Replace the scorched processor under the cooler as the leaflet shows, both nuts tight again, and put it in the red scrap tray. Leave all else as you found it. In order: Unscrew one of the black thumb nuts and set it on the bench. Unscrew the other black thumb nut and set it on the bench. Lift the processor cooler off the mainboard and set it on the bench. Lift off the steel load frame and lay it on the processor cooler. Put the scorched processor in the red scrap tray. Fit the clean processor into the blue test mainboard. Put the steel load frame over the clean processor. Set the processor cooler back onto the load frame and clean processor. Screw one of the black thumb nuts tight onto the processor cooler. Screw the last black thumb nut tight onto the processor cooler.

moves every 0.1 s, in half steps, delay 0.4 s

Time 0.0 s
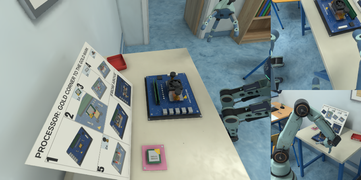C549 R586584405465566433424522561142t500418647i571541647m429541647e650477409

hold
B501501500
B503505501
B506511503
B509517504
B512521504
B514525505
B516529506
B518532507
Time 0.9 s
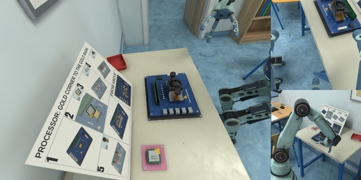C549 R585583403465565433424522561142t500418647i571541647m429541647e648477407

B519533508
B520535508
B520536508
B520536508
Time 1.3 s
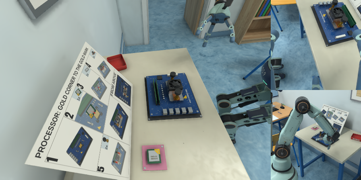C549 R576583393466565432423522560142t500418647i571541647m429541647e639477397

B519534508
B518532507
B517530506
B515526506
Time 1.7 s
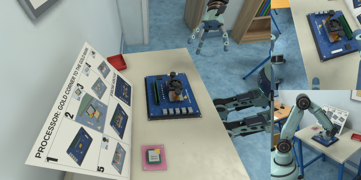C549 R563584377468566431421522558142t500418647i571541647m429541647e627477384

B513523505
B510519504
B507513503
B505508502
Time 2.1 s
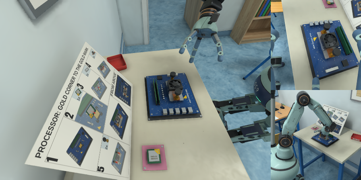C549 R550584361470566431420522556142t500418647i571541647m429541647e613477368

hold
hold
hold
hold
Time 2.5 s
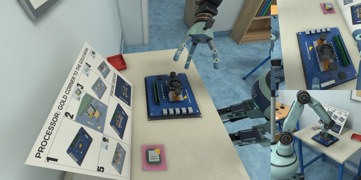C549 R545584353471566431419522555142t500418647i571541647m429541647e608477362

hold
R494500500500506497500t500507500i494497500m506497500
R489500500501516493500t500512500i490494500m510494500
R482500499502528489500t500511500i490494500m510494500
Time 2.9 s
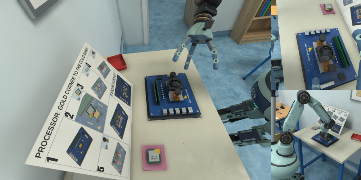C549 R545583354471566430419522555142t500418647i571541647m429541647e608477362

R474500498504540484500t500509499i491495499m509495499
R469498501501556479500t500506500i491495500m509495500
R465494506498570476500t500505500i490495500m510495500
R469490507492578476500t500505500i490494500m510494500
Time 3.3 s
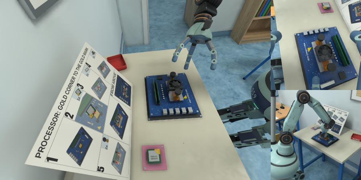C549 R543584354467567434425525562129t500428647i563536647m437536647e610476361

R473488508488584475500t500507500i490494500m510494500
R480490504483576474500t500508500i490494500m510494500
R486492495479566475500t500508500i490494500m510494500
R490498488478554474500t500508500i490494500m510494500
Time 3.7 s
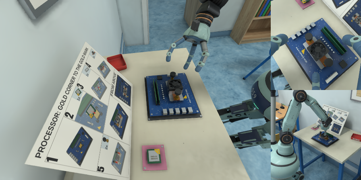C549 R535583355453574451465535587106t500436647i551530647m449530647e616472354

R491502481475544471500t500509500i490494500m510494500
R491508478476536467500t500509500i489494500m511494500
R496514478479528464500t500511500i489494500m511494500
R501518482483528460500t500512500i494496500m506496500
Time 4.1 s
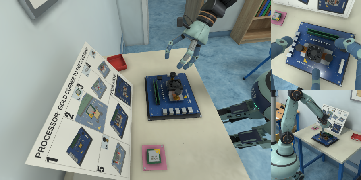C549 R531582355447579469522549584081t500446647i539523647m461523647e621470351

R501518490488530457500t500512500i495497500m505497500
R503520500494534456500t500513500i496498500m504498500
R503520508501538457500t500504499i493496498m507496498
R502518515508542461500t500517493i476486488m524486488
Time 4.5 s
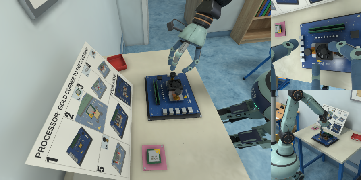C549 R530584351460586467555551566053t500458647i527516647m473516647e616472351

R500516524516544465500t500506498i493496497m507496497
R497512530520544469500t500515495i486492492m514492492
R493508531522540476500t500495504i513508506m487508506
R493504529521534484500
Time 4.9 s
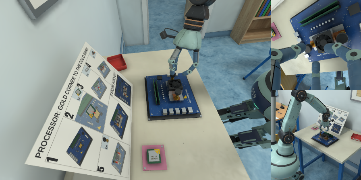C549 R531589351481595473584530546034t500471646i520512646m480512646e608475352

R492502523518528489500
R495502517512520492500i506503502m494503502
R495500512508512497500
R497500506504506498500
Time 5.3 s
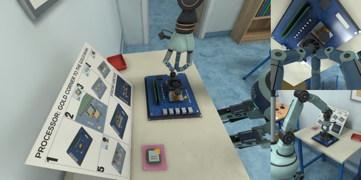C549 R531591358496600491598506520018t500479645i513508643m487508643e603478351

hold
hold
R500512500
R503528500
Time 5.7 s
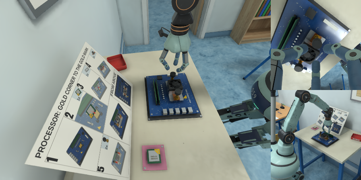C549 R530591362500600499600500507035t500474647i522513647m478513647e601479351

R503540500
R503546500
R501536501
R501522501
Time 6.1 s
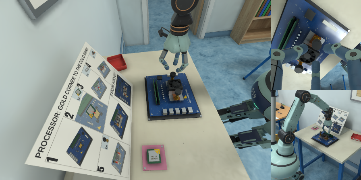C549 R530593362500600500600500506035t500474647i522513647m478513647e599480351

R500508500
hold
hold
Rt500506500i491495500m509495500
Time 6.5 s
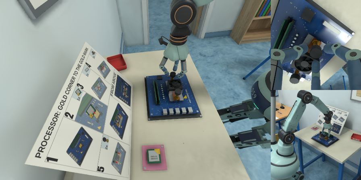C549 R530602362500600500600500506035t500474647i522513647m478513647e595482352

hold
Rt500506500i495497500m505497500
Rt500506500i499500500
Rt500506497i490495495m509495495
Rt500516491i477487486m523487486
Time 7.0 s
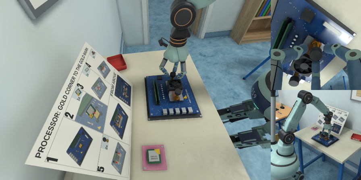C549 R530602362500600500600500506032t500476647i521512647m479512647e595483352

Rt500525485i467481475m533481475
Rt500526484i466480473m534481473
R500500500501490499500t500526484i465480472m534481473
R500500500501468499500m534481472
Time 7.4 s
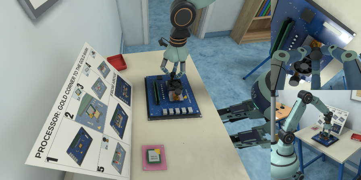C549 R530602362500600500600500506020t500482646i516509647m484509646e595483352

R500498500500438500500t500526484
R500498500500406500500
R500498500500388500500
R500498500499384499500
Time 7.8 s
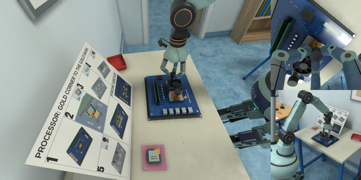C549 R530602362501600500599499517019t500482646i515509646m485508646e595483352

R500498500499384499500
R500498500499380501500
R500498500499382501500m535482472
R500498500500384500500
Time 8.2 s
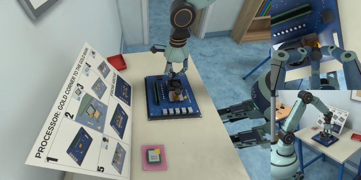C549 R530602362501600501566499575019t500482646i515509646m485508646e595483352

R500498500500382500500
R500498500500384500500
R501498499500382500500
R501498499500380497500
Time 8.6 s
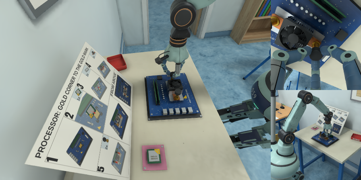C549 R530602362500600500482500598019t500482646i515509646m485508646e595483352

R500498500500384497500
R501498499500384500500
R501498499500384500500i466479471m536483472
R501498499500382500500
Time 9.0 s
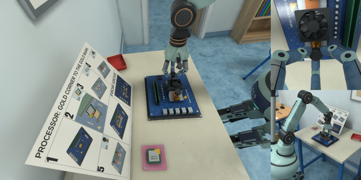C549 R530602362501600500407501537019t500483646i515509646m485508646e595483352

R501498499499380499500
R501498499501384499500
R501498499501382499500
R501498499500382500500
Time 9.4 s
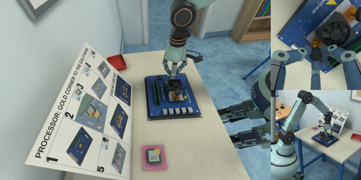C549 R530602362500600500408500461019t500483646i515509646m485508646e595483352

R501498499500382500500
R503498500500380500500
R503498500501382499500
R503498500501384499500
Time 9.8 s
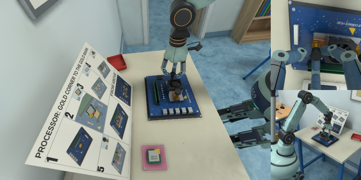C549 R530602362500600500484500401019t500482646i515509646m485508646e595483352

R503498500500392500500
R501498501500412500500
R501498501500440500500
R501498501500474500500
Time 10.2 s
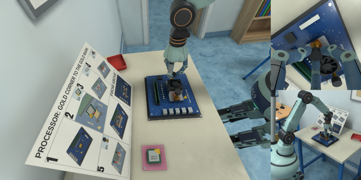C549 R530602362501600500568500427019t500482646i515509646m485508646e595483352

hold
hold
R501498501500504500500t500520489i472484480m528487481
R501498501500510500500t500507497i490494495m511495495
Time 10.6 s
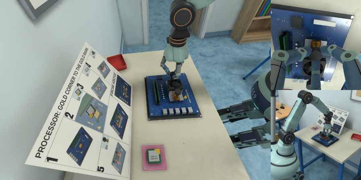C549 R530602362501600500594499465019t500482646i515509646m485508646e595483352

R501498501500524500500t500499500i501500500m499500500
R500498500500544500500t500497500i502502500m498501500
R500500500500576500500t500496500i503503500m496502500
R500500500501604501500
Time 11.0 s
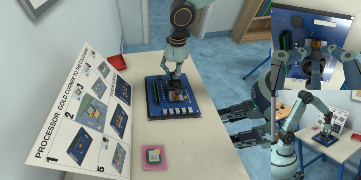C549 R530602362501600500593499463019t500482646i516509646m485509646e595483352

R500500500500616500500t500499500i502501500
R500500500500618500500i502501500m498502500
R500500500500616500500t500499500
R500500500500616500500
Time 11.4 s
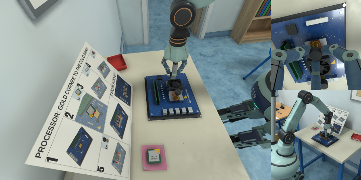C549 R530602362500600500560500420028t500477646i519511647m481510647e595483352

R500500500500618500500
R500500500500616500500
R500500500500616500500
R500500500500618500500
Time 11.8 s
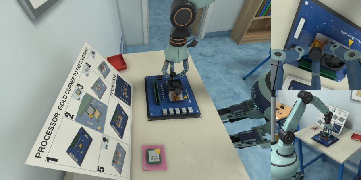C549 R530602362500600500485500401031t500477646i521512647m479512647e595482352

R500500500500618500500
R500500500500616500500
R500500500500616500500
R500500500500616500500
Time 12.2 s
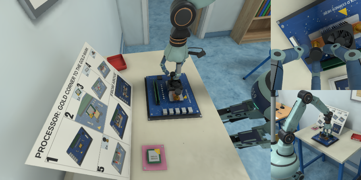C549 R530602362501600500408501460032t500476646i521512647m479512647e595483352

R500500500500618500500
R500500500500618500500
R500500500501616501500
R500500500501618501500
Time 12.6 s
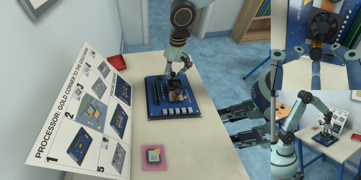C549 R531602362501600500411501546032t500476646i521512647m479512647e595483352

R500500500499616501500
R500500500499620501500
R500500500500616500500
R500500500500616500500
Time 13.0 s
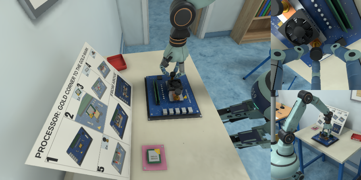C549 R531602362501600501470500595032t500476646i521512647m479512647e595483352

R500500500500618500500
R500500500500614500500
R500500500501598499500
R500500500501578499500
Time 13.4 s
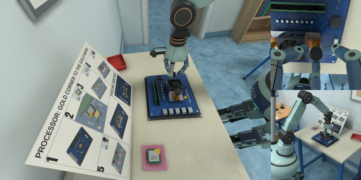C549 R530602362501600500565500576032t500476646i521512647m479512647e595483352

R500500500500544500500
R500500500500514500500
hold
hold
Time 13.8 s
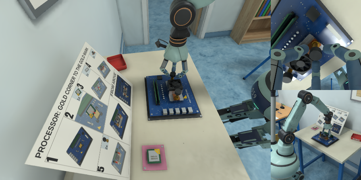C549 R531602362501600500599499512032t500476646i521512647m479512647e595483352

R500500500500498500500t500504501i495497500m504497500
R500500500500494500500
R500500500500492500500t500505500i495497500m504497500
R500500500500486500500t500506500i496497500m505497500
R500500500500466500500t500505498i494496497m505497498
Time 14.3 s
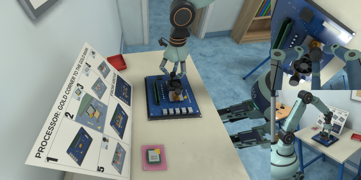C549 R531602362501600500600499506032t500476646i521512647m479512647e595483352

R500500500500442500500t500511494i486491491m514493492
R500502500500416500500t500515492i481488488m518490489
R500500500500394500500t500516492i481488488m519490488
R501498499500386500500t500518491i479487486m521489487
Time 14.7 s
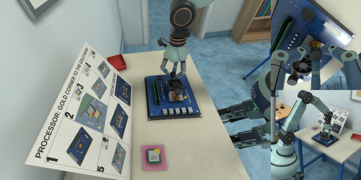C549 R530602362501600500599499516023t500481648i517510648m483509647e595483352

R501498499500384500500t500520490i476485484m524488485
R500498500500384500500t500520489i475484483m525487484
R500498500499386499500i475484482
R500498500499386499500m525487483
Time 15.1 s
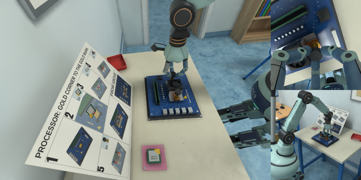C549 R530602362501600500575499566020t500482646i515510646m484508646e595483352

R500498500500386500500
R500498500500384500500
R500498500499384499500
R500498500499386499500
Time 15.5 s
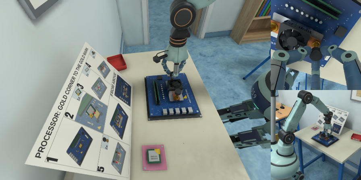C549 R530602362501600500485500599019t500482646i515510646m484508646e595483352

R501498499500384500500
R501498499500384500500
R500498500500384500500
R500498500500386500500
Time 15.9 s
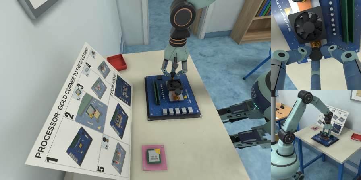C549 R530602362501600500414501552019t500482646i515510646m484508646e595483352

R501498499500386500500
R501498499500386500500i476483482m526488483
R500498500501386499500
R500498500501384499500
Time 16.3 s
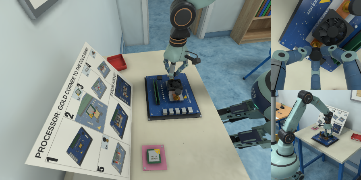C549 R530602362500600500406500467019t500482646i515510646m484508646e595483352

R501498499499384499500
R501498499499386499500
R501498499500386500500
R501498499500386500500
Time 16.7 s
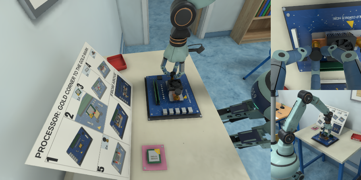C549 R530602362501600500466501406019t500482646i515509646m485508646e595483352

R500498500500388500500
R500498500500404500500
R500498500500424500500
R500498500500454500500
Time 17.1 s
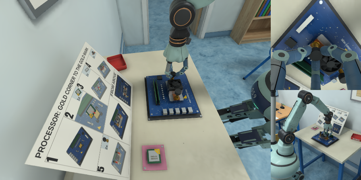C549 R530602362501600500550499414019t500482646i515509646m485508646e595483352

Rt500518491i479485485m523491486
Rt500514493i483487489m519493490
hold
hold
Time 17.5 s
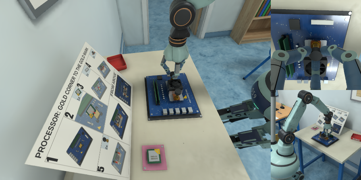C549 R530602362501600500593499462019t500482646i515509646m485508646e595483352

Rm518492490
R501498501
hold
hold
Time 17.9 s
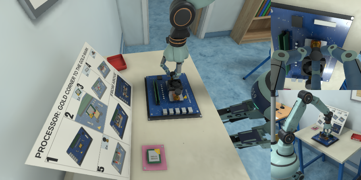C549 R530602362501600500594499465020t500482646i516509646m485509646e595483352

R501496501500504500500t500507497i491494495m510496495
R501496501500508500500t500501500i499500500m501500500
R501498501500522500500t500498500i502501500m498501500
R501498501500542500500t500496500i503502500m497502500
R500498500500576500500i503502499m497501499
R500500500500602500500
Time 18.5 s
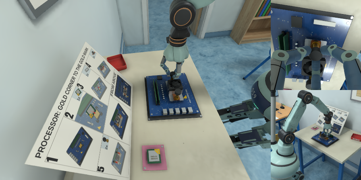C549 R530602362501600500592499462022t500481647i516509646m484510646e595483352

R500500500500614500500i502501500
R500500500500618500500t500499500m499501501
R501500499500618500500i501501501m499501501
R501500499500618500500t500499500
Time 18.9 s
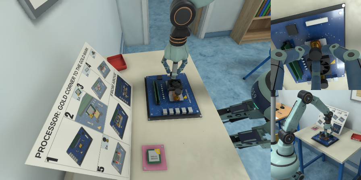C549 R531601362501600500560499420029t500477647i519511646m481511646e595482352

R500500500500618500500m499500500
R500500500500616500500
R500500500500620500500
R500500500500618500500
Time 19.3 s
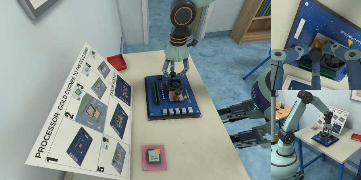C549 R531601362501600500485500401032t500476647i521512646m480512647e596482352

R500500500500616500500
R500500500500616500500
R500500500500616500500
R500502500500618500500
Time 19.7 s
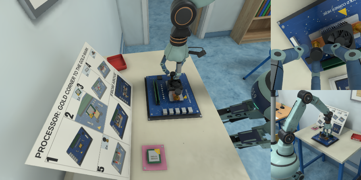C549 R531601362500600500413500450032t500476647i521512647m479512647e596482352

R500500500500616500500
R500500500500616500500
R500500500500618500500
R500500500500618500500
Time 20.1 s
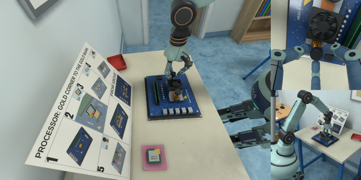C549 R531602362501600500411501547033t500476647i521512647m479512647e596482352

R500500500501616501500
R500500500501616501500
R500500500500618500500
R500500500500618500500
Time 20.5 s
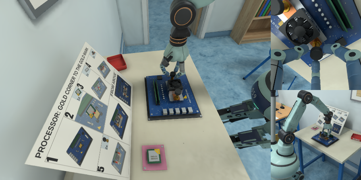C549 R531602362501600500471500596033t500476647i521512647m479512647e595482352

R500500500500616500500
R500500500501614501500
R500500500501598501500
R500500500500576500500
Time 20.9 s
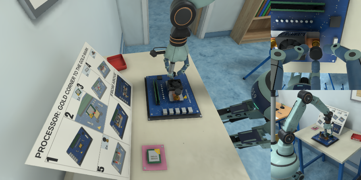C549 R531602362501600500565499576033t500476647i521512647m479512647e595482352

R500500500500544500500
R500500500500514500500
hold
hold
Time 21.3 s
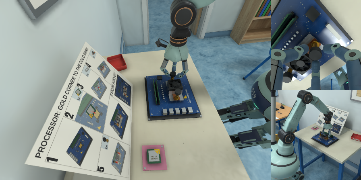C549 R531602362501600500598499518033t500476647i521512647m479512647e596482352

R500500500500498500500t500505500i495497500m504498500
R500500500500494500500
R500500500500492500500t500505500i495497500m504498500
R500500500500486500500t500500499i495497500m504498500
R500500500500466500500t500499500i499499500m504498500
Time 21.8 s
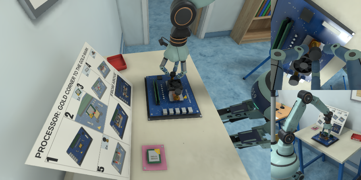C549 R531602362501600500600499506033t500476647i521512647m479512647e596482352

R500500500500442500500t500509496i490494494m509495495
R500500500500416500500t500518492i481488488m518490489
R500500500500396500500t500524488i474483481m525486483
R500498500500388500500t500522489i475483482m524487484
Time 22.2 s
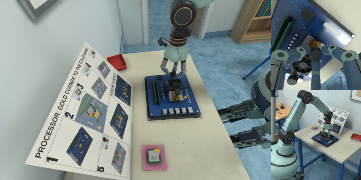C549 R531601362501600500599499512024t500479647i516510647m483510647e596482352

R500498500500384500500
R500498500500386500500i476482482
R500498500499386499500
R501498499499386499500
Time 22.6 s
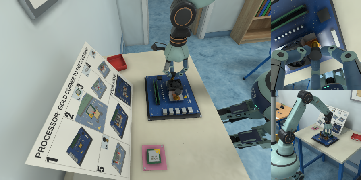C549 R531602362501600500567499575020t500481646i514510646m485508646e596482352

R501498499500384500500
R501498499500384500500
R501498499500384500500
R503498500500386500500
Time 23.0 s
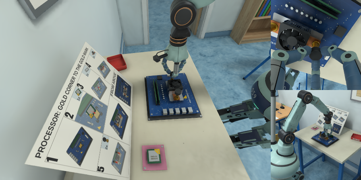C549 R530602362501600500497500600020t500482646i514510646m485508646e595482352

R503498500500384500500i476480482m524487484
R503498500501386499500
R503498500501384499500
R503498500500384500500
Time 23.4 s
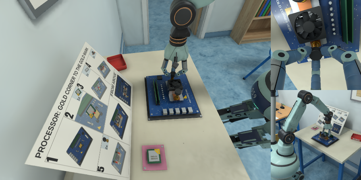C549 R530602362500600500421500561020t500482646i515510646m485509646e596482352

R503498500500386500500
R503498500501386499500
R501498501501384499500
R501498501500386500500
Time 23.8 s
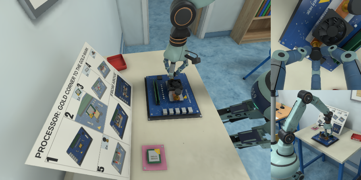C549 R530602362500600500406500467020t500482646i515510646m485509646e596482352

R501498501500384500500
R501498501501386499500
R501498501501384499500i477480482
R501498501500384500500
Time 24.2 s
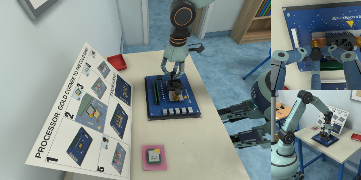C549 R530602362501600500455500411019t500482646i515510646m485509646e596482352

R501498501500386500500
R501498501500402500500
R501498501500424500500
R501498501500458500500
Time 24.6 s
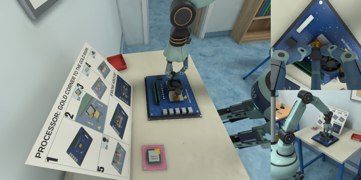C549 R530601362501600500550500413019t500482646i515510646m485509646e596482352

R501498501500486500500
hold
hold
R501498501500504500500t500516493i481486487m519490489
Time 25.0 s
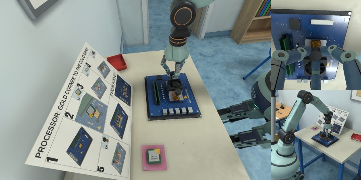C549 R531601362501600500593499462020t500482646i515509646m485509646e596482352

R501498501500510500500t500505498i493494497m507496497
R501498501500524500500t500499500i501500500m499500500
R500500500500544500500t500497500i503502500m497501500
R499500501500576500500t500496499i504503499m496502499
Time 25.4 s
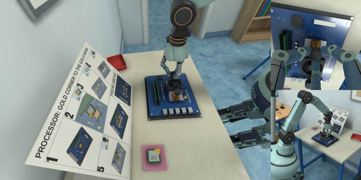C549 R531601362501600500594499465020t500482646i515509646m485509646e596482352

R499500501500604500500i503502500
R500500500500614500500t500499500m498501500
R500500500500618500500i502501500
R500500500500616500500t500500501m499501501
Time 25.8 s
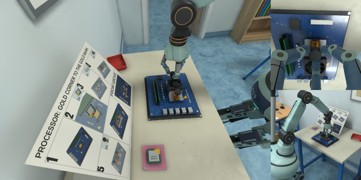C549 R531601362501600500586500448024t500479647i517510647m483510646e596482352

R500500500500620500500t500499500
R500500500500616500500
R500500500500618500500m499500500
R500500500500620500500
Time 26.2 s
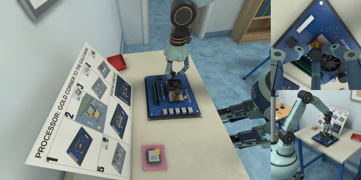C549 R531601362501600500508500400030t500477646i520512646m480512646e596482352

R500500500500616500500
R500500500500616500500
R500500500500616500500
R500500500500616500500
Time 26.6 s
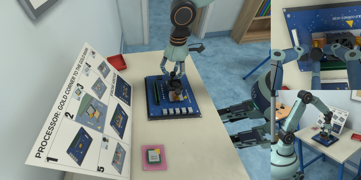C549 R531601362501600500427501432032t500476646i521512646m479512646e596482352

R500500500500618500500
R500500500500618500500
R500500500500618500500
R500500500501616501500
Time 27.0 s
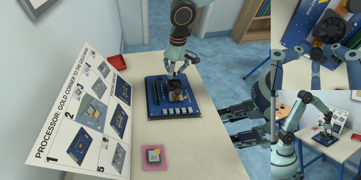C549 R531601362501600500401501514033t500476646i521512646m479512646e596482352

R500500500501618501500
R500500500500616500500
R500500500500618500500
R500500500500620500500
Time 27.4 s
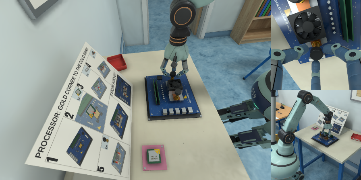C549 R531601362501600500450501586033t500476646i521512646m479512646e596482352

R500500500501618501500
R500500500501618501500
R500500500500614500500
R500500500500598500500
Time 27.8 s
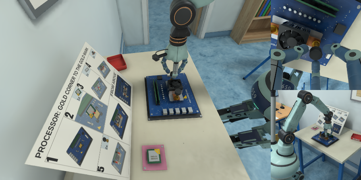C549 R531601362501600500536500593033t500476646i521512646m479512646e596482352

R500500500500576500500
R500500500500544500500
R500500500500516500500
hold
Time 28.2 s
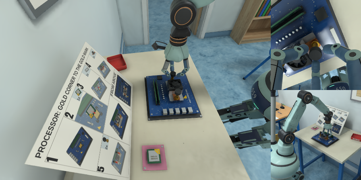C549 R531601363501600500594499533033t500476646i521512646m479512646e596482352

hold
hold
hold
hold
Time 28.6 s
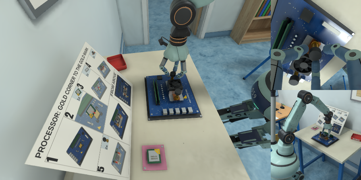C549 R531601362501600500600499506033t500476646i521512646m479512646e596482352

R500502500
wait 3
R500500500500498500500t500505500i496498500m504498500
R500500500500496500500
R500500500500492500500t500505500i496497500m504498500
R500500500500486500500t500499500i496497500m504498500
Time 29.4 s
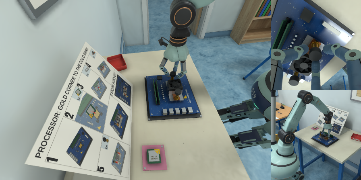C549 R531602362501600500600499506033t500476646i521512646m479512646e595482352

R500500500500466500500t500499500i496497500m504498500
R501500499500442500500t500506498i495497498m505497498
R499500499500416500500t500514494i486491491m515491491
R499500499500396500500t500521490i477485484m524487484
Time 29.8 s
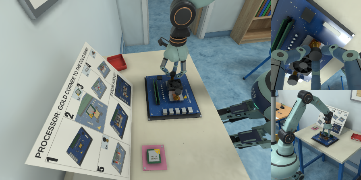C549 R531602362501600500599499512024t500479647i517510647m483510647e595482352

R500498500500386500500m523488485
R500498500500386500500t500520490i477483483m524487484
R500498500500386500500
R500498500500386500500
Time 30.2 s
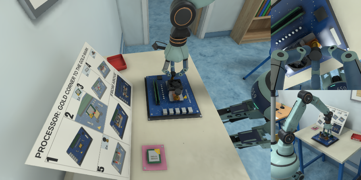C549 R531602362501600500574499567020t500481646i514510646m485508646e595483352

R501498499499384499500
R501498499499384499500
R501498499500386500500
R501498499500386500500
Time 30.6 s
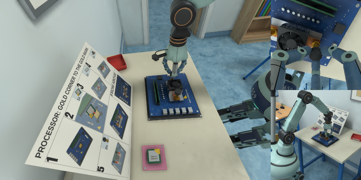C549 R530602362501600500507500600020t500482646i514510646m485509646e595482352

R501498499500384500500
R501498499500384500500
R503498500500386500500
R503498500501386499500m525487484
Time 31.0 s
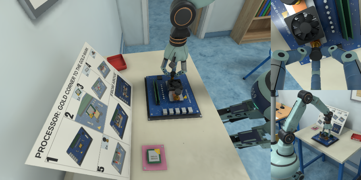C549 R530602362500600500421500561020t500482646i514511646m485509646e595482352

R501498499501384499500
R503498500499384499500
R503498500499384499500
R503498500500386500500
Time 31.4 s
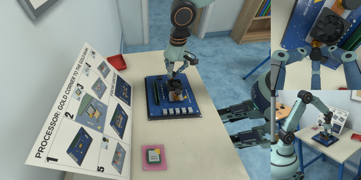C549 R530602362500600500402500478020t500482646i514511646m485509646e596482352

R503498500500386500500
R503498500501386499500
R501498501501386499500
R501498501500384500500
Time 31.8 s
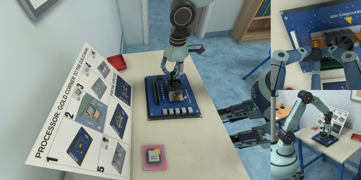C549 R530602362500600500456500410019t500482646i514511646m485509646e596482352

R501498501500386500500i478482483m525488484
R501498501500390500500
R501498501500400500500
R501498501500424500500
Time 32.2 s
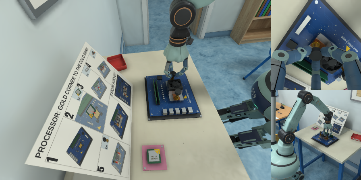C549 R530602362501600500530500405019t500482646i514511646m485509646e595482352

R501498501500458500500
R501498501500486500500
hold
hold
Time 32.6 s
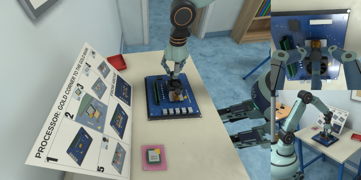C549 R530602362501600500589500454019t500482646i514511646m485509646e596482352

R500498500500504500500t500510495i488490493m513494493
R500498500500510500500t500501500i499500500m501500500
R501498501500524500500t500498500i502501500m498501500
R501498501500542500500t500496500i503502500m497502500
R500500500500570500500m497501499
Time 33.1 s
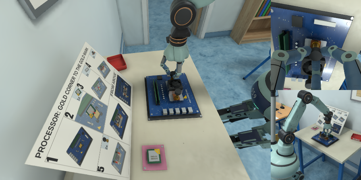C549 R531602362501600500594500465019t500482646i514510646m485509646e596482352

R500500500500594500500
R500500500500602500500i502501500m498501500
R500500500500608500500t500499500i502500500m498501501
R500500500500606500500i503500500
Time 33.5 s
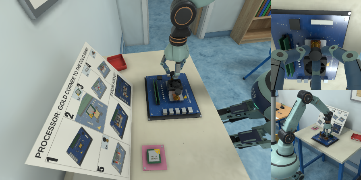C549 R531601362501600500586500449025t500479646i516512646m483511646e596482352

R500500500500606500500
R500500500500606500500t500499500m499500500
R500500500500604500500
R500500500500608500500
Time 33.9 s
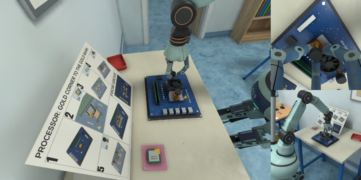C549 R531601362500600500517500401030t500477646i519513646m480512646e596482352

R500500500500606500500
R500500500500604500500
R500500500500606500500
R500500500500608500500
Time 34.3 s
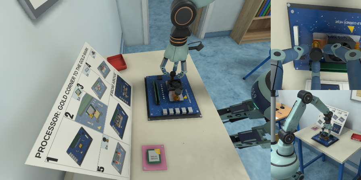C549 R531601362501600500439501420033t500476646i521513646m479512646e596482352

R500500500500606500500
R500500500500604500500
R500500500500604500500
R500500500500606500500
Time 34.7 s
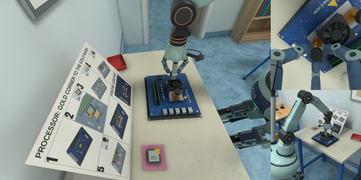C549 R531601362501600500401501489033t500475646i521513646m479512646e596482352

R500500500501606501500
R500500500501590501500
R500500500499576501500
R500500500499544501500
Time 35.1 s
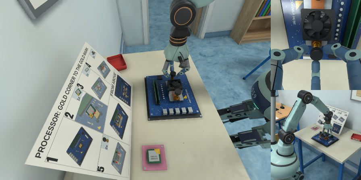C549 R531601362501600500424501565033t500475646i521513646m479512646e595482352

R500500500500514500500
hold
hold
R500500500500498500500t500504500i496497500m504498500
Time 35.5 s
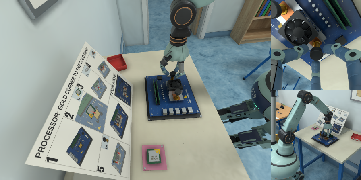C549 R531601362501600500472500596033t500475646i521513646m479512646e596482352

R500500500500494500500
R500500500500492500500t500504500i496497500m504498500
R500500500500486500500t500504500i496498500m504498500
R500500500500466500500t500504500i500500499m504498500
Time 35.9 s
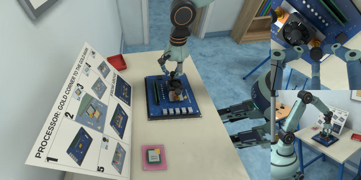C549 R531601362501600500478500598033t500476646i521513646m479512646e596482352

R500500500500444500500t500501500i499499499m501500500
R500500500500420500500t500507496i489492494m510494494
R500500500500402500500t500514493i480487489m519490489
R500500500500396500500t500520489i474483483m526486482
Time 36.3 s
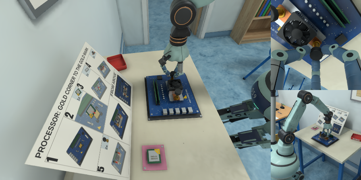C549 R531601362501600500472500596024t500480646i518510647m483510647e596482352

R500498500500394500500i475484483m526487483
R500498500500392500500m526488483
R500496500500394500500
R500496500500394500500
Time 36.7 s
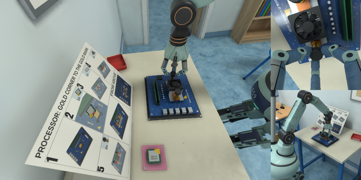C549 R531601362501600500418500557020t500482646i516510646m484508646e596482352

R501496499500392500500
R501496499501394499500
R501496499501394499500
R501496499500394500500
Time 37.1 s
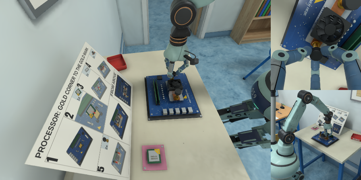C549 R530601362500600500402500479019t500483645i515510646m484508646e596482352

R501496499500394500500i477483484m527489483
R501496499500396500500
R501496499500392500500
R501496501500394500500
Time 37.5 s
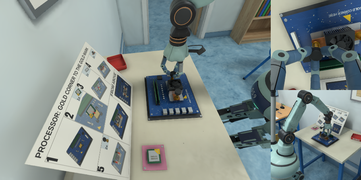C549 R530601362501600500448501414019t500483646i515510646m484507646e596482352

R500498500500396500500
R500500500500406500500i474485483m525489484
R500500500500418500500
R500500500500432500500
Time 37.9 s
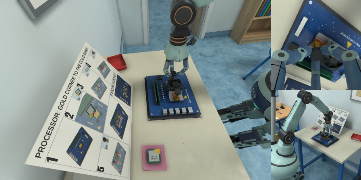C549 R531601362500600500526500404019t500483646i517509646m485508646e596482352

R500498500500446500500
R500496500500464500500
R500494500500480500500
R500490500t500516492i477487486m522490487
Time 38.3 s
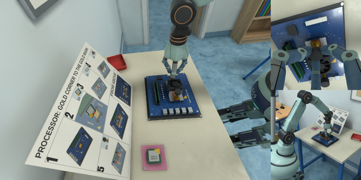C549 R530601362501600500578499437019t500483645i517509646m486509646e596482352

R500486500500498500500t500512494i481490490m518493490
R500482500i481489489
R500480500i480489489m517492490
R500478500t500513494
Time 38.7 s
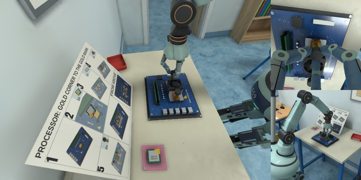C549 R530600362501600500593499463019t500483645i517509646m486509646e597482352

R500480500t500512494i481490489m514491491
R500490500i487493492m511491493
Ri486493491m512491492
hold
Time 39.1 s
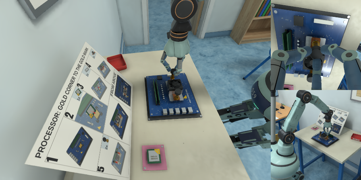C549 R530595362500600500593500463012t500485644i512506644m490509644e599480351

hold
R499500507500514500500
R495498517500532500500
R490498529500556500500
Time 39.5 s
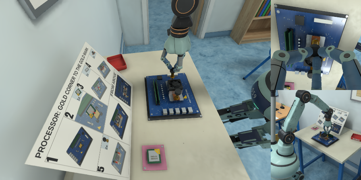C549 R530594362500600500593499463012t500485645i512506644m489508644e600480351

R486498539500578500500
R483496545500590500500t500513494i484491490m515490490
R482496549501598499500t500515493i482490488m517488488
R484500550501600499500t500517491i479488486m520487486
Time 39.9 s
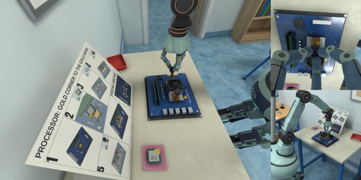C549 R530593364501600500588499452012t500485645i512506644m489508644e599480352

R482502549501598501500
R484508547501596501500
R484512547501598501500i479489485
R485522540500598500500
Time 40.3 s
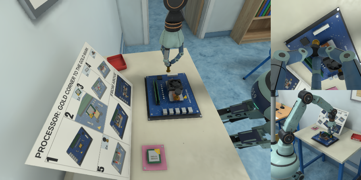C549 R526593375501600500530499405012t500484645i512506644m489508644e595483356

R487532535500598500500
R490538529501598501500
R491542524501598501500
R492542523501592501500
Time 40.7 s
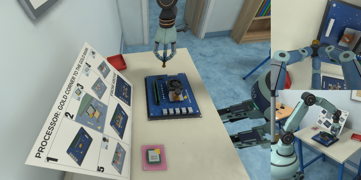C549 R522595385501600500458500409012t500484645i512506645m489508644e591487361

R494544521500584500500
R495538514500560500500
R496532510501538501500
R499522504501518501500
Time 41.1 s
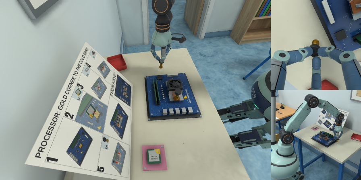C549 R520602391501600500411501454012t500484645i512506645m489508644e587491364

R501524501
R501526501
hold
hold
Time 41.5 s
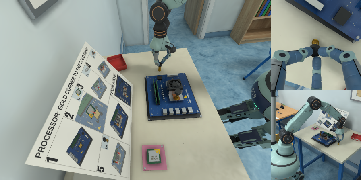C549 R519609394500600501400500502012t500486644i512507645m490509645e583496366

R501524501t500513493i481489487m516487487
R501522501t500504498i492495495m505493495
R501520501t500493502i505503501m492501501
R501514501499500499500t500489503i510506502m487504502
R500504500500504500500t500487504i512507503m486505503
R501488496500512500500t500486504m492504502
R503462481500534500500t500489503i503502501m497501501
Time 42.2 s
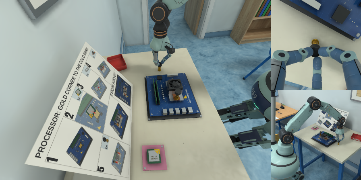C549 R519610394501600500400501503013t500485643i513507644m489509644e583496366

R506440470501560501500t500497501
R510438457501582501500t500503500i499499500m501500500
R512446446499598501500m501500500
R513464433499604501500t500503499
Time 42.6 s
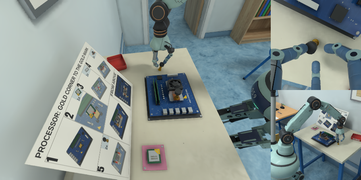C549 R519606393501600500401501517040t500471647i524514647m477513647e585494365

R515480424499602499500
R516486420499602499500
R516490417500604500500
R516496417500604500500
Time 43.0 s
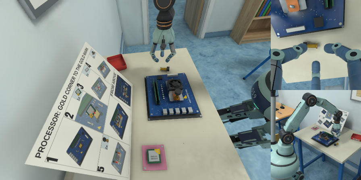C549 R522595381500600500436500577037t500473647i523513647m478513647e592486358

R515502419499602501500
R516506417499604501500
R518510416497604500500
R516510420497600500500
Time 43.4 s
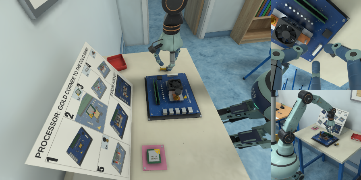C549 R526593363501600501509499600036t500474647i523513647m478513647e597482352

R515508427499592499500
R510506444500570500500
R506504464500546500500
R504502484499522499500
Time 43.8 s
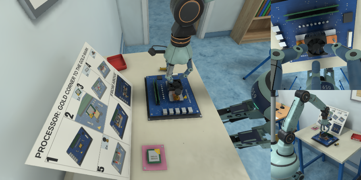C549 R529594347500600500570500571036t500474647i523513647m478513647e599480347

R501502496
hold
hold
R501508501
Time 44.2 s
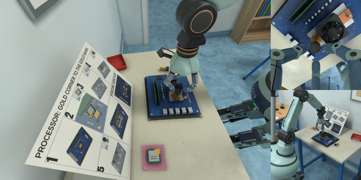C549 R531595336501600500595499532036t500474647i523513647m478513647e599480343

R500518503
R499526501
R499530501499500501500
R499524501
R500512500
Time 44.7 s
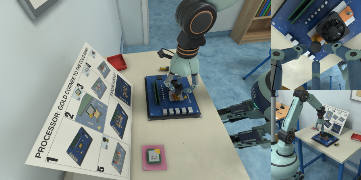C549 R531597336501600500595499532036t500474647i523513647m478513647e598480343

R500504500
hold
hold
Rt500506500i495497500m505497500
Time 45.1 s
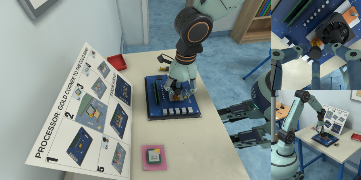C549 R531602337501600500595499532036t500474647i523513647m478513647e596482343

Rt500511500m509495500
Rt500505500i495497500m505497500
Ri495497500m505497500
Rt500503499i498499499m502498499
Rt500514494i486492492m515491491
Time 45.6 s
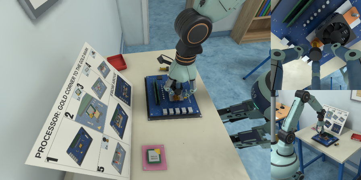C549 R531602337501600500595500532027t500479647i519511647m481511647e595482343

Rt500524487i475486482m527484481
Rt500523488i476486484m526485482
R500498500500498500500t500521489
R500498500500478500500
R500498500500454500500
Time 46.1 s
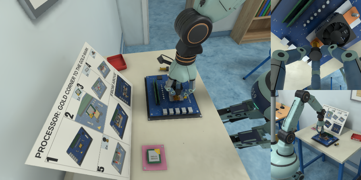C549 R531602337501600499595500532021t500481647i516509646m484509647e595482343

R500498500500422500500
R501498501500396500500
R501498501501384501500t500522488i475485483m527484481
R501498501501382501500t500525486i472484480m530482478
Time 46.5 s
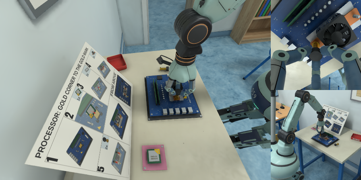C549 R531602337501600499590500543020t500482646i515509646m485509646e595482343

R501498501500384500500t500528484i470482477m532481475
R500498500500384500500t500529483i468482475m533480473
R500498500500382500500
R501498501500382500500
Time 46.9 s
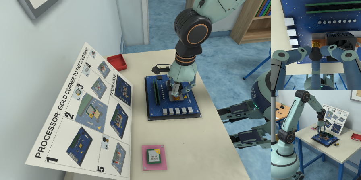C549 R531602337501600500544500590019t500482646i515509646m485509646e595482343

R501498501500382500500
R501498501500382500500
R500498500500382500500
R500498500500382500500
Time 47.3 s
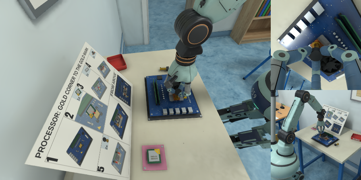C549 R531602336501600500458500591019t500483646i515509645m485509646e595482343

R500498500500382500500
R500498500500380500500
R500498500500380500500
R500498500500384500500
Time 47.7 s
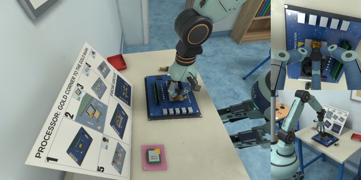C549 R531602336501600500403501523019t500483646i515509645m485509646e595482343

R500498500500384500500
R500498500500384500500
R500498500500384500500
R500498500500384500500
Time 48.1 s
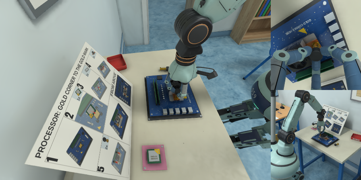C549 R531602337501600500429500429019t500483646i515509645m485509646e595482343

R500498500500380500500
R500498500500382500500
R500498500500384500500
R501498501500386500500i469480475m534479472
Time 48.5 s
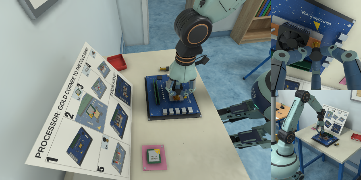C549 R531602337501600500510500400019t500483646i515509645m485509646e595482343

R501498501500400500500
R501498501500424500500
R501498501500458500500
R501498501500486500500
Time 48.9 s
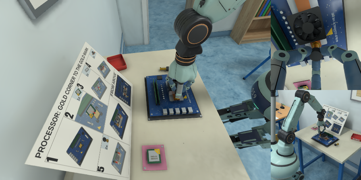C549 R531602337501600500584499446019t500483646i515509645m485509646e595482343

hold
hold
R501498501500504500500t500515493i483489490m519488489
R501498501500510500500t500501500i499500500m501500500
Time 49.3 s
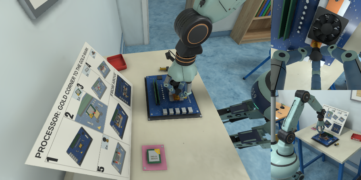C549 R531602337501600500600499490019t500483646i515509645m485509646e595482343

R501498501500524500500t500498500i502501500m498501500
R500500500500544500500t500496500i503502500m497502500
R500500500500574500500t500496499i503502499m497501499
R500500500500602500500i502502500
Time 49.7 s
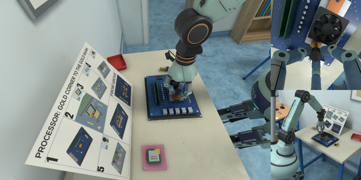C549 R531602337500600500599500487021t500482647i516509646m484510647e595482343

R500500500499616499500m498501500
R500500500499618499500t500499500m498501500
R500500500501616499500i501501500
R500500500501618499500i502501500
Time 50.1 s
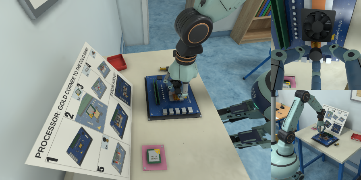C549 R531602337500600500585500447028t500477646i519510646m481512646e596482343

R500500500500618500500i502501501
R500500500500618500500
R500500500500618500500
R500500500500616500500
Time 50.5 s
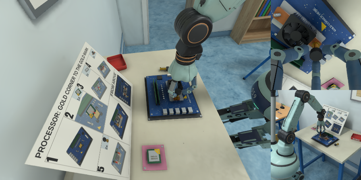C549 R531602337501600500501500400031t500476646i520512646m479513646e595482343

R500500500500618500500
R500500500500616500500
R500500500500616500500
R500500500500618500500
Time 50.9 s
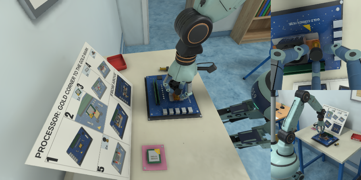C549 R531602337501600500422500438033t500476646i522513647m479513646e595482343

R500500500500616500500
R500500500500618500500
R500500500499616501500
R500500500499620501500
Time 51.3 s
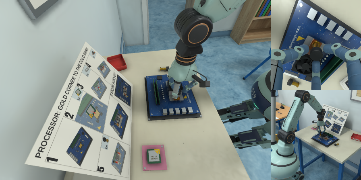C549 R531602337501600500402501521033t500476646i522513647m479513646e595482343

R500500500500618500500
R500500500500618500500
R500500500500618500500
R500500500500618500500
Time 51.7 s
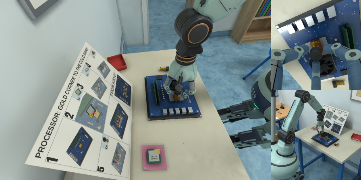C549 R531602337500600500456500590033t500476646i522513647m479513646e596482343

R500500500500618500500
R500500500500614500500
R500500500500598500500
R500500500500576500500
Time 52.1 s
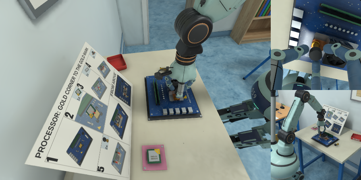C549 R531602337500600500543500590033t500476646i522513647m479513646e595482343

R500500500500544500500
hold
hold
hold
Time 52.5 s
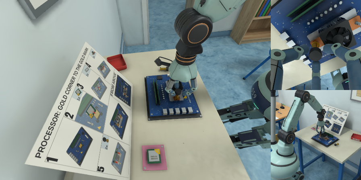C549 R531602337500600500593500538033t500476646i522513647m479513646e595482343

R500500500500498500500t500504501i495497500m503497501
R500500500500496500500
R500500500500492500500t500505500i495497500m504497500
R500500500500486500500t500506500i495497500m505497500
R500500500500466500500t500505498i494497497m507497497
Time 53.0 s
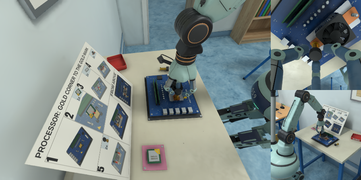C549 R531602337500600500595500532033t500476646i522513647m479513646e595482343

R501500499500442500500t500513494i485491491m516491491
R501500499500416500500t500520488i477486483m525486483
R500498500500396500500t500521488i476485483m525486483
R500498500500386500500
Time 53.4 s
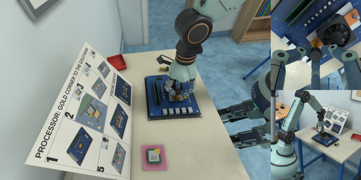C549 R531602337500600500591500541023t500481648i516510647m482510647e595482343

R501498501500386500500
R501498501500386500500
R501498501500384500500
R501498501500384500500
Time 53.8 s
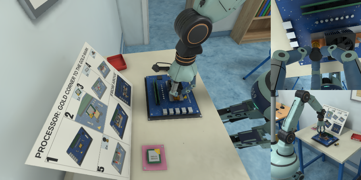C549 R531602337501600500555500584020t500482646i515509646m484509646e595482343

R501498501500384500500
R501498501500384500500
R501498501500384500500
R501498501500384500500
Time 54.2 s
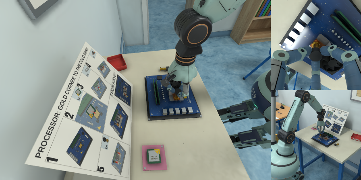C549 R531602336501600500471500596019t500482646i515509646m484509646e595482343

R501498501500386500500
R501498501500384500500
R501498501500384500500
R501498501500384500500
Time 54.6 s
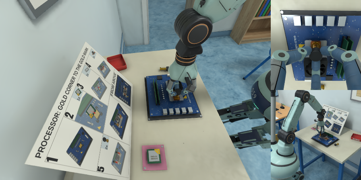C549 R531602336501600500404501528019t500482646i515509646m484509646e595482343

R500498500500386500500
R500498500500386500500
R500496500500384500500
R500498500500382500500
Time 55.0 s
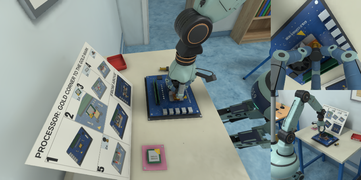C549 R531602336501600500418500443019t500483646i515509646m484509646e595482343

R500498500501384501500
R500498500501386501500
R500498500500384500500
R500498500500386500500
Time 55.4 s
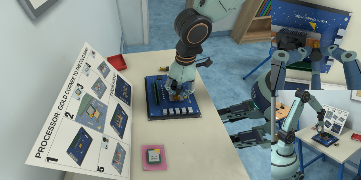C549 R531602336501600500491500400019t500482646i515509646m484509646e595482343

R500498500500388500500
R500498500500404500500
R500498500500422500500i477484483
R500498500500456500500
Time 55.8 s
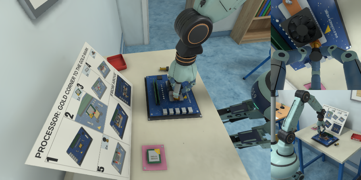C549 R531602337501600500571499429019t500482646i515509646m484509646e595482343

hold
hold
hold
hold
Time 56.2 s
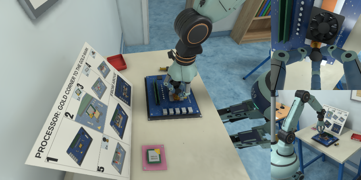C549 R531602337501600500599499488019t500482646i515509646m484509646e595482343

R500496500
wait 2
R500496500500502500500t500510495i488491493m513492493
R500496500500508500500t500499500i499500500m501500500
R500496500500522500500t500498500i502501500m498501500
R500496500500542500500t500497500i503502500m497502500
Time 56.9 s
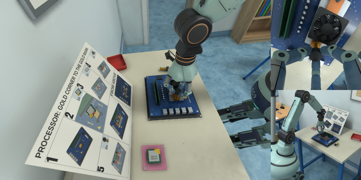C549 R531602337501600500599499490019t500482646i515509646m484509646e595482343

R500498500500574500500t500497499m497501499
R500500500500604500500t500498500
R501502501500616500500t500498500i502501500m498501500
R501502501500618500500i502501500
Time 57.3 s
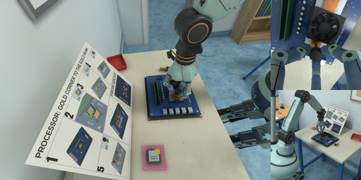C549 R531601337501600500596499472025t500479646i518510646m482511647e596482343

R500500500500618500500i502501500
R500500500500616500500t500499500
R501500499500618500500
R500500500500616500500
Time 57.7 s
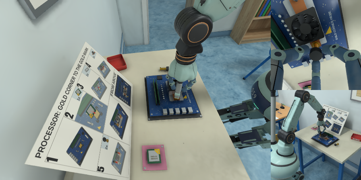C549 R531602337501600500544500410030t500477646i520511646m480512646e596482343

R500500500499618499500m499500500
R500500500499618499500
R500500500500618500500
R500500500500618500500
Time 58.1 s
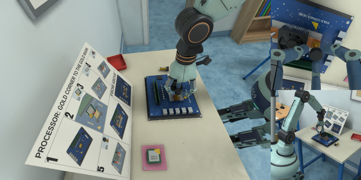C549 R531602337500600500458500409032t500476646i521512646m480512646e596482343

R500500500500618500500
R500500500500616500500
R500500500500616500500
R500500500500616500500
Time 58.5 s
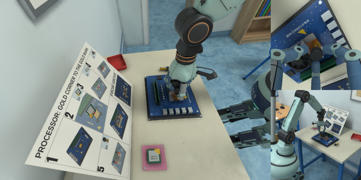C549 R531602337500600500402500478032t500476646i521512646m479512646e596482343

R500500500500618500500
R500500500500618500500
R500500500500616500500
R500500500500618500500
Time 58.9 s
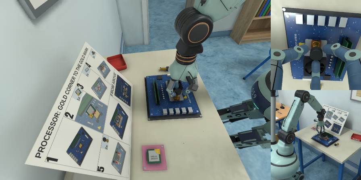C549 R531602337501600500415500553032t500476646i521512646m479512646e596482343

R500500500500618500500
R500500500500618500500
R500500500500618500500
R500500500500616500500
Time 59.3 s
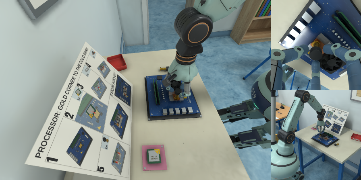C549 R531602337501600500499500600032t500476646i521512646m479512646e596482343

R500500500500598500500
R500500500500576500500
R500500500500544500500
hold
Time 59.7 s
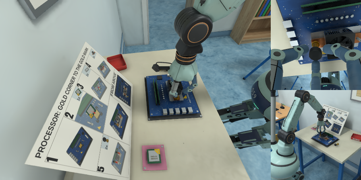C549 R531602337501600500578500563032t500476646i521512646m479512646e596482343

hold
hold
hold
hold
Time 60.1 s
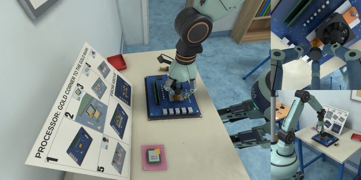C549 R531602337501600500595499531032t500476646i521512646m479512646e596482343

hold
R500502500
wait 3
R500500500500498500500t500504500i496498500m503498500
R500500500500496500500
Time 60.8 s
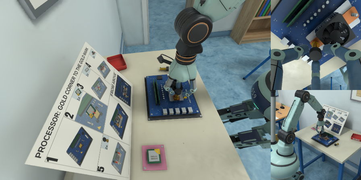C549 R531602337501600500595499532032t500476646i521512646m479512646e596482343

R500500500500492500500t500504500i496498500m503498500
R500500500500486500500t500504500i496498500m504498500
R500500500500466500500t500499500i496498500
R500500500500442500500i500499500m501500500
R500500500500416500500t500508496i491494495m509495495
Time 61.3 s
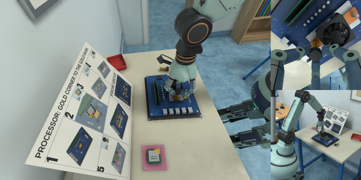C549 R531602337501600500594499535025t500479646i517510646m481510646e596482343

R500500500500396500500t500517493i482488488m519490489
R499500499500386500500t500522489i475484482m525486483
R500498500499386501500m524487484
R500498500499384501500t500519490
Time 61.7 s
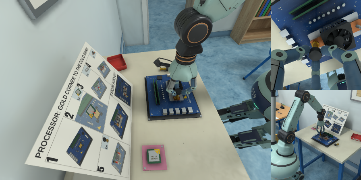C549 R531602337501600500571500570023t500479646i515510647m483509646e595482343

R500498500500384500500
R501498499500384500500
R501498499500386500500
R501498501500384500500
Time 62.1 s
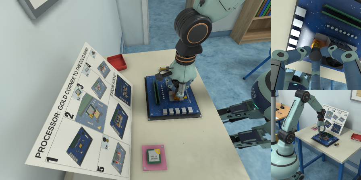C549 R531602337500600499492501600019t500482646i514510646m485509645e595482343

R501498501500384500500
R501498501500386500500
R501498501500386500500
R501498501500384500500
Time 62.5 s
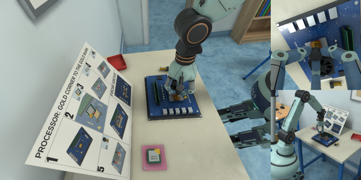C549 R531602337501600500418501557019t500482645i514510646m485509645e595482343

R501498501500384500500
R501498501500384500500
R501498501500384500500
R501498501500384500500
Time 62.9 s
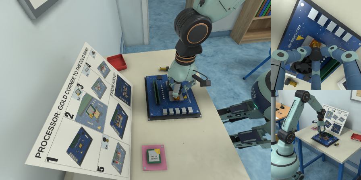C549 R531602336501600500403501474019t500482645i514510646m485509645e595482343

R501498501500388500500
R501498501500386500500
R501498501500384500500
R501498501499384501500
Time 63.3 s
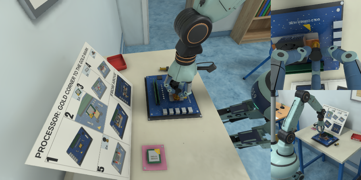C549 R531602336501600500459500409019t500482645i514510646m485509645e595482343

R501498501499386501500
R499498501500384500500
R499498501501390501500
R500498500501404501500
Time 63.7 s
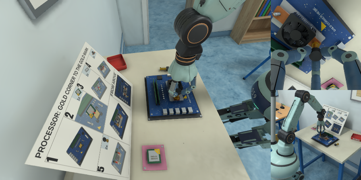C549 R531602336501600500544499410019t500482645i514510646m485509645e596482343

R500498500500424500500
R500498500500456500500t500520490i478483484m524488485
R500498500500486500500
hold
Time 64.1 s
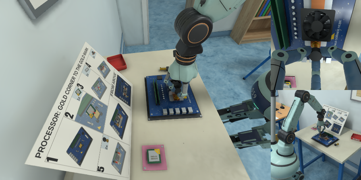C549 R531602336500600500596500471019t500482645i514510646m485509645e596482343

hold
hold
hold
hold
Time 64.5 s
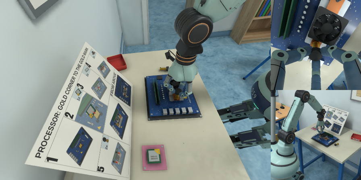C549 R531602336501600500600499490019t500482646i514510646m485509645e596482343

R500496500
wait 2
R500496500500504500500t500510495i488491493m513493493
R500496500500510500500t500499500i499500500m501500500
R500496500500522500500t500498500i502501500m498501500
R500498500500542500500t500496500i503502500m496502500
R500500500500574500500
R500500500500602500500
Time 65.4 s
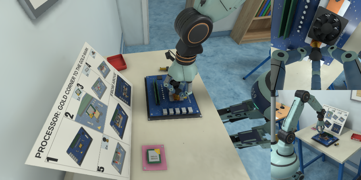C549 R531602336501600500599499488020t500481646i515510646m485510645e596482343

R501500501500614500500t500499500i503501500m498501500
R501500501500616500500t500498500i503501500
R500500500499618499500t500498501m498501501
R500500500499616499500i502500500
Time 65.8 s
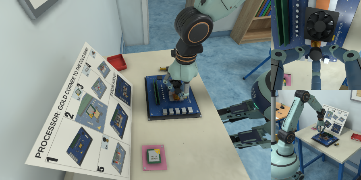C549 R531601336500600500584500446028t500477646i518512646m481512646e596482343

R500500500500618500500
R500500500500618500500m499500500
R500500500500616500500
R500502500500616500500
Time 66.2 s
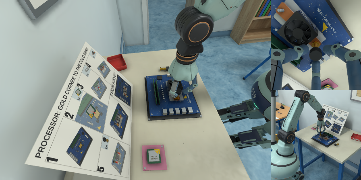C549 R531601337501600499512499401033t500475646i521513646m479513646e596482343

R500500500499618499500
R500500500499616499500
R500500500500618500500
R500500500500616500500
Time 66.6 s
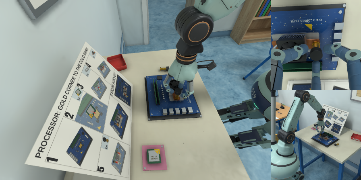C549 R531601337500600500438500422034t500475647i522513646m478513646e596482343

R500500500500620500500
R500500500500618500500
R500500500500618500500
R500500500500616500500
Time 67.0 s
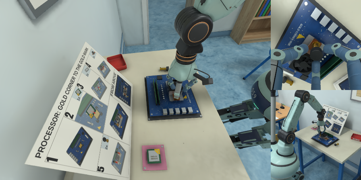C549 R531601337500600500400500510034t500475647i522513646m478513646e596482343

R500500500500616500500
R500500500500618500500
R500500500500618500500
R500500500500616500500
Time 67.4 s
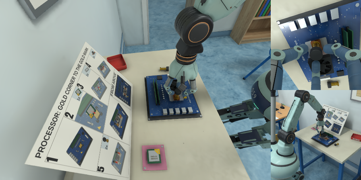C549 R531601337500600500446500584034t500475647i522513646m478513646e596482343

R500500500500620500500
R500500500500616500500
R500500500500598500500
R500500500500576500500
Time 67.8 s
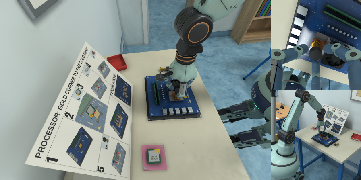C549 R531601337501600500532500595034t500475647i522513646m478513646e596482343

R500500500500544500500
hold
hold
hold
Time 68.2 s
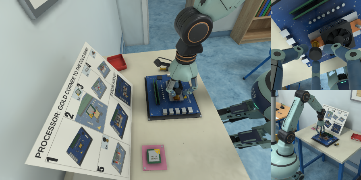C549 R531601337501600500590499543034t500475647i522513646m478513646e596482343

hold
hold
hold
hold
R500502500500498500500t500506500i492495500m508495500
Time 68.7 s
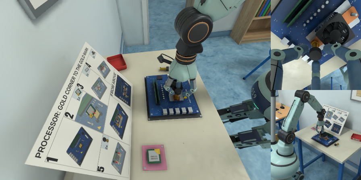C549 R531601337501600500595499531034t500475647i522513646m478513646e596482343

R500502500500496500500
R500500500500492500500t500506500i496498500m504497500
R500500500500486500500t500501500
R500500500500466500500t500509496i490494494m511494494
R500500500500442500500t500516492i480488488m521489488
R500500500500416500500t500522488i474484482m527486482
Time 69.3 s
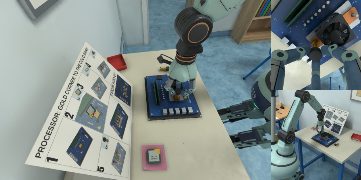C549 R531602337501600500594499534023t500479647i516509647m483510647e596482343

R500498500500396500500i475485483
R500498500500388500500
R500498500500386500500t500520489
R500498500499384501500i476484483m526487483
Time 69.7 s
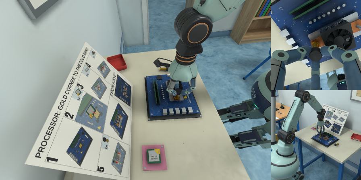C549 R531602337501600500577499563020t500481646i515509646m484508646e596482343

R500498500499384501500
R500498500500386500500
R500498500500384500500
R501498499500384500500
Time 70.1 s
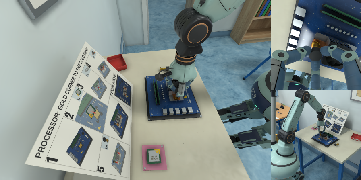C549 R531602337501600500491500600019t500482646i515509646m484508646e596482343

R503498500500384500500
R501498501500386500500
R501498501500384500500
R501498501500386500500
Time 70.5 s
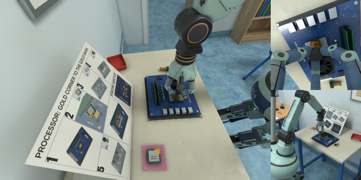C549 R531602337500600500424501565019t500482646i515509646m484508646e596482343

R501498501500386500500
R501498501500386500500m526488483
R501498501500386500500
R501498501500386500500
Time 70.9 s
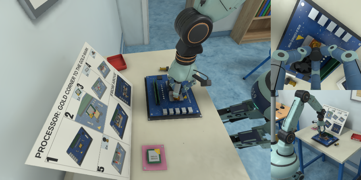C549 R531602336500600500404500473019t500482646i515509646m485508646e596482343

R501498501500386500500
R501498501501386501500
R501498501501384501500
R500498500501386499500
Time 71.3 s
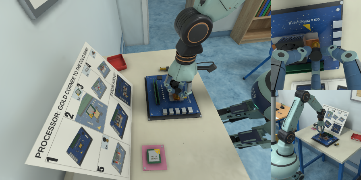C549 R531602336500600499450500414019t500482646i515509646m485509646e596482343

R500498500500384500500
R501498501500384500500
R501498501501386501500
R500498500501400501500
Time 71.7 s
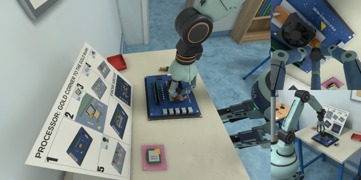C549 R531602336500600499533499406019t500482646i515509646m485509646e596482343

R500498500500424500500
R500498500500456500500
Ri476483483m527489483
hold
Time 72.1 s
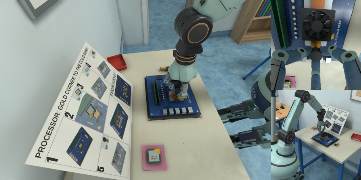C549 R531602336501600500593499464019t500482646i515509646m485509646e596482343

hold
hold
hold
R501496501
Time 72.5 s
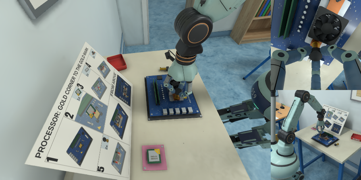C549 R531602336501600500600499490019t500482646i515509646m485509646e596482343

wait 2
R501496501500502500500t500510496i487491493m514494493
R500496500500508500500t500499500i499500500m501500500
R500496500500524500500t500498500i502501500m498501500
R499498501500542500500t500496500i503502500m497502500
R499498501500570500500m497501499
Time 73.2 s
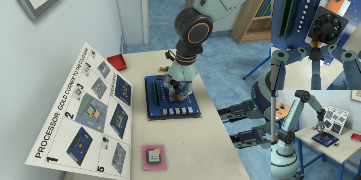C549 R531602336501600500599499489020t500481646i515509646m485509646e596482343

R500500500500594500500t500498500
R501500499500602500500
R500500500500606500500i502501500m498501501
R500500500500606500500t500499500
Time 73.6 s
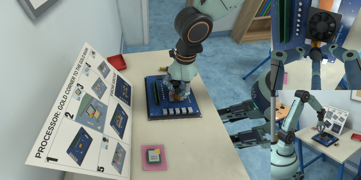C549 R531601337501600500594499465027t500478646i518510646m482511647e596482343

R500502500500608500500i502501500
R500500500500606500500t500499500i501501500
R500500500500606500500
R500500500500608500500m499500500
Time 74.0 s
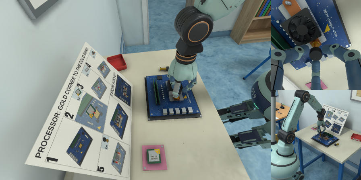C549 R531601337501600500532500405031t500477646i520511646m480512647e596482343

R500500500499606499500
R500500500499606499500
R500500500500606500500
R500500500500608500500
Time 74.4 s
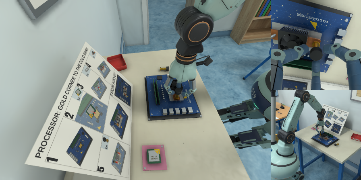C549 R531601337500600500463500407032t500476646i521512646m479512647e596482343

R500500500500606500500
R500500500500606500500
R500500500500606500500
R500500500500608500500
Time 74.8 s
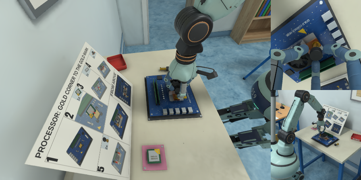C549 R531601337501600500407500463033t500476646i521512646m479512647e596482343

R500500500500606500500
R500500500500590500500
R500500500500576500500
R500500500500544500500
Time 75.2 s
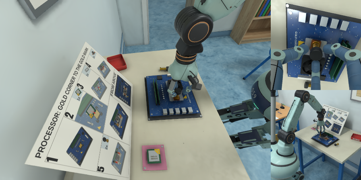C549 R531601337501600500409501542033t500476646i521512646m479512647e596482343

R500500500500514500500
hold
hold
hold
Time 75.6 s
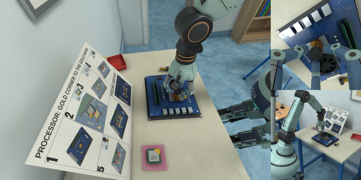C549 R531601337501600500452500588033t500476646i521512646m479512647e596482343

hold
R500502500
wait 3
R500500500500498500500t500504500i496498500m505497500
R500500500500496500500
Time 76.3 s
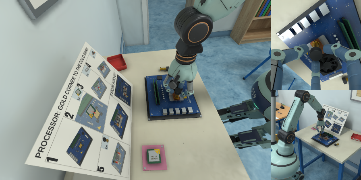C549 R531601337501600500454500589033t500476646i521512646m479512647e596482343

R500500500500492500500t500504500i496498500m505497500
R500500500500486500500t500504500i496497500m505498500
R500500500500466500500t500504500i496497500m501500499
R500500500500442500500t500504498i495497497m507497496
R500500500500420500500t500511494i485491491m517491490
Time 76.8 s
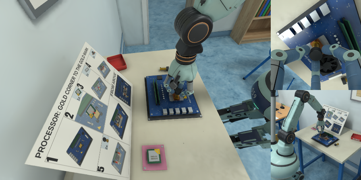C549 R531601337501600500451500587025t500479646i518511647m483510647e596482343

R500498500500404500500t500518491i478486485m525487485
R500498500500396500500t500520490i475485483m527486483
R500496500500394500500t500519490
R500496500500392500500
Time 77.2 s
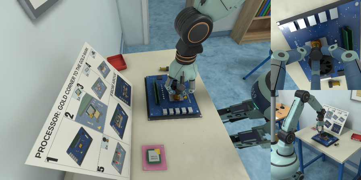C549 R531602337501600500420500560021t500481646i516510646m484509646e596482343

R500496500500394500500i476484483
R500496500500394500500
R500496500500394500500
R501496499500396500500
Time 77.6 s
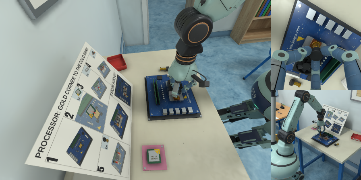C549 R531602337501600500400501493019t500482646i515510646m485508646e596482343

R501496499500392500500
R503496500500394500500
R501496501500394500500
R501494501500392500500
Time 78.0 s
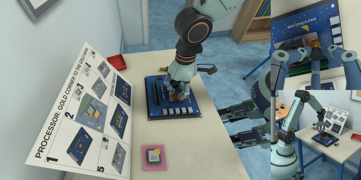C549 R531601337501600500444500417019t500482646i516510646m485508646e596482343

R501498499500394500500
R500500500500394500500
R500500500500398500500
R500500500500406500500
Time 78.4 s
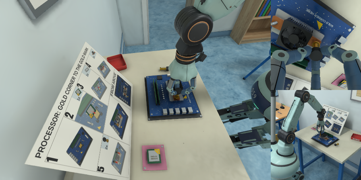C549 R531601337500600500522500402019t500482646i516509646m485508646e596482343

R501500501500418500500
R501500501500432500500
R500498500500446500500
R500496500500464500500
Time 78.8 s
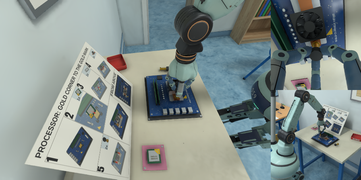C549 R531601336501600500584499446019t500482646i516509646m485508646e596482343

R500494500500480500500
R500490500
R500486500
R501482501
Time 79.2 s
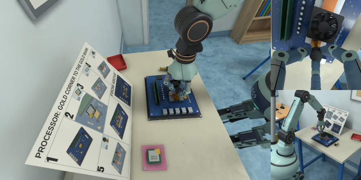C549 R531600336501600499599499485019t500482646i516509646m485508646e596482343

R501480501
R500478500
R500480500
R500488500
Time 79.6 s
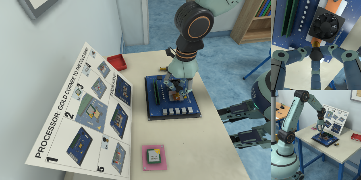C549 R531597337501600500599499488019t500482646i516509646m485508646e598480343

Ri474486483m525487484
hold
hold
R502500491500514500500
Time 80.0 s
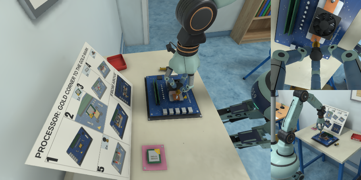C549 R531594337501600500599499488019t500482646i516509646m485508646e600479344

R505500480500532500500
R511498464500558500500
R515496451500580500500
R518496445500594500500
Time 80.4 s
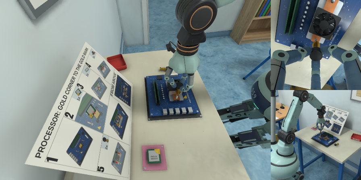C549 R531594336501600500599499486019t500482646i516510646m485508646e600479344

R517498443500600500500
R517502443500602500500
R517506443499600499500
R516516447499600499500
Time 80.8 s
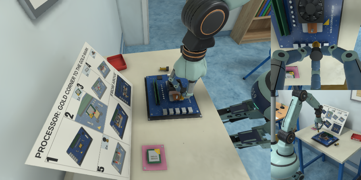C549 R533593328501600500581499441019t500482646i516510646m485508646e601478342

R515526451499602499500
R512538460499602499500
R511546467499600499500
R510550471500598500500
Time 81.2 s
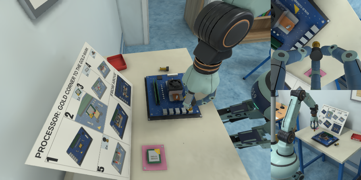C549 R538595314500600500508500400019t500482646i516510646m485508646e602478337

R509548473500586500500
R506542481499564501500
R504532490499538501500
R503522494499518499500
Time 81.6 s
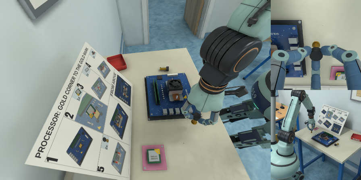C549 R540604306501600500436501423019t500482646i516510646m485508646e597482332

R500512497
R500506500
hold
hold
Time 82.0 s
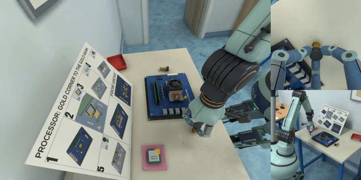C549 R541612303501600500414501448019t500482646i516510646m485508646e593485329

R499502501500500500500t500516491i478487486m521490488
Rt500507498i484490492m515493493
Rt500482506i509505504m490507505
Rt500455506i534520506m464521506
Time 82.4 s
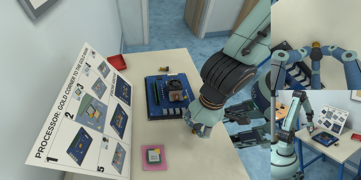C549 R541612303501600500414501449019t500483646i516510646m485508646e593485329

Rt500443500i551530501m455526503
Rt500458496i543525497m457525496
Rt500478495i526515494m472516494
Rt500493498
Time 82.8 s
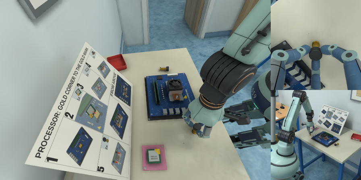C549 R541612303501600499414501449031t500473650i519511648m481511649e593485330

Rt500496499
Rt500497499
R500494500t500510500i491495500m509495500
R500482500t500512499m510494499
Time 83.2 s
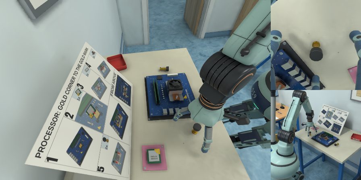C549 R541613303501600500414501449142t500420648i569540648m431540648e593485329

R498464509500504500500t500511499i491495499m508495499
R493444526501512501500t500507499i492495499m508495499
R488438551500520500500t500506500i491495500m509494500
R481450583500528500500t500505500i490494500m510494500
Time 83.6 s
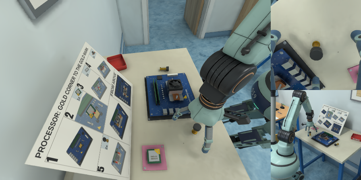C549 R541611303501600500414501449129t500427647i563537648m437536648e594484330

R475468604500534500500t500506500i490494500m510494500
R474486614501536499500t500507500i491494500m510495500
R472500616501536499500t500508500i496498500m504498500
R472510616503536500500t500508500i496498500m504498500
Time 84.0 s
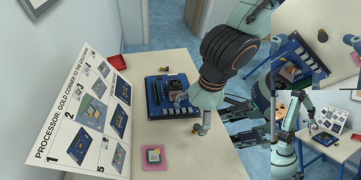C549 R538599314500600499408500462108t500436647i553530647m447530647e600479337

R477512599503530500500t500508500i496498500m503498500
R484510567503520500500t500498500i497498500
R490506537501510501500t500505500i487493498m513492498
R498502514501504501500t500503500i497498500m503498500
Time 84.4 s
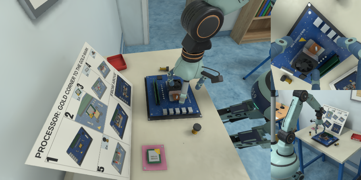C549 R532598340501600499401501489089t500445647i545526647m455526647e599480345

Rt500514499i487493498m513493498
Rt500502500i506503501m495503501
hold
hold
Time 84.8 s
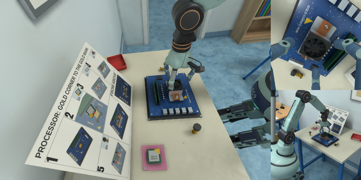C549 R530599349500600499400500498075t500449647i537521646m463521646e597481348

R499510499t500498500
R499522499
R499532499
R500534500
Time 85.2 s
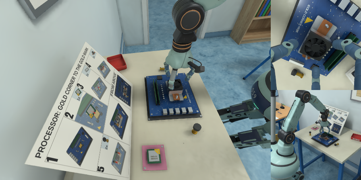C549 R530599349500600500400500498077t500453647i540523647m460523647e597481348

R500526500
R500514500
R500506500500500500500
hold
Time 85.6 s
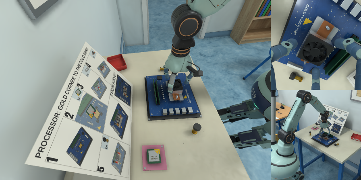C549 R530605349500600500400500498079t500452647i542524647m459523647e593483348

hold
hold
Rt500509494i490494490m510495490
Rt500511493i492496494m507496494
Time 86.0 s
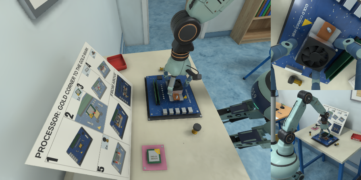C549 R530607349501600500400501498079t500452647i542524647m459523647e592484348

Rt500508499i492496499m508496498
Rt500508500i489494500m511494499
Rt500512499i482490497m519490496
Rt500512497i481490495m519490494
R500500500
R500498500
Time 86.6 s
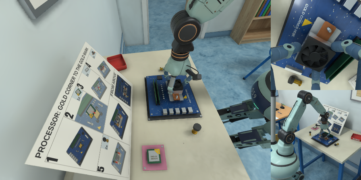C549 R530607349501600500400501498062t500462643i534519643m466520642e592484348

R500494500
R500488500
R500482500
R500478500
R500474500
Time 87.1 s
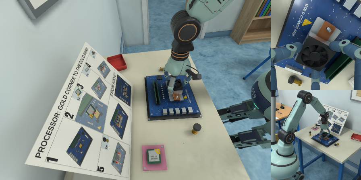C549 R530607349501600500400501498058t500464643i533518644m467518643e593484348

R500472500
R500472500
R500474500i481493493m518492494
R500484500
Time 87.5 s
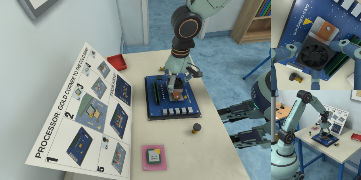C549 R530603349501600500400501498058t500464643i533517644m467518643e595482348

hold
hold
R500498500
hold
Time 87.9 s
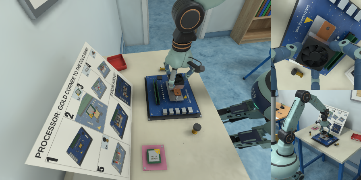C549 R530598349500600500400500498058t500464643i533518644m467518643e598481347

R503498511500498500500
R510496528500494500500
R518492557500488500500
R526488589500482500500i481493494m519493494
R534488610501478499500
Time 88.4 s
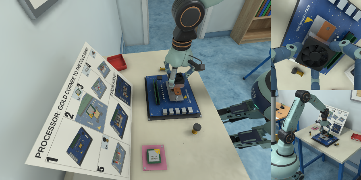C549 R530597350501600500400501498058t500464643i533518644m467518643e598480348

R538492619501476499500
R538504619501476499500
R536520615501476499500
R531542605501476499500
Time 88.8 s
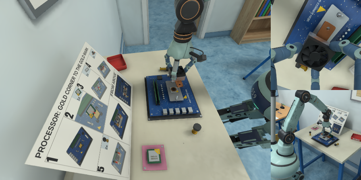C549 R534596361500600500401500490058t500464643i533518644m467518643e601479351

R526564587501476499500
R521574563501480499500
R514568540503486500500
R508550521501492501500
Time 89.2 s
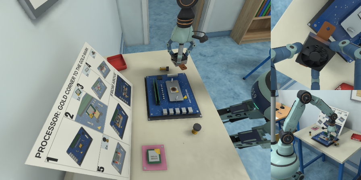C549 R543598390501600499405501469058t500464643i533518644m467518643e601481362

R503528506
R500512500
Rm520494495
hold
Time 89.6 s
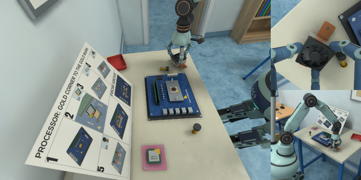C549 R547613403501600500410501457058t500464643i533518644m467518643e594487370

hold
Rt500508498i485495496m515495496
R500498500t500503499i495498499m505498499
R500494500t500499501i501500501m499500501
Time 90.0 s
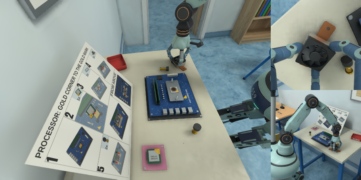C549 R547616403501600500410501456058t500464643i533518644m467518643e594488370

R500490500t500497503i502501503m497501503
R500482497t500495503i503502502m496502503
R498474493t500485502i512508501m488508502
R492458479500506500500t500486501
R484444461500512500500t500489500
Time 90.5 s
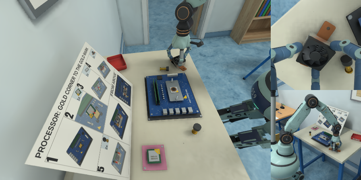C549 R547614403501600500410501456062t500463645i535519645m464519645e594487370

R475448433500518500500t500495500
R468464411500522500500
R463480398500524500500i501501500
R460490393499524499500t500499500
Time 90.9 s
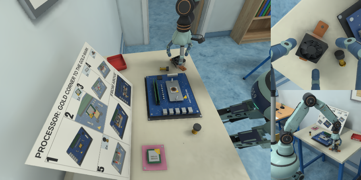C549 R545607400501600500409501459087t500449647i545525647m454526647e597485367

R460498393497522500500
R460508396499522501500m500501500
R462514397499522501500
R466516407499520501500
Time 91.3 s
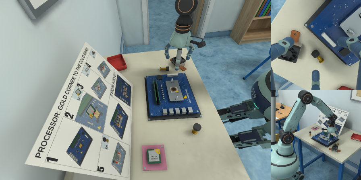C549 R537600377501600501403501477093t500446647i547527646m453527647e599481356

R476516434497516500500
R486514460497510500500
R492508482
hold
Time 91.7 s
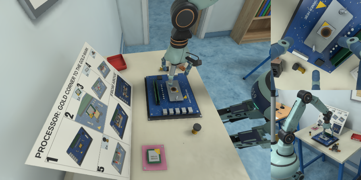C549 R530602357501600501400501492093t500445647i547527646m453527647e596482351

hold
hold
R501514501
R501528501
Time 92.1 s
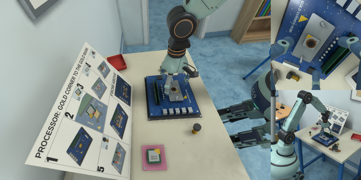C549 R527604349501600500400501498093t500445647i547527646m453527647e592484348

R500542500
R500548500
R500536500
R500520500
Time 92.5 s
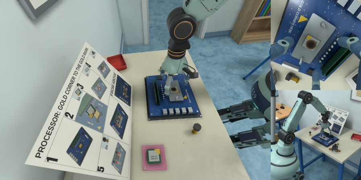C549 R527607349501600500400501498093t500445647i547527646m453527647e591486348

hold
hold
R500500500
hold
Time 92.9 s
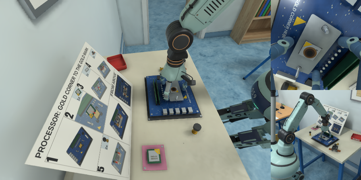C549 R527615349501600500400501498093t500445647i547527646m453527647e586489348

Rt500505500i494497500m505497500
Rt500512499i489494498m510494498
Rt500511498m510494498
Rt500501499i497499500m502498500
Rt500503500i496497501m503498501
Rt500507500i492494500m507495500
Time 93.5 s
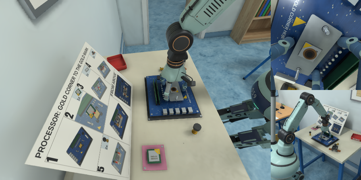C549 R527615349501600500400501498082t500451647i542524646m457525646e586489348

Rt500509499i492493499m508494499
R500498500t500513498i490492498m510493498
R500496500i493492499m507493499
R500492500t500512499i495492499
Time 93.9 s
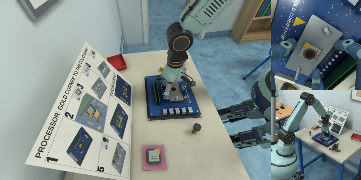C549 R527615349501600500400501498074t500452646i537523646m462523646e586489348

R500488500i497492499m503492499
R500482500
R500476500i498491499m502491499
R499470501
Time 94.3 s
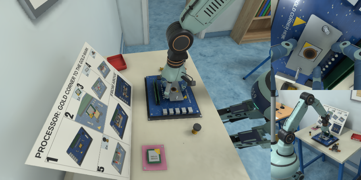C549 R527614349501600500400501498068t500453646i532522646m467522646e587489348

R500466500
R500468500i499491499m501491499
R500474500
R500484500
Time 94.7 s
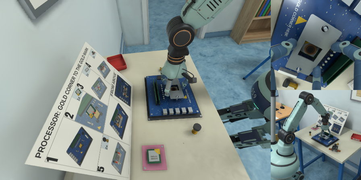C549 R527609349501600500400501498068t500452647i533521646m467521646e590486348

hold
hold
hold
R503490514
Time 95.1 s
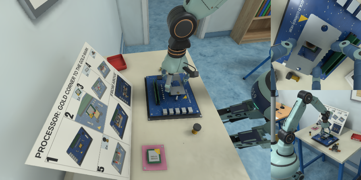C549 R527604349501600500400501498068t500452647i533521646m467521646e592484348

R510480534
R520476567
R529476595501502499500
R534482610
R535490616
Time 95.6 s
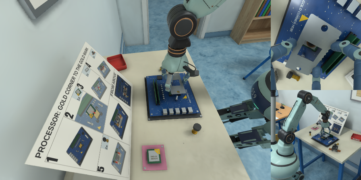C549 R528602352501600500400501498068t500452647i533521646m467520646e594483349

R536500620
R536512617
R533528609
R528544591
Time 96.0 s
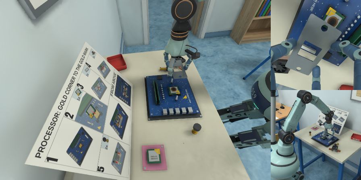C549 R534598373501600499400501499068t500452647i533521646m467520646e599481356

R518552563
R510550536
R503534514503500500500
R501518501
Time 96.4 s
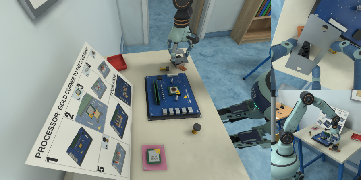C549 R541601395501600499400501499068t500452647i533521646m467520646e599482363

hold
R500502500
R500502500
hold
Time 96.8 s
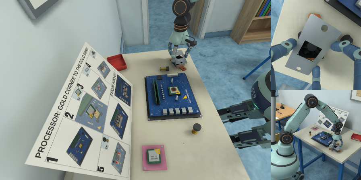C549 R544611404501600500400501499068t500452647i533520646m467520646e594487370

Rt500510499i498495500m501496500
Rt500503500i500498500m500498500
R500500500t500499500i501500501m499500501
R500496500t500497500i503501501m497501501
R500492500t500495500i505502501m495502501
R500486500t500492500i513506500m487506500
R500480500t500495500
R500476500t500500499
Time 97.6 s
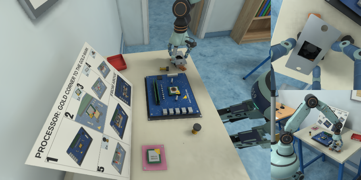C549 R544611404501600500400501499072t500449647i534522647m465522647e594487369

R500476500
R500486500
hold
R500500500
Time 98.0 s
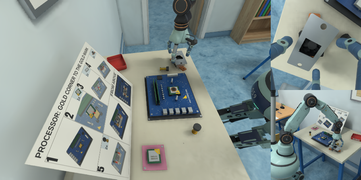C549 R544608404501600500400501499092t500443647i545527647m455527647e596486369

hold
R499498499t500507501i495497500m505497500
R497492489t500513498i490494498m510494498
R493486475t500512497i490494497m510494497
R486480447t500511493i490494493m510494493
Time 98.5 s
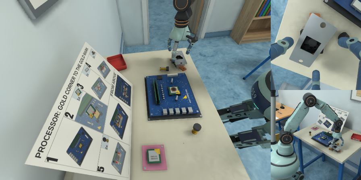C549 R544605404501600500400501499093t500445646i547528647m453528647e597485368

R480478422t500511490i488493487m512493487
R475480403t500512490i489493490m511494490
R473488396499500499500t500507497i500499501m501499501
R471496392t500501500i499499502m501499502
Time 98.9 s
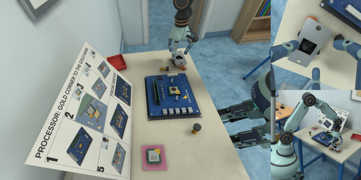C549 R542602398501600500400501499066t500460643i536521643m464521643e598483364

R472504395t500497501i498499497m502499497
R473512396t500498497i498499495m501499495
R474520398t500502497i499500497m501499497
R478532417t500499500i498499499m502499499
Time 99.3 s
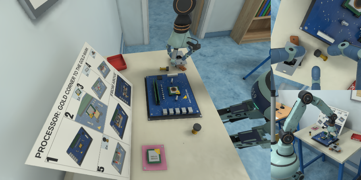C549 R536600376502600501400502499048t500470636i529516638m471517638e599481356

R483540438497498500500t500501500i495497498m506497498
R491534465t500502499i499499500m501499500
R498522485t500501498i498499499m502499499
R500512497t500502499i502501501m498501501
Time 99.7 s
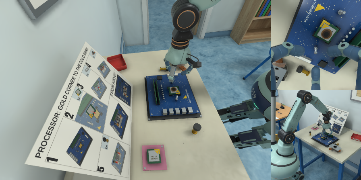C549 R531604354502600501400502499044t500469633i526515633m474515633e594483349

R500504500
hold
hold
R500510500
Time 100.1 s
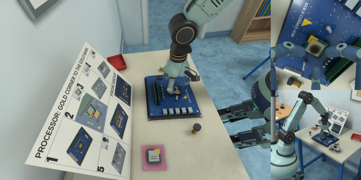C549 R530609349502600500400502498040t500470632i523513632m477513632e590486348

R500522500
R500530500
R500530500
R500522500
R500512500
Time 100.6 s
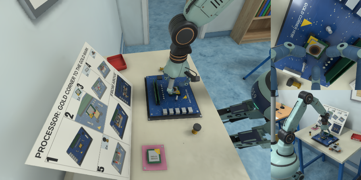C549 R530610349502600500400502498041t500471632i525514633m475514633e590486348

R500504500
hold
hold
Rt500511500i491495500m509495500
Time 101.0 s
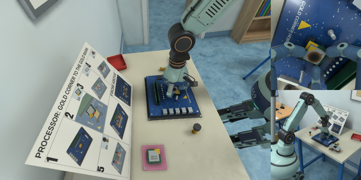C549 R530616349502600500400502498041t500471632i525514633m475514633e586489348

Rt500503499i497498499m503498499
Rt500504498i494497497m506497497
Rm506496496
Ri493496496m507496496
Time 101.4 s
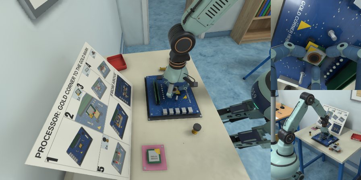C549 R530617349502600500400502498040t500472632i525514632m476514632e586489348

R500500500t500505498m508496496
Rt500505497i492496495m508495495
R500498500t500506497i491495495m509495495
Ri490495495m510494495
R500496500t500507496i490494494m511494494
R500492500
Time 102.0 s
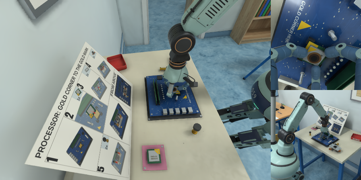C549 R530617349502600500400502498036t500475632i523513632m477513632e586489348

R500490500
R500488500
R500484500
R500484500
hold
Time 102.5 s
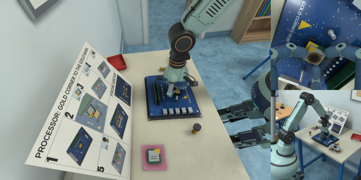C549 R530615349502600500400502498036t500475632i523513632m477513632e587488348

hold
hold
R497490500499502501500
R492478500497504503500
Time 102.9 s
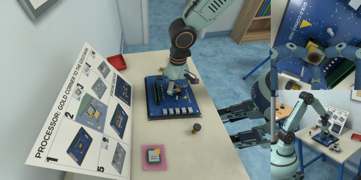C549 R530612349502600500400502498036t500475632i523513632m477513632e589487348

R475474504490508507500
R455474508482512516500
R433476520478518526500
R415478536477524534500
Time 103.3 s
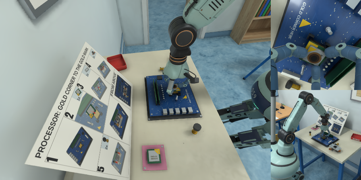C549 R529611349501600499400501499036t500475632i523513632m477513632e589487348

R412480555480526536500i489495494
R415482569486528536500
R423480581492530536500
R433480588497528533500
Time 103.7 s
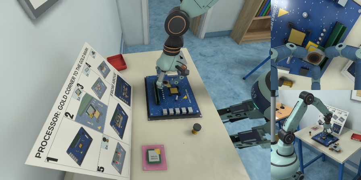C549 R514605353482597485402484514036t500475632i523513632m477513632e590486353

R439480590500528527500
R440482589499526521500
R430486582495522517500
R418492571492520512500
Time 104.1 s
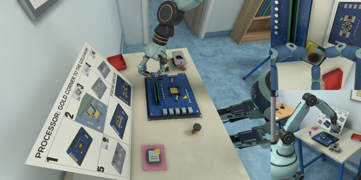C549 R496600370455588485414462536036t500475632i523513632m477513632e588489359

R408502562490518505500
R403510558487518499500
R409518563487520493500
R422524573490524491500
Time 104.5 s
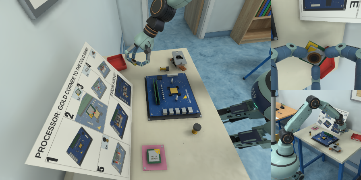C549 R483597386444582490426455549036t500475632i523513632m477513632e585494364

R445528577494528489500
R463528572498528490500
R480520555500524494500
R491512533501516496500
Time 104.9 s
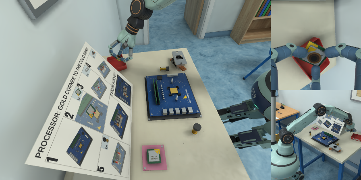C549 R461600402446584492434464565036t500475632i523513632m477513632e570518374

R498506517501508499500
hold
hold
hold
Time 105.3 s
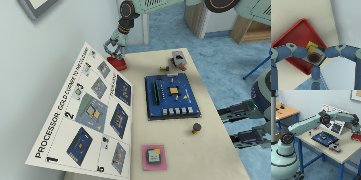C549 R456605415451587499443469576036t500475632i523513632m477513632e565534379

R499512499
R497524497
R494538497
R491544498
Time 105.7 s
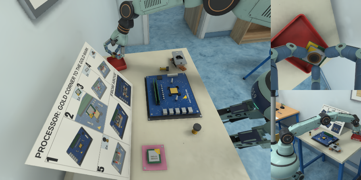C549 R456605415450587500445468577036t500475632i523513632m477513632e565535379

R493542499
R494534500
R496522499
R499514499
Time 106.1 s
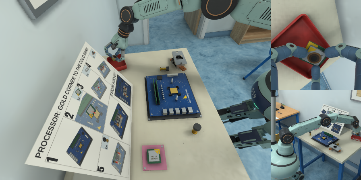C549 R455613415451587500444468577036t500475632i523513632m477513632e563540379

hold
hold
hold
Rt500503498i494498497m506496497
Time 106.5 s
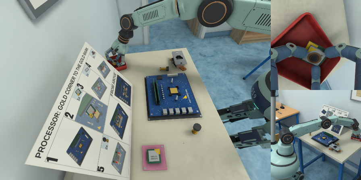C549 R454618415450587500444468577036t500475632i523513632m477513632e562545380

R500498500t500499500i499500500m501500500
R500496500t500498500i502501500m498501500
R500492500t500498500
R501482501t500498500
R504470498
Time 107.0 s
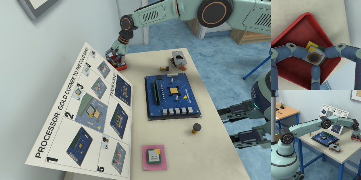C549 R454618415450587500444468577036t500474632i523513632m477513632e562545380

R509454487499494501500
R516440471497484503500
R522440447495472509500
R527448427495464514500
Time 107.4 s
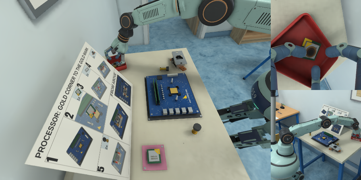C549 R454614415450587500445468577040t500472632i525514632m476514632e563541379

R533456417498460520500
R543464415501462523500
R555468423505466524500
R565472432511472524500
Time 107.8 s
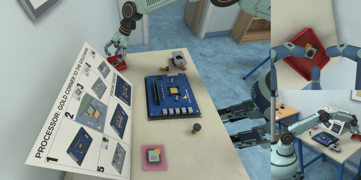C549 R458603406446584490435466568040t500472632i525514632m475514633e566528377

R578478444516478521500
R593488455520484516500
R605498466524488509500
R611506471527490503500
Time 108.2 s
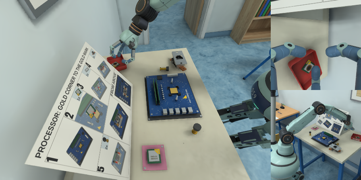C549 R470594386435573477427449546040t500472632i525514632m475514633e578503370

R612512470527490497500
R603516465524486495500
R585516445522476496500
R566512425521468498500
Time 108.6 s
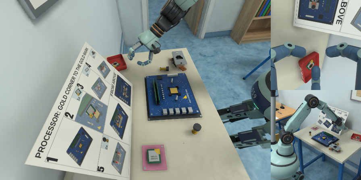C549 R492592378431570484429436528040t500472632i525514632m475514633e592487363

R547508407518458498500
R538504394516450501500
R536502389514446505500
R535500388513444507500
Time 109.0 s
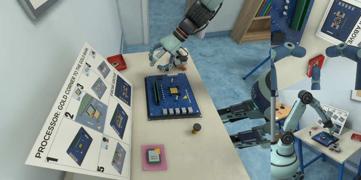C549 R510595369434574487425434508041t500472632i525514632m475514633e600480358

R522496390510446507500
R507494392505448507500
R484492393497448503500
R469494392493450499500
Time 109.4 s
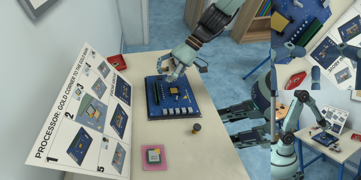C549 R521595343440575470432433468041t500472632i525514632m475514633e606476351

R464498385494448495500
R468502381497446492500
R477514383505442486500
R486526392515440481500
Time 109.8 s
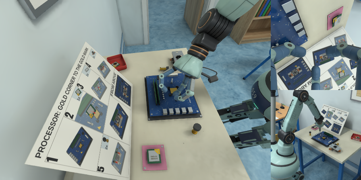C549 R519594319453573450451432445041t500472632i525514632m475514633e601479348

R486536406530442479500
R483544427545448481500
R471546449558458490500
R458542466564470502500
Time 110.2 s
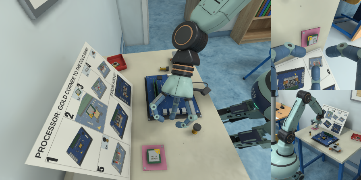C549 R515596296481577440470437429041t500472632i525514632m475514633e591485343

R451534479558482510500
R451530488549490515500
R467524494530496511500
R481518497514500508500
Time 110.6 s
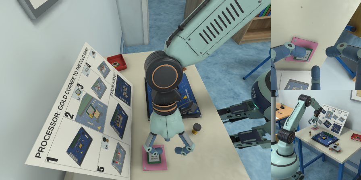C549 R511606282508595470494470405041t500472632i525514632m475514633e577500328

R493510499506500505500
hold
hold
hold
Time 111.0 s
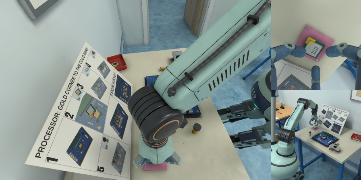C549 R502612281502600500502500400041t500472632i525514632m475514633e572512316

R499512501
R497526503
R497534503
R496532502
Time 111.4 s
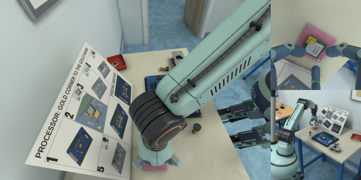C549 R502613281501600502502502400041t500472632i525514632m475514633e572513314

R499524501
R500514500
hold
Ri500501501
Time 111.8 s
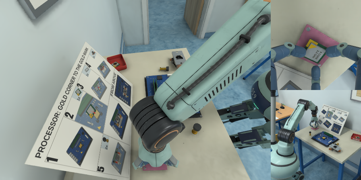C549 R501619281501600502502502400041t500472632i525514632m475514633e570516314

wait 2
Rt500510501i491495501m509495501
Rt500502500i498499500m502499500
Rt500503498i496498498m504498498
Ri495498496m505498496
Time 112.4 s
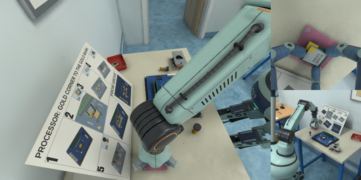C549 R501620281500600502502502400040t500472632i524514632m476514632e570517314

Rt500503498i494497497m506497497
Rt500504498m506497497
R500500500i493497496m507496496
Rt500505498i492496496m508496496
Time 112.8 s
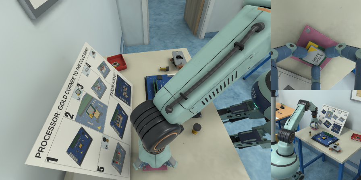C549 R501620281501600502502502400036t500474632i523513632m477513632e570517314

R500498500i491496496
R500496500t500506497i490495495m509495495
R500492500m510495495
R500490500
R500488500
R500484500
R500484500
hold
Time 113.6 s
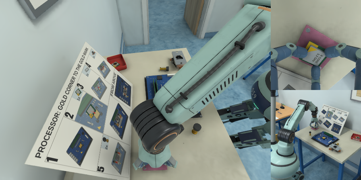C549 R501619281500600502502502400036t500475632i523513632m477513632e570516314

R500498500
hold
Rt500507497i489495494m511495494
R500492503500504500500
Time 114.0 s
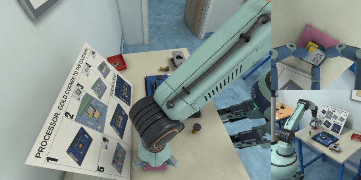C549 R501616281500600502502502400036t500475632i523513632m477513632e571515314

R502480507500508500500
R508464521500520500500
R517446540500536500500
R525442561500548500500
R535456581499556499500
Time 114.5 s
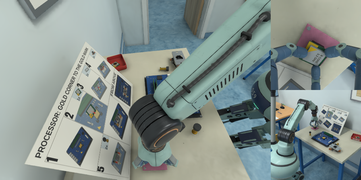C549 R501615282501600502500502400036t500475632i523513632m477513632e571513315

R539470593499560499500
R542478602501560499500
R544486606501560499500
R544496606501562499500
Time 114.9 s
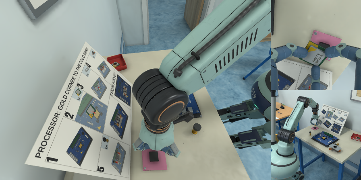C549 R505604292500600501471501404036t500475632i523513632m477513632e578501323

R543504607501562499500
R543510604501560499500
R542516602501560499500
R541524597501560499500
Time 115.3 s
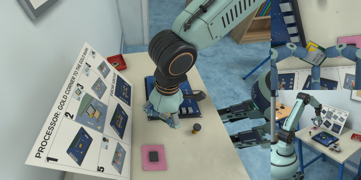C549 R515600314501600501431501428036t500475632i523513632m477513632e586490335

R536538582501554499500
R527550563501546499500
R516548539501532499500
R506534517501516501500
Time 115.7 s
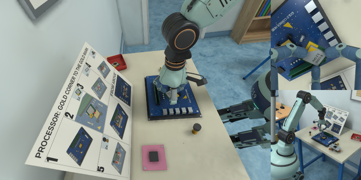C549 R524603337502600500406502467036t500475632i523513632m477513632e591485344

R503518506501506501500
R501506501
hold
hold
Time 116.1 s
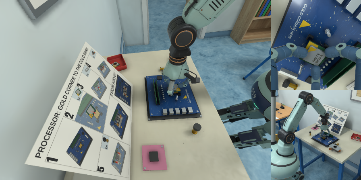C549 R529613349502600500400502497036t500475632i523513632m477513632e588488348

R499504499
R499508499500500497500
R500508500
R500506500
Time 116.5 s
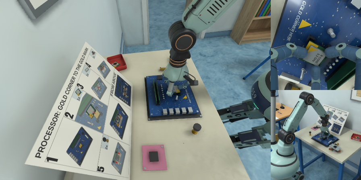C549 R530615350502600500400502499036t500475632i523513632m477513632e588488348

R500506500
R500506500
hold
R500504500
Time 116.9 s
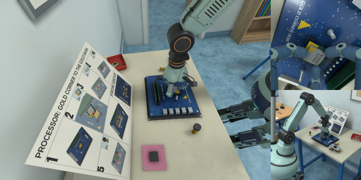C549 R530616349503600500400503499036t500475632i523513632m477513632e586489348

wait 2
Rt500503498i494498497m506497497
R500500500t500499500i499500500m501500500
R500496500t500498500i502501500m498501500
R500492500t500496500i504502500m496502500
R500484500t500493503i509505507m491505507
R499478501t500488510i516509513m484509513
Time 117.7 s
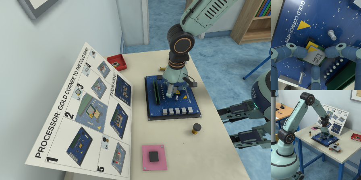C549 R530617349503600500400503498036t500475632i523513632m477513632e586489348

R500474506t500476513i519512512m480512512
R503470514t500480510i515509507m485509507
R510458534
R515448555
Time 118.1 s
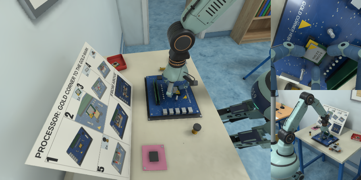C549 R530614349503600500400503498050t500469634i529516636m471516637e587488348

R519454574499500501500t500498499
R522466591t500498500
R526480602501500501500
R528492605
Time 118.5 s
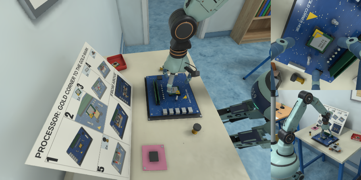C549 R531604357503600500400503498091t500447647i547527646m453527646e594483350

R529502608
R527510604
R524516598501500501500
R522520585
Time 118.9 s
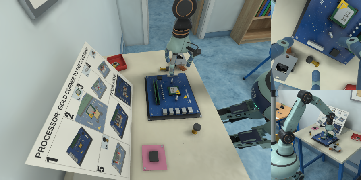C549 R537599378501600499400501498093t500445647i547527646m453527646e599481357

R517520562
R509518535
R503510514
hold
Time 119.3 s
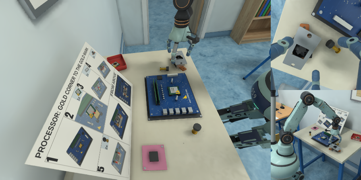C549 R542602399501600499400501498093t500445647i547527646m453527646e598483365

hold
R500500500
R500502500
R500508500
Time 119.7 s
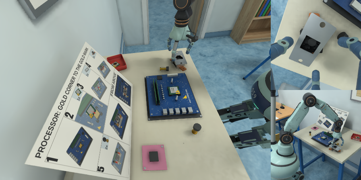C549 R544605404501600500400501498093t500445647i547527646m453527646e597485368

R500518500
R500526500
R503530500
R503522500
R500512500
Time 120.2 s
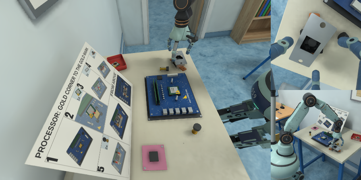C549 R544606404501600500400501498093t500445647i547527646m453527646e596485368

hold
R500502500
hold
hold
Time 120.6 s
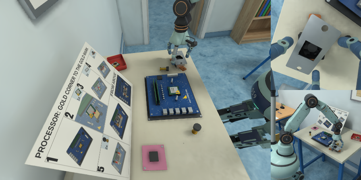C549 R544611404501600500400501499093t500445647i547527646m453527646e594487369

Rt500506500i495497500m505497500
Rt500512499i489494498m511494498
Rt500511498
Rt500501500i498499501m502499501
Rt500503500i497497501m503497501
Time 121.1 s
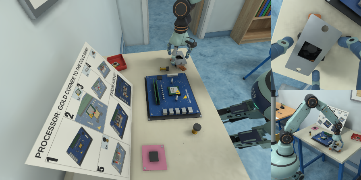C549 R544612404501600500400501499091t500446647i546527646m454526646e594487370

Rt500507500i493494500m507494500
Rt500508499i492493499m508493499
R500498500t500512498i490492498m510492498
R500496500t500513498i493493498m508492498
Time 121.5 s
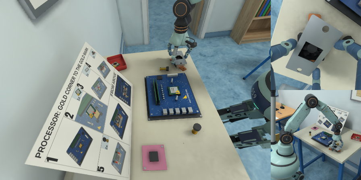C549 R544612404501600500400501498078t500452646i539524646m461524646e594487370

R500490500t500512499i494492499m505493499
R500484500i496492499m504492499
R500480500
R500478500i497491499m503491499
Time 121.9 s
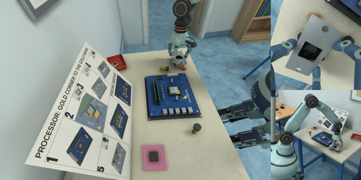C549 R544612404501600500400501498069t500453646i534522646m466522646e594487370

R500484500
hold
hold
Ri498491499m502491499
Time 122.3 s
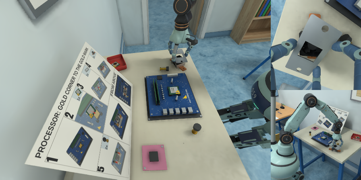C549 R544607404501600500400501498069t500452647i534521646m466521646e596485368

R499498499
R497486489
R492472473
R482462446
R475460418
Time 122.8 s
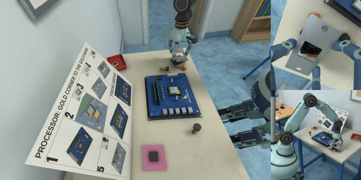C549 R544607404501600500400501499070t500452647i534521646m466521646e597485368

R469468395
R464482385
R464496383
R462504381
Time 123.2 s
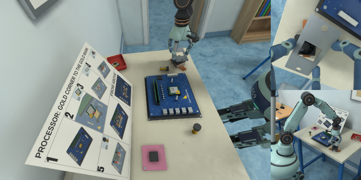C549 R540599393501600500400501499070t500452647i534521646m466520646e600481362

R464514385
R466524395499500499500
R477534425
R487544455
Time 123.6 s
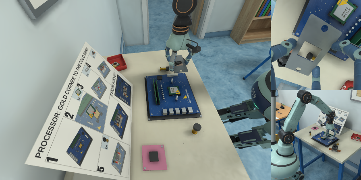C549 R533597367501600501400501499069t500452647i534521646m466520646e599481353

R494548480
R497546494
R500534500
R501522501
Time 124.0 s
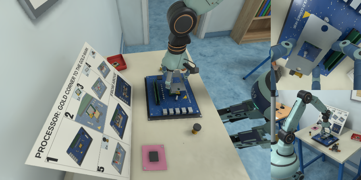C549 R528603351502600501400502499069t500452647i534521646m466520646e593483348

hold
R501502499
hold
R500500500
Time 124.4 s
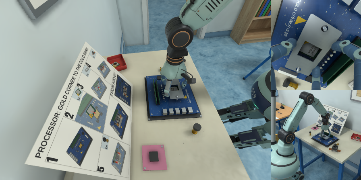C549 R527612349502600500400502499069t500452647i534521646m466520646e588488348

hold
R499502501
R499506501
R500508500
R500508500
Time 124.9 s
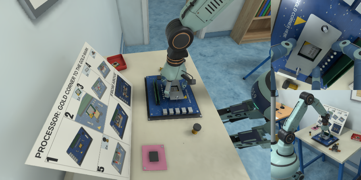C549 R527613349502600500400502499069t500452647i534521646m466520646e587488348

R500508500
R500506500
R500504500
R500504500
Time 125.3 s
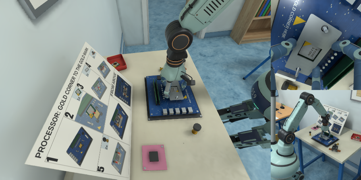C549 R527614349502600500400502499069t500452647i534521646m466520646e586489348

hold
hold
Rt500506499i499496499m501496499
R500500500t500501500i499500500m501500500
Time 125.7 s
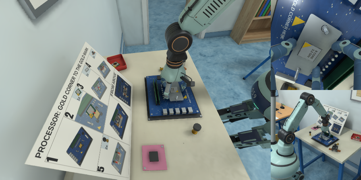C549 R527615349501600500400501499069t500451647i534520646m466520646e586490348

R500496500t500498500i502501501m498501501
R500492500t500496500i504502501m496502501
R500482500t500492500i511505501m489505501
R500470503i511505500m489505500
R505454513500496500500t500499500
R510442528500492500500m496502499
R522448559500488500500i502501500
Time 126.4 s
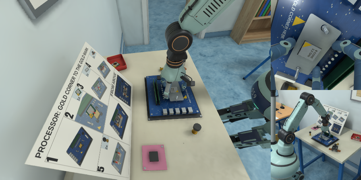C549 R527614349502600500400502499076t500448647i537522647m463522647e587489348

R532464589500480500500
R538478606500476500500
R543488616501476499500m499500500
R543500616501476499500
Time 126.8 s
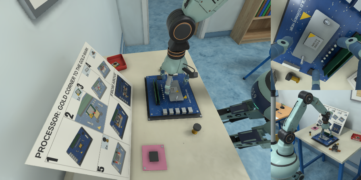C549 R528603354501600500400501494092t500444647i546527647m454527647e594483350

R542510617500474500500
R539522609500476500500
R535532595503478500500
R527536568503482500500
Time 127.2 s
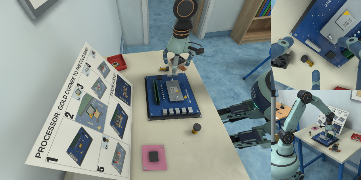C549 R537599378501600500403501477093t500445647i547527647m453527647e600480358

R514530538501488499500
R505518515
hold
R500500500
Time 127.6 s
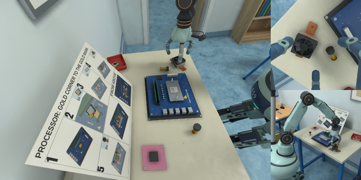C549 R545604400500600499408500460093t500445647i547527647m453527647e599483366

hold
R500502500t500505500i496498500m505498500
R500510500
R499520499m505498500
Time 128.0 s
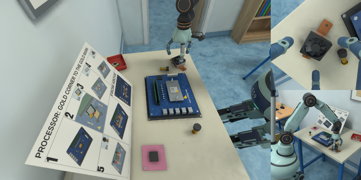C549 R547608403501600500410501456093t500445647i547527647m453527647e598484368

R499530499t500500499i499499500m501499500
R501536499t500504499i494496499m506496499
R501528499t500503500i498499500m501499500
R500514500t500504500i496498500m505497500
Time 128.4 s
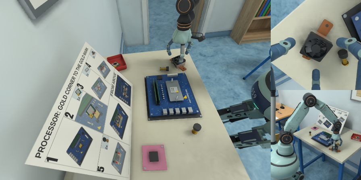C549 R547610403501600500410501456085t500449647i544525647m457525647e596485368

R500506500t500500501i501501500m498501500
Rt500499500m498501500
hold
hold
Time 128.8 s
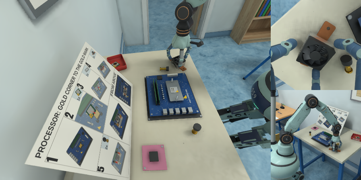C549 R547615403501600500410501456078t500452646i541523647m460523646e594488370

Rt500506498i495497497m505497497
Rt500512492i490494491m510494491
Rt500507498i496497501m505497501
Rt500508498i491494498m509495498
Rt500510499i484491497m516492497
Rt500513496i480489492m520489492
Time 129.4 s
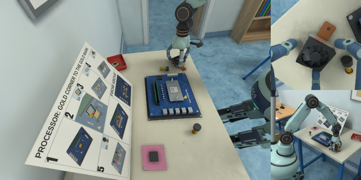C549 R547616403501600500410501456077t500453646i540523646m460523646e594488370

Rt500512497i481491493
R500496500m518491494
R500494500
R500490500
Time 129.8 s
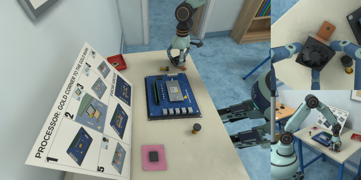C549 R547616403501600500410501456059t500464642i534518643m467518643e594488370

R500484500
R500478500
R500476500
R500484500
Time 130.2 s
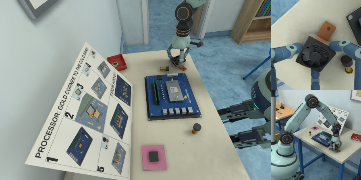C549 R547615403501600500410501456057t500465643i533517643m467518643e594488370

hold
hold
R499486499i481492493m519493494
R498470493500502500500
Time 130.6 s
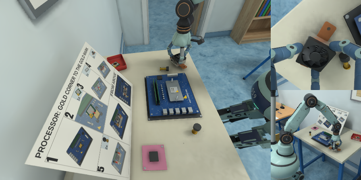C549 R547611403501600500410501456057t500465643i533517643m467517643e596486369

R493448478500508500500
R487432458500514500500
R479436432500518500500
R472452409500522497500
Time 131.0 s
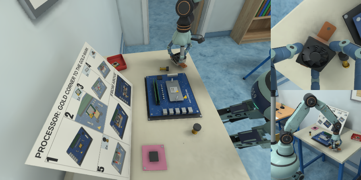C549 R546609403501600500410501457057t500465643i533517643m467518643e598484367

R467472394500524497500i481493493
R466488390499524499500
R466500387499524499500
R464508388499524499500
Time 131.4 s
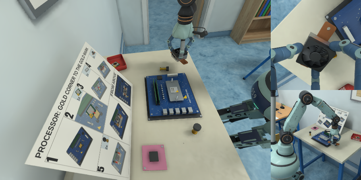C549 R543596391501600500405501467057t500465643i533517643m467518643e603479359

R467518394499522499500
R472526409499520501500
R482526443499514501500
R490518472
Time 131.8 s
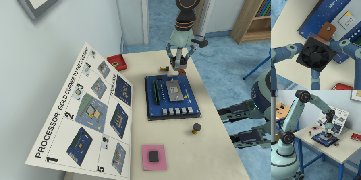C549 R536594367503600501401503485057t500466643i533518643m467518643e601479351

R497510489497502500500t500510496i480493494m519493494
hold
hold
R500502500
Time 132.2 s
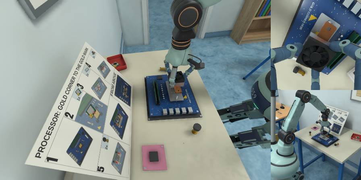C549 R530599350503600501400503498057t500466643i533518643m467518643e596482347

R501506501
R500506503
R499506501
R500508500m520494494
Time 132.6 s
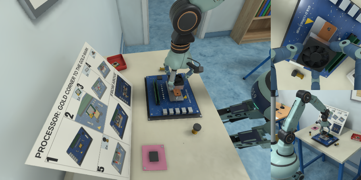C549 R530600349503600500400503499057t500466642i533518643m467518643e595482348

R501510499
R500512500
R500516500
R500518500
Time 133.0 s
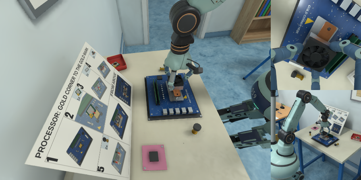C549 R530602350503600499400503499057t500466642i533518643m467518643e595483348

R500516500i479493493
R500512500
R500510500
hold
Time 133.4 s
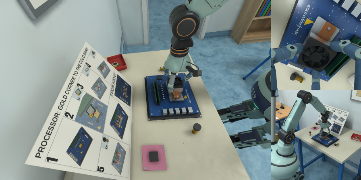C549 R530604349503600500400503499057t500466642i533518643m467519643e593484348

hold
hold
R500502500t500506499i482493495m517493496
Rt500492506i495501503m505501503
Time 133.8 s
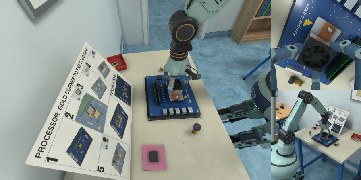C549 R530607349503600500400503499057t500467642i533519643m467519643e591485348

Rt500473508i513510507m486511507
Rt500459505i529518505m469519505
Rt500463499i532518500m465519500
Ri522511497
Rt500494498i513506496
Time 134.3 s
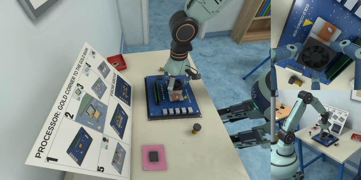C549 R530607349503600500400503499062t500462646i534520646m466519645e592485348

Rt500497499i507503498
Rm499501499
Rt500500499i498499500m501499499
R500490500t500514499i489494500m510494499
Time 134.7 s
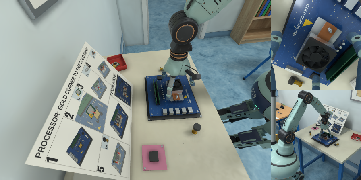C549 R530608349503600500400503499141t500420647i566538648m431540648e591485348

R501478499500498500500t500512500
R505460483500482500500t500510500i491495500m509495500
R510446460500460500500t500506500i490495500m510494500
R515452427499434501500t500505500i490494500m510494500
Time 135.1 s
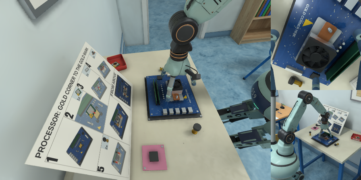C549 R530607349503600500400503499142t500420647i569539647m431540647e592485348

R523468399499412501500t500505500i490494500m510494500
R528484384499400501500t500506500i490494500m510494500
R528500381497398500500t500507500i490494500m510494500
R528516384497398500500t500508500i490494500m510494500
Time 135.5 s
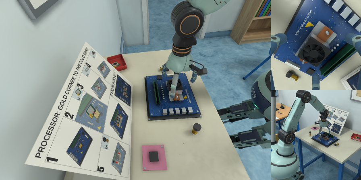C549 R532598343502600500403502477112t500435647i555532647m445532647e599480345

R524532394499404501500t500509500i490494500m510494500
R517538423499424501500t500509500i490494500m511494500
R511536456497450500500t500508500i489494500m511494500
R506524481499472499500t500511500i489494500m511494500
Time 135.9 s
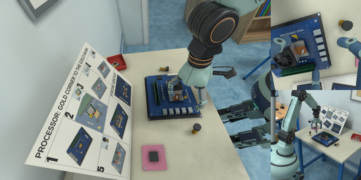C549 R538596318501600500446501416089t500442647i543525647m457525647e601479337

R503508494t500512500i490494500m510495500
Rt500512500i495497500m505497500
R500500500499500501500t500513500i497498500m504498500
R499500501t500502499i496498499m503498499
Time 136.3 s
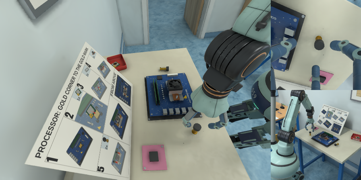C549 R541603303501600500494501400062t500453647i531518647m469517647e598482331

Rt500505498i491495497m509495497
Rt500503500i499499500m501499500
R500506500t500508498i494496497m506496497
R500516500t500513496i488493494m512493494
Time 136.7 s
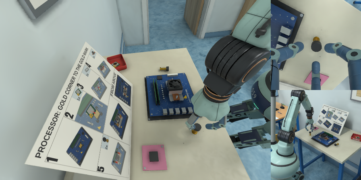C549 R541604303500600500496500400040t500469647i523513647m477513647e598482331

R501526499t500501501i504502501m496502501
R501534499i508505503
R501528499
R501518499
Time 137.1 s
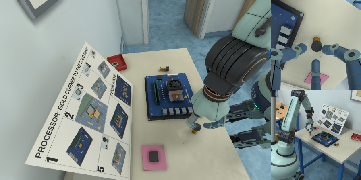C549 R541605303500600500496500400027t500475645i517509645m483510644e597482331

R500508500
hold
hold
Rt500503500i499499501m501500501
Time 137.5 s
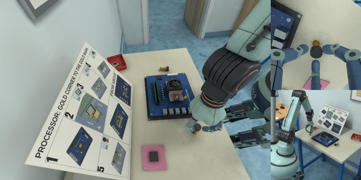C549 R541611303501600500496500400034t500474647i521512646m478512646e594484330

Rt500506500i491495501m509495501
Ri491495500m509495500
Rt500506499i494497499m506497499
Rt500503500i498499499m502499499
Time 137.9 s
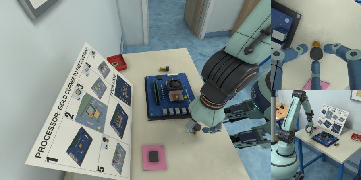C549 R541612303500600500496500400035t500475647i522513647m478513646e593485330

Rt500507497i490495495m510495495
Rt500514493i480488488m520488488
Rt500521488i472484481m528484481
hold
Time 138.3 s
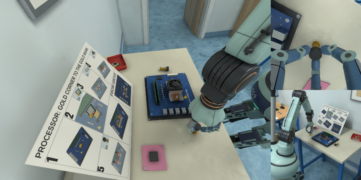C549 R541612303500600500496500400023t500480647i517510647m483510647e593485330

R500498500
R500494500i474484482
R500488500t500519490
R500484500
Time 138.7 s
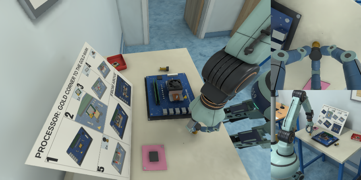C549 R541612303500600500496500400019t500482646i515509646m485509646e593485330

R500478500
R500474500
R500480500
hold
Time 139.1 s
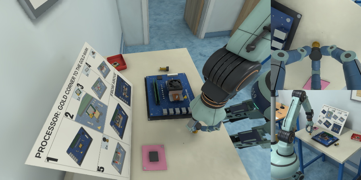C549 R541609303500600500496500400019t500482646i515509646m485509646e595484330

hold
R497490506501488499500
R495476514500472500500
R491460527500448500500
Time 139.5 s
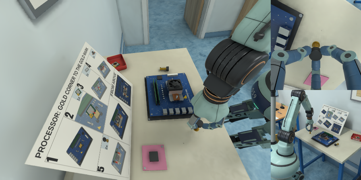C549 R541605303500600500496500400019t500482646i515509646m485509646e597482331

R486450542500426500500
R481456556500416500500
R477468569500410500500
R475484577500406500500
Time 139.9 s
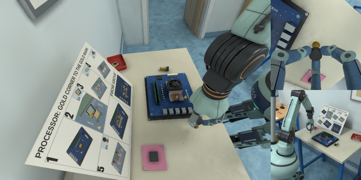C549 R540600306500600500519500402019t500482646i515509646m485509646e599480333

R474496582501406499500
R475508577503414500500
R477512569501424501500
R486510544501448501500
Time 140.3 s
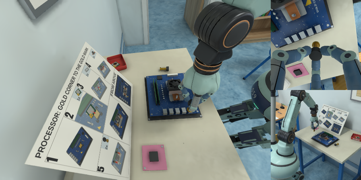C549 R536593318501600499570499428019t500482646i515509646m485509646e602478338

R494508524501470501500
R496506510500486500500
R500502503500496500500
R500500500
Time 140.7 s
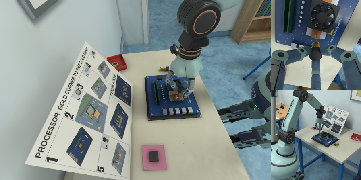C549 R531595335501600500599499484019t500482646i515509646m485509646e599480343

hold
hold
R500502500
R500506500501500501500
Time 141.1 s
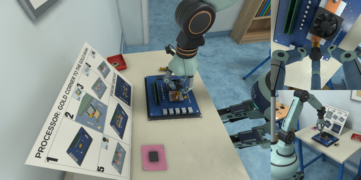C549 R531596336501600500600499491019t500482646i515509646m485509646e599480343

R501508499
R501508499
R500510500
R499512501
R500512500
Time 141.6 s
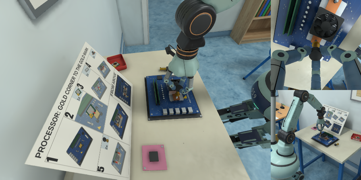C549 R531597336500600501600500491019t500482646i515509646m485509646e598480343

R500514500
R500514500
R500510500
R500506500
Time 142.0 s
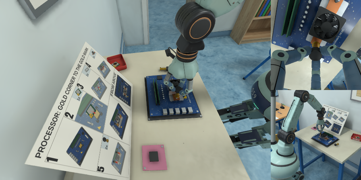C549 R531599336500600501600500491019t500482646i515509646m485509646e597481343

R500502500
hold
hold
R500502500500522500500
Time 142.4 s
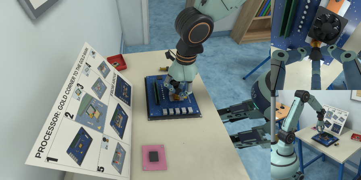C549 R531601336500600501600500491019t500482646i515509646m485509646e596482343

R499502499500550500500
R499502499500580500500
R500502500500606500500
R500502500500616500500
R500502500500616500500
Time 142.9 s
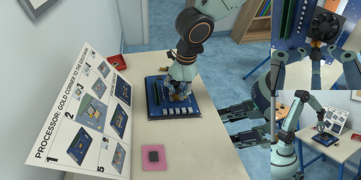C549 R531601336500600501596500473019t500482646i515509646m485509646e596482343

R500502500500618500500
R500502500500620500500
R500502500499620501500
R500502500499616501500
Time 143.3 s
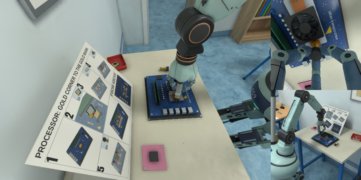C549 R531601336500600501545501411019t500482646i515509646m485509646e596482343

R500502500499618499500
R500502500499616499500
R500502500500616500500
R501502499501618501500
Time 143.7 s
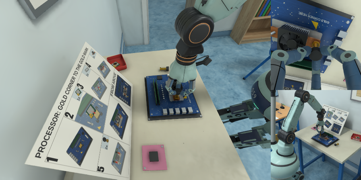C549 R531601336500600501458501409019t500482646i515509646m485509646e596482343

R501502499499618501500
R501502499499618501500
R501502499500620500500
R501502499500618500500
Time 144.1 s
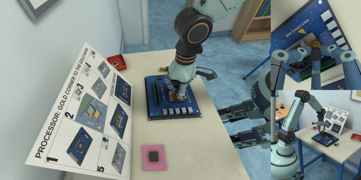C549 R531601336501600501406501466019t500482646i515509646m485509646e595482343

R501502499499618501500
R501502499499618501500
R501502499500618500500
R500502497500618500500
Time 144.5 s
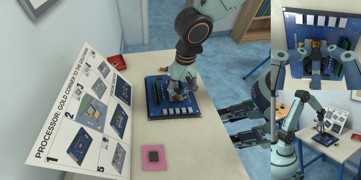C549 R531601336501600501420500561019t500482646i515509646m485509646e596482343

R500502497500618500500
R501502499500618500500
R499502499500618500500
R499502499500614500500
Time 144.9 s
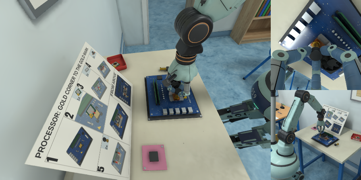C549 R531602336501600500498500600019t500482646i515509646m485509646e596482343

R499502499501598501500
R499502499501578501500
R500502500500544500500
hold
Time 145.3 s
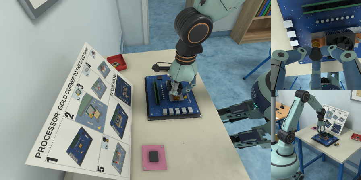C549 R531602336501600500576499565019t500482646i515509646m485509646e596482343

R499502499500504500500
hold
hold
R500502500500496500500t500514493i479488487m520487487
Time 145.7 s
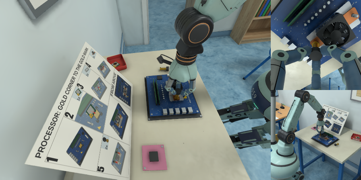C549 R531602336500600500594499533019t500482646i515509646m485509646e596482343

R500502500500490500500t500505498i492496497m507495497
R499502499500476500500t500499500i501500500m499501500
R499502499500456500500t500497500i503501500m498502500
R499502499501424499500t500496500i504501500m497503500
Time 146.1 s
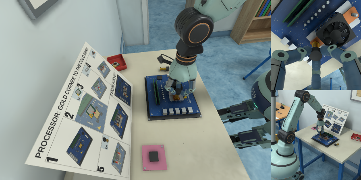C549 R531602336500600500594500533019t500482646i515509646m485509646e596482343

R500502500501396499500
R500500500500386500500t500499500i502501500
R500498500499384499500i502501500m498501500
R500498500499382499500t500499501m498500500
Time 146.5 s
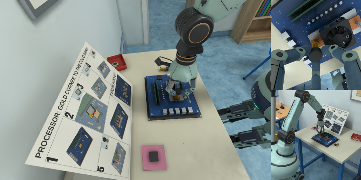C549 R531602336500600500583499556025t500479646i518511647m483510647e596482343

R500500500500384500500
R500500500500382500500
R500500500500382500500t500499500
R500500500500384500500
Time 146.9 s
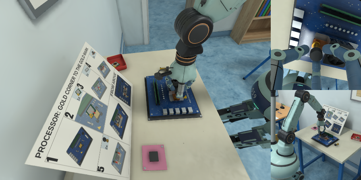C549 R531602336501600500500500600031t500477646i520512647m480512647e595482343

R500500500500382500500
R500500500501384499500
R500500500501382499500
R500500500500382500500
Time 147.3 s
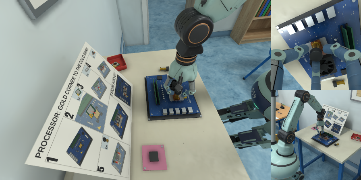C549 R531602336500600500421500562032t500476647i521512647m479512647e596482343

R500498500500384500500
R500498500501384499500
R500500500501380499500
R500500500500382500500
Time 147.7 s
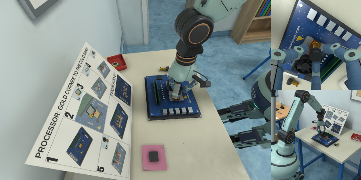C549 R531602336500600500403500477032t500475647i521512647m479512647e596482343

R500500500500384500500
R500500500501384499500
R500500500501382499500
R500500500500382500500
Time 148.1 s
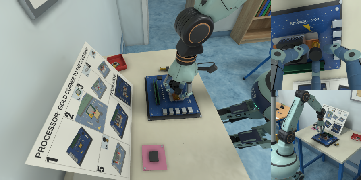C549 R531602336500600501448501415032t500475647i521512647m479512647e596482343

R500500500500384500500
R500500500501384499500
R500500500501386499500
R500500500500402500500
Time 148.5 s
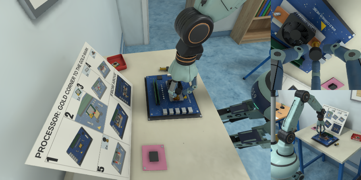C549 R531601336500600501534500406032t500475647i521512647m479512647e596482343

R500498500500422500500
R500498500500456500500
R500500500
hold
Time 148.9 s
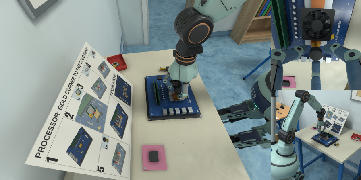C549 R531601336501600501594500465032t500475647i521512647m479512647e596482343

hold
R500500500500502500500t500505500i495497500m505497500
R500500500500504500500
R500500500500508500500t500505500i495497500m505497500
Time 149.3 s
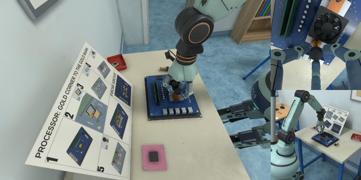C549 R531601336500600501600500491032t500475647i521512647m479512647e596482343

R500500500500514500500t500505500i498499500m504497500
R500500500500534500500t500506497i491495495m508495496
R500500500500558500500t500511494i484491491m514491491
R500500500500584500500t500515492i479489488m519488488
R500500500500604500500t500516492i479489487m519488488
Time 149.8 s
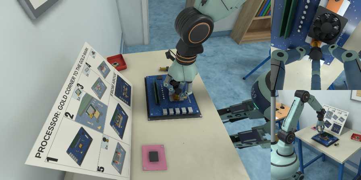C549 R531601336500600501599500487024t500480647i518510648m483510647e596482343

R500498500499614501500t500517491i477488485m521487486
R500498500499614501500t500519490i475487484m523486484
R500498500500614500500t500520489i474486483m524485483
R500498500500616500500
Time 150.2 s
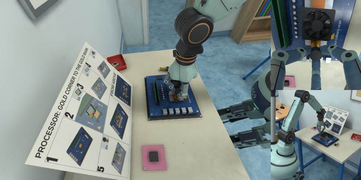C549 R531602336501600501580500439020t500481646i516509646m485509646e596482343

R500498500500616500500
R501498501500612500500
R500498500500614500500
R501498499500614500500
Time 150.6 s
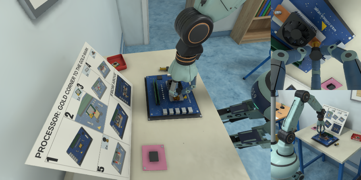C549 R531602336500600500516500401020t500482646i516509646m485509646e596482343

R501498499500616500500
R501498499500616500500
R501498499499614501500
R501498499500616503500
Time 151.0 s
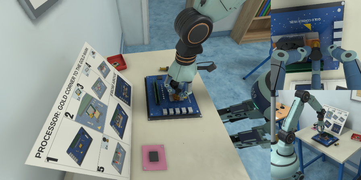C549 R530602336501600501426501433019t500482646i516509646m485509646e595482343

R501498499500614500500
R501498499500614500500
R501498499500616500500
R501498499500616500500
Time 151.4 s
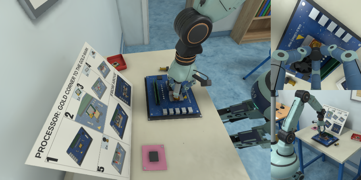C549 R531602337500600500401500515019t500482646i515509646m485509646e596482343

R500498497500614500500
R500498497500614503500
R500498500500616503500
R499498499500614500500
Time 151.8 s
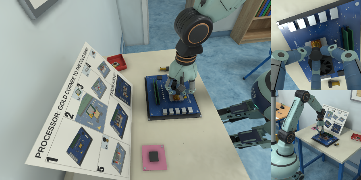C549 R531602337501600501448500586019t500482646i516509646m485509646e595482343

R499498499500614500500
R499498499500614500500
R500498500499598501500
R500498500500578503500
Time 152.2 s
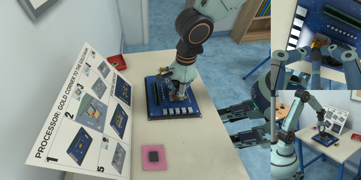C549 R531602336500600501523499597019t500482646i516509646m485509646e596482343

R499498499500542500500
R499498499500514500500
Rt500517491i477487485m522485485
R500498500t500519490i474486483m524484482
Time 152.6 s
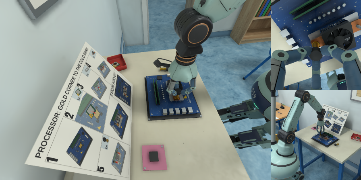C549 R531602336500600500590500544019t500482646i515509646m485509646e596482343

Rt500515493i480489488m519487488
R500498500500496500500t500505498i493496497m507496497
R500498500500490500500t500499500i501500500m499501500
R499498499500476500500t500497500i503501500m498502500
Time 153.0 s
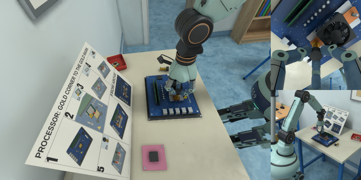C549 R531602336500600500595500532019t500482646i516509646m485509646e596482343

R500500500500458500500t500496500i503502500m497502500
R500500500500426500500
R500500500501398499500t500499500
R500500500501384499500t500499500i502501500m497501500
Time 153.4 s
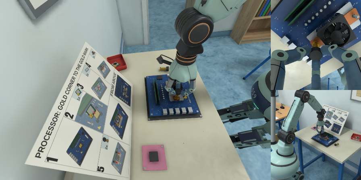C549 R531602336500600500591500541024t500480646i518510647m483510647e596482343

R500500500500384500500
R500500500499382499500
R500500500499382499500t500499500
R500500500500384500500
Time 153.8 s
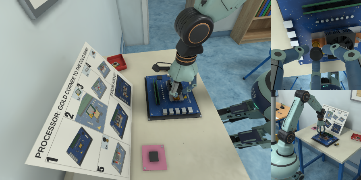C549 R531602336501600501553499585029t500477646i520512647m481511647e596482343

R500500500500382500500
R500500500500384500500
R500500500500384500500
R500500500501384499500
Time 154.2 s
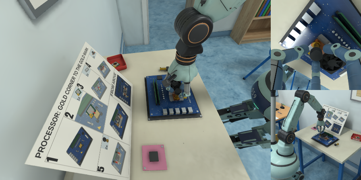C549 R531602336500600500456500590032t500476646i521512647m479512647e596482343

R500500500501382499500
R500500500500382500500
R500500500500382500500
R500500500501382499500
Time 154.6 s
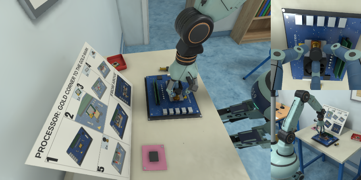C549 R531601336500600501402500522033t500476646i521512647m479512647e596482343

R500500500501384499500
R500500500500382500500
R500500500500384500500
R500500500501384499500
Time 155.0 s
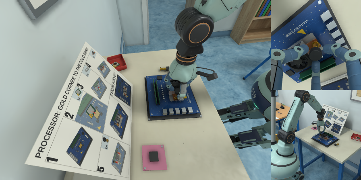C549 R531601336500600501422501438033t500476646i521512647m479512647e596482343

R500500500501384499500
R500500500500384500500
R500500500500384500500
R500500500500382500500
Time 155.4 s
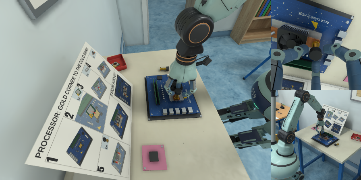C549 R531602336500600501501501400033t500476646i521512647m479512647e596482343

R500500500501386499500
R501500501501402499500
R500500500500424500500
R500500500500456500500
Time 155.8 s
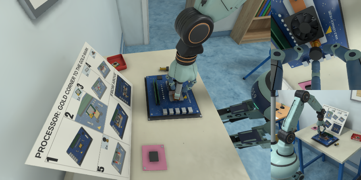C549 R531602336500600500579500438033t500476646i521512647m479512647e596482343

R500500500500486500500
hold
hold
R500500500500502500500t500504501i495497500m505497500
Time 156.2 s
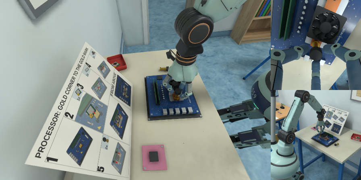C549 R531602336501600501600500491033t500476646i521512647m479512647e596482343

R500500500500504500500
R500500500500508500500t500505500i495497500
R500500500500514500500t500506500i495497500m505497500
R500500500500534500500t500506498i493496497m507496497
R500500500500558500500t500511495i486492492m513492493
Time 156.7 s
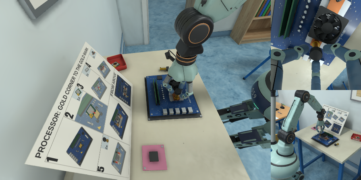C549 R531602336500600501600500490028t500478647i519511647m481511647e596482343

R500500500500584500500t500515492i480490488m518489489
R500500500499604501500t500515492i480489488m518489488
R500500500499614501500t500515492i480490488m518489488
R500498500500616500500t500517491i477488486m521488486
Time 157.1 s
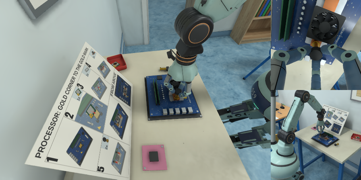C549 R531602336501600501596500471022t500481647i517509647m484509647e596482343

R500498500500616500500t500519489i475487483m523486484
R500498500500616500500t500520489i474486482m524486483
R500498500500616500500
R501498499500616500500i475487483
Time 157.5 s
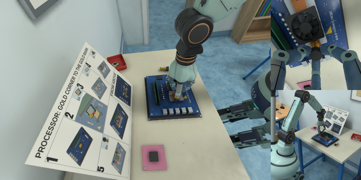C549 R531602336500600500547500412020t500482646i516509646m485509646e596482343

R501498499500616500500
R501498499500616500500
R501498499500614500500
R501498499500616503500
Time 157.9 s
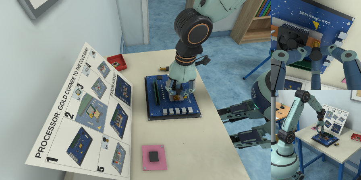C549 R531602336501600501462501408019t500482646i516509646m485509646e595482343

R500498500500616503500
R500498500500614500500
R501498499500614500500
R501498499499616501500
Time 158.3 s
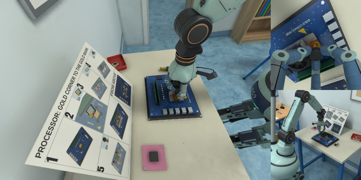C549 R531602336501600501404501471019t500482646i515509646m485509646e596482343

R500498500499616501500
R500498500500614500500
R500498500500614500500
R500498500500616500500
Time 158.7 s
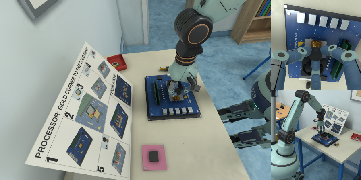C549 R531602336501600501417500555019t500482646i515509646m485509646e596482343

R500498500500614500500
R500498500501616501500
R500498500501614501500
R500498500499612501500
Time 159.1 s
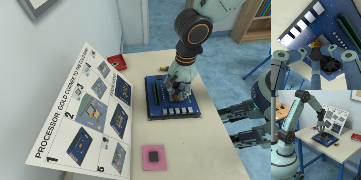C549 R531602336501600500478500598019t500482646i515509646m485509646e595482343

R500498500499598501500
R500498500500576500500
R500498500501542499500
R500498500500514500500
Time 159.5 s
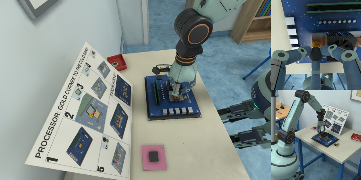C549 R531602336501600501561499579019t500482646i515509646m485509646e595482343

Rt500514493i481490489m518489489
Rt500513494m518490490
Ri482491489m518490489
hold
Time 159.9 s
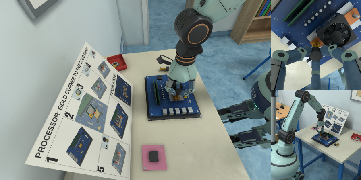C549 R531602336501600500594499533019t500482646i515509646m485509646e595482343

hold
R500496500
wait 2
R500496500500496500500t500507497i490495495m509495495
R500496500500490500500t500499500i499500500m501500500
R500498500500478500500t500498500i502501500m498501500
R500498500500458500500t500496500i504501500m497502500
R500498500500426500500i503501500
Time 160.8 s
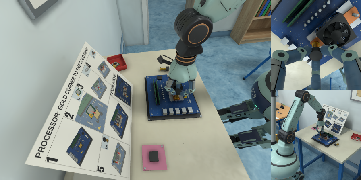C549 R531602336501600500594499533020t500482646i516509646m485509646e595482343

R500500500500396500500i502501500
R500500500501384499500t500498500i501501500m498501500
R500500500501384499500i501501500m498501500
R500500500500384500500
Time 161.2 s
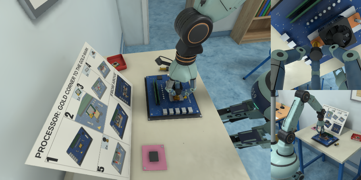C549 R531602336501600500583500556027t500478646i519511646m482510646e596482343

R500502500500382500500i501500500
R500500500500380500500
R500500500499382499500
R501500501499384499500
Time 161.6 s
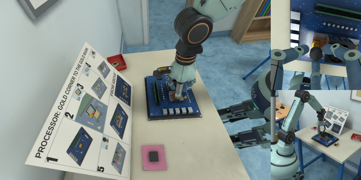C549 R531601336501600501511499599031t500476646i520512647m480512646e596482343

R500500500500382500500
R500500500500382500500
R500500500501382499500
R500500500501384499500
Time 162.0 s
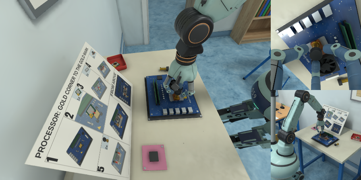C549 R531602336501600500437500578032t500476646i521512647m479512646e596482343

R500500500500382500500
R500500500500384500500
R500500500500380500500
R500500500501382499500
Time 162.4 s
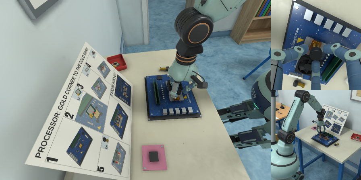C549 R531602336501600501401501488032t500476646i521512647m479512646e596482343

R500500500501384499500
R500500500500384500500
R500500500500384500500
R500500500501384499500
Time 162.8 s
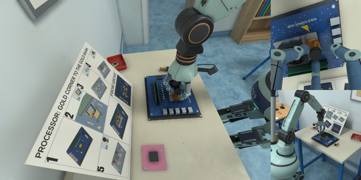C549 R531602336500600500438500421032t500476646i521512647m479512646e596482343

R500500500501380499500
R500500500500380500500
R500500500500386500500
R500500500500402500500
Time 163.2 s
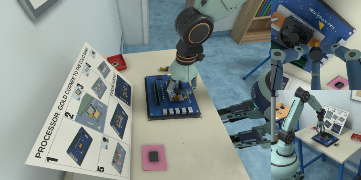C549 R531602336500600501533500406032t500476646i521512647m479512646e596482343

R500500500500422500500
R500500500500456500500
hold
hold
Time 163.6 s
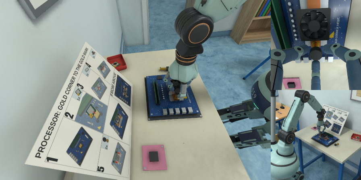C549 R531602336500600501594500465032t500476646i521512647m479512646e596482343

hold
hold
hold
hold
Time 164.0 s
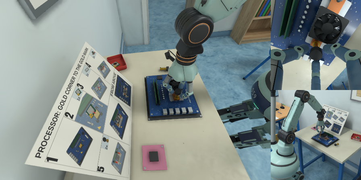C549 R531602336500600500600500492032t500476646i521512647m479512646e596482343

hold
R500502500500502500500t500505500i495498500m504498500
R500502500500504500500
R500500500500508500500t500505500i495497500m504498500
R500498500500514500500t500505500i495497500m504498500
R500500500500534500500t500501500i498499499m501499500
R500500500500558500500t500508496i488493494m510494495
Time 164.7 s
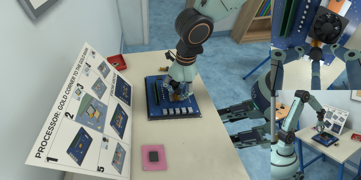C549 R531602336500600500599500490026t500479646i518511647m482511647e596482343

R500500500500584500500t500516491i479488486m520488487
R500500500500604500500t500519490i475487484m523486485
R500500500500614500500t500520489i474486482m524485483
R500498500500616500500i474486483m523485484
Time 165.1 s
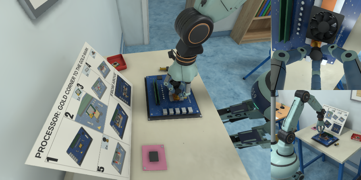C549 R531602336500600501593500465022t500481647i517509647m484510647e596482343

R500498500500614500500
R501498499499614501500
R501498499499614501500
R500498500500616500500
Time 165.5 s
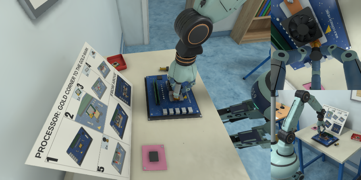C549 R531602336501600501536500407020t500482646i516509646m485509646e595482343

R500498500500614500500
R501498499500616500500
R501498499500616500500
R500498500500616500500
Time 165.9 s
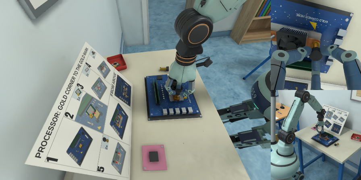C549 R531602336501600500452501412019t500482646i515509646m485509646e595482343

R500498500499614501500
R501498499500616503500
R501498499500616500500
R500498500500616500500
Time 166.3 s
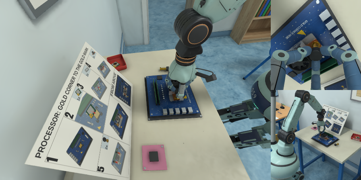C549 R531602336501600501402501481019t500482646i515509646m485509646e595482343

R500498500500614500500
R501498499500614500500
R500498500501614501500
R500498500501616501500
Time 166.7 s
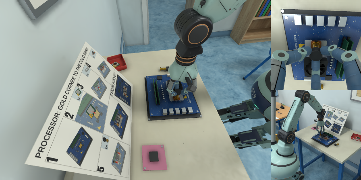C549 R531602336501600500417501556019t500482646i515509646m485509646e595482343

R500498500499614501500
R500498500499616501500
R500498500500616500500
R500498500500612500500
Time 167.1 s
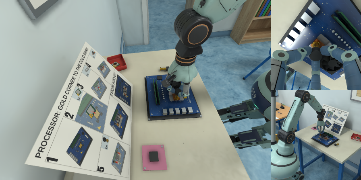C549 R531602336501600501489499599019t500482646i515509646m485509646e595482343

R500498500501598501500
R500498500501578501500
R500498500500544500500
Rt500517491i477488486m521487487
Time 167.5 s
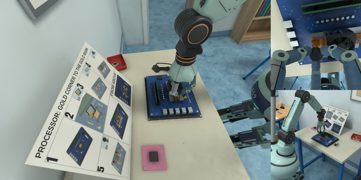C549 R531602336501600500569499573019t500482646i515509646m485509646e595482343

R500498500500502500500t500513493i482491489m516490490
hold
Rt500510495i486493493m513492493
R500498500500496500500t500504499i495497498m505497498
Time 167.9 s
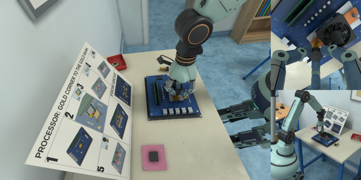C549 R531602336500600500594499533020t500482646i515509646m485509646e595482343

R500498500500490500500t500499500i501500500m499500500
R500498500500478500500t500497500i502501500m498501500
R500500500500458500500t500496500i503502500m497502500
R500500500500428500500
R500500500501402499500t500499500i502501500
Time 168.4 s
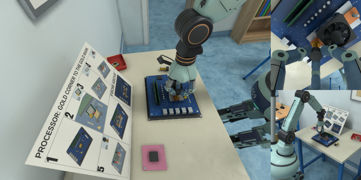C549 R531602336500600500594499535022t500481646i516510647m484509646e595482343

R500500500501390499500t500499500i502501500m499501500
R500500500500388500500t500499500m499501500
R500500500499388499500m499501500
R500500500499388499500t500499500i501500500m499501500
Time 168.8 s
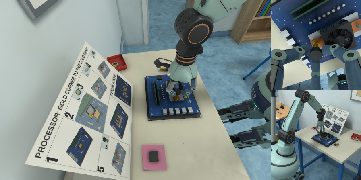C549 R531602336500600501571499571029t500477646i519512647m481511646e595482343

R500502500500386500500
R500500500500386500500
R500500500500386500500
R500500500500388500500
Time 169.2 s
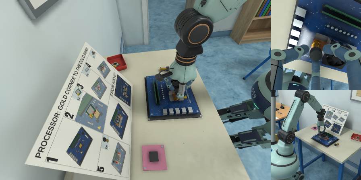C549 R531602336501600500493500600031t500476646i521512647m480512646e595482343

R500500500501388499500
R500500500501388499500
R500500500500388500500
R500500500500386500500
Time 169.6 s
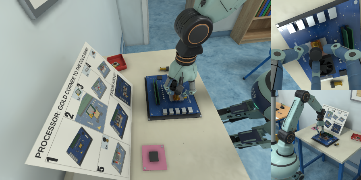C549 R531602336500600500419500559033t500476646i521512647m479512646e595482343

R500500500501388499500
R500500500501388499500
R500500500499386499500
R500500500499386499500
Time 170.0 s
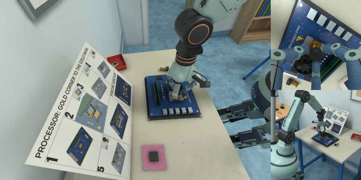C549 R531602336500600501403500477033t500476646i521512647m479512646e596482343

R500500500500386500500
R500500500500386500500
R500500500500388500500
R500500500500390500500
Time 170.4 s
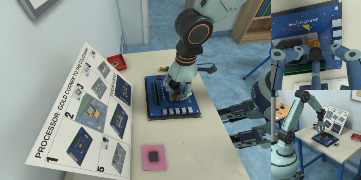C549 R531602336501600500453500412033t500476646i521512647m479512646e595482343

R500500500500404500500
R500500500501424501500
R500500500501458501500
hold
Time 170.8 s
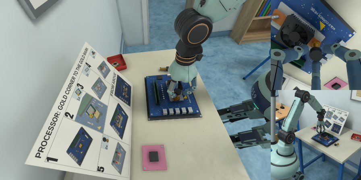C549 R531602336501600500528500404033t500476646i521512647m479512646e595482343

R500500500500498500500
hold
hold
R500500500500504500500t500505500i495497500m504497500
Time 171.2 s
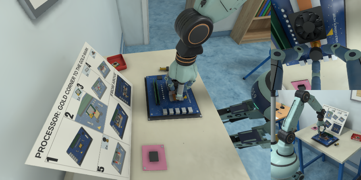C549 R531602336500600500575500434033t500476646i521512647m479512646e596482343

R500500500500506500500t500510500m508495500
R500500500500508500500t500504500i495497500m504498500
R500500500500512500500t500499500i495497500m504497500
R501500499500532500500t500508496i490494495m509494495
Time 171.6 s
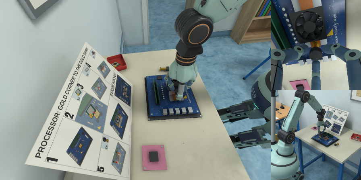C549 R531602336500600500574500433031t500477646i520512647m480512646e596482343

R500500500500558500500t500521489i475486483m524485484
R500500500500582500500t500528484i469484476m530482476
R500498500500600500500t500528484i468483475m531481475
R500498500500610500500t500530481i465481471m534479471
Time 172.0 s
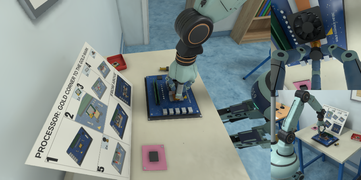C549 R531602336500600500564500424022t500480647i517508647m484509647e596482343

R500498500500610500500t500532478i462480466m536477466
R500498500500610500500t500533477i461479464m537476464
R500498500499608501500
R500498500499610501500
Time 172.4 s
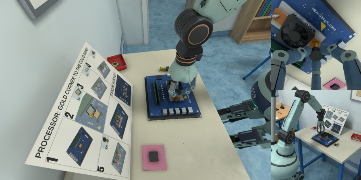C549 R531602336501600501509501400019t500482646i515508646m485509646e595482343

R500498500500610500500
R500498500500610500500
R500498500500608500500
R500498500500608500500
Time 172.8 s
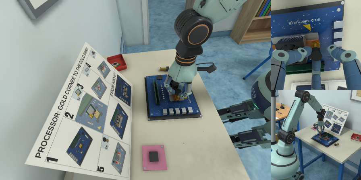C549 R531602336500600500425501434019t500483645i515508646m485510646e595482343

R500498500500610500500
R500498500501608501500
R500498500501610501500
R500498500499608501500
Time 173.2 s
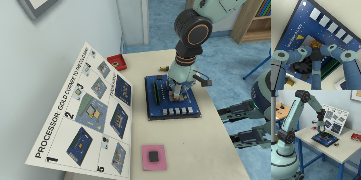C549 R531602336501600500401501512019t500483645i515508646m486510646e595482343

R500498500499608501500t500532478m536474464
R500498500500598500500
R499498499500584500500
R499498499501570501500i458483463m532471465
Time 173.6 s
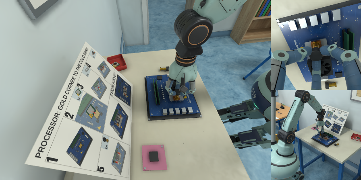C549 R531602336501600500441500581019t500483645i516508646m486511645e595482343

R499498499501558501500
R497496500500544500500i456487464m528467466
R497496500500534500500i455490465m527465466
R497496500500520500500
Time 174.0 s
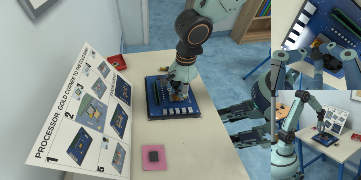C549 R531603336501600500502500600019t500483645i519503646m491514645e595482343

Rt501532478i456493466m526462465
Rt501532478i456494466m526461464
Rt501532478i456495467m525460464
Rt501533478i455496467
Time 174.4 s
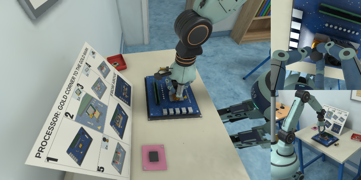C549 R531603336501600500527500596019t500484645i518500645m492516644e595482343

Rt501533478i455497467m524459464
R500494500t502533478i455498467m524458463
R500492500t502532478m524457463
Rt502532477i454499467
Rt502532477i454500467m524457462
Rt502532478
Rt502532478i453501466
R501492501t501519490i467495480m523470476
R501490501t500502499i497500499m502497499
Rt500498500i502501500m499501500
R500488500t500497500i503503500m496502500
R501486501500500500500t500493500i506507500m491502500
R502482504500496500500t500491500i505510500m488499500
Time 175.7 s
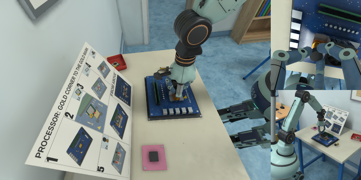C549 R531603336501600500527500596019t500483645i517501645m492516645e595482343

R499480513499488501500t500495501i503509501m490497501
R498478528497476503500m494496501
R496478545496462507500i500503501
R497484562496448510500
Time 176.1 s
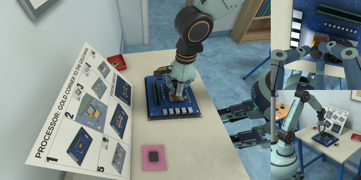C549 R531600337501600500526500596030t500477646i522505645m485518645e597481343

R499490572498438511500m499499500
R498494577501436514500t500499500
R499496578503436514500
R502498578505436515500
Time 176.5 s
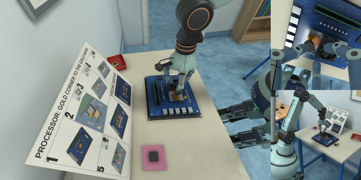C549 R530595344497600497504503600038t500474647i524513646m477514646e601479347

R503502573505438515500
R502508569506440514500
R497514568508442515500
R497518568508442515500
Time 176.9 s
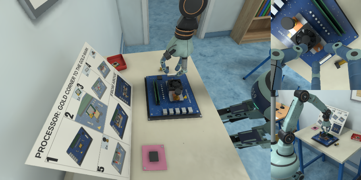C549 R529594359490599494462502593038t500473647i524513647m477513646e603478351

R500520568508444515500
R501524566511448515500
R501532558512456514500
R500540544510468512500
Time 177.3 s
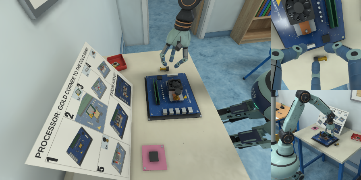C549 R529595374481598491425492566038t500473647i524513647m477513646e603478356

R501544528506480508500
R503538514504492504500
R502526504
R501512499
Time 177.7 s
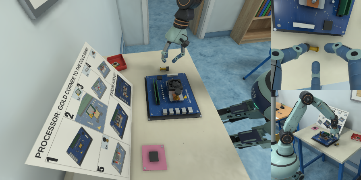C549 R529602390474596488407478530038t500473647i524513647m477513646e599483365

R500502500500498500500
hold
hold
R501512499
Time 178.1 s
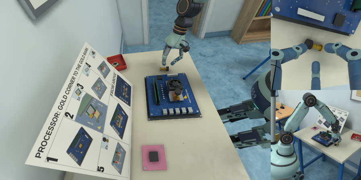C549 R529609392472595489406475523038t500473647i524513647m477513646e596485367

R503526500
R501536501
R501538501
R501528501
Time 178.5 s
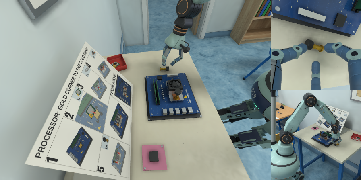C549 R529609392472595489406475523038t500473647i524513647m477513646e596486367

R501518499
hold
R500502500
hold
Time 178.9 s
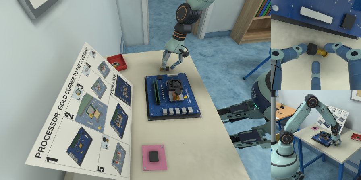C549 R530617393472595489406475523038t500473647i524513647m477513646e592489370

hold
hold
hold
R500502500
R500504500
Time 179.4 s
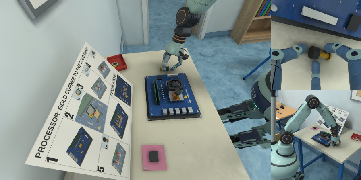C549 R530619392472595489406475523038t500473646i524513647m477513646e592490370

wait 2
Rt500505500i494497500m505497500
Rt500511500i489494500m510494500
Rt500511500i489494500m510494500
Rt500502499i496498498m504498498
Rt500506497i490495495m509495495
Rt500512493i484491489m516491490
Rt500516492i483489489m517490490
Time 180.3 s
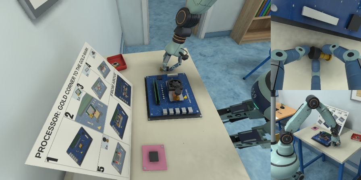C549 R530619393472595489406475523021t500482647i516509647m484509647e591490370

R500496500i486490491m514490491
R500492500i487490492m513490492
R500488500m512490492
R500482500i488490492
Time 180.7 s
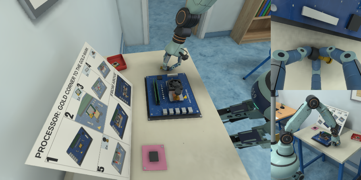C549 R530619393472595489406475523015t500482646i512508644m488508644e591490370

R500470500
R500464500
R500476500
Ri489489492m511489492
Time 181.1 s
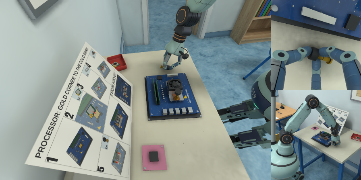C549 R530616392472595489406475523015t500482646i512508644m488508644e593488369

hold
hold
R503492500494510500500
R506484503486524503500
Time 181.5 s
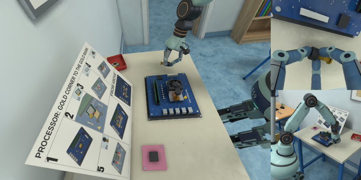C549 R530611393472595489406475523015t500482646i512507644m488508644e595486368

R511478502473540505500t500516492i490488493m510488493
R517474502459554506500
R517476502446568505500
R514480505438574505500
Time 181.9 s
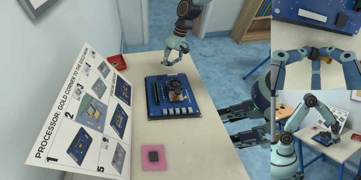C549 R530610392471595487408475529015t500482646i512507644m488507644e596486368

R510482509432576506500
R505484513429574506500
R502494515425568502500
R503502514421562498500
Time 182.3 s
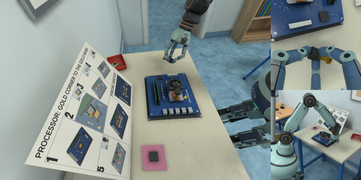C549 R533604393455584471438494578014t500482646i512507644m488507644e601484372

R505510510416554494500i491488493m509488493
R506514508413550491500
R509516514413544491500
R511516518418538492500
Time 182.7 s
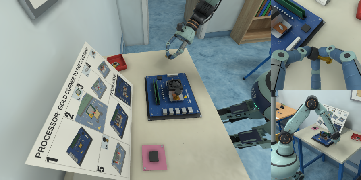C549 R533602395435563458485544589014t500482646i512507644m488507644e600489382

R511522518433530496500
R509528514450522498500t500517491i492488494m508488494
R506526508472512498500
R503522503
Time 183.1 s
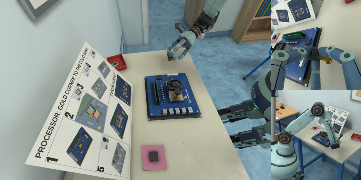C549 R535604398422537449514589543015t500482646i512506644m488507644e597501396

R500512500
R500504500500500500500
hold
Ri493488494m507488494
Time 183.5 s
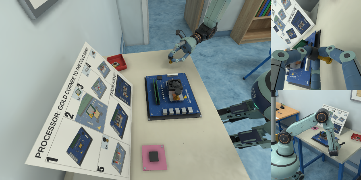C549 R536608400417526450519596518015t500482646i512506645m488507644e596509403

hold
R500508500497502500500
R499516501494502500500
R500522503493500502500
R501522501494500500500t500518490i494488494m506488494
R500518500
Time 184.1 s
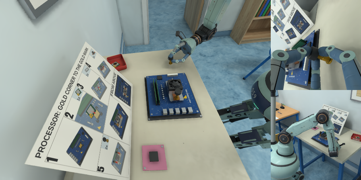C549 R536609400417526450519596518015t500482646i512506645m488507644e595511404

R500510500
R500504500
hold
hold
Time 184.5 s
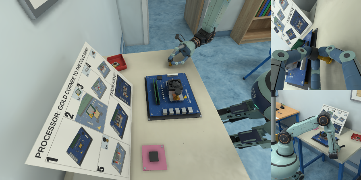C549 R536614401417523450519597513015t500482646i512506645m488506644e594517407

Rt500510496i497495498m503495498
Rt500501500i500500501m500500501
Rt500498500i502501500m498501500
R500502500t500497500i504502500m496502500
Rt500491499i511507500m489506500
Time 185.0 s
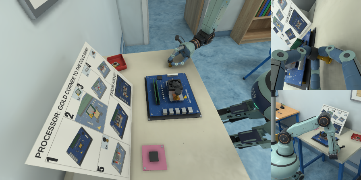C549 R536615401417523450519597514015t500481646i512506644m488506644e594517407

Rt500490499i511508501m489507501
Rt500494500m492506502
Ri504503501
R501498501t500501501i502501501m498502501
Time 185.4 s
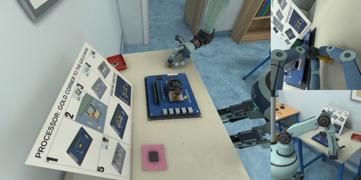C549 R536615401417523450519597514020t500478647i514507645m486507645e594517407

R507498504
R514496508
R522492512
R526490516
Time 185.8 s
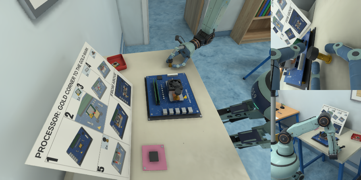C549 R536615401417523450519597514042t500469646i525514646m475514646e594517407

R528492517
R523492516
R516494509
R507490504
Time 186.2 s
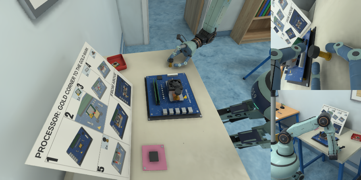C549 R540614403417523450519597514043t500470647i526515647m474515647e597516409

R503480503
R497470494511494500500
R492462485524486498500
R488466478542476498500
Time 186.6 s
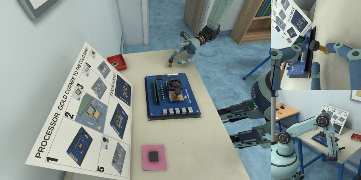C549 R544612405417523450519597514043t500470647i526515647m474515647e600514410

R485478472562466497500
R481484474575456498500
R481488482584450501500
R483486492584448504500
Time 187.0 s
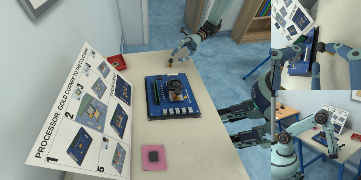C549 R543605403421531448519594528043t500470647i526515647m474515647e601504402

R484480496582444505500
R487484493574438503500
R489490485565430497500
R495500479555422491500
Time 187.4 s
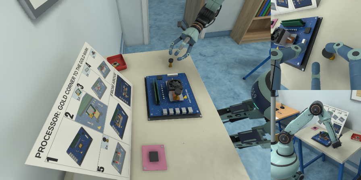C549 R540603399438561451499562578043t500470647i526515647m474515647e601490386

R501508479547416484500
R500510489545414481500
R496504502547414481500
R488500513546422482500
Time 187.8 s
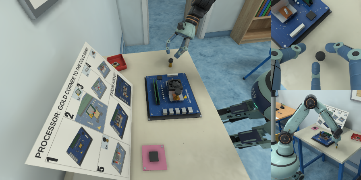C549 R538601397460584464453515587043t500470647i526515647m474515647e602484374

R481498521540436486500
R482502519531454490500
R486506512520472494500
R492506506511486497500
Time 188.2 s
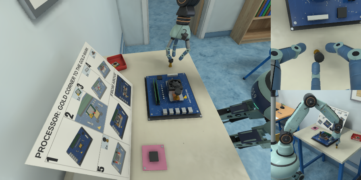C549 R539603395488597478413500549043t500470647i526515647m474515647e598485370

hold
hold
R500500500500500500500
R500500500
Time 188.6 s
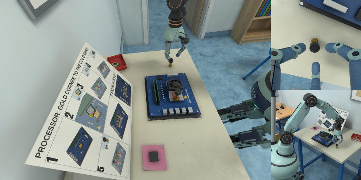C549 R535603400500600499401500513043t500470647i526515647m474515647e594487366

R503506500t500503499i497499499m503498499
R506514500t500508498i490495497m509495497
R506522500t500503499i496498499m504498499
R504532501t500508498i490494497m509495497
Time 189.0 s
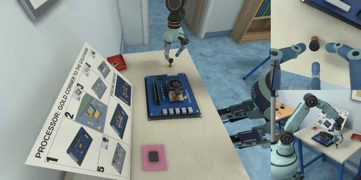C549 R535604400500600501401500512043t500470647i526515647m474515647e594487366

R503532500t500501500i499499500m501499500
R501522499t500498501i504502502m497502502
R500510500
R500504500m496503502
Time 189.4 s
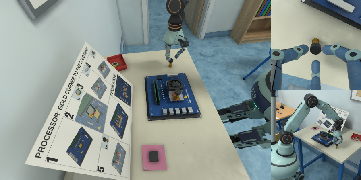C549 R536608400500600501401500512029t500476645i519511645m481511645e592488367

Rm498501501
hold
hold
Rt500510500i491495500m505497500
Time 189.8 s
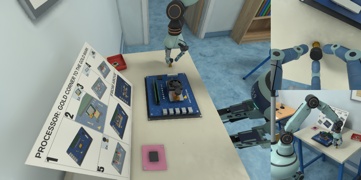C549 R536611400500600501401500512034t500475646i521512646m479512646e591489368

hold
Rt500504501i495497500m505497500
Rt500501500m505497499
Rt500508497i490494495m510494495
Rt500516492i480489488m518490489
Rt500516492i479489488m518489489
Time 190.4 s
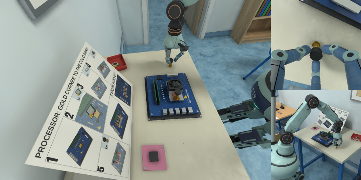C549 R536611400500600501401500512024t500482646i517510647m481511647e591489368

Ri481489488
R500498500t500514493i481489489
R500496500
R500490500
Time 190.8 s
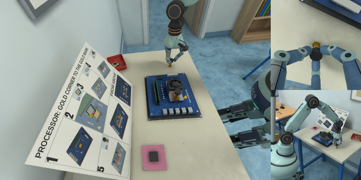C549 R536611400500600501401500512020t500483646i515508646m483510646e591489368

R500484500
R500478500
R500474500
R500478500
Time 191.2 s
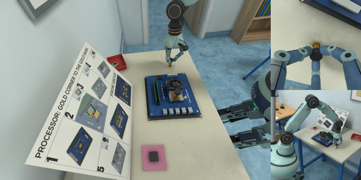C549 R536611400500600501401500512020t500483646i515508646m483510646e591489368

hold
hold
hold
R498492496500484500500
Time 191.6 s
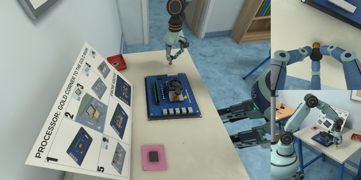C549 R536606400500600501401500512020t500483646i515508646m483510646e594487367

R498484490500466500500
R498472482500440500500
R498462476500416497500t500515492i480489488m519489489
R495458471500402497500
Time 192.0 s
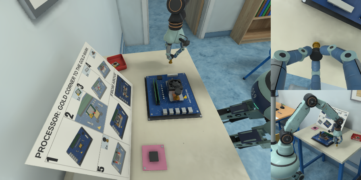C549 R536605400500600501401500512020t500483646i515508646m483510646e594487367

R494464465499400499500t500517491i478487486m521487488
R494474459500398500500t500519489i475486483m523486485
R492484452500396500500t500520488i474485482m524485484
R492488447499396499500
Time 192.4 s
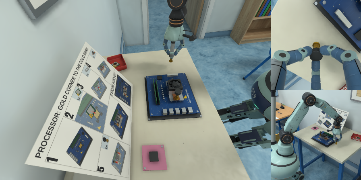C549 R535598396501600501409501459020t500483646i515508646m483510646e597483363

R492494447499398499500t500520489
R491498445500396500500
R492502447500398500500
R492506447499398499500
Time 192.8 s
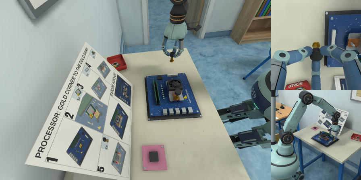C549 R534593386500600501464501407019t500484645i515509646m483510646e600481358

R492508447499398499500
R492508449500404500500
R492508455500414500500
R496508469500440500500
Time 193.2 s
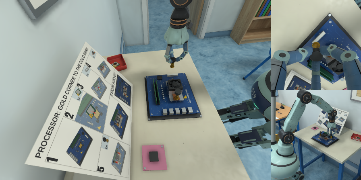C549 R532593376500600501532500405019t500484645i515509646m483510646e600480355

R498508485499466501500
R500506494497486500500
Rt500514493i481489489m518489490
R500500500500500500500t500513493m517489490
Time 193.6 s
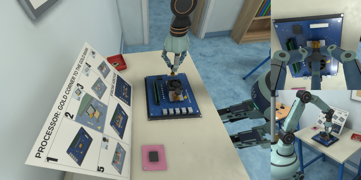C549 R531595365501600501587500450019t500484645i515509646m483510646e599480352

hold
hold
R499500499
R499504499
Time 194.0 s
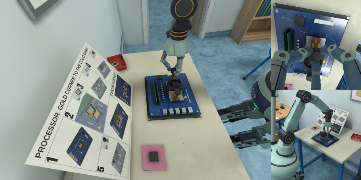C549 R530596363501600500594499465020t500484646i515509646m483510646e598481351

R499506499
R500508500
R500510500
R503512500500498500500
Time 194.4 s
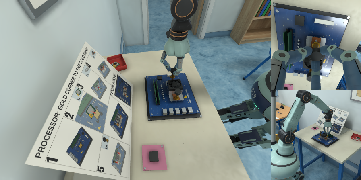C549 R530596362501600500594500465020t500483646i515508646m483510646e598481351

R501512499
R500514500
R500514500
R500510500
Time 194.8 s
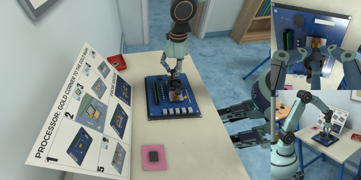C549 R530598362501600500594499465020t500483646i515508646m483510646e597481352

R501506499
Rt500516492i479490488m517490490
Rt500518491i477488486m520489489
Rt500520489i475487484m522487487
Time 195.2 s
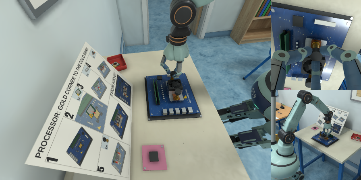C549 R530601362501600500594499466020t500483646i515508646m483510646e596482352

R500502497500504500500t501521488i474487482m523486485
R500502497500522500500i474487483
R500502497500546500500
R500502497500580500500
R500502497500606500500
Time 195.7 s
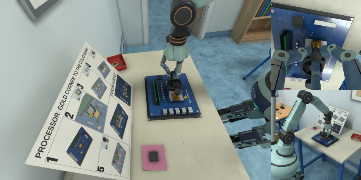C549 R530601363500600500594500465019t500483646i516507646m484509646e596482352

R500502497500616500500
R500502497500618500500
R500502497500618500500
R500502497500618500500
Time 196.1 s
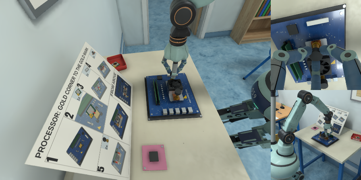C549 R530601363501600500561500421019t500483645i516507646m484509646e596482352

R499502499501620501500
R499502499501618501500
R499502499499618501500
R499502499499620501500
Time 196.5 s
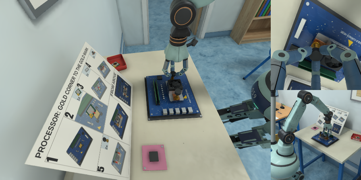C549 R531601362501600500476501403019t500483645i516507646m484509646e596482352

R499502499500620500500
R499502499500618500500
R497502500500618500500
R499502501501618501500
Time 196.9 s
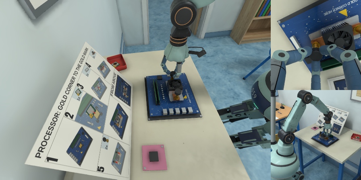C549 R531601362501600500409501459019t500483645i516507646m484509646e596482352

R499502501501616501500t501521489i473488483m522485486
R500502500499616501500
R500502500499620501500
R500502503500620500500
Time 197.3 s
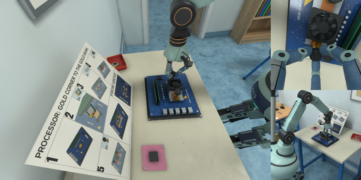C549 R530601362501600500407501536019t500483645i516507646m484509646e595482352

R501502501500618500500
R501502501500618500500
R501502501500618500500
R503502500500620500500
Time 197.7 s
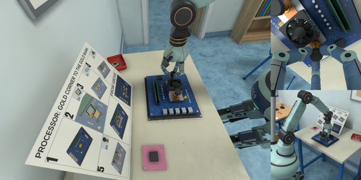C549 R530601362501600500480500598019t500483645i515508646m483509646e595482352

R503502500501618501500
R503502500500614500500
R503502500500600500500
R503502497500578500500
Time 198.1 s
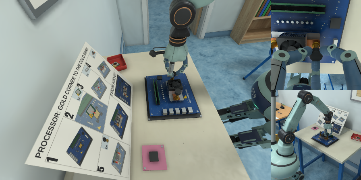C549 R530601362501600500555500584019t500484645i515508646m483509646e595483352

R503502497500544500500
hold
hold
hold
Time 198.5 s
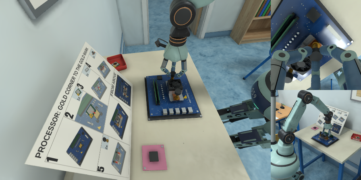C549 R530601362500600500599500513019t500483646i515508646m483509646e595482352

R503502497500496500500t501511495i486493493m512492494
R503502497500490500500t500501500i499500500m501500500
R503502497501476499500t500498500i502501500m498501500
R501502499501456499500t500496500i503502500m497502500
R501502499499424499500t500497499m497502499
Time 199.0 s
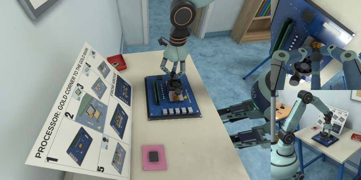C549 R530601363500600500600500507019t500483646i515508646m483509646e596482352

R501500499499398499500i502501500m498501500
R500500500500386500500
R500500500500384500500
R500498500500380500500t500499501i501501500
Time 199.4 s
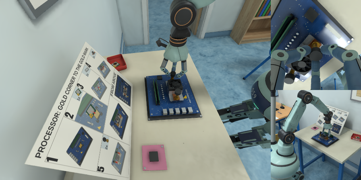C549 R530602362501600501597499525025t500480646i518509647m482510646e595482352

R500498500500382500500t500498501m500501501
R500500500500384500500i501501500
R500500500500382497500i501501500
R500500500500384497500t500499500
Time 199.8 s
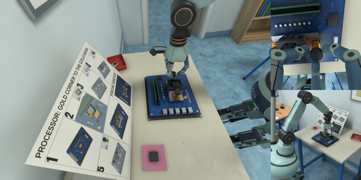C549 R531602362501600501536499593029t500478645i520510647m479511646e596482352

R499500501500384500500
R499500501500382500500m499500500
R500500500500384500500
R500500500499382499500
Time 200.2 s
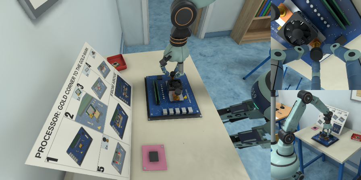C549 R531601362501600501450500586032t500476646i521512647m479512647e595482352

R500500500500382497500
R500500500501384499500
R500500500500382500500
R500498500500382500500
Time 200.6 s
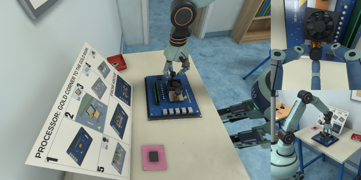C549 R530601362500600501403500526033t500476646i521512647m479512647e596482352

R500498500500382500500
R500500500500380500500
R500500500500382500500
R500500500501382499500
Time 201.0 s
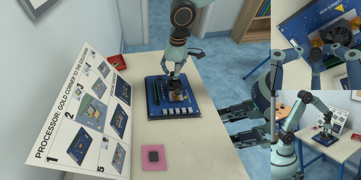C549 R530601362501600500426501433033t500476646i521512647m478512647e596482352

R500500500501382499500
R500500500500382500500
R500500500500388500500
R500500500500402500500
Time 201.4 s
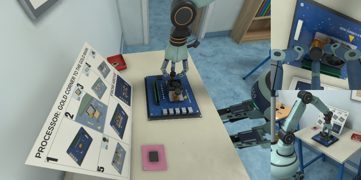C549 R530601362500600500507500400033t500476646i521512647m478512647e596482352

R500500500500422500500
R500500500500456500500
hold
hold
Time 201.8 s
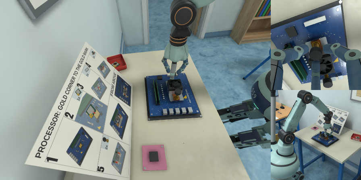C549 R530601362500600500581500441033t500476646i521512647m478512647e596482352

hold
R500500500500502500500t500504500i495498500m505497500
R500500500500506500500
R500500500500508500500t500504500i495497500m505497500
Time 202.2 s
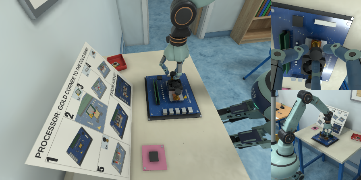C549 R530601362500600500594500466033t500476646i521512647m478512647e596482352

R500500500500512500500t500504501i495497500m505497500
R500500500500534500500t500505500i500500499
R500500500500558500500t500504498i493496497m507496497
R500500500500584500500t500512493i482491490m516490490
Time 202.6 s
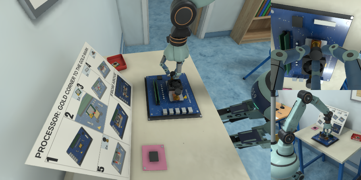C549 R530601362500600500593500463025t500479646i518510647m482510647e596482352

R500500500500604500500t500518490i475486485m523486484
R500500500500612500500t500520489i473486482m525485482
R500498500500614500500
R500498500500616500500
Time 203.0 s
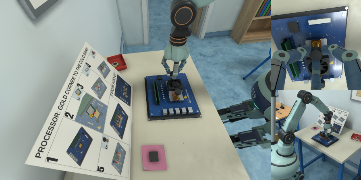C549 R530601362500600500568500427021t500481646i517509647m485509647e596482352

R500498500500616500500
R501498499500614500500
R501498499501614501500
R501498499501614501500
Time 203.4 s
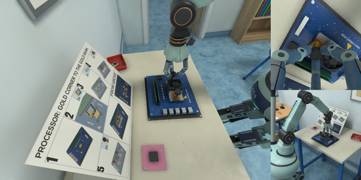C549 R530601362501600500500500400019t500482646i516509646m485508646e595482352

R501498499499616501500
R501498499499616501500
R501498499500616500500
R501498499500614500500
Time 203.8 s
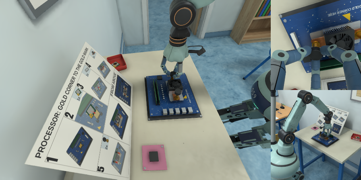C549 R530601362501600501417501445019t500482646i515509646m485508646e595482352

R501498499500616500500
R501498499501616501500
R500498497500616503500
R500498497499616501500
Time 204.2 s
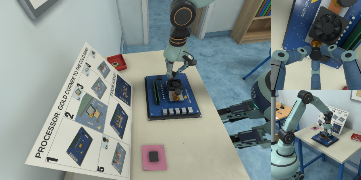C549 R530601362501600501404501530019t500482646i515509646m485508647e595482352

R500498500500614500500
R499498499500616500500
R499498499501616501500
R500498500501614501500
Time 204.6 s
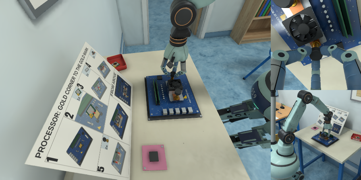C549 R530601362501600500461500592019t500482646i515509646m485509647e596482352

R500498500499614501500
R500498500499614501500
R500498500501612501500
R499498499501598501500
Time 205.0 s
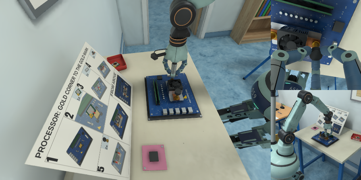C549 R530602362501600501537499593019t500482646i515509646m485509647e595483352

R500498500500576500500
R500498500500542500500
R500498500500514500500t500517491i477487486m523487485
Rt500513494i482490490m519490489
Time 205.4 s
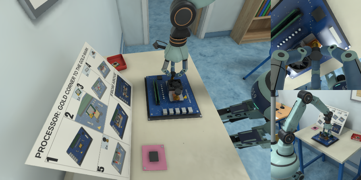C549 R530602362500600501597499526019t500482646i516509646m485509646e595482352

R500498500500500500500
Rt500510496i486492493m514492492
R500498500500496500500t500504499i495497498m505497498
R500498500500490500500t500499500i501500500m499500500
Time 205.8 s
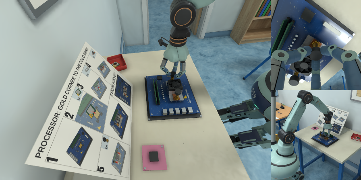C549 R530602362501600500600499507020t500482646i516509646m485509647e595482352

R500500500500478500500t500497500i502501500m498502500
R500500500500458500500t500496499i504502499m497502499
R500500500500426500500
R500500500500396500500t500499500i502501500m498501500
R500500500500386500500t500499500i501501500m497502500
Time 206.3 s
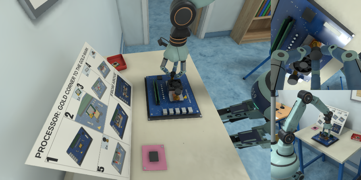C549 R530601362501600500599499512023t500480647i517510647m483509647e596482352

R500500500500382500500i501501500
R500500500500382497500t500499500
R500500500500384497500
R500500500500384500500
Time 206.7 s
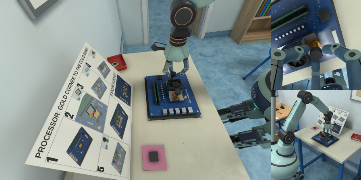C549 R530601362500600501573499568030t500477646i520512646m481511646e596482352

R500500500500382500500
R500500500500382500500
R500500500499382499500
R500500500499382499500
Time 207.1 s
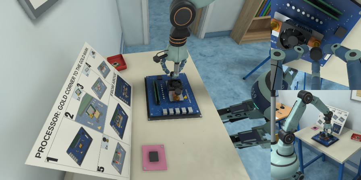C549 R530601362501600501482499598033t500476646i521512646m478512646e596482352

R500500500500382500500
R500500500500382500500
R500500500501384499500
R500500500501384499500
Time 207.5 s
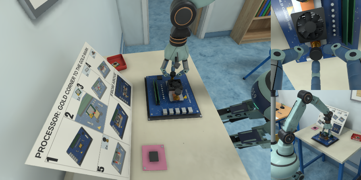C549 R530601362501600500417500556033t500476646i521512646m478512646e596482352

R500500500500384500500
R500500500500384500500
R500500500501380499500
R500500500501380499500
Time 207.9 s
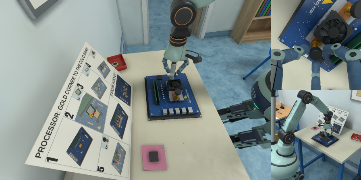C549 R530601362501600501409501460033t500476646i521512646m478512646e596482352

R500500500499382499500
R500500500499384499500
R500500500500382500500
R500500500500382500500
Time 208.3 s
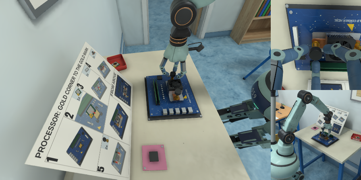C549 R530601362500600501464501407033t500476646i521512646m478512646e596482352

R500500500500386500500
R500500500500402500500
R500500500500422500500
R500500500500456500500
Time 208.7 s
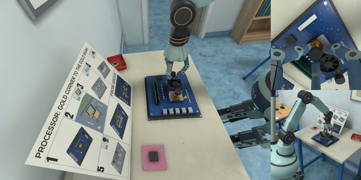C549 R530601362501600500559500419033t500476646i521512646m478512646e596482352

hold
hold
hold
R500500500500502500500t500503500i497498500m508495500
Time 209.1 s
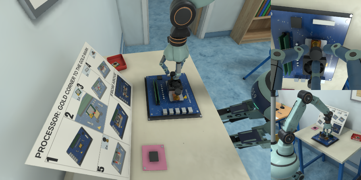C549 R530601362501600500594499465033t500476646i521512646m478512646e595482352

R500500500500504500500
R500500500500508500500t500503500i497498500m504498500
R500500500500514500500t500503501i497498501
R500500500501534501500t500503501i497498501
R500500500501558501500t500499500i496497500
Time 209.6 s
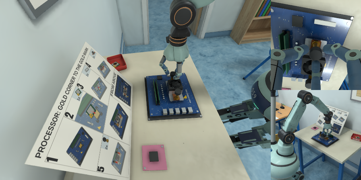C549 R530601362501600500594499465028t500478646i520512646m482510647e595482352

R500500500500584500500t500504498i494497497m507495497
R500500500500606500500t500513494i484492491m517490491
R500500500500612500500t500520490i475488484m524485484
R500500500500614500500t500521489i474487482m525484482
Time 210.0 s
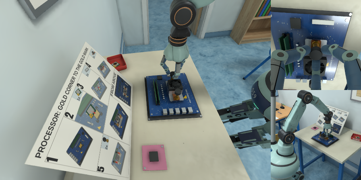C549 R530601362500600501587500452024t500480647i518510647m483510647e596482352

R500500500500616500500
R500498500499614501500i475488483m524483483
R500498500499616501500
R500498500500616500500
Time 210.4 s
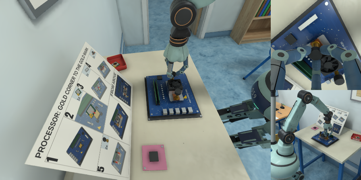C549 R530601362501600501521500402020t500482646i516508646m486510646e595482352

R500498500500612500500
R501498499500614500500
R501498499500614500500
R501498499500616500500
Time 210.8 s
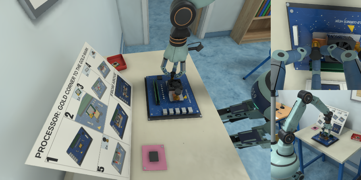C549 R530602362500600500438500422019t500482646i516508646m485509646e595482352

R501498499501616501500
R501498499500616503500
R501498499499618501500
R501498499499614501500
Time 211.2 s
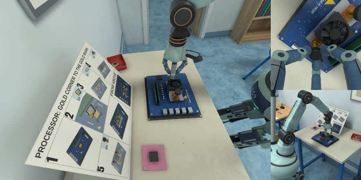C549 R530602362501600501400501497019t500482646i515508646m485509646e595483352

R501498499500616500500
R501498499500616500500
R501498499500616500500t500519490i475488484m524482483
R501498499501616501500
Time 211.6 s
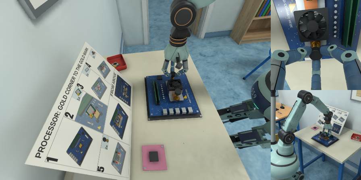C549 R530602362501600500434500575019t500482646i515509646m485510646e595482352

R500498497501616501500
R500498497500616503500
R500498500500614503500
R500498500500612500500
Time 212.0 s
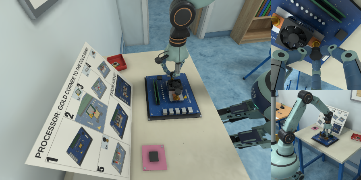C549 R530602362501600500515499599019t500482646i515509646m485510646e595483352

R499498499500598500500
R499498499500576500500
R501498499500542500500m523481483
hold
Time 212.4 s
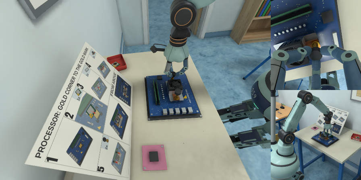C549 R530602362500600500580499560019t500482646i515509646m485510646e595482352

hold
hold
R499498499501496501500t500510495i486494493m513490493
R499498499500490500500t500501500i499500500m501500500
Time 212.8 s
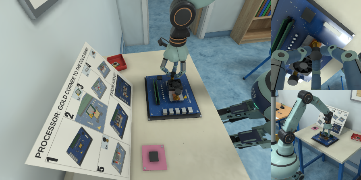C549 R530602362501600500600499507019t500482646i515509646m485509646e595483352

R499498499500476500500t500498500i502501500m498501500
R500500500500458500500t500496500i503501500m497502500
R501500499500426500500i503501499m497501499
R500500500500398500500
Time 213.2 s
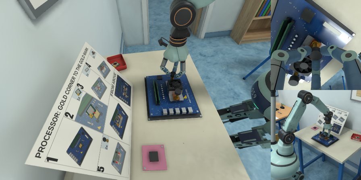C549 R530602362500600500600499509020t500482646i516510646m485509646e595482352

R500500500500386500500m499501500
R500500500501384499500i501500500m498501500
R500500500501382499500t500499500i501500500
R500500500499384499500
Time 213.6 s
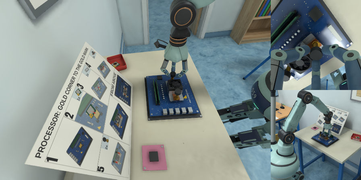C549 R530601362500600500586499551028t500478646i519511646m481511646e596482352

R500500500499384499500t500499500
R500500500500382500500i501501501
R500500500500382500500
R500500500500384500500
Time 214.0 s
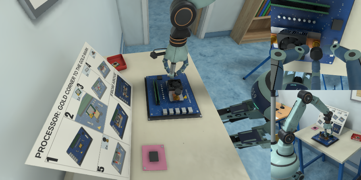C549 R530601362501600501515499599030t500477646i520512646m480512646e595482352

R500500500499382499500t500499501
R501500501500384497500
R500500500501384499500
R500500500500384500500
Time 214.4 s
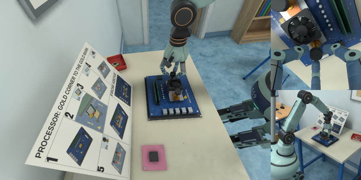C549 R530601362500600501432500573032t500476646i521512647m479512646e596482352

R500500500500384500500
R500500500500384500500
R500500500500382500500
R500500500501382499500
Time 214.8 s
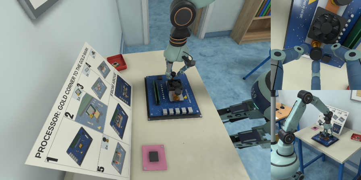C549 R530601362501600501400501503033t500475647i521513647m479512646e595482352

R500500500501384499500
R500500500499384499500
R500500500499382499500
R500500500500382500500
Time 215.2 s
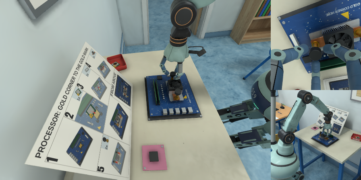C549 R530601362500600500444500417033t500475647i521513647m479512646e596482352

R500500500500382500500
R500500500500386500500
R500500500500400500500
R500500500500424500500
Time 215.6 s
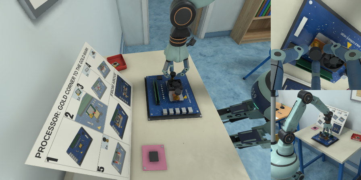C549 R530601362501600500530500404033t500475647i521513647m479512646e595482352

R500500500500456500500
hold
hold
hold
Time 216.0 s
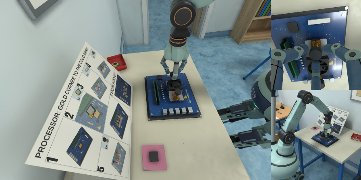C549 R530601362501600500585499448033t500475647i521513647m479512646e595482352

R500500500500502500500t500506500i495497500m503498501
R500500500500506500500
R500500500501508501500t500506499i495497499m504498500
R500500500501512501500t500501500i495497500m505497500
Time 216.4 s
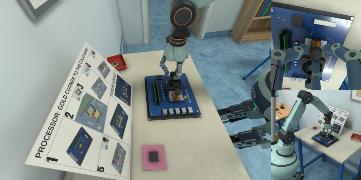C549 R530601362501600500594499466033t500475647i521513647m479512646e595482352

R500500500500534500500t500505498i495497498m505497498
R500500500500558500500t500512495i486492493m512493493
R500500500500584500500t500517491i479489487m518489488
R500500500500604500500t500516492i480490488m517489489
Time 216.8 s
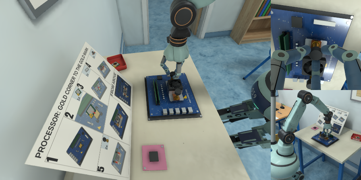C549 R530602362500600501592500460024t500480647i517510647m483510647e596482352

R500500500500614500500t500517491i478489486m519488488
R500498500499616501500t500519490i476487485m521486486
R500498500499616501500t500521489i474486483m523485484
R501498499500612500500
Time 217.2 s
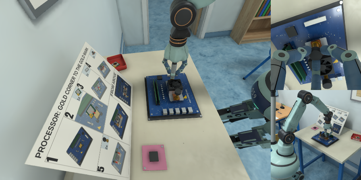C549 R530602362501600501561500421020t500482646i516509647m485509646e595482352

R501498499500612500500
R500498500500616500500
R500498500500616500500
R500498500501616501500
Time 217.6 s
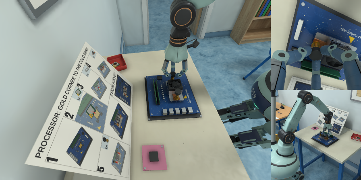C549 R530602362501600500478500403020t500482646i515509646m485509646e595482352

R500498500501616501500
R500498500499616501500
R500498500499616501500
R500498500500616500500
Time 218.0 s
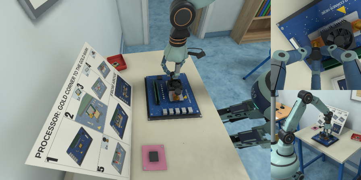C549 R530602362501600501406501465019t500482646i515509646m485509646e595483352

R500498500500616500500
R500498500501614501500
R501498499501616501500
R501498499501616501500
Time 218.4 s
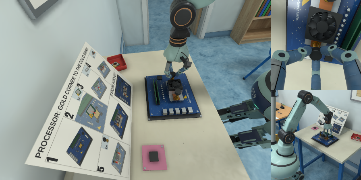C549 R530602362501600500413501550019t500482646i515509646m485509646e595483352

R500498500499614501500
R500498500499614501500
R500498500500614500500
R501498499500614500500
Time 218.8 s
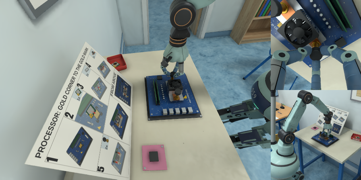C549 R530602362501600501483499599019t500483646i515509646m485509646e595483352

R501498499501614501500
R501498499501612501500
R500498500500598500500
R500498500500578500500
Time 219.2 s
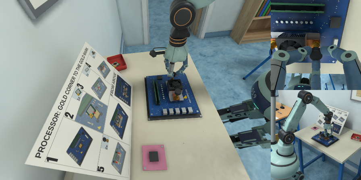C549 R530602362501600500565500576019t500483646i515509646m485509646e595483352

R501498499500544500500
hold
Rt500518491i476488485m520485486
Rt500517491i478489486m519486487
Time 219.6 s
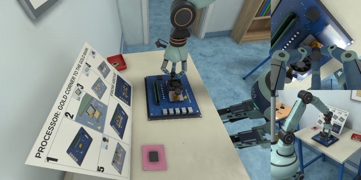C549 R530602362500600500598500519019t500483646i515509646m485509646e595483352

Rt500513494i482491490m515489491
R500498500500496500500t500505498i494497497m506496497
R500498500500490500500t500499500i501500500m499501500
R501500499500476500500t500497500i503501500m498502500
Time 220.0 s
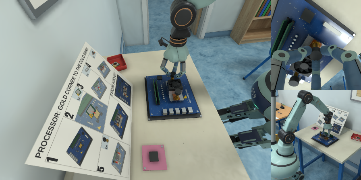C549 R530602362500600500600500506020t500482646i515509646m485509646e595482352

R501500499501458499500t500496500i504502500m497502500
R500500500501428499500m497502500
R500500500499402499500t500498500m498501500
R500500500499390499500t500498500m498501500
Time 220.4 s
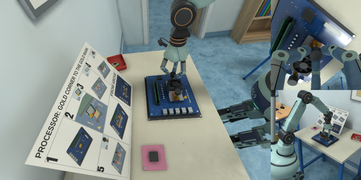C549 R530602362500600500599500516024t500480647i517511647m483510646e596482352

R499500501500386500500i501500500
R500500500500388500500
R500500500500388500500
R500500500500388500500
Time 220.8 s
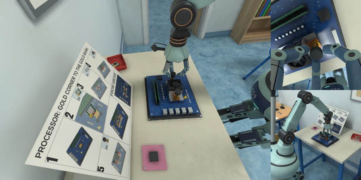C549 R531602362501600500575499567030t500477647i520512647m480512646e595483352

R500500500500388500500
R500500500500388497500
R500500500500388497500
R500500500500386500500
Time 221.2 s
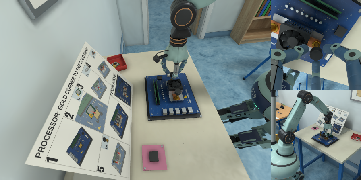C549 R530602362500600501487499599032t500476647i521512647m479512646e595482352

R500500500500388500500
R500500500500388500500
R500500500499390499500
R500500500500388497500
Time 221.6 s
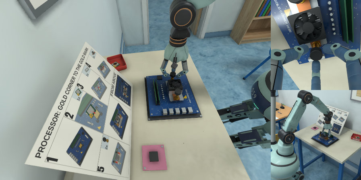C549 R530602362500600501416500555032t500476647i521512647m479512646e595482352

R500500500501386499500
R500500500500386500500
R500500500500386500500
R500500500500388500500
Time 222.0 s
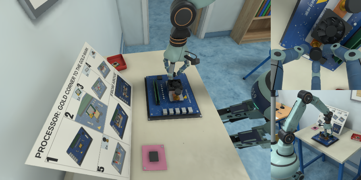C549 R531602362501600500404501473032t500476647i521512647m479512646e595483352

R500500500500388500500
R500500500500386500500
R500500500501388499500
R500500500501406499500
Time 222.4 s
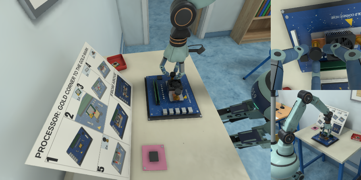C549 R530602362500600500458501409032t500476647i521512647m479512646e595482352

R500500500500424500500
R500500500500458500500
R500500500500486500500
hold
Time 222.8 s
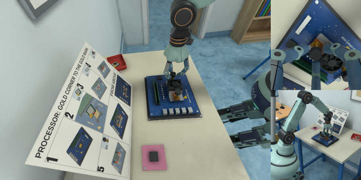C549 R530602362501600501537500407032t500476647i521512647m479512646e595483352

hold
R500500500500504500500t500505500i495498500m504497500
R500500500500506500500m508495500
R500500500500508500500t500505500i495497500m504498500
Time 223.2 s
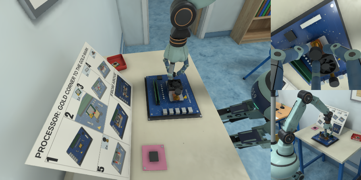C549 R530602362500600501554500416032t500476647i521512647m479512646e595482352

R500500500500512500500t500501500i495497500m504498500
R500500500500532500500t500507497i491495496m508495496
R500500500500558500500t500520490i476486484m524486485
R500500500500584500500t500527484i468483475m531481476
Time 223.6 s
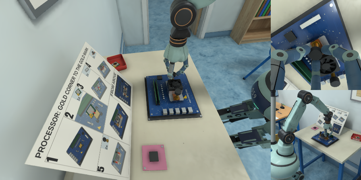C549 R530602362500600501551500414024t500480647i517510647m484510647e595482352

R500500500500600500500t500527484i468483475m531481475
R500498500500608500500t500529481i465481470m534479470
R500498500500610500500t500532479i462480466m537477466
R500498500500608500500t500533478i461479464m538476464
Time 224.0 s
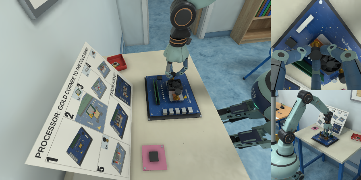C549 R530602362501600501512500401019t500482646i516508646m486509646e595483352

R500498500501610501500
R501498499501610501500
R501498499499608501500
R500498500499608501500
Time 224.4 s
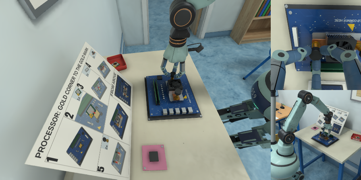C549 R530602362501600500435501424019t500482646i515508646m486509646e595483352

R501498499500610500500
R501498499500608500500
R501498499500610500500
R501498499501610501500t500532478i460480464m537475463
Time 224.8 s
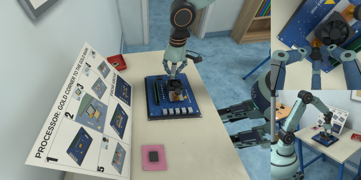C549 R530602362501600500400501497019t500482646i515508646m486509646e595483352

R501498499500610503500
R500498500499610501500
R500498500500608500500
R500498500500594500500t500530481i462481467m535475467
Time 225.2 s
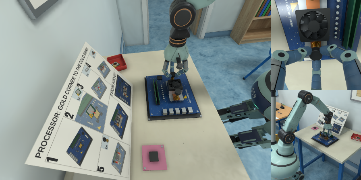C549 R530602362501600501430500572019t500483645i515508646m486510646e595483352

R501498499500582500500t500525486i467485475m530478475
R500498500500570500500t500526485i465485473m531477473
R499498499501558501500t500529482i461483468m533474468
R499498499501544501500t500532479i457482463m534472464
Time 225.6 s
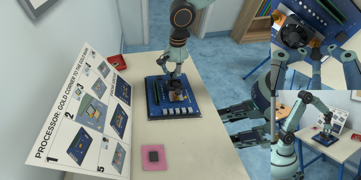C549 R530602362501600500501500600019t500483645i516508646m486510646e595483352

R497498500499534501500i457483462m533471464
R497498500499520501500i456484463m532470465
Ri456485463m531469464
hold
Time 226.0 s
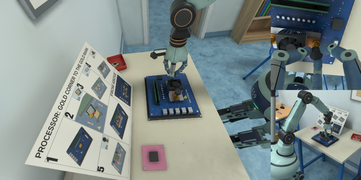C549 R531602362501600501544499590019t500483645i518506646m489512645e595483352

Ri456486463m531467464
Rt500525485i463486472m528474472
R499496499t500509496i486496494m510490494
R499494499t500499500i501500500m499500500
R497490500t500497500i502502500m497501500
R500488500t500495500i503502500m496501500
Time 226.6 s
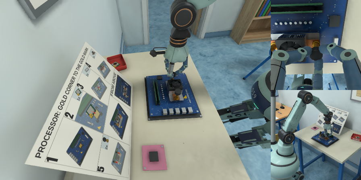C549 R531602362500600500552500586019t500483645i517505646m490513645e595483352

R501482501t500482500i514511499m483506499
R503478503500498500500t500472501i522516500m471511500
R512472508494492500500t500478500i519514500m476509500
R522466515489486503500i511509500m486505500
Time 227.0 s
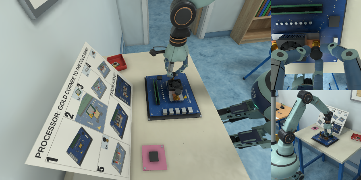C549 R530601362500600500552500586026t500479646i520507646m486515646e596482352

R531466526485480511500t500497500m495501500
R541472532481474515500
R543476536483472522500
R541476541487470526500
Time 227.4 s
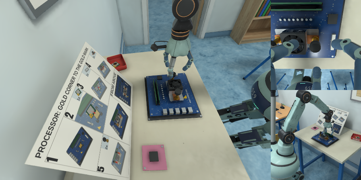C549 R532595363500600497548503588075t500454646i539521647m462524646e599480352

R540476542494472530500
R539476546499472534500
R539474549506474535500
R536474552513478536500
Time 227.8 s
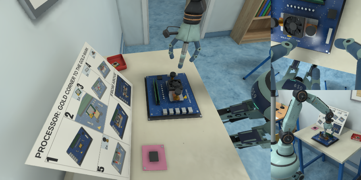C549 R541588371485597482526521594079t500452647i541524646m459524646e613474354

R539474555521480536500
R542474558528484534500
R540476554531486528500
R537482548529490521500
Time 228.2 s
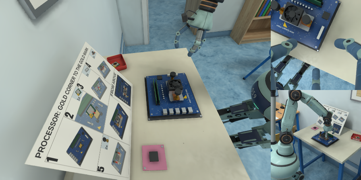C549 R549582382463591480501522598079t500452647i541524646m459524646e624470352

R528488534523494513500
R518492519516496506500
R509496508
R503500503
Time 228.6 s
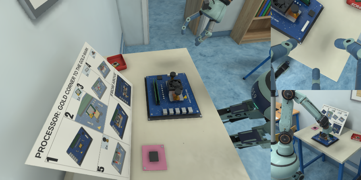C549 R557577394444583494489500599079t500452647i542524646m459524646e632467346

hold
hold
hold
hold
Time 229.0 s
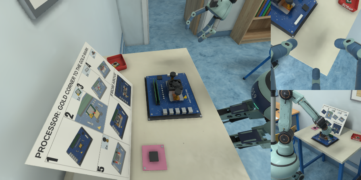C549 R560576397442581498487492599079t500452647i541524646m459524646e633467344

hold
hold
hold
hold
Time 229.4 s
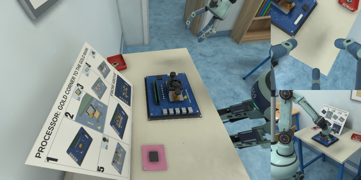C549 R560576397442581498487493599079t500452647i541524646m459524646e633467344

hold
hold
hold
hold
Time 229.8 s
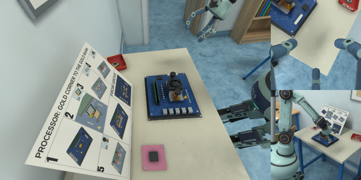C549 R560576397442581498487493599079t500452647i541524646m459524646e633467344

done
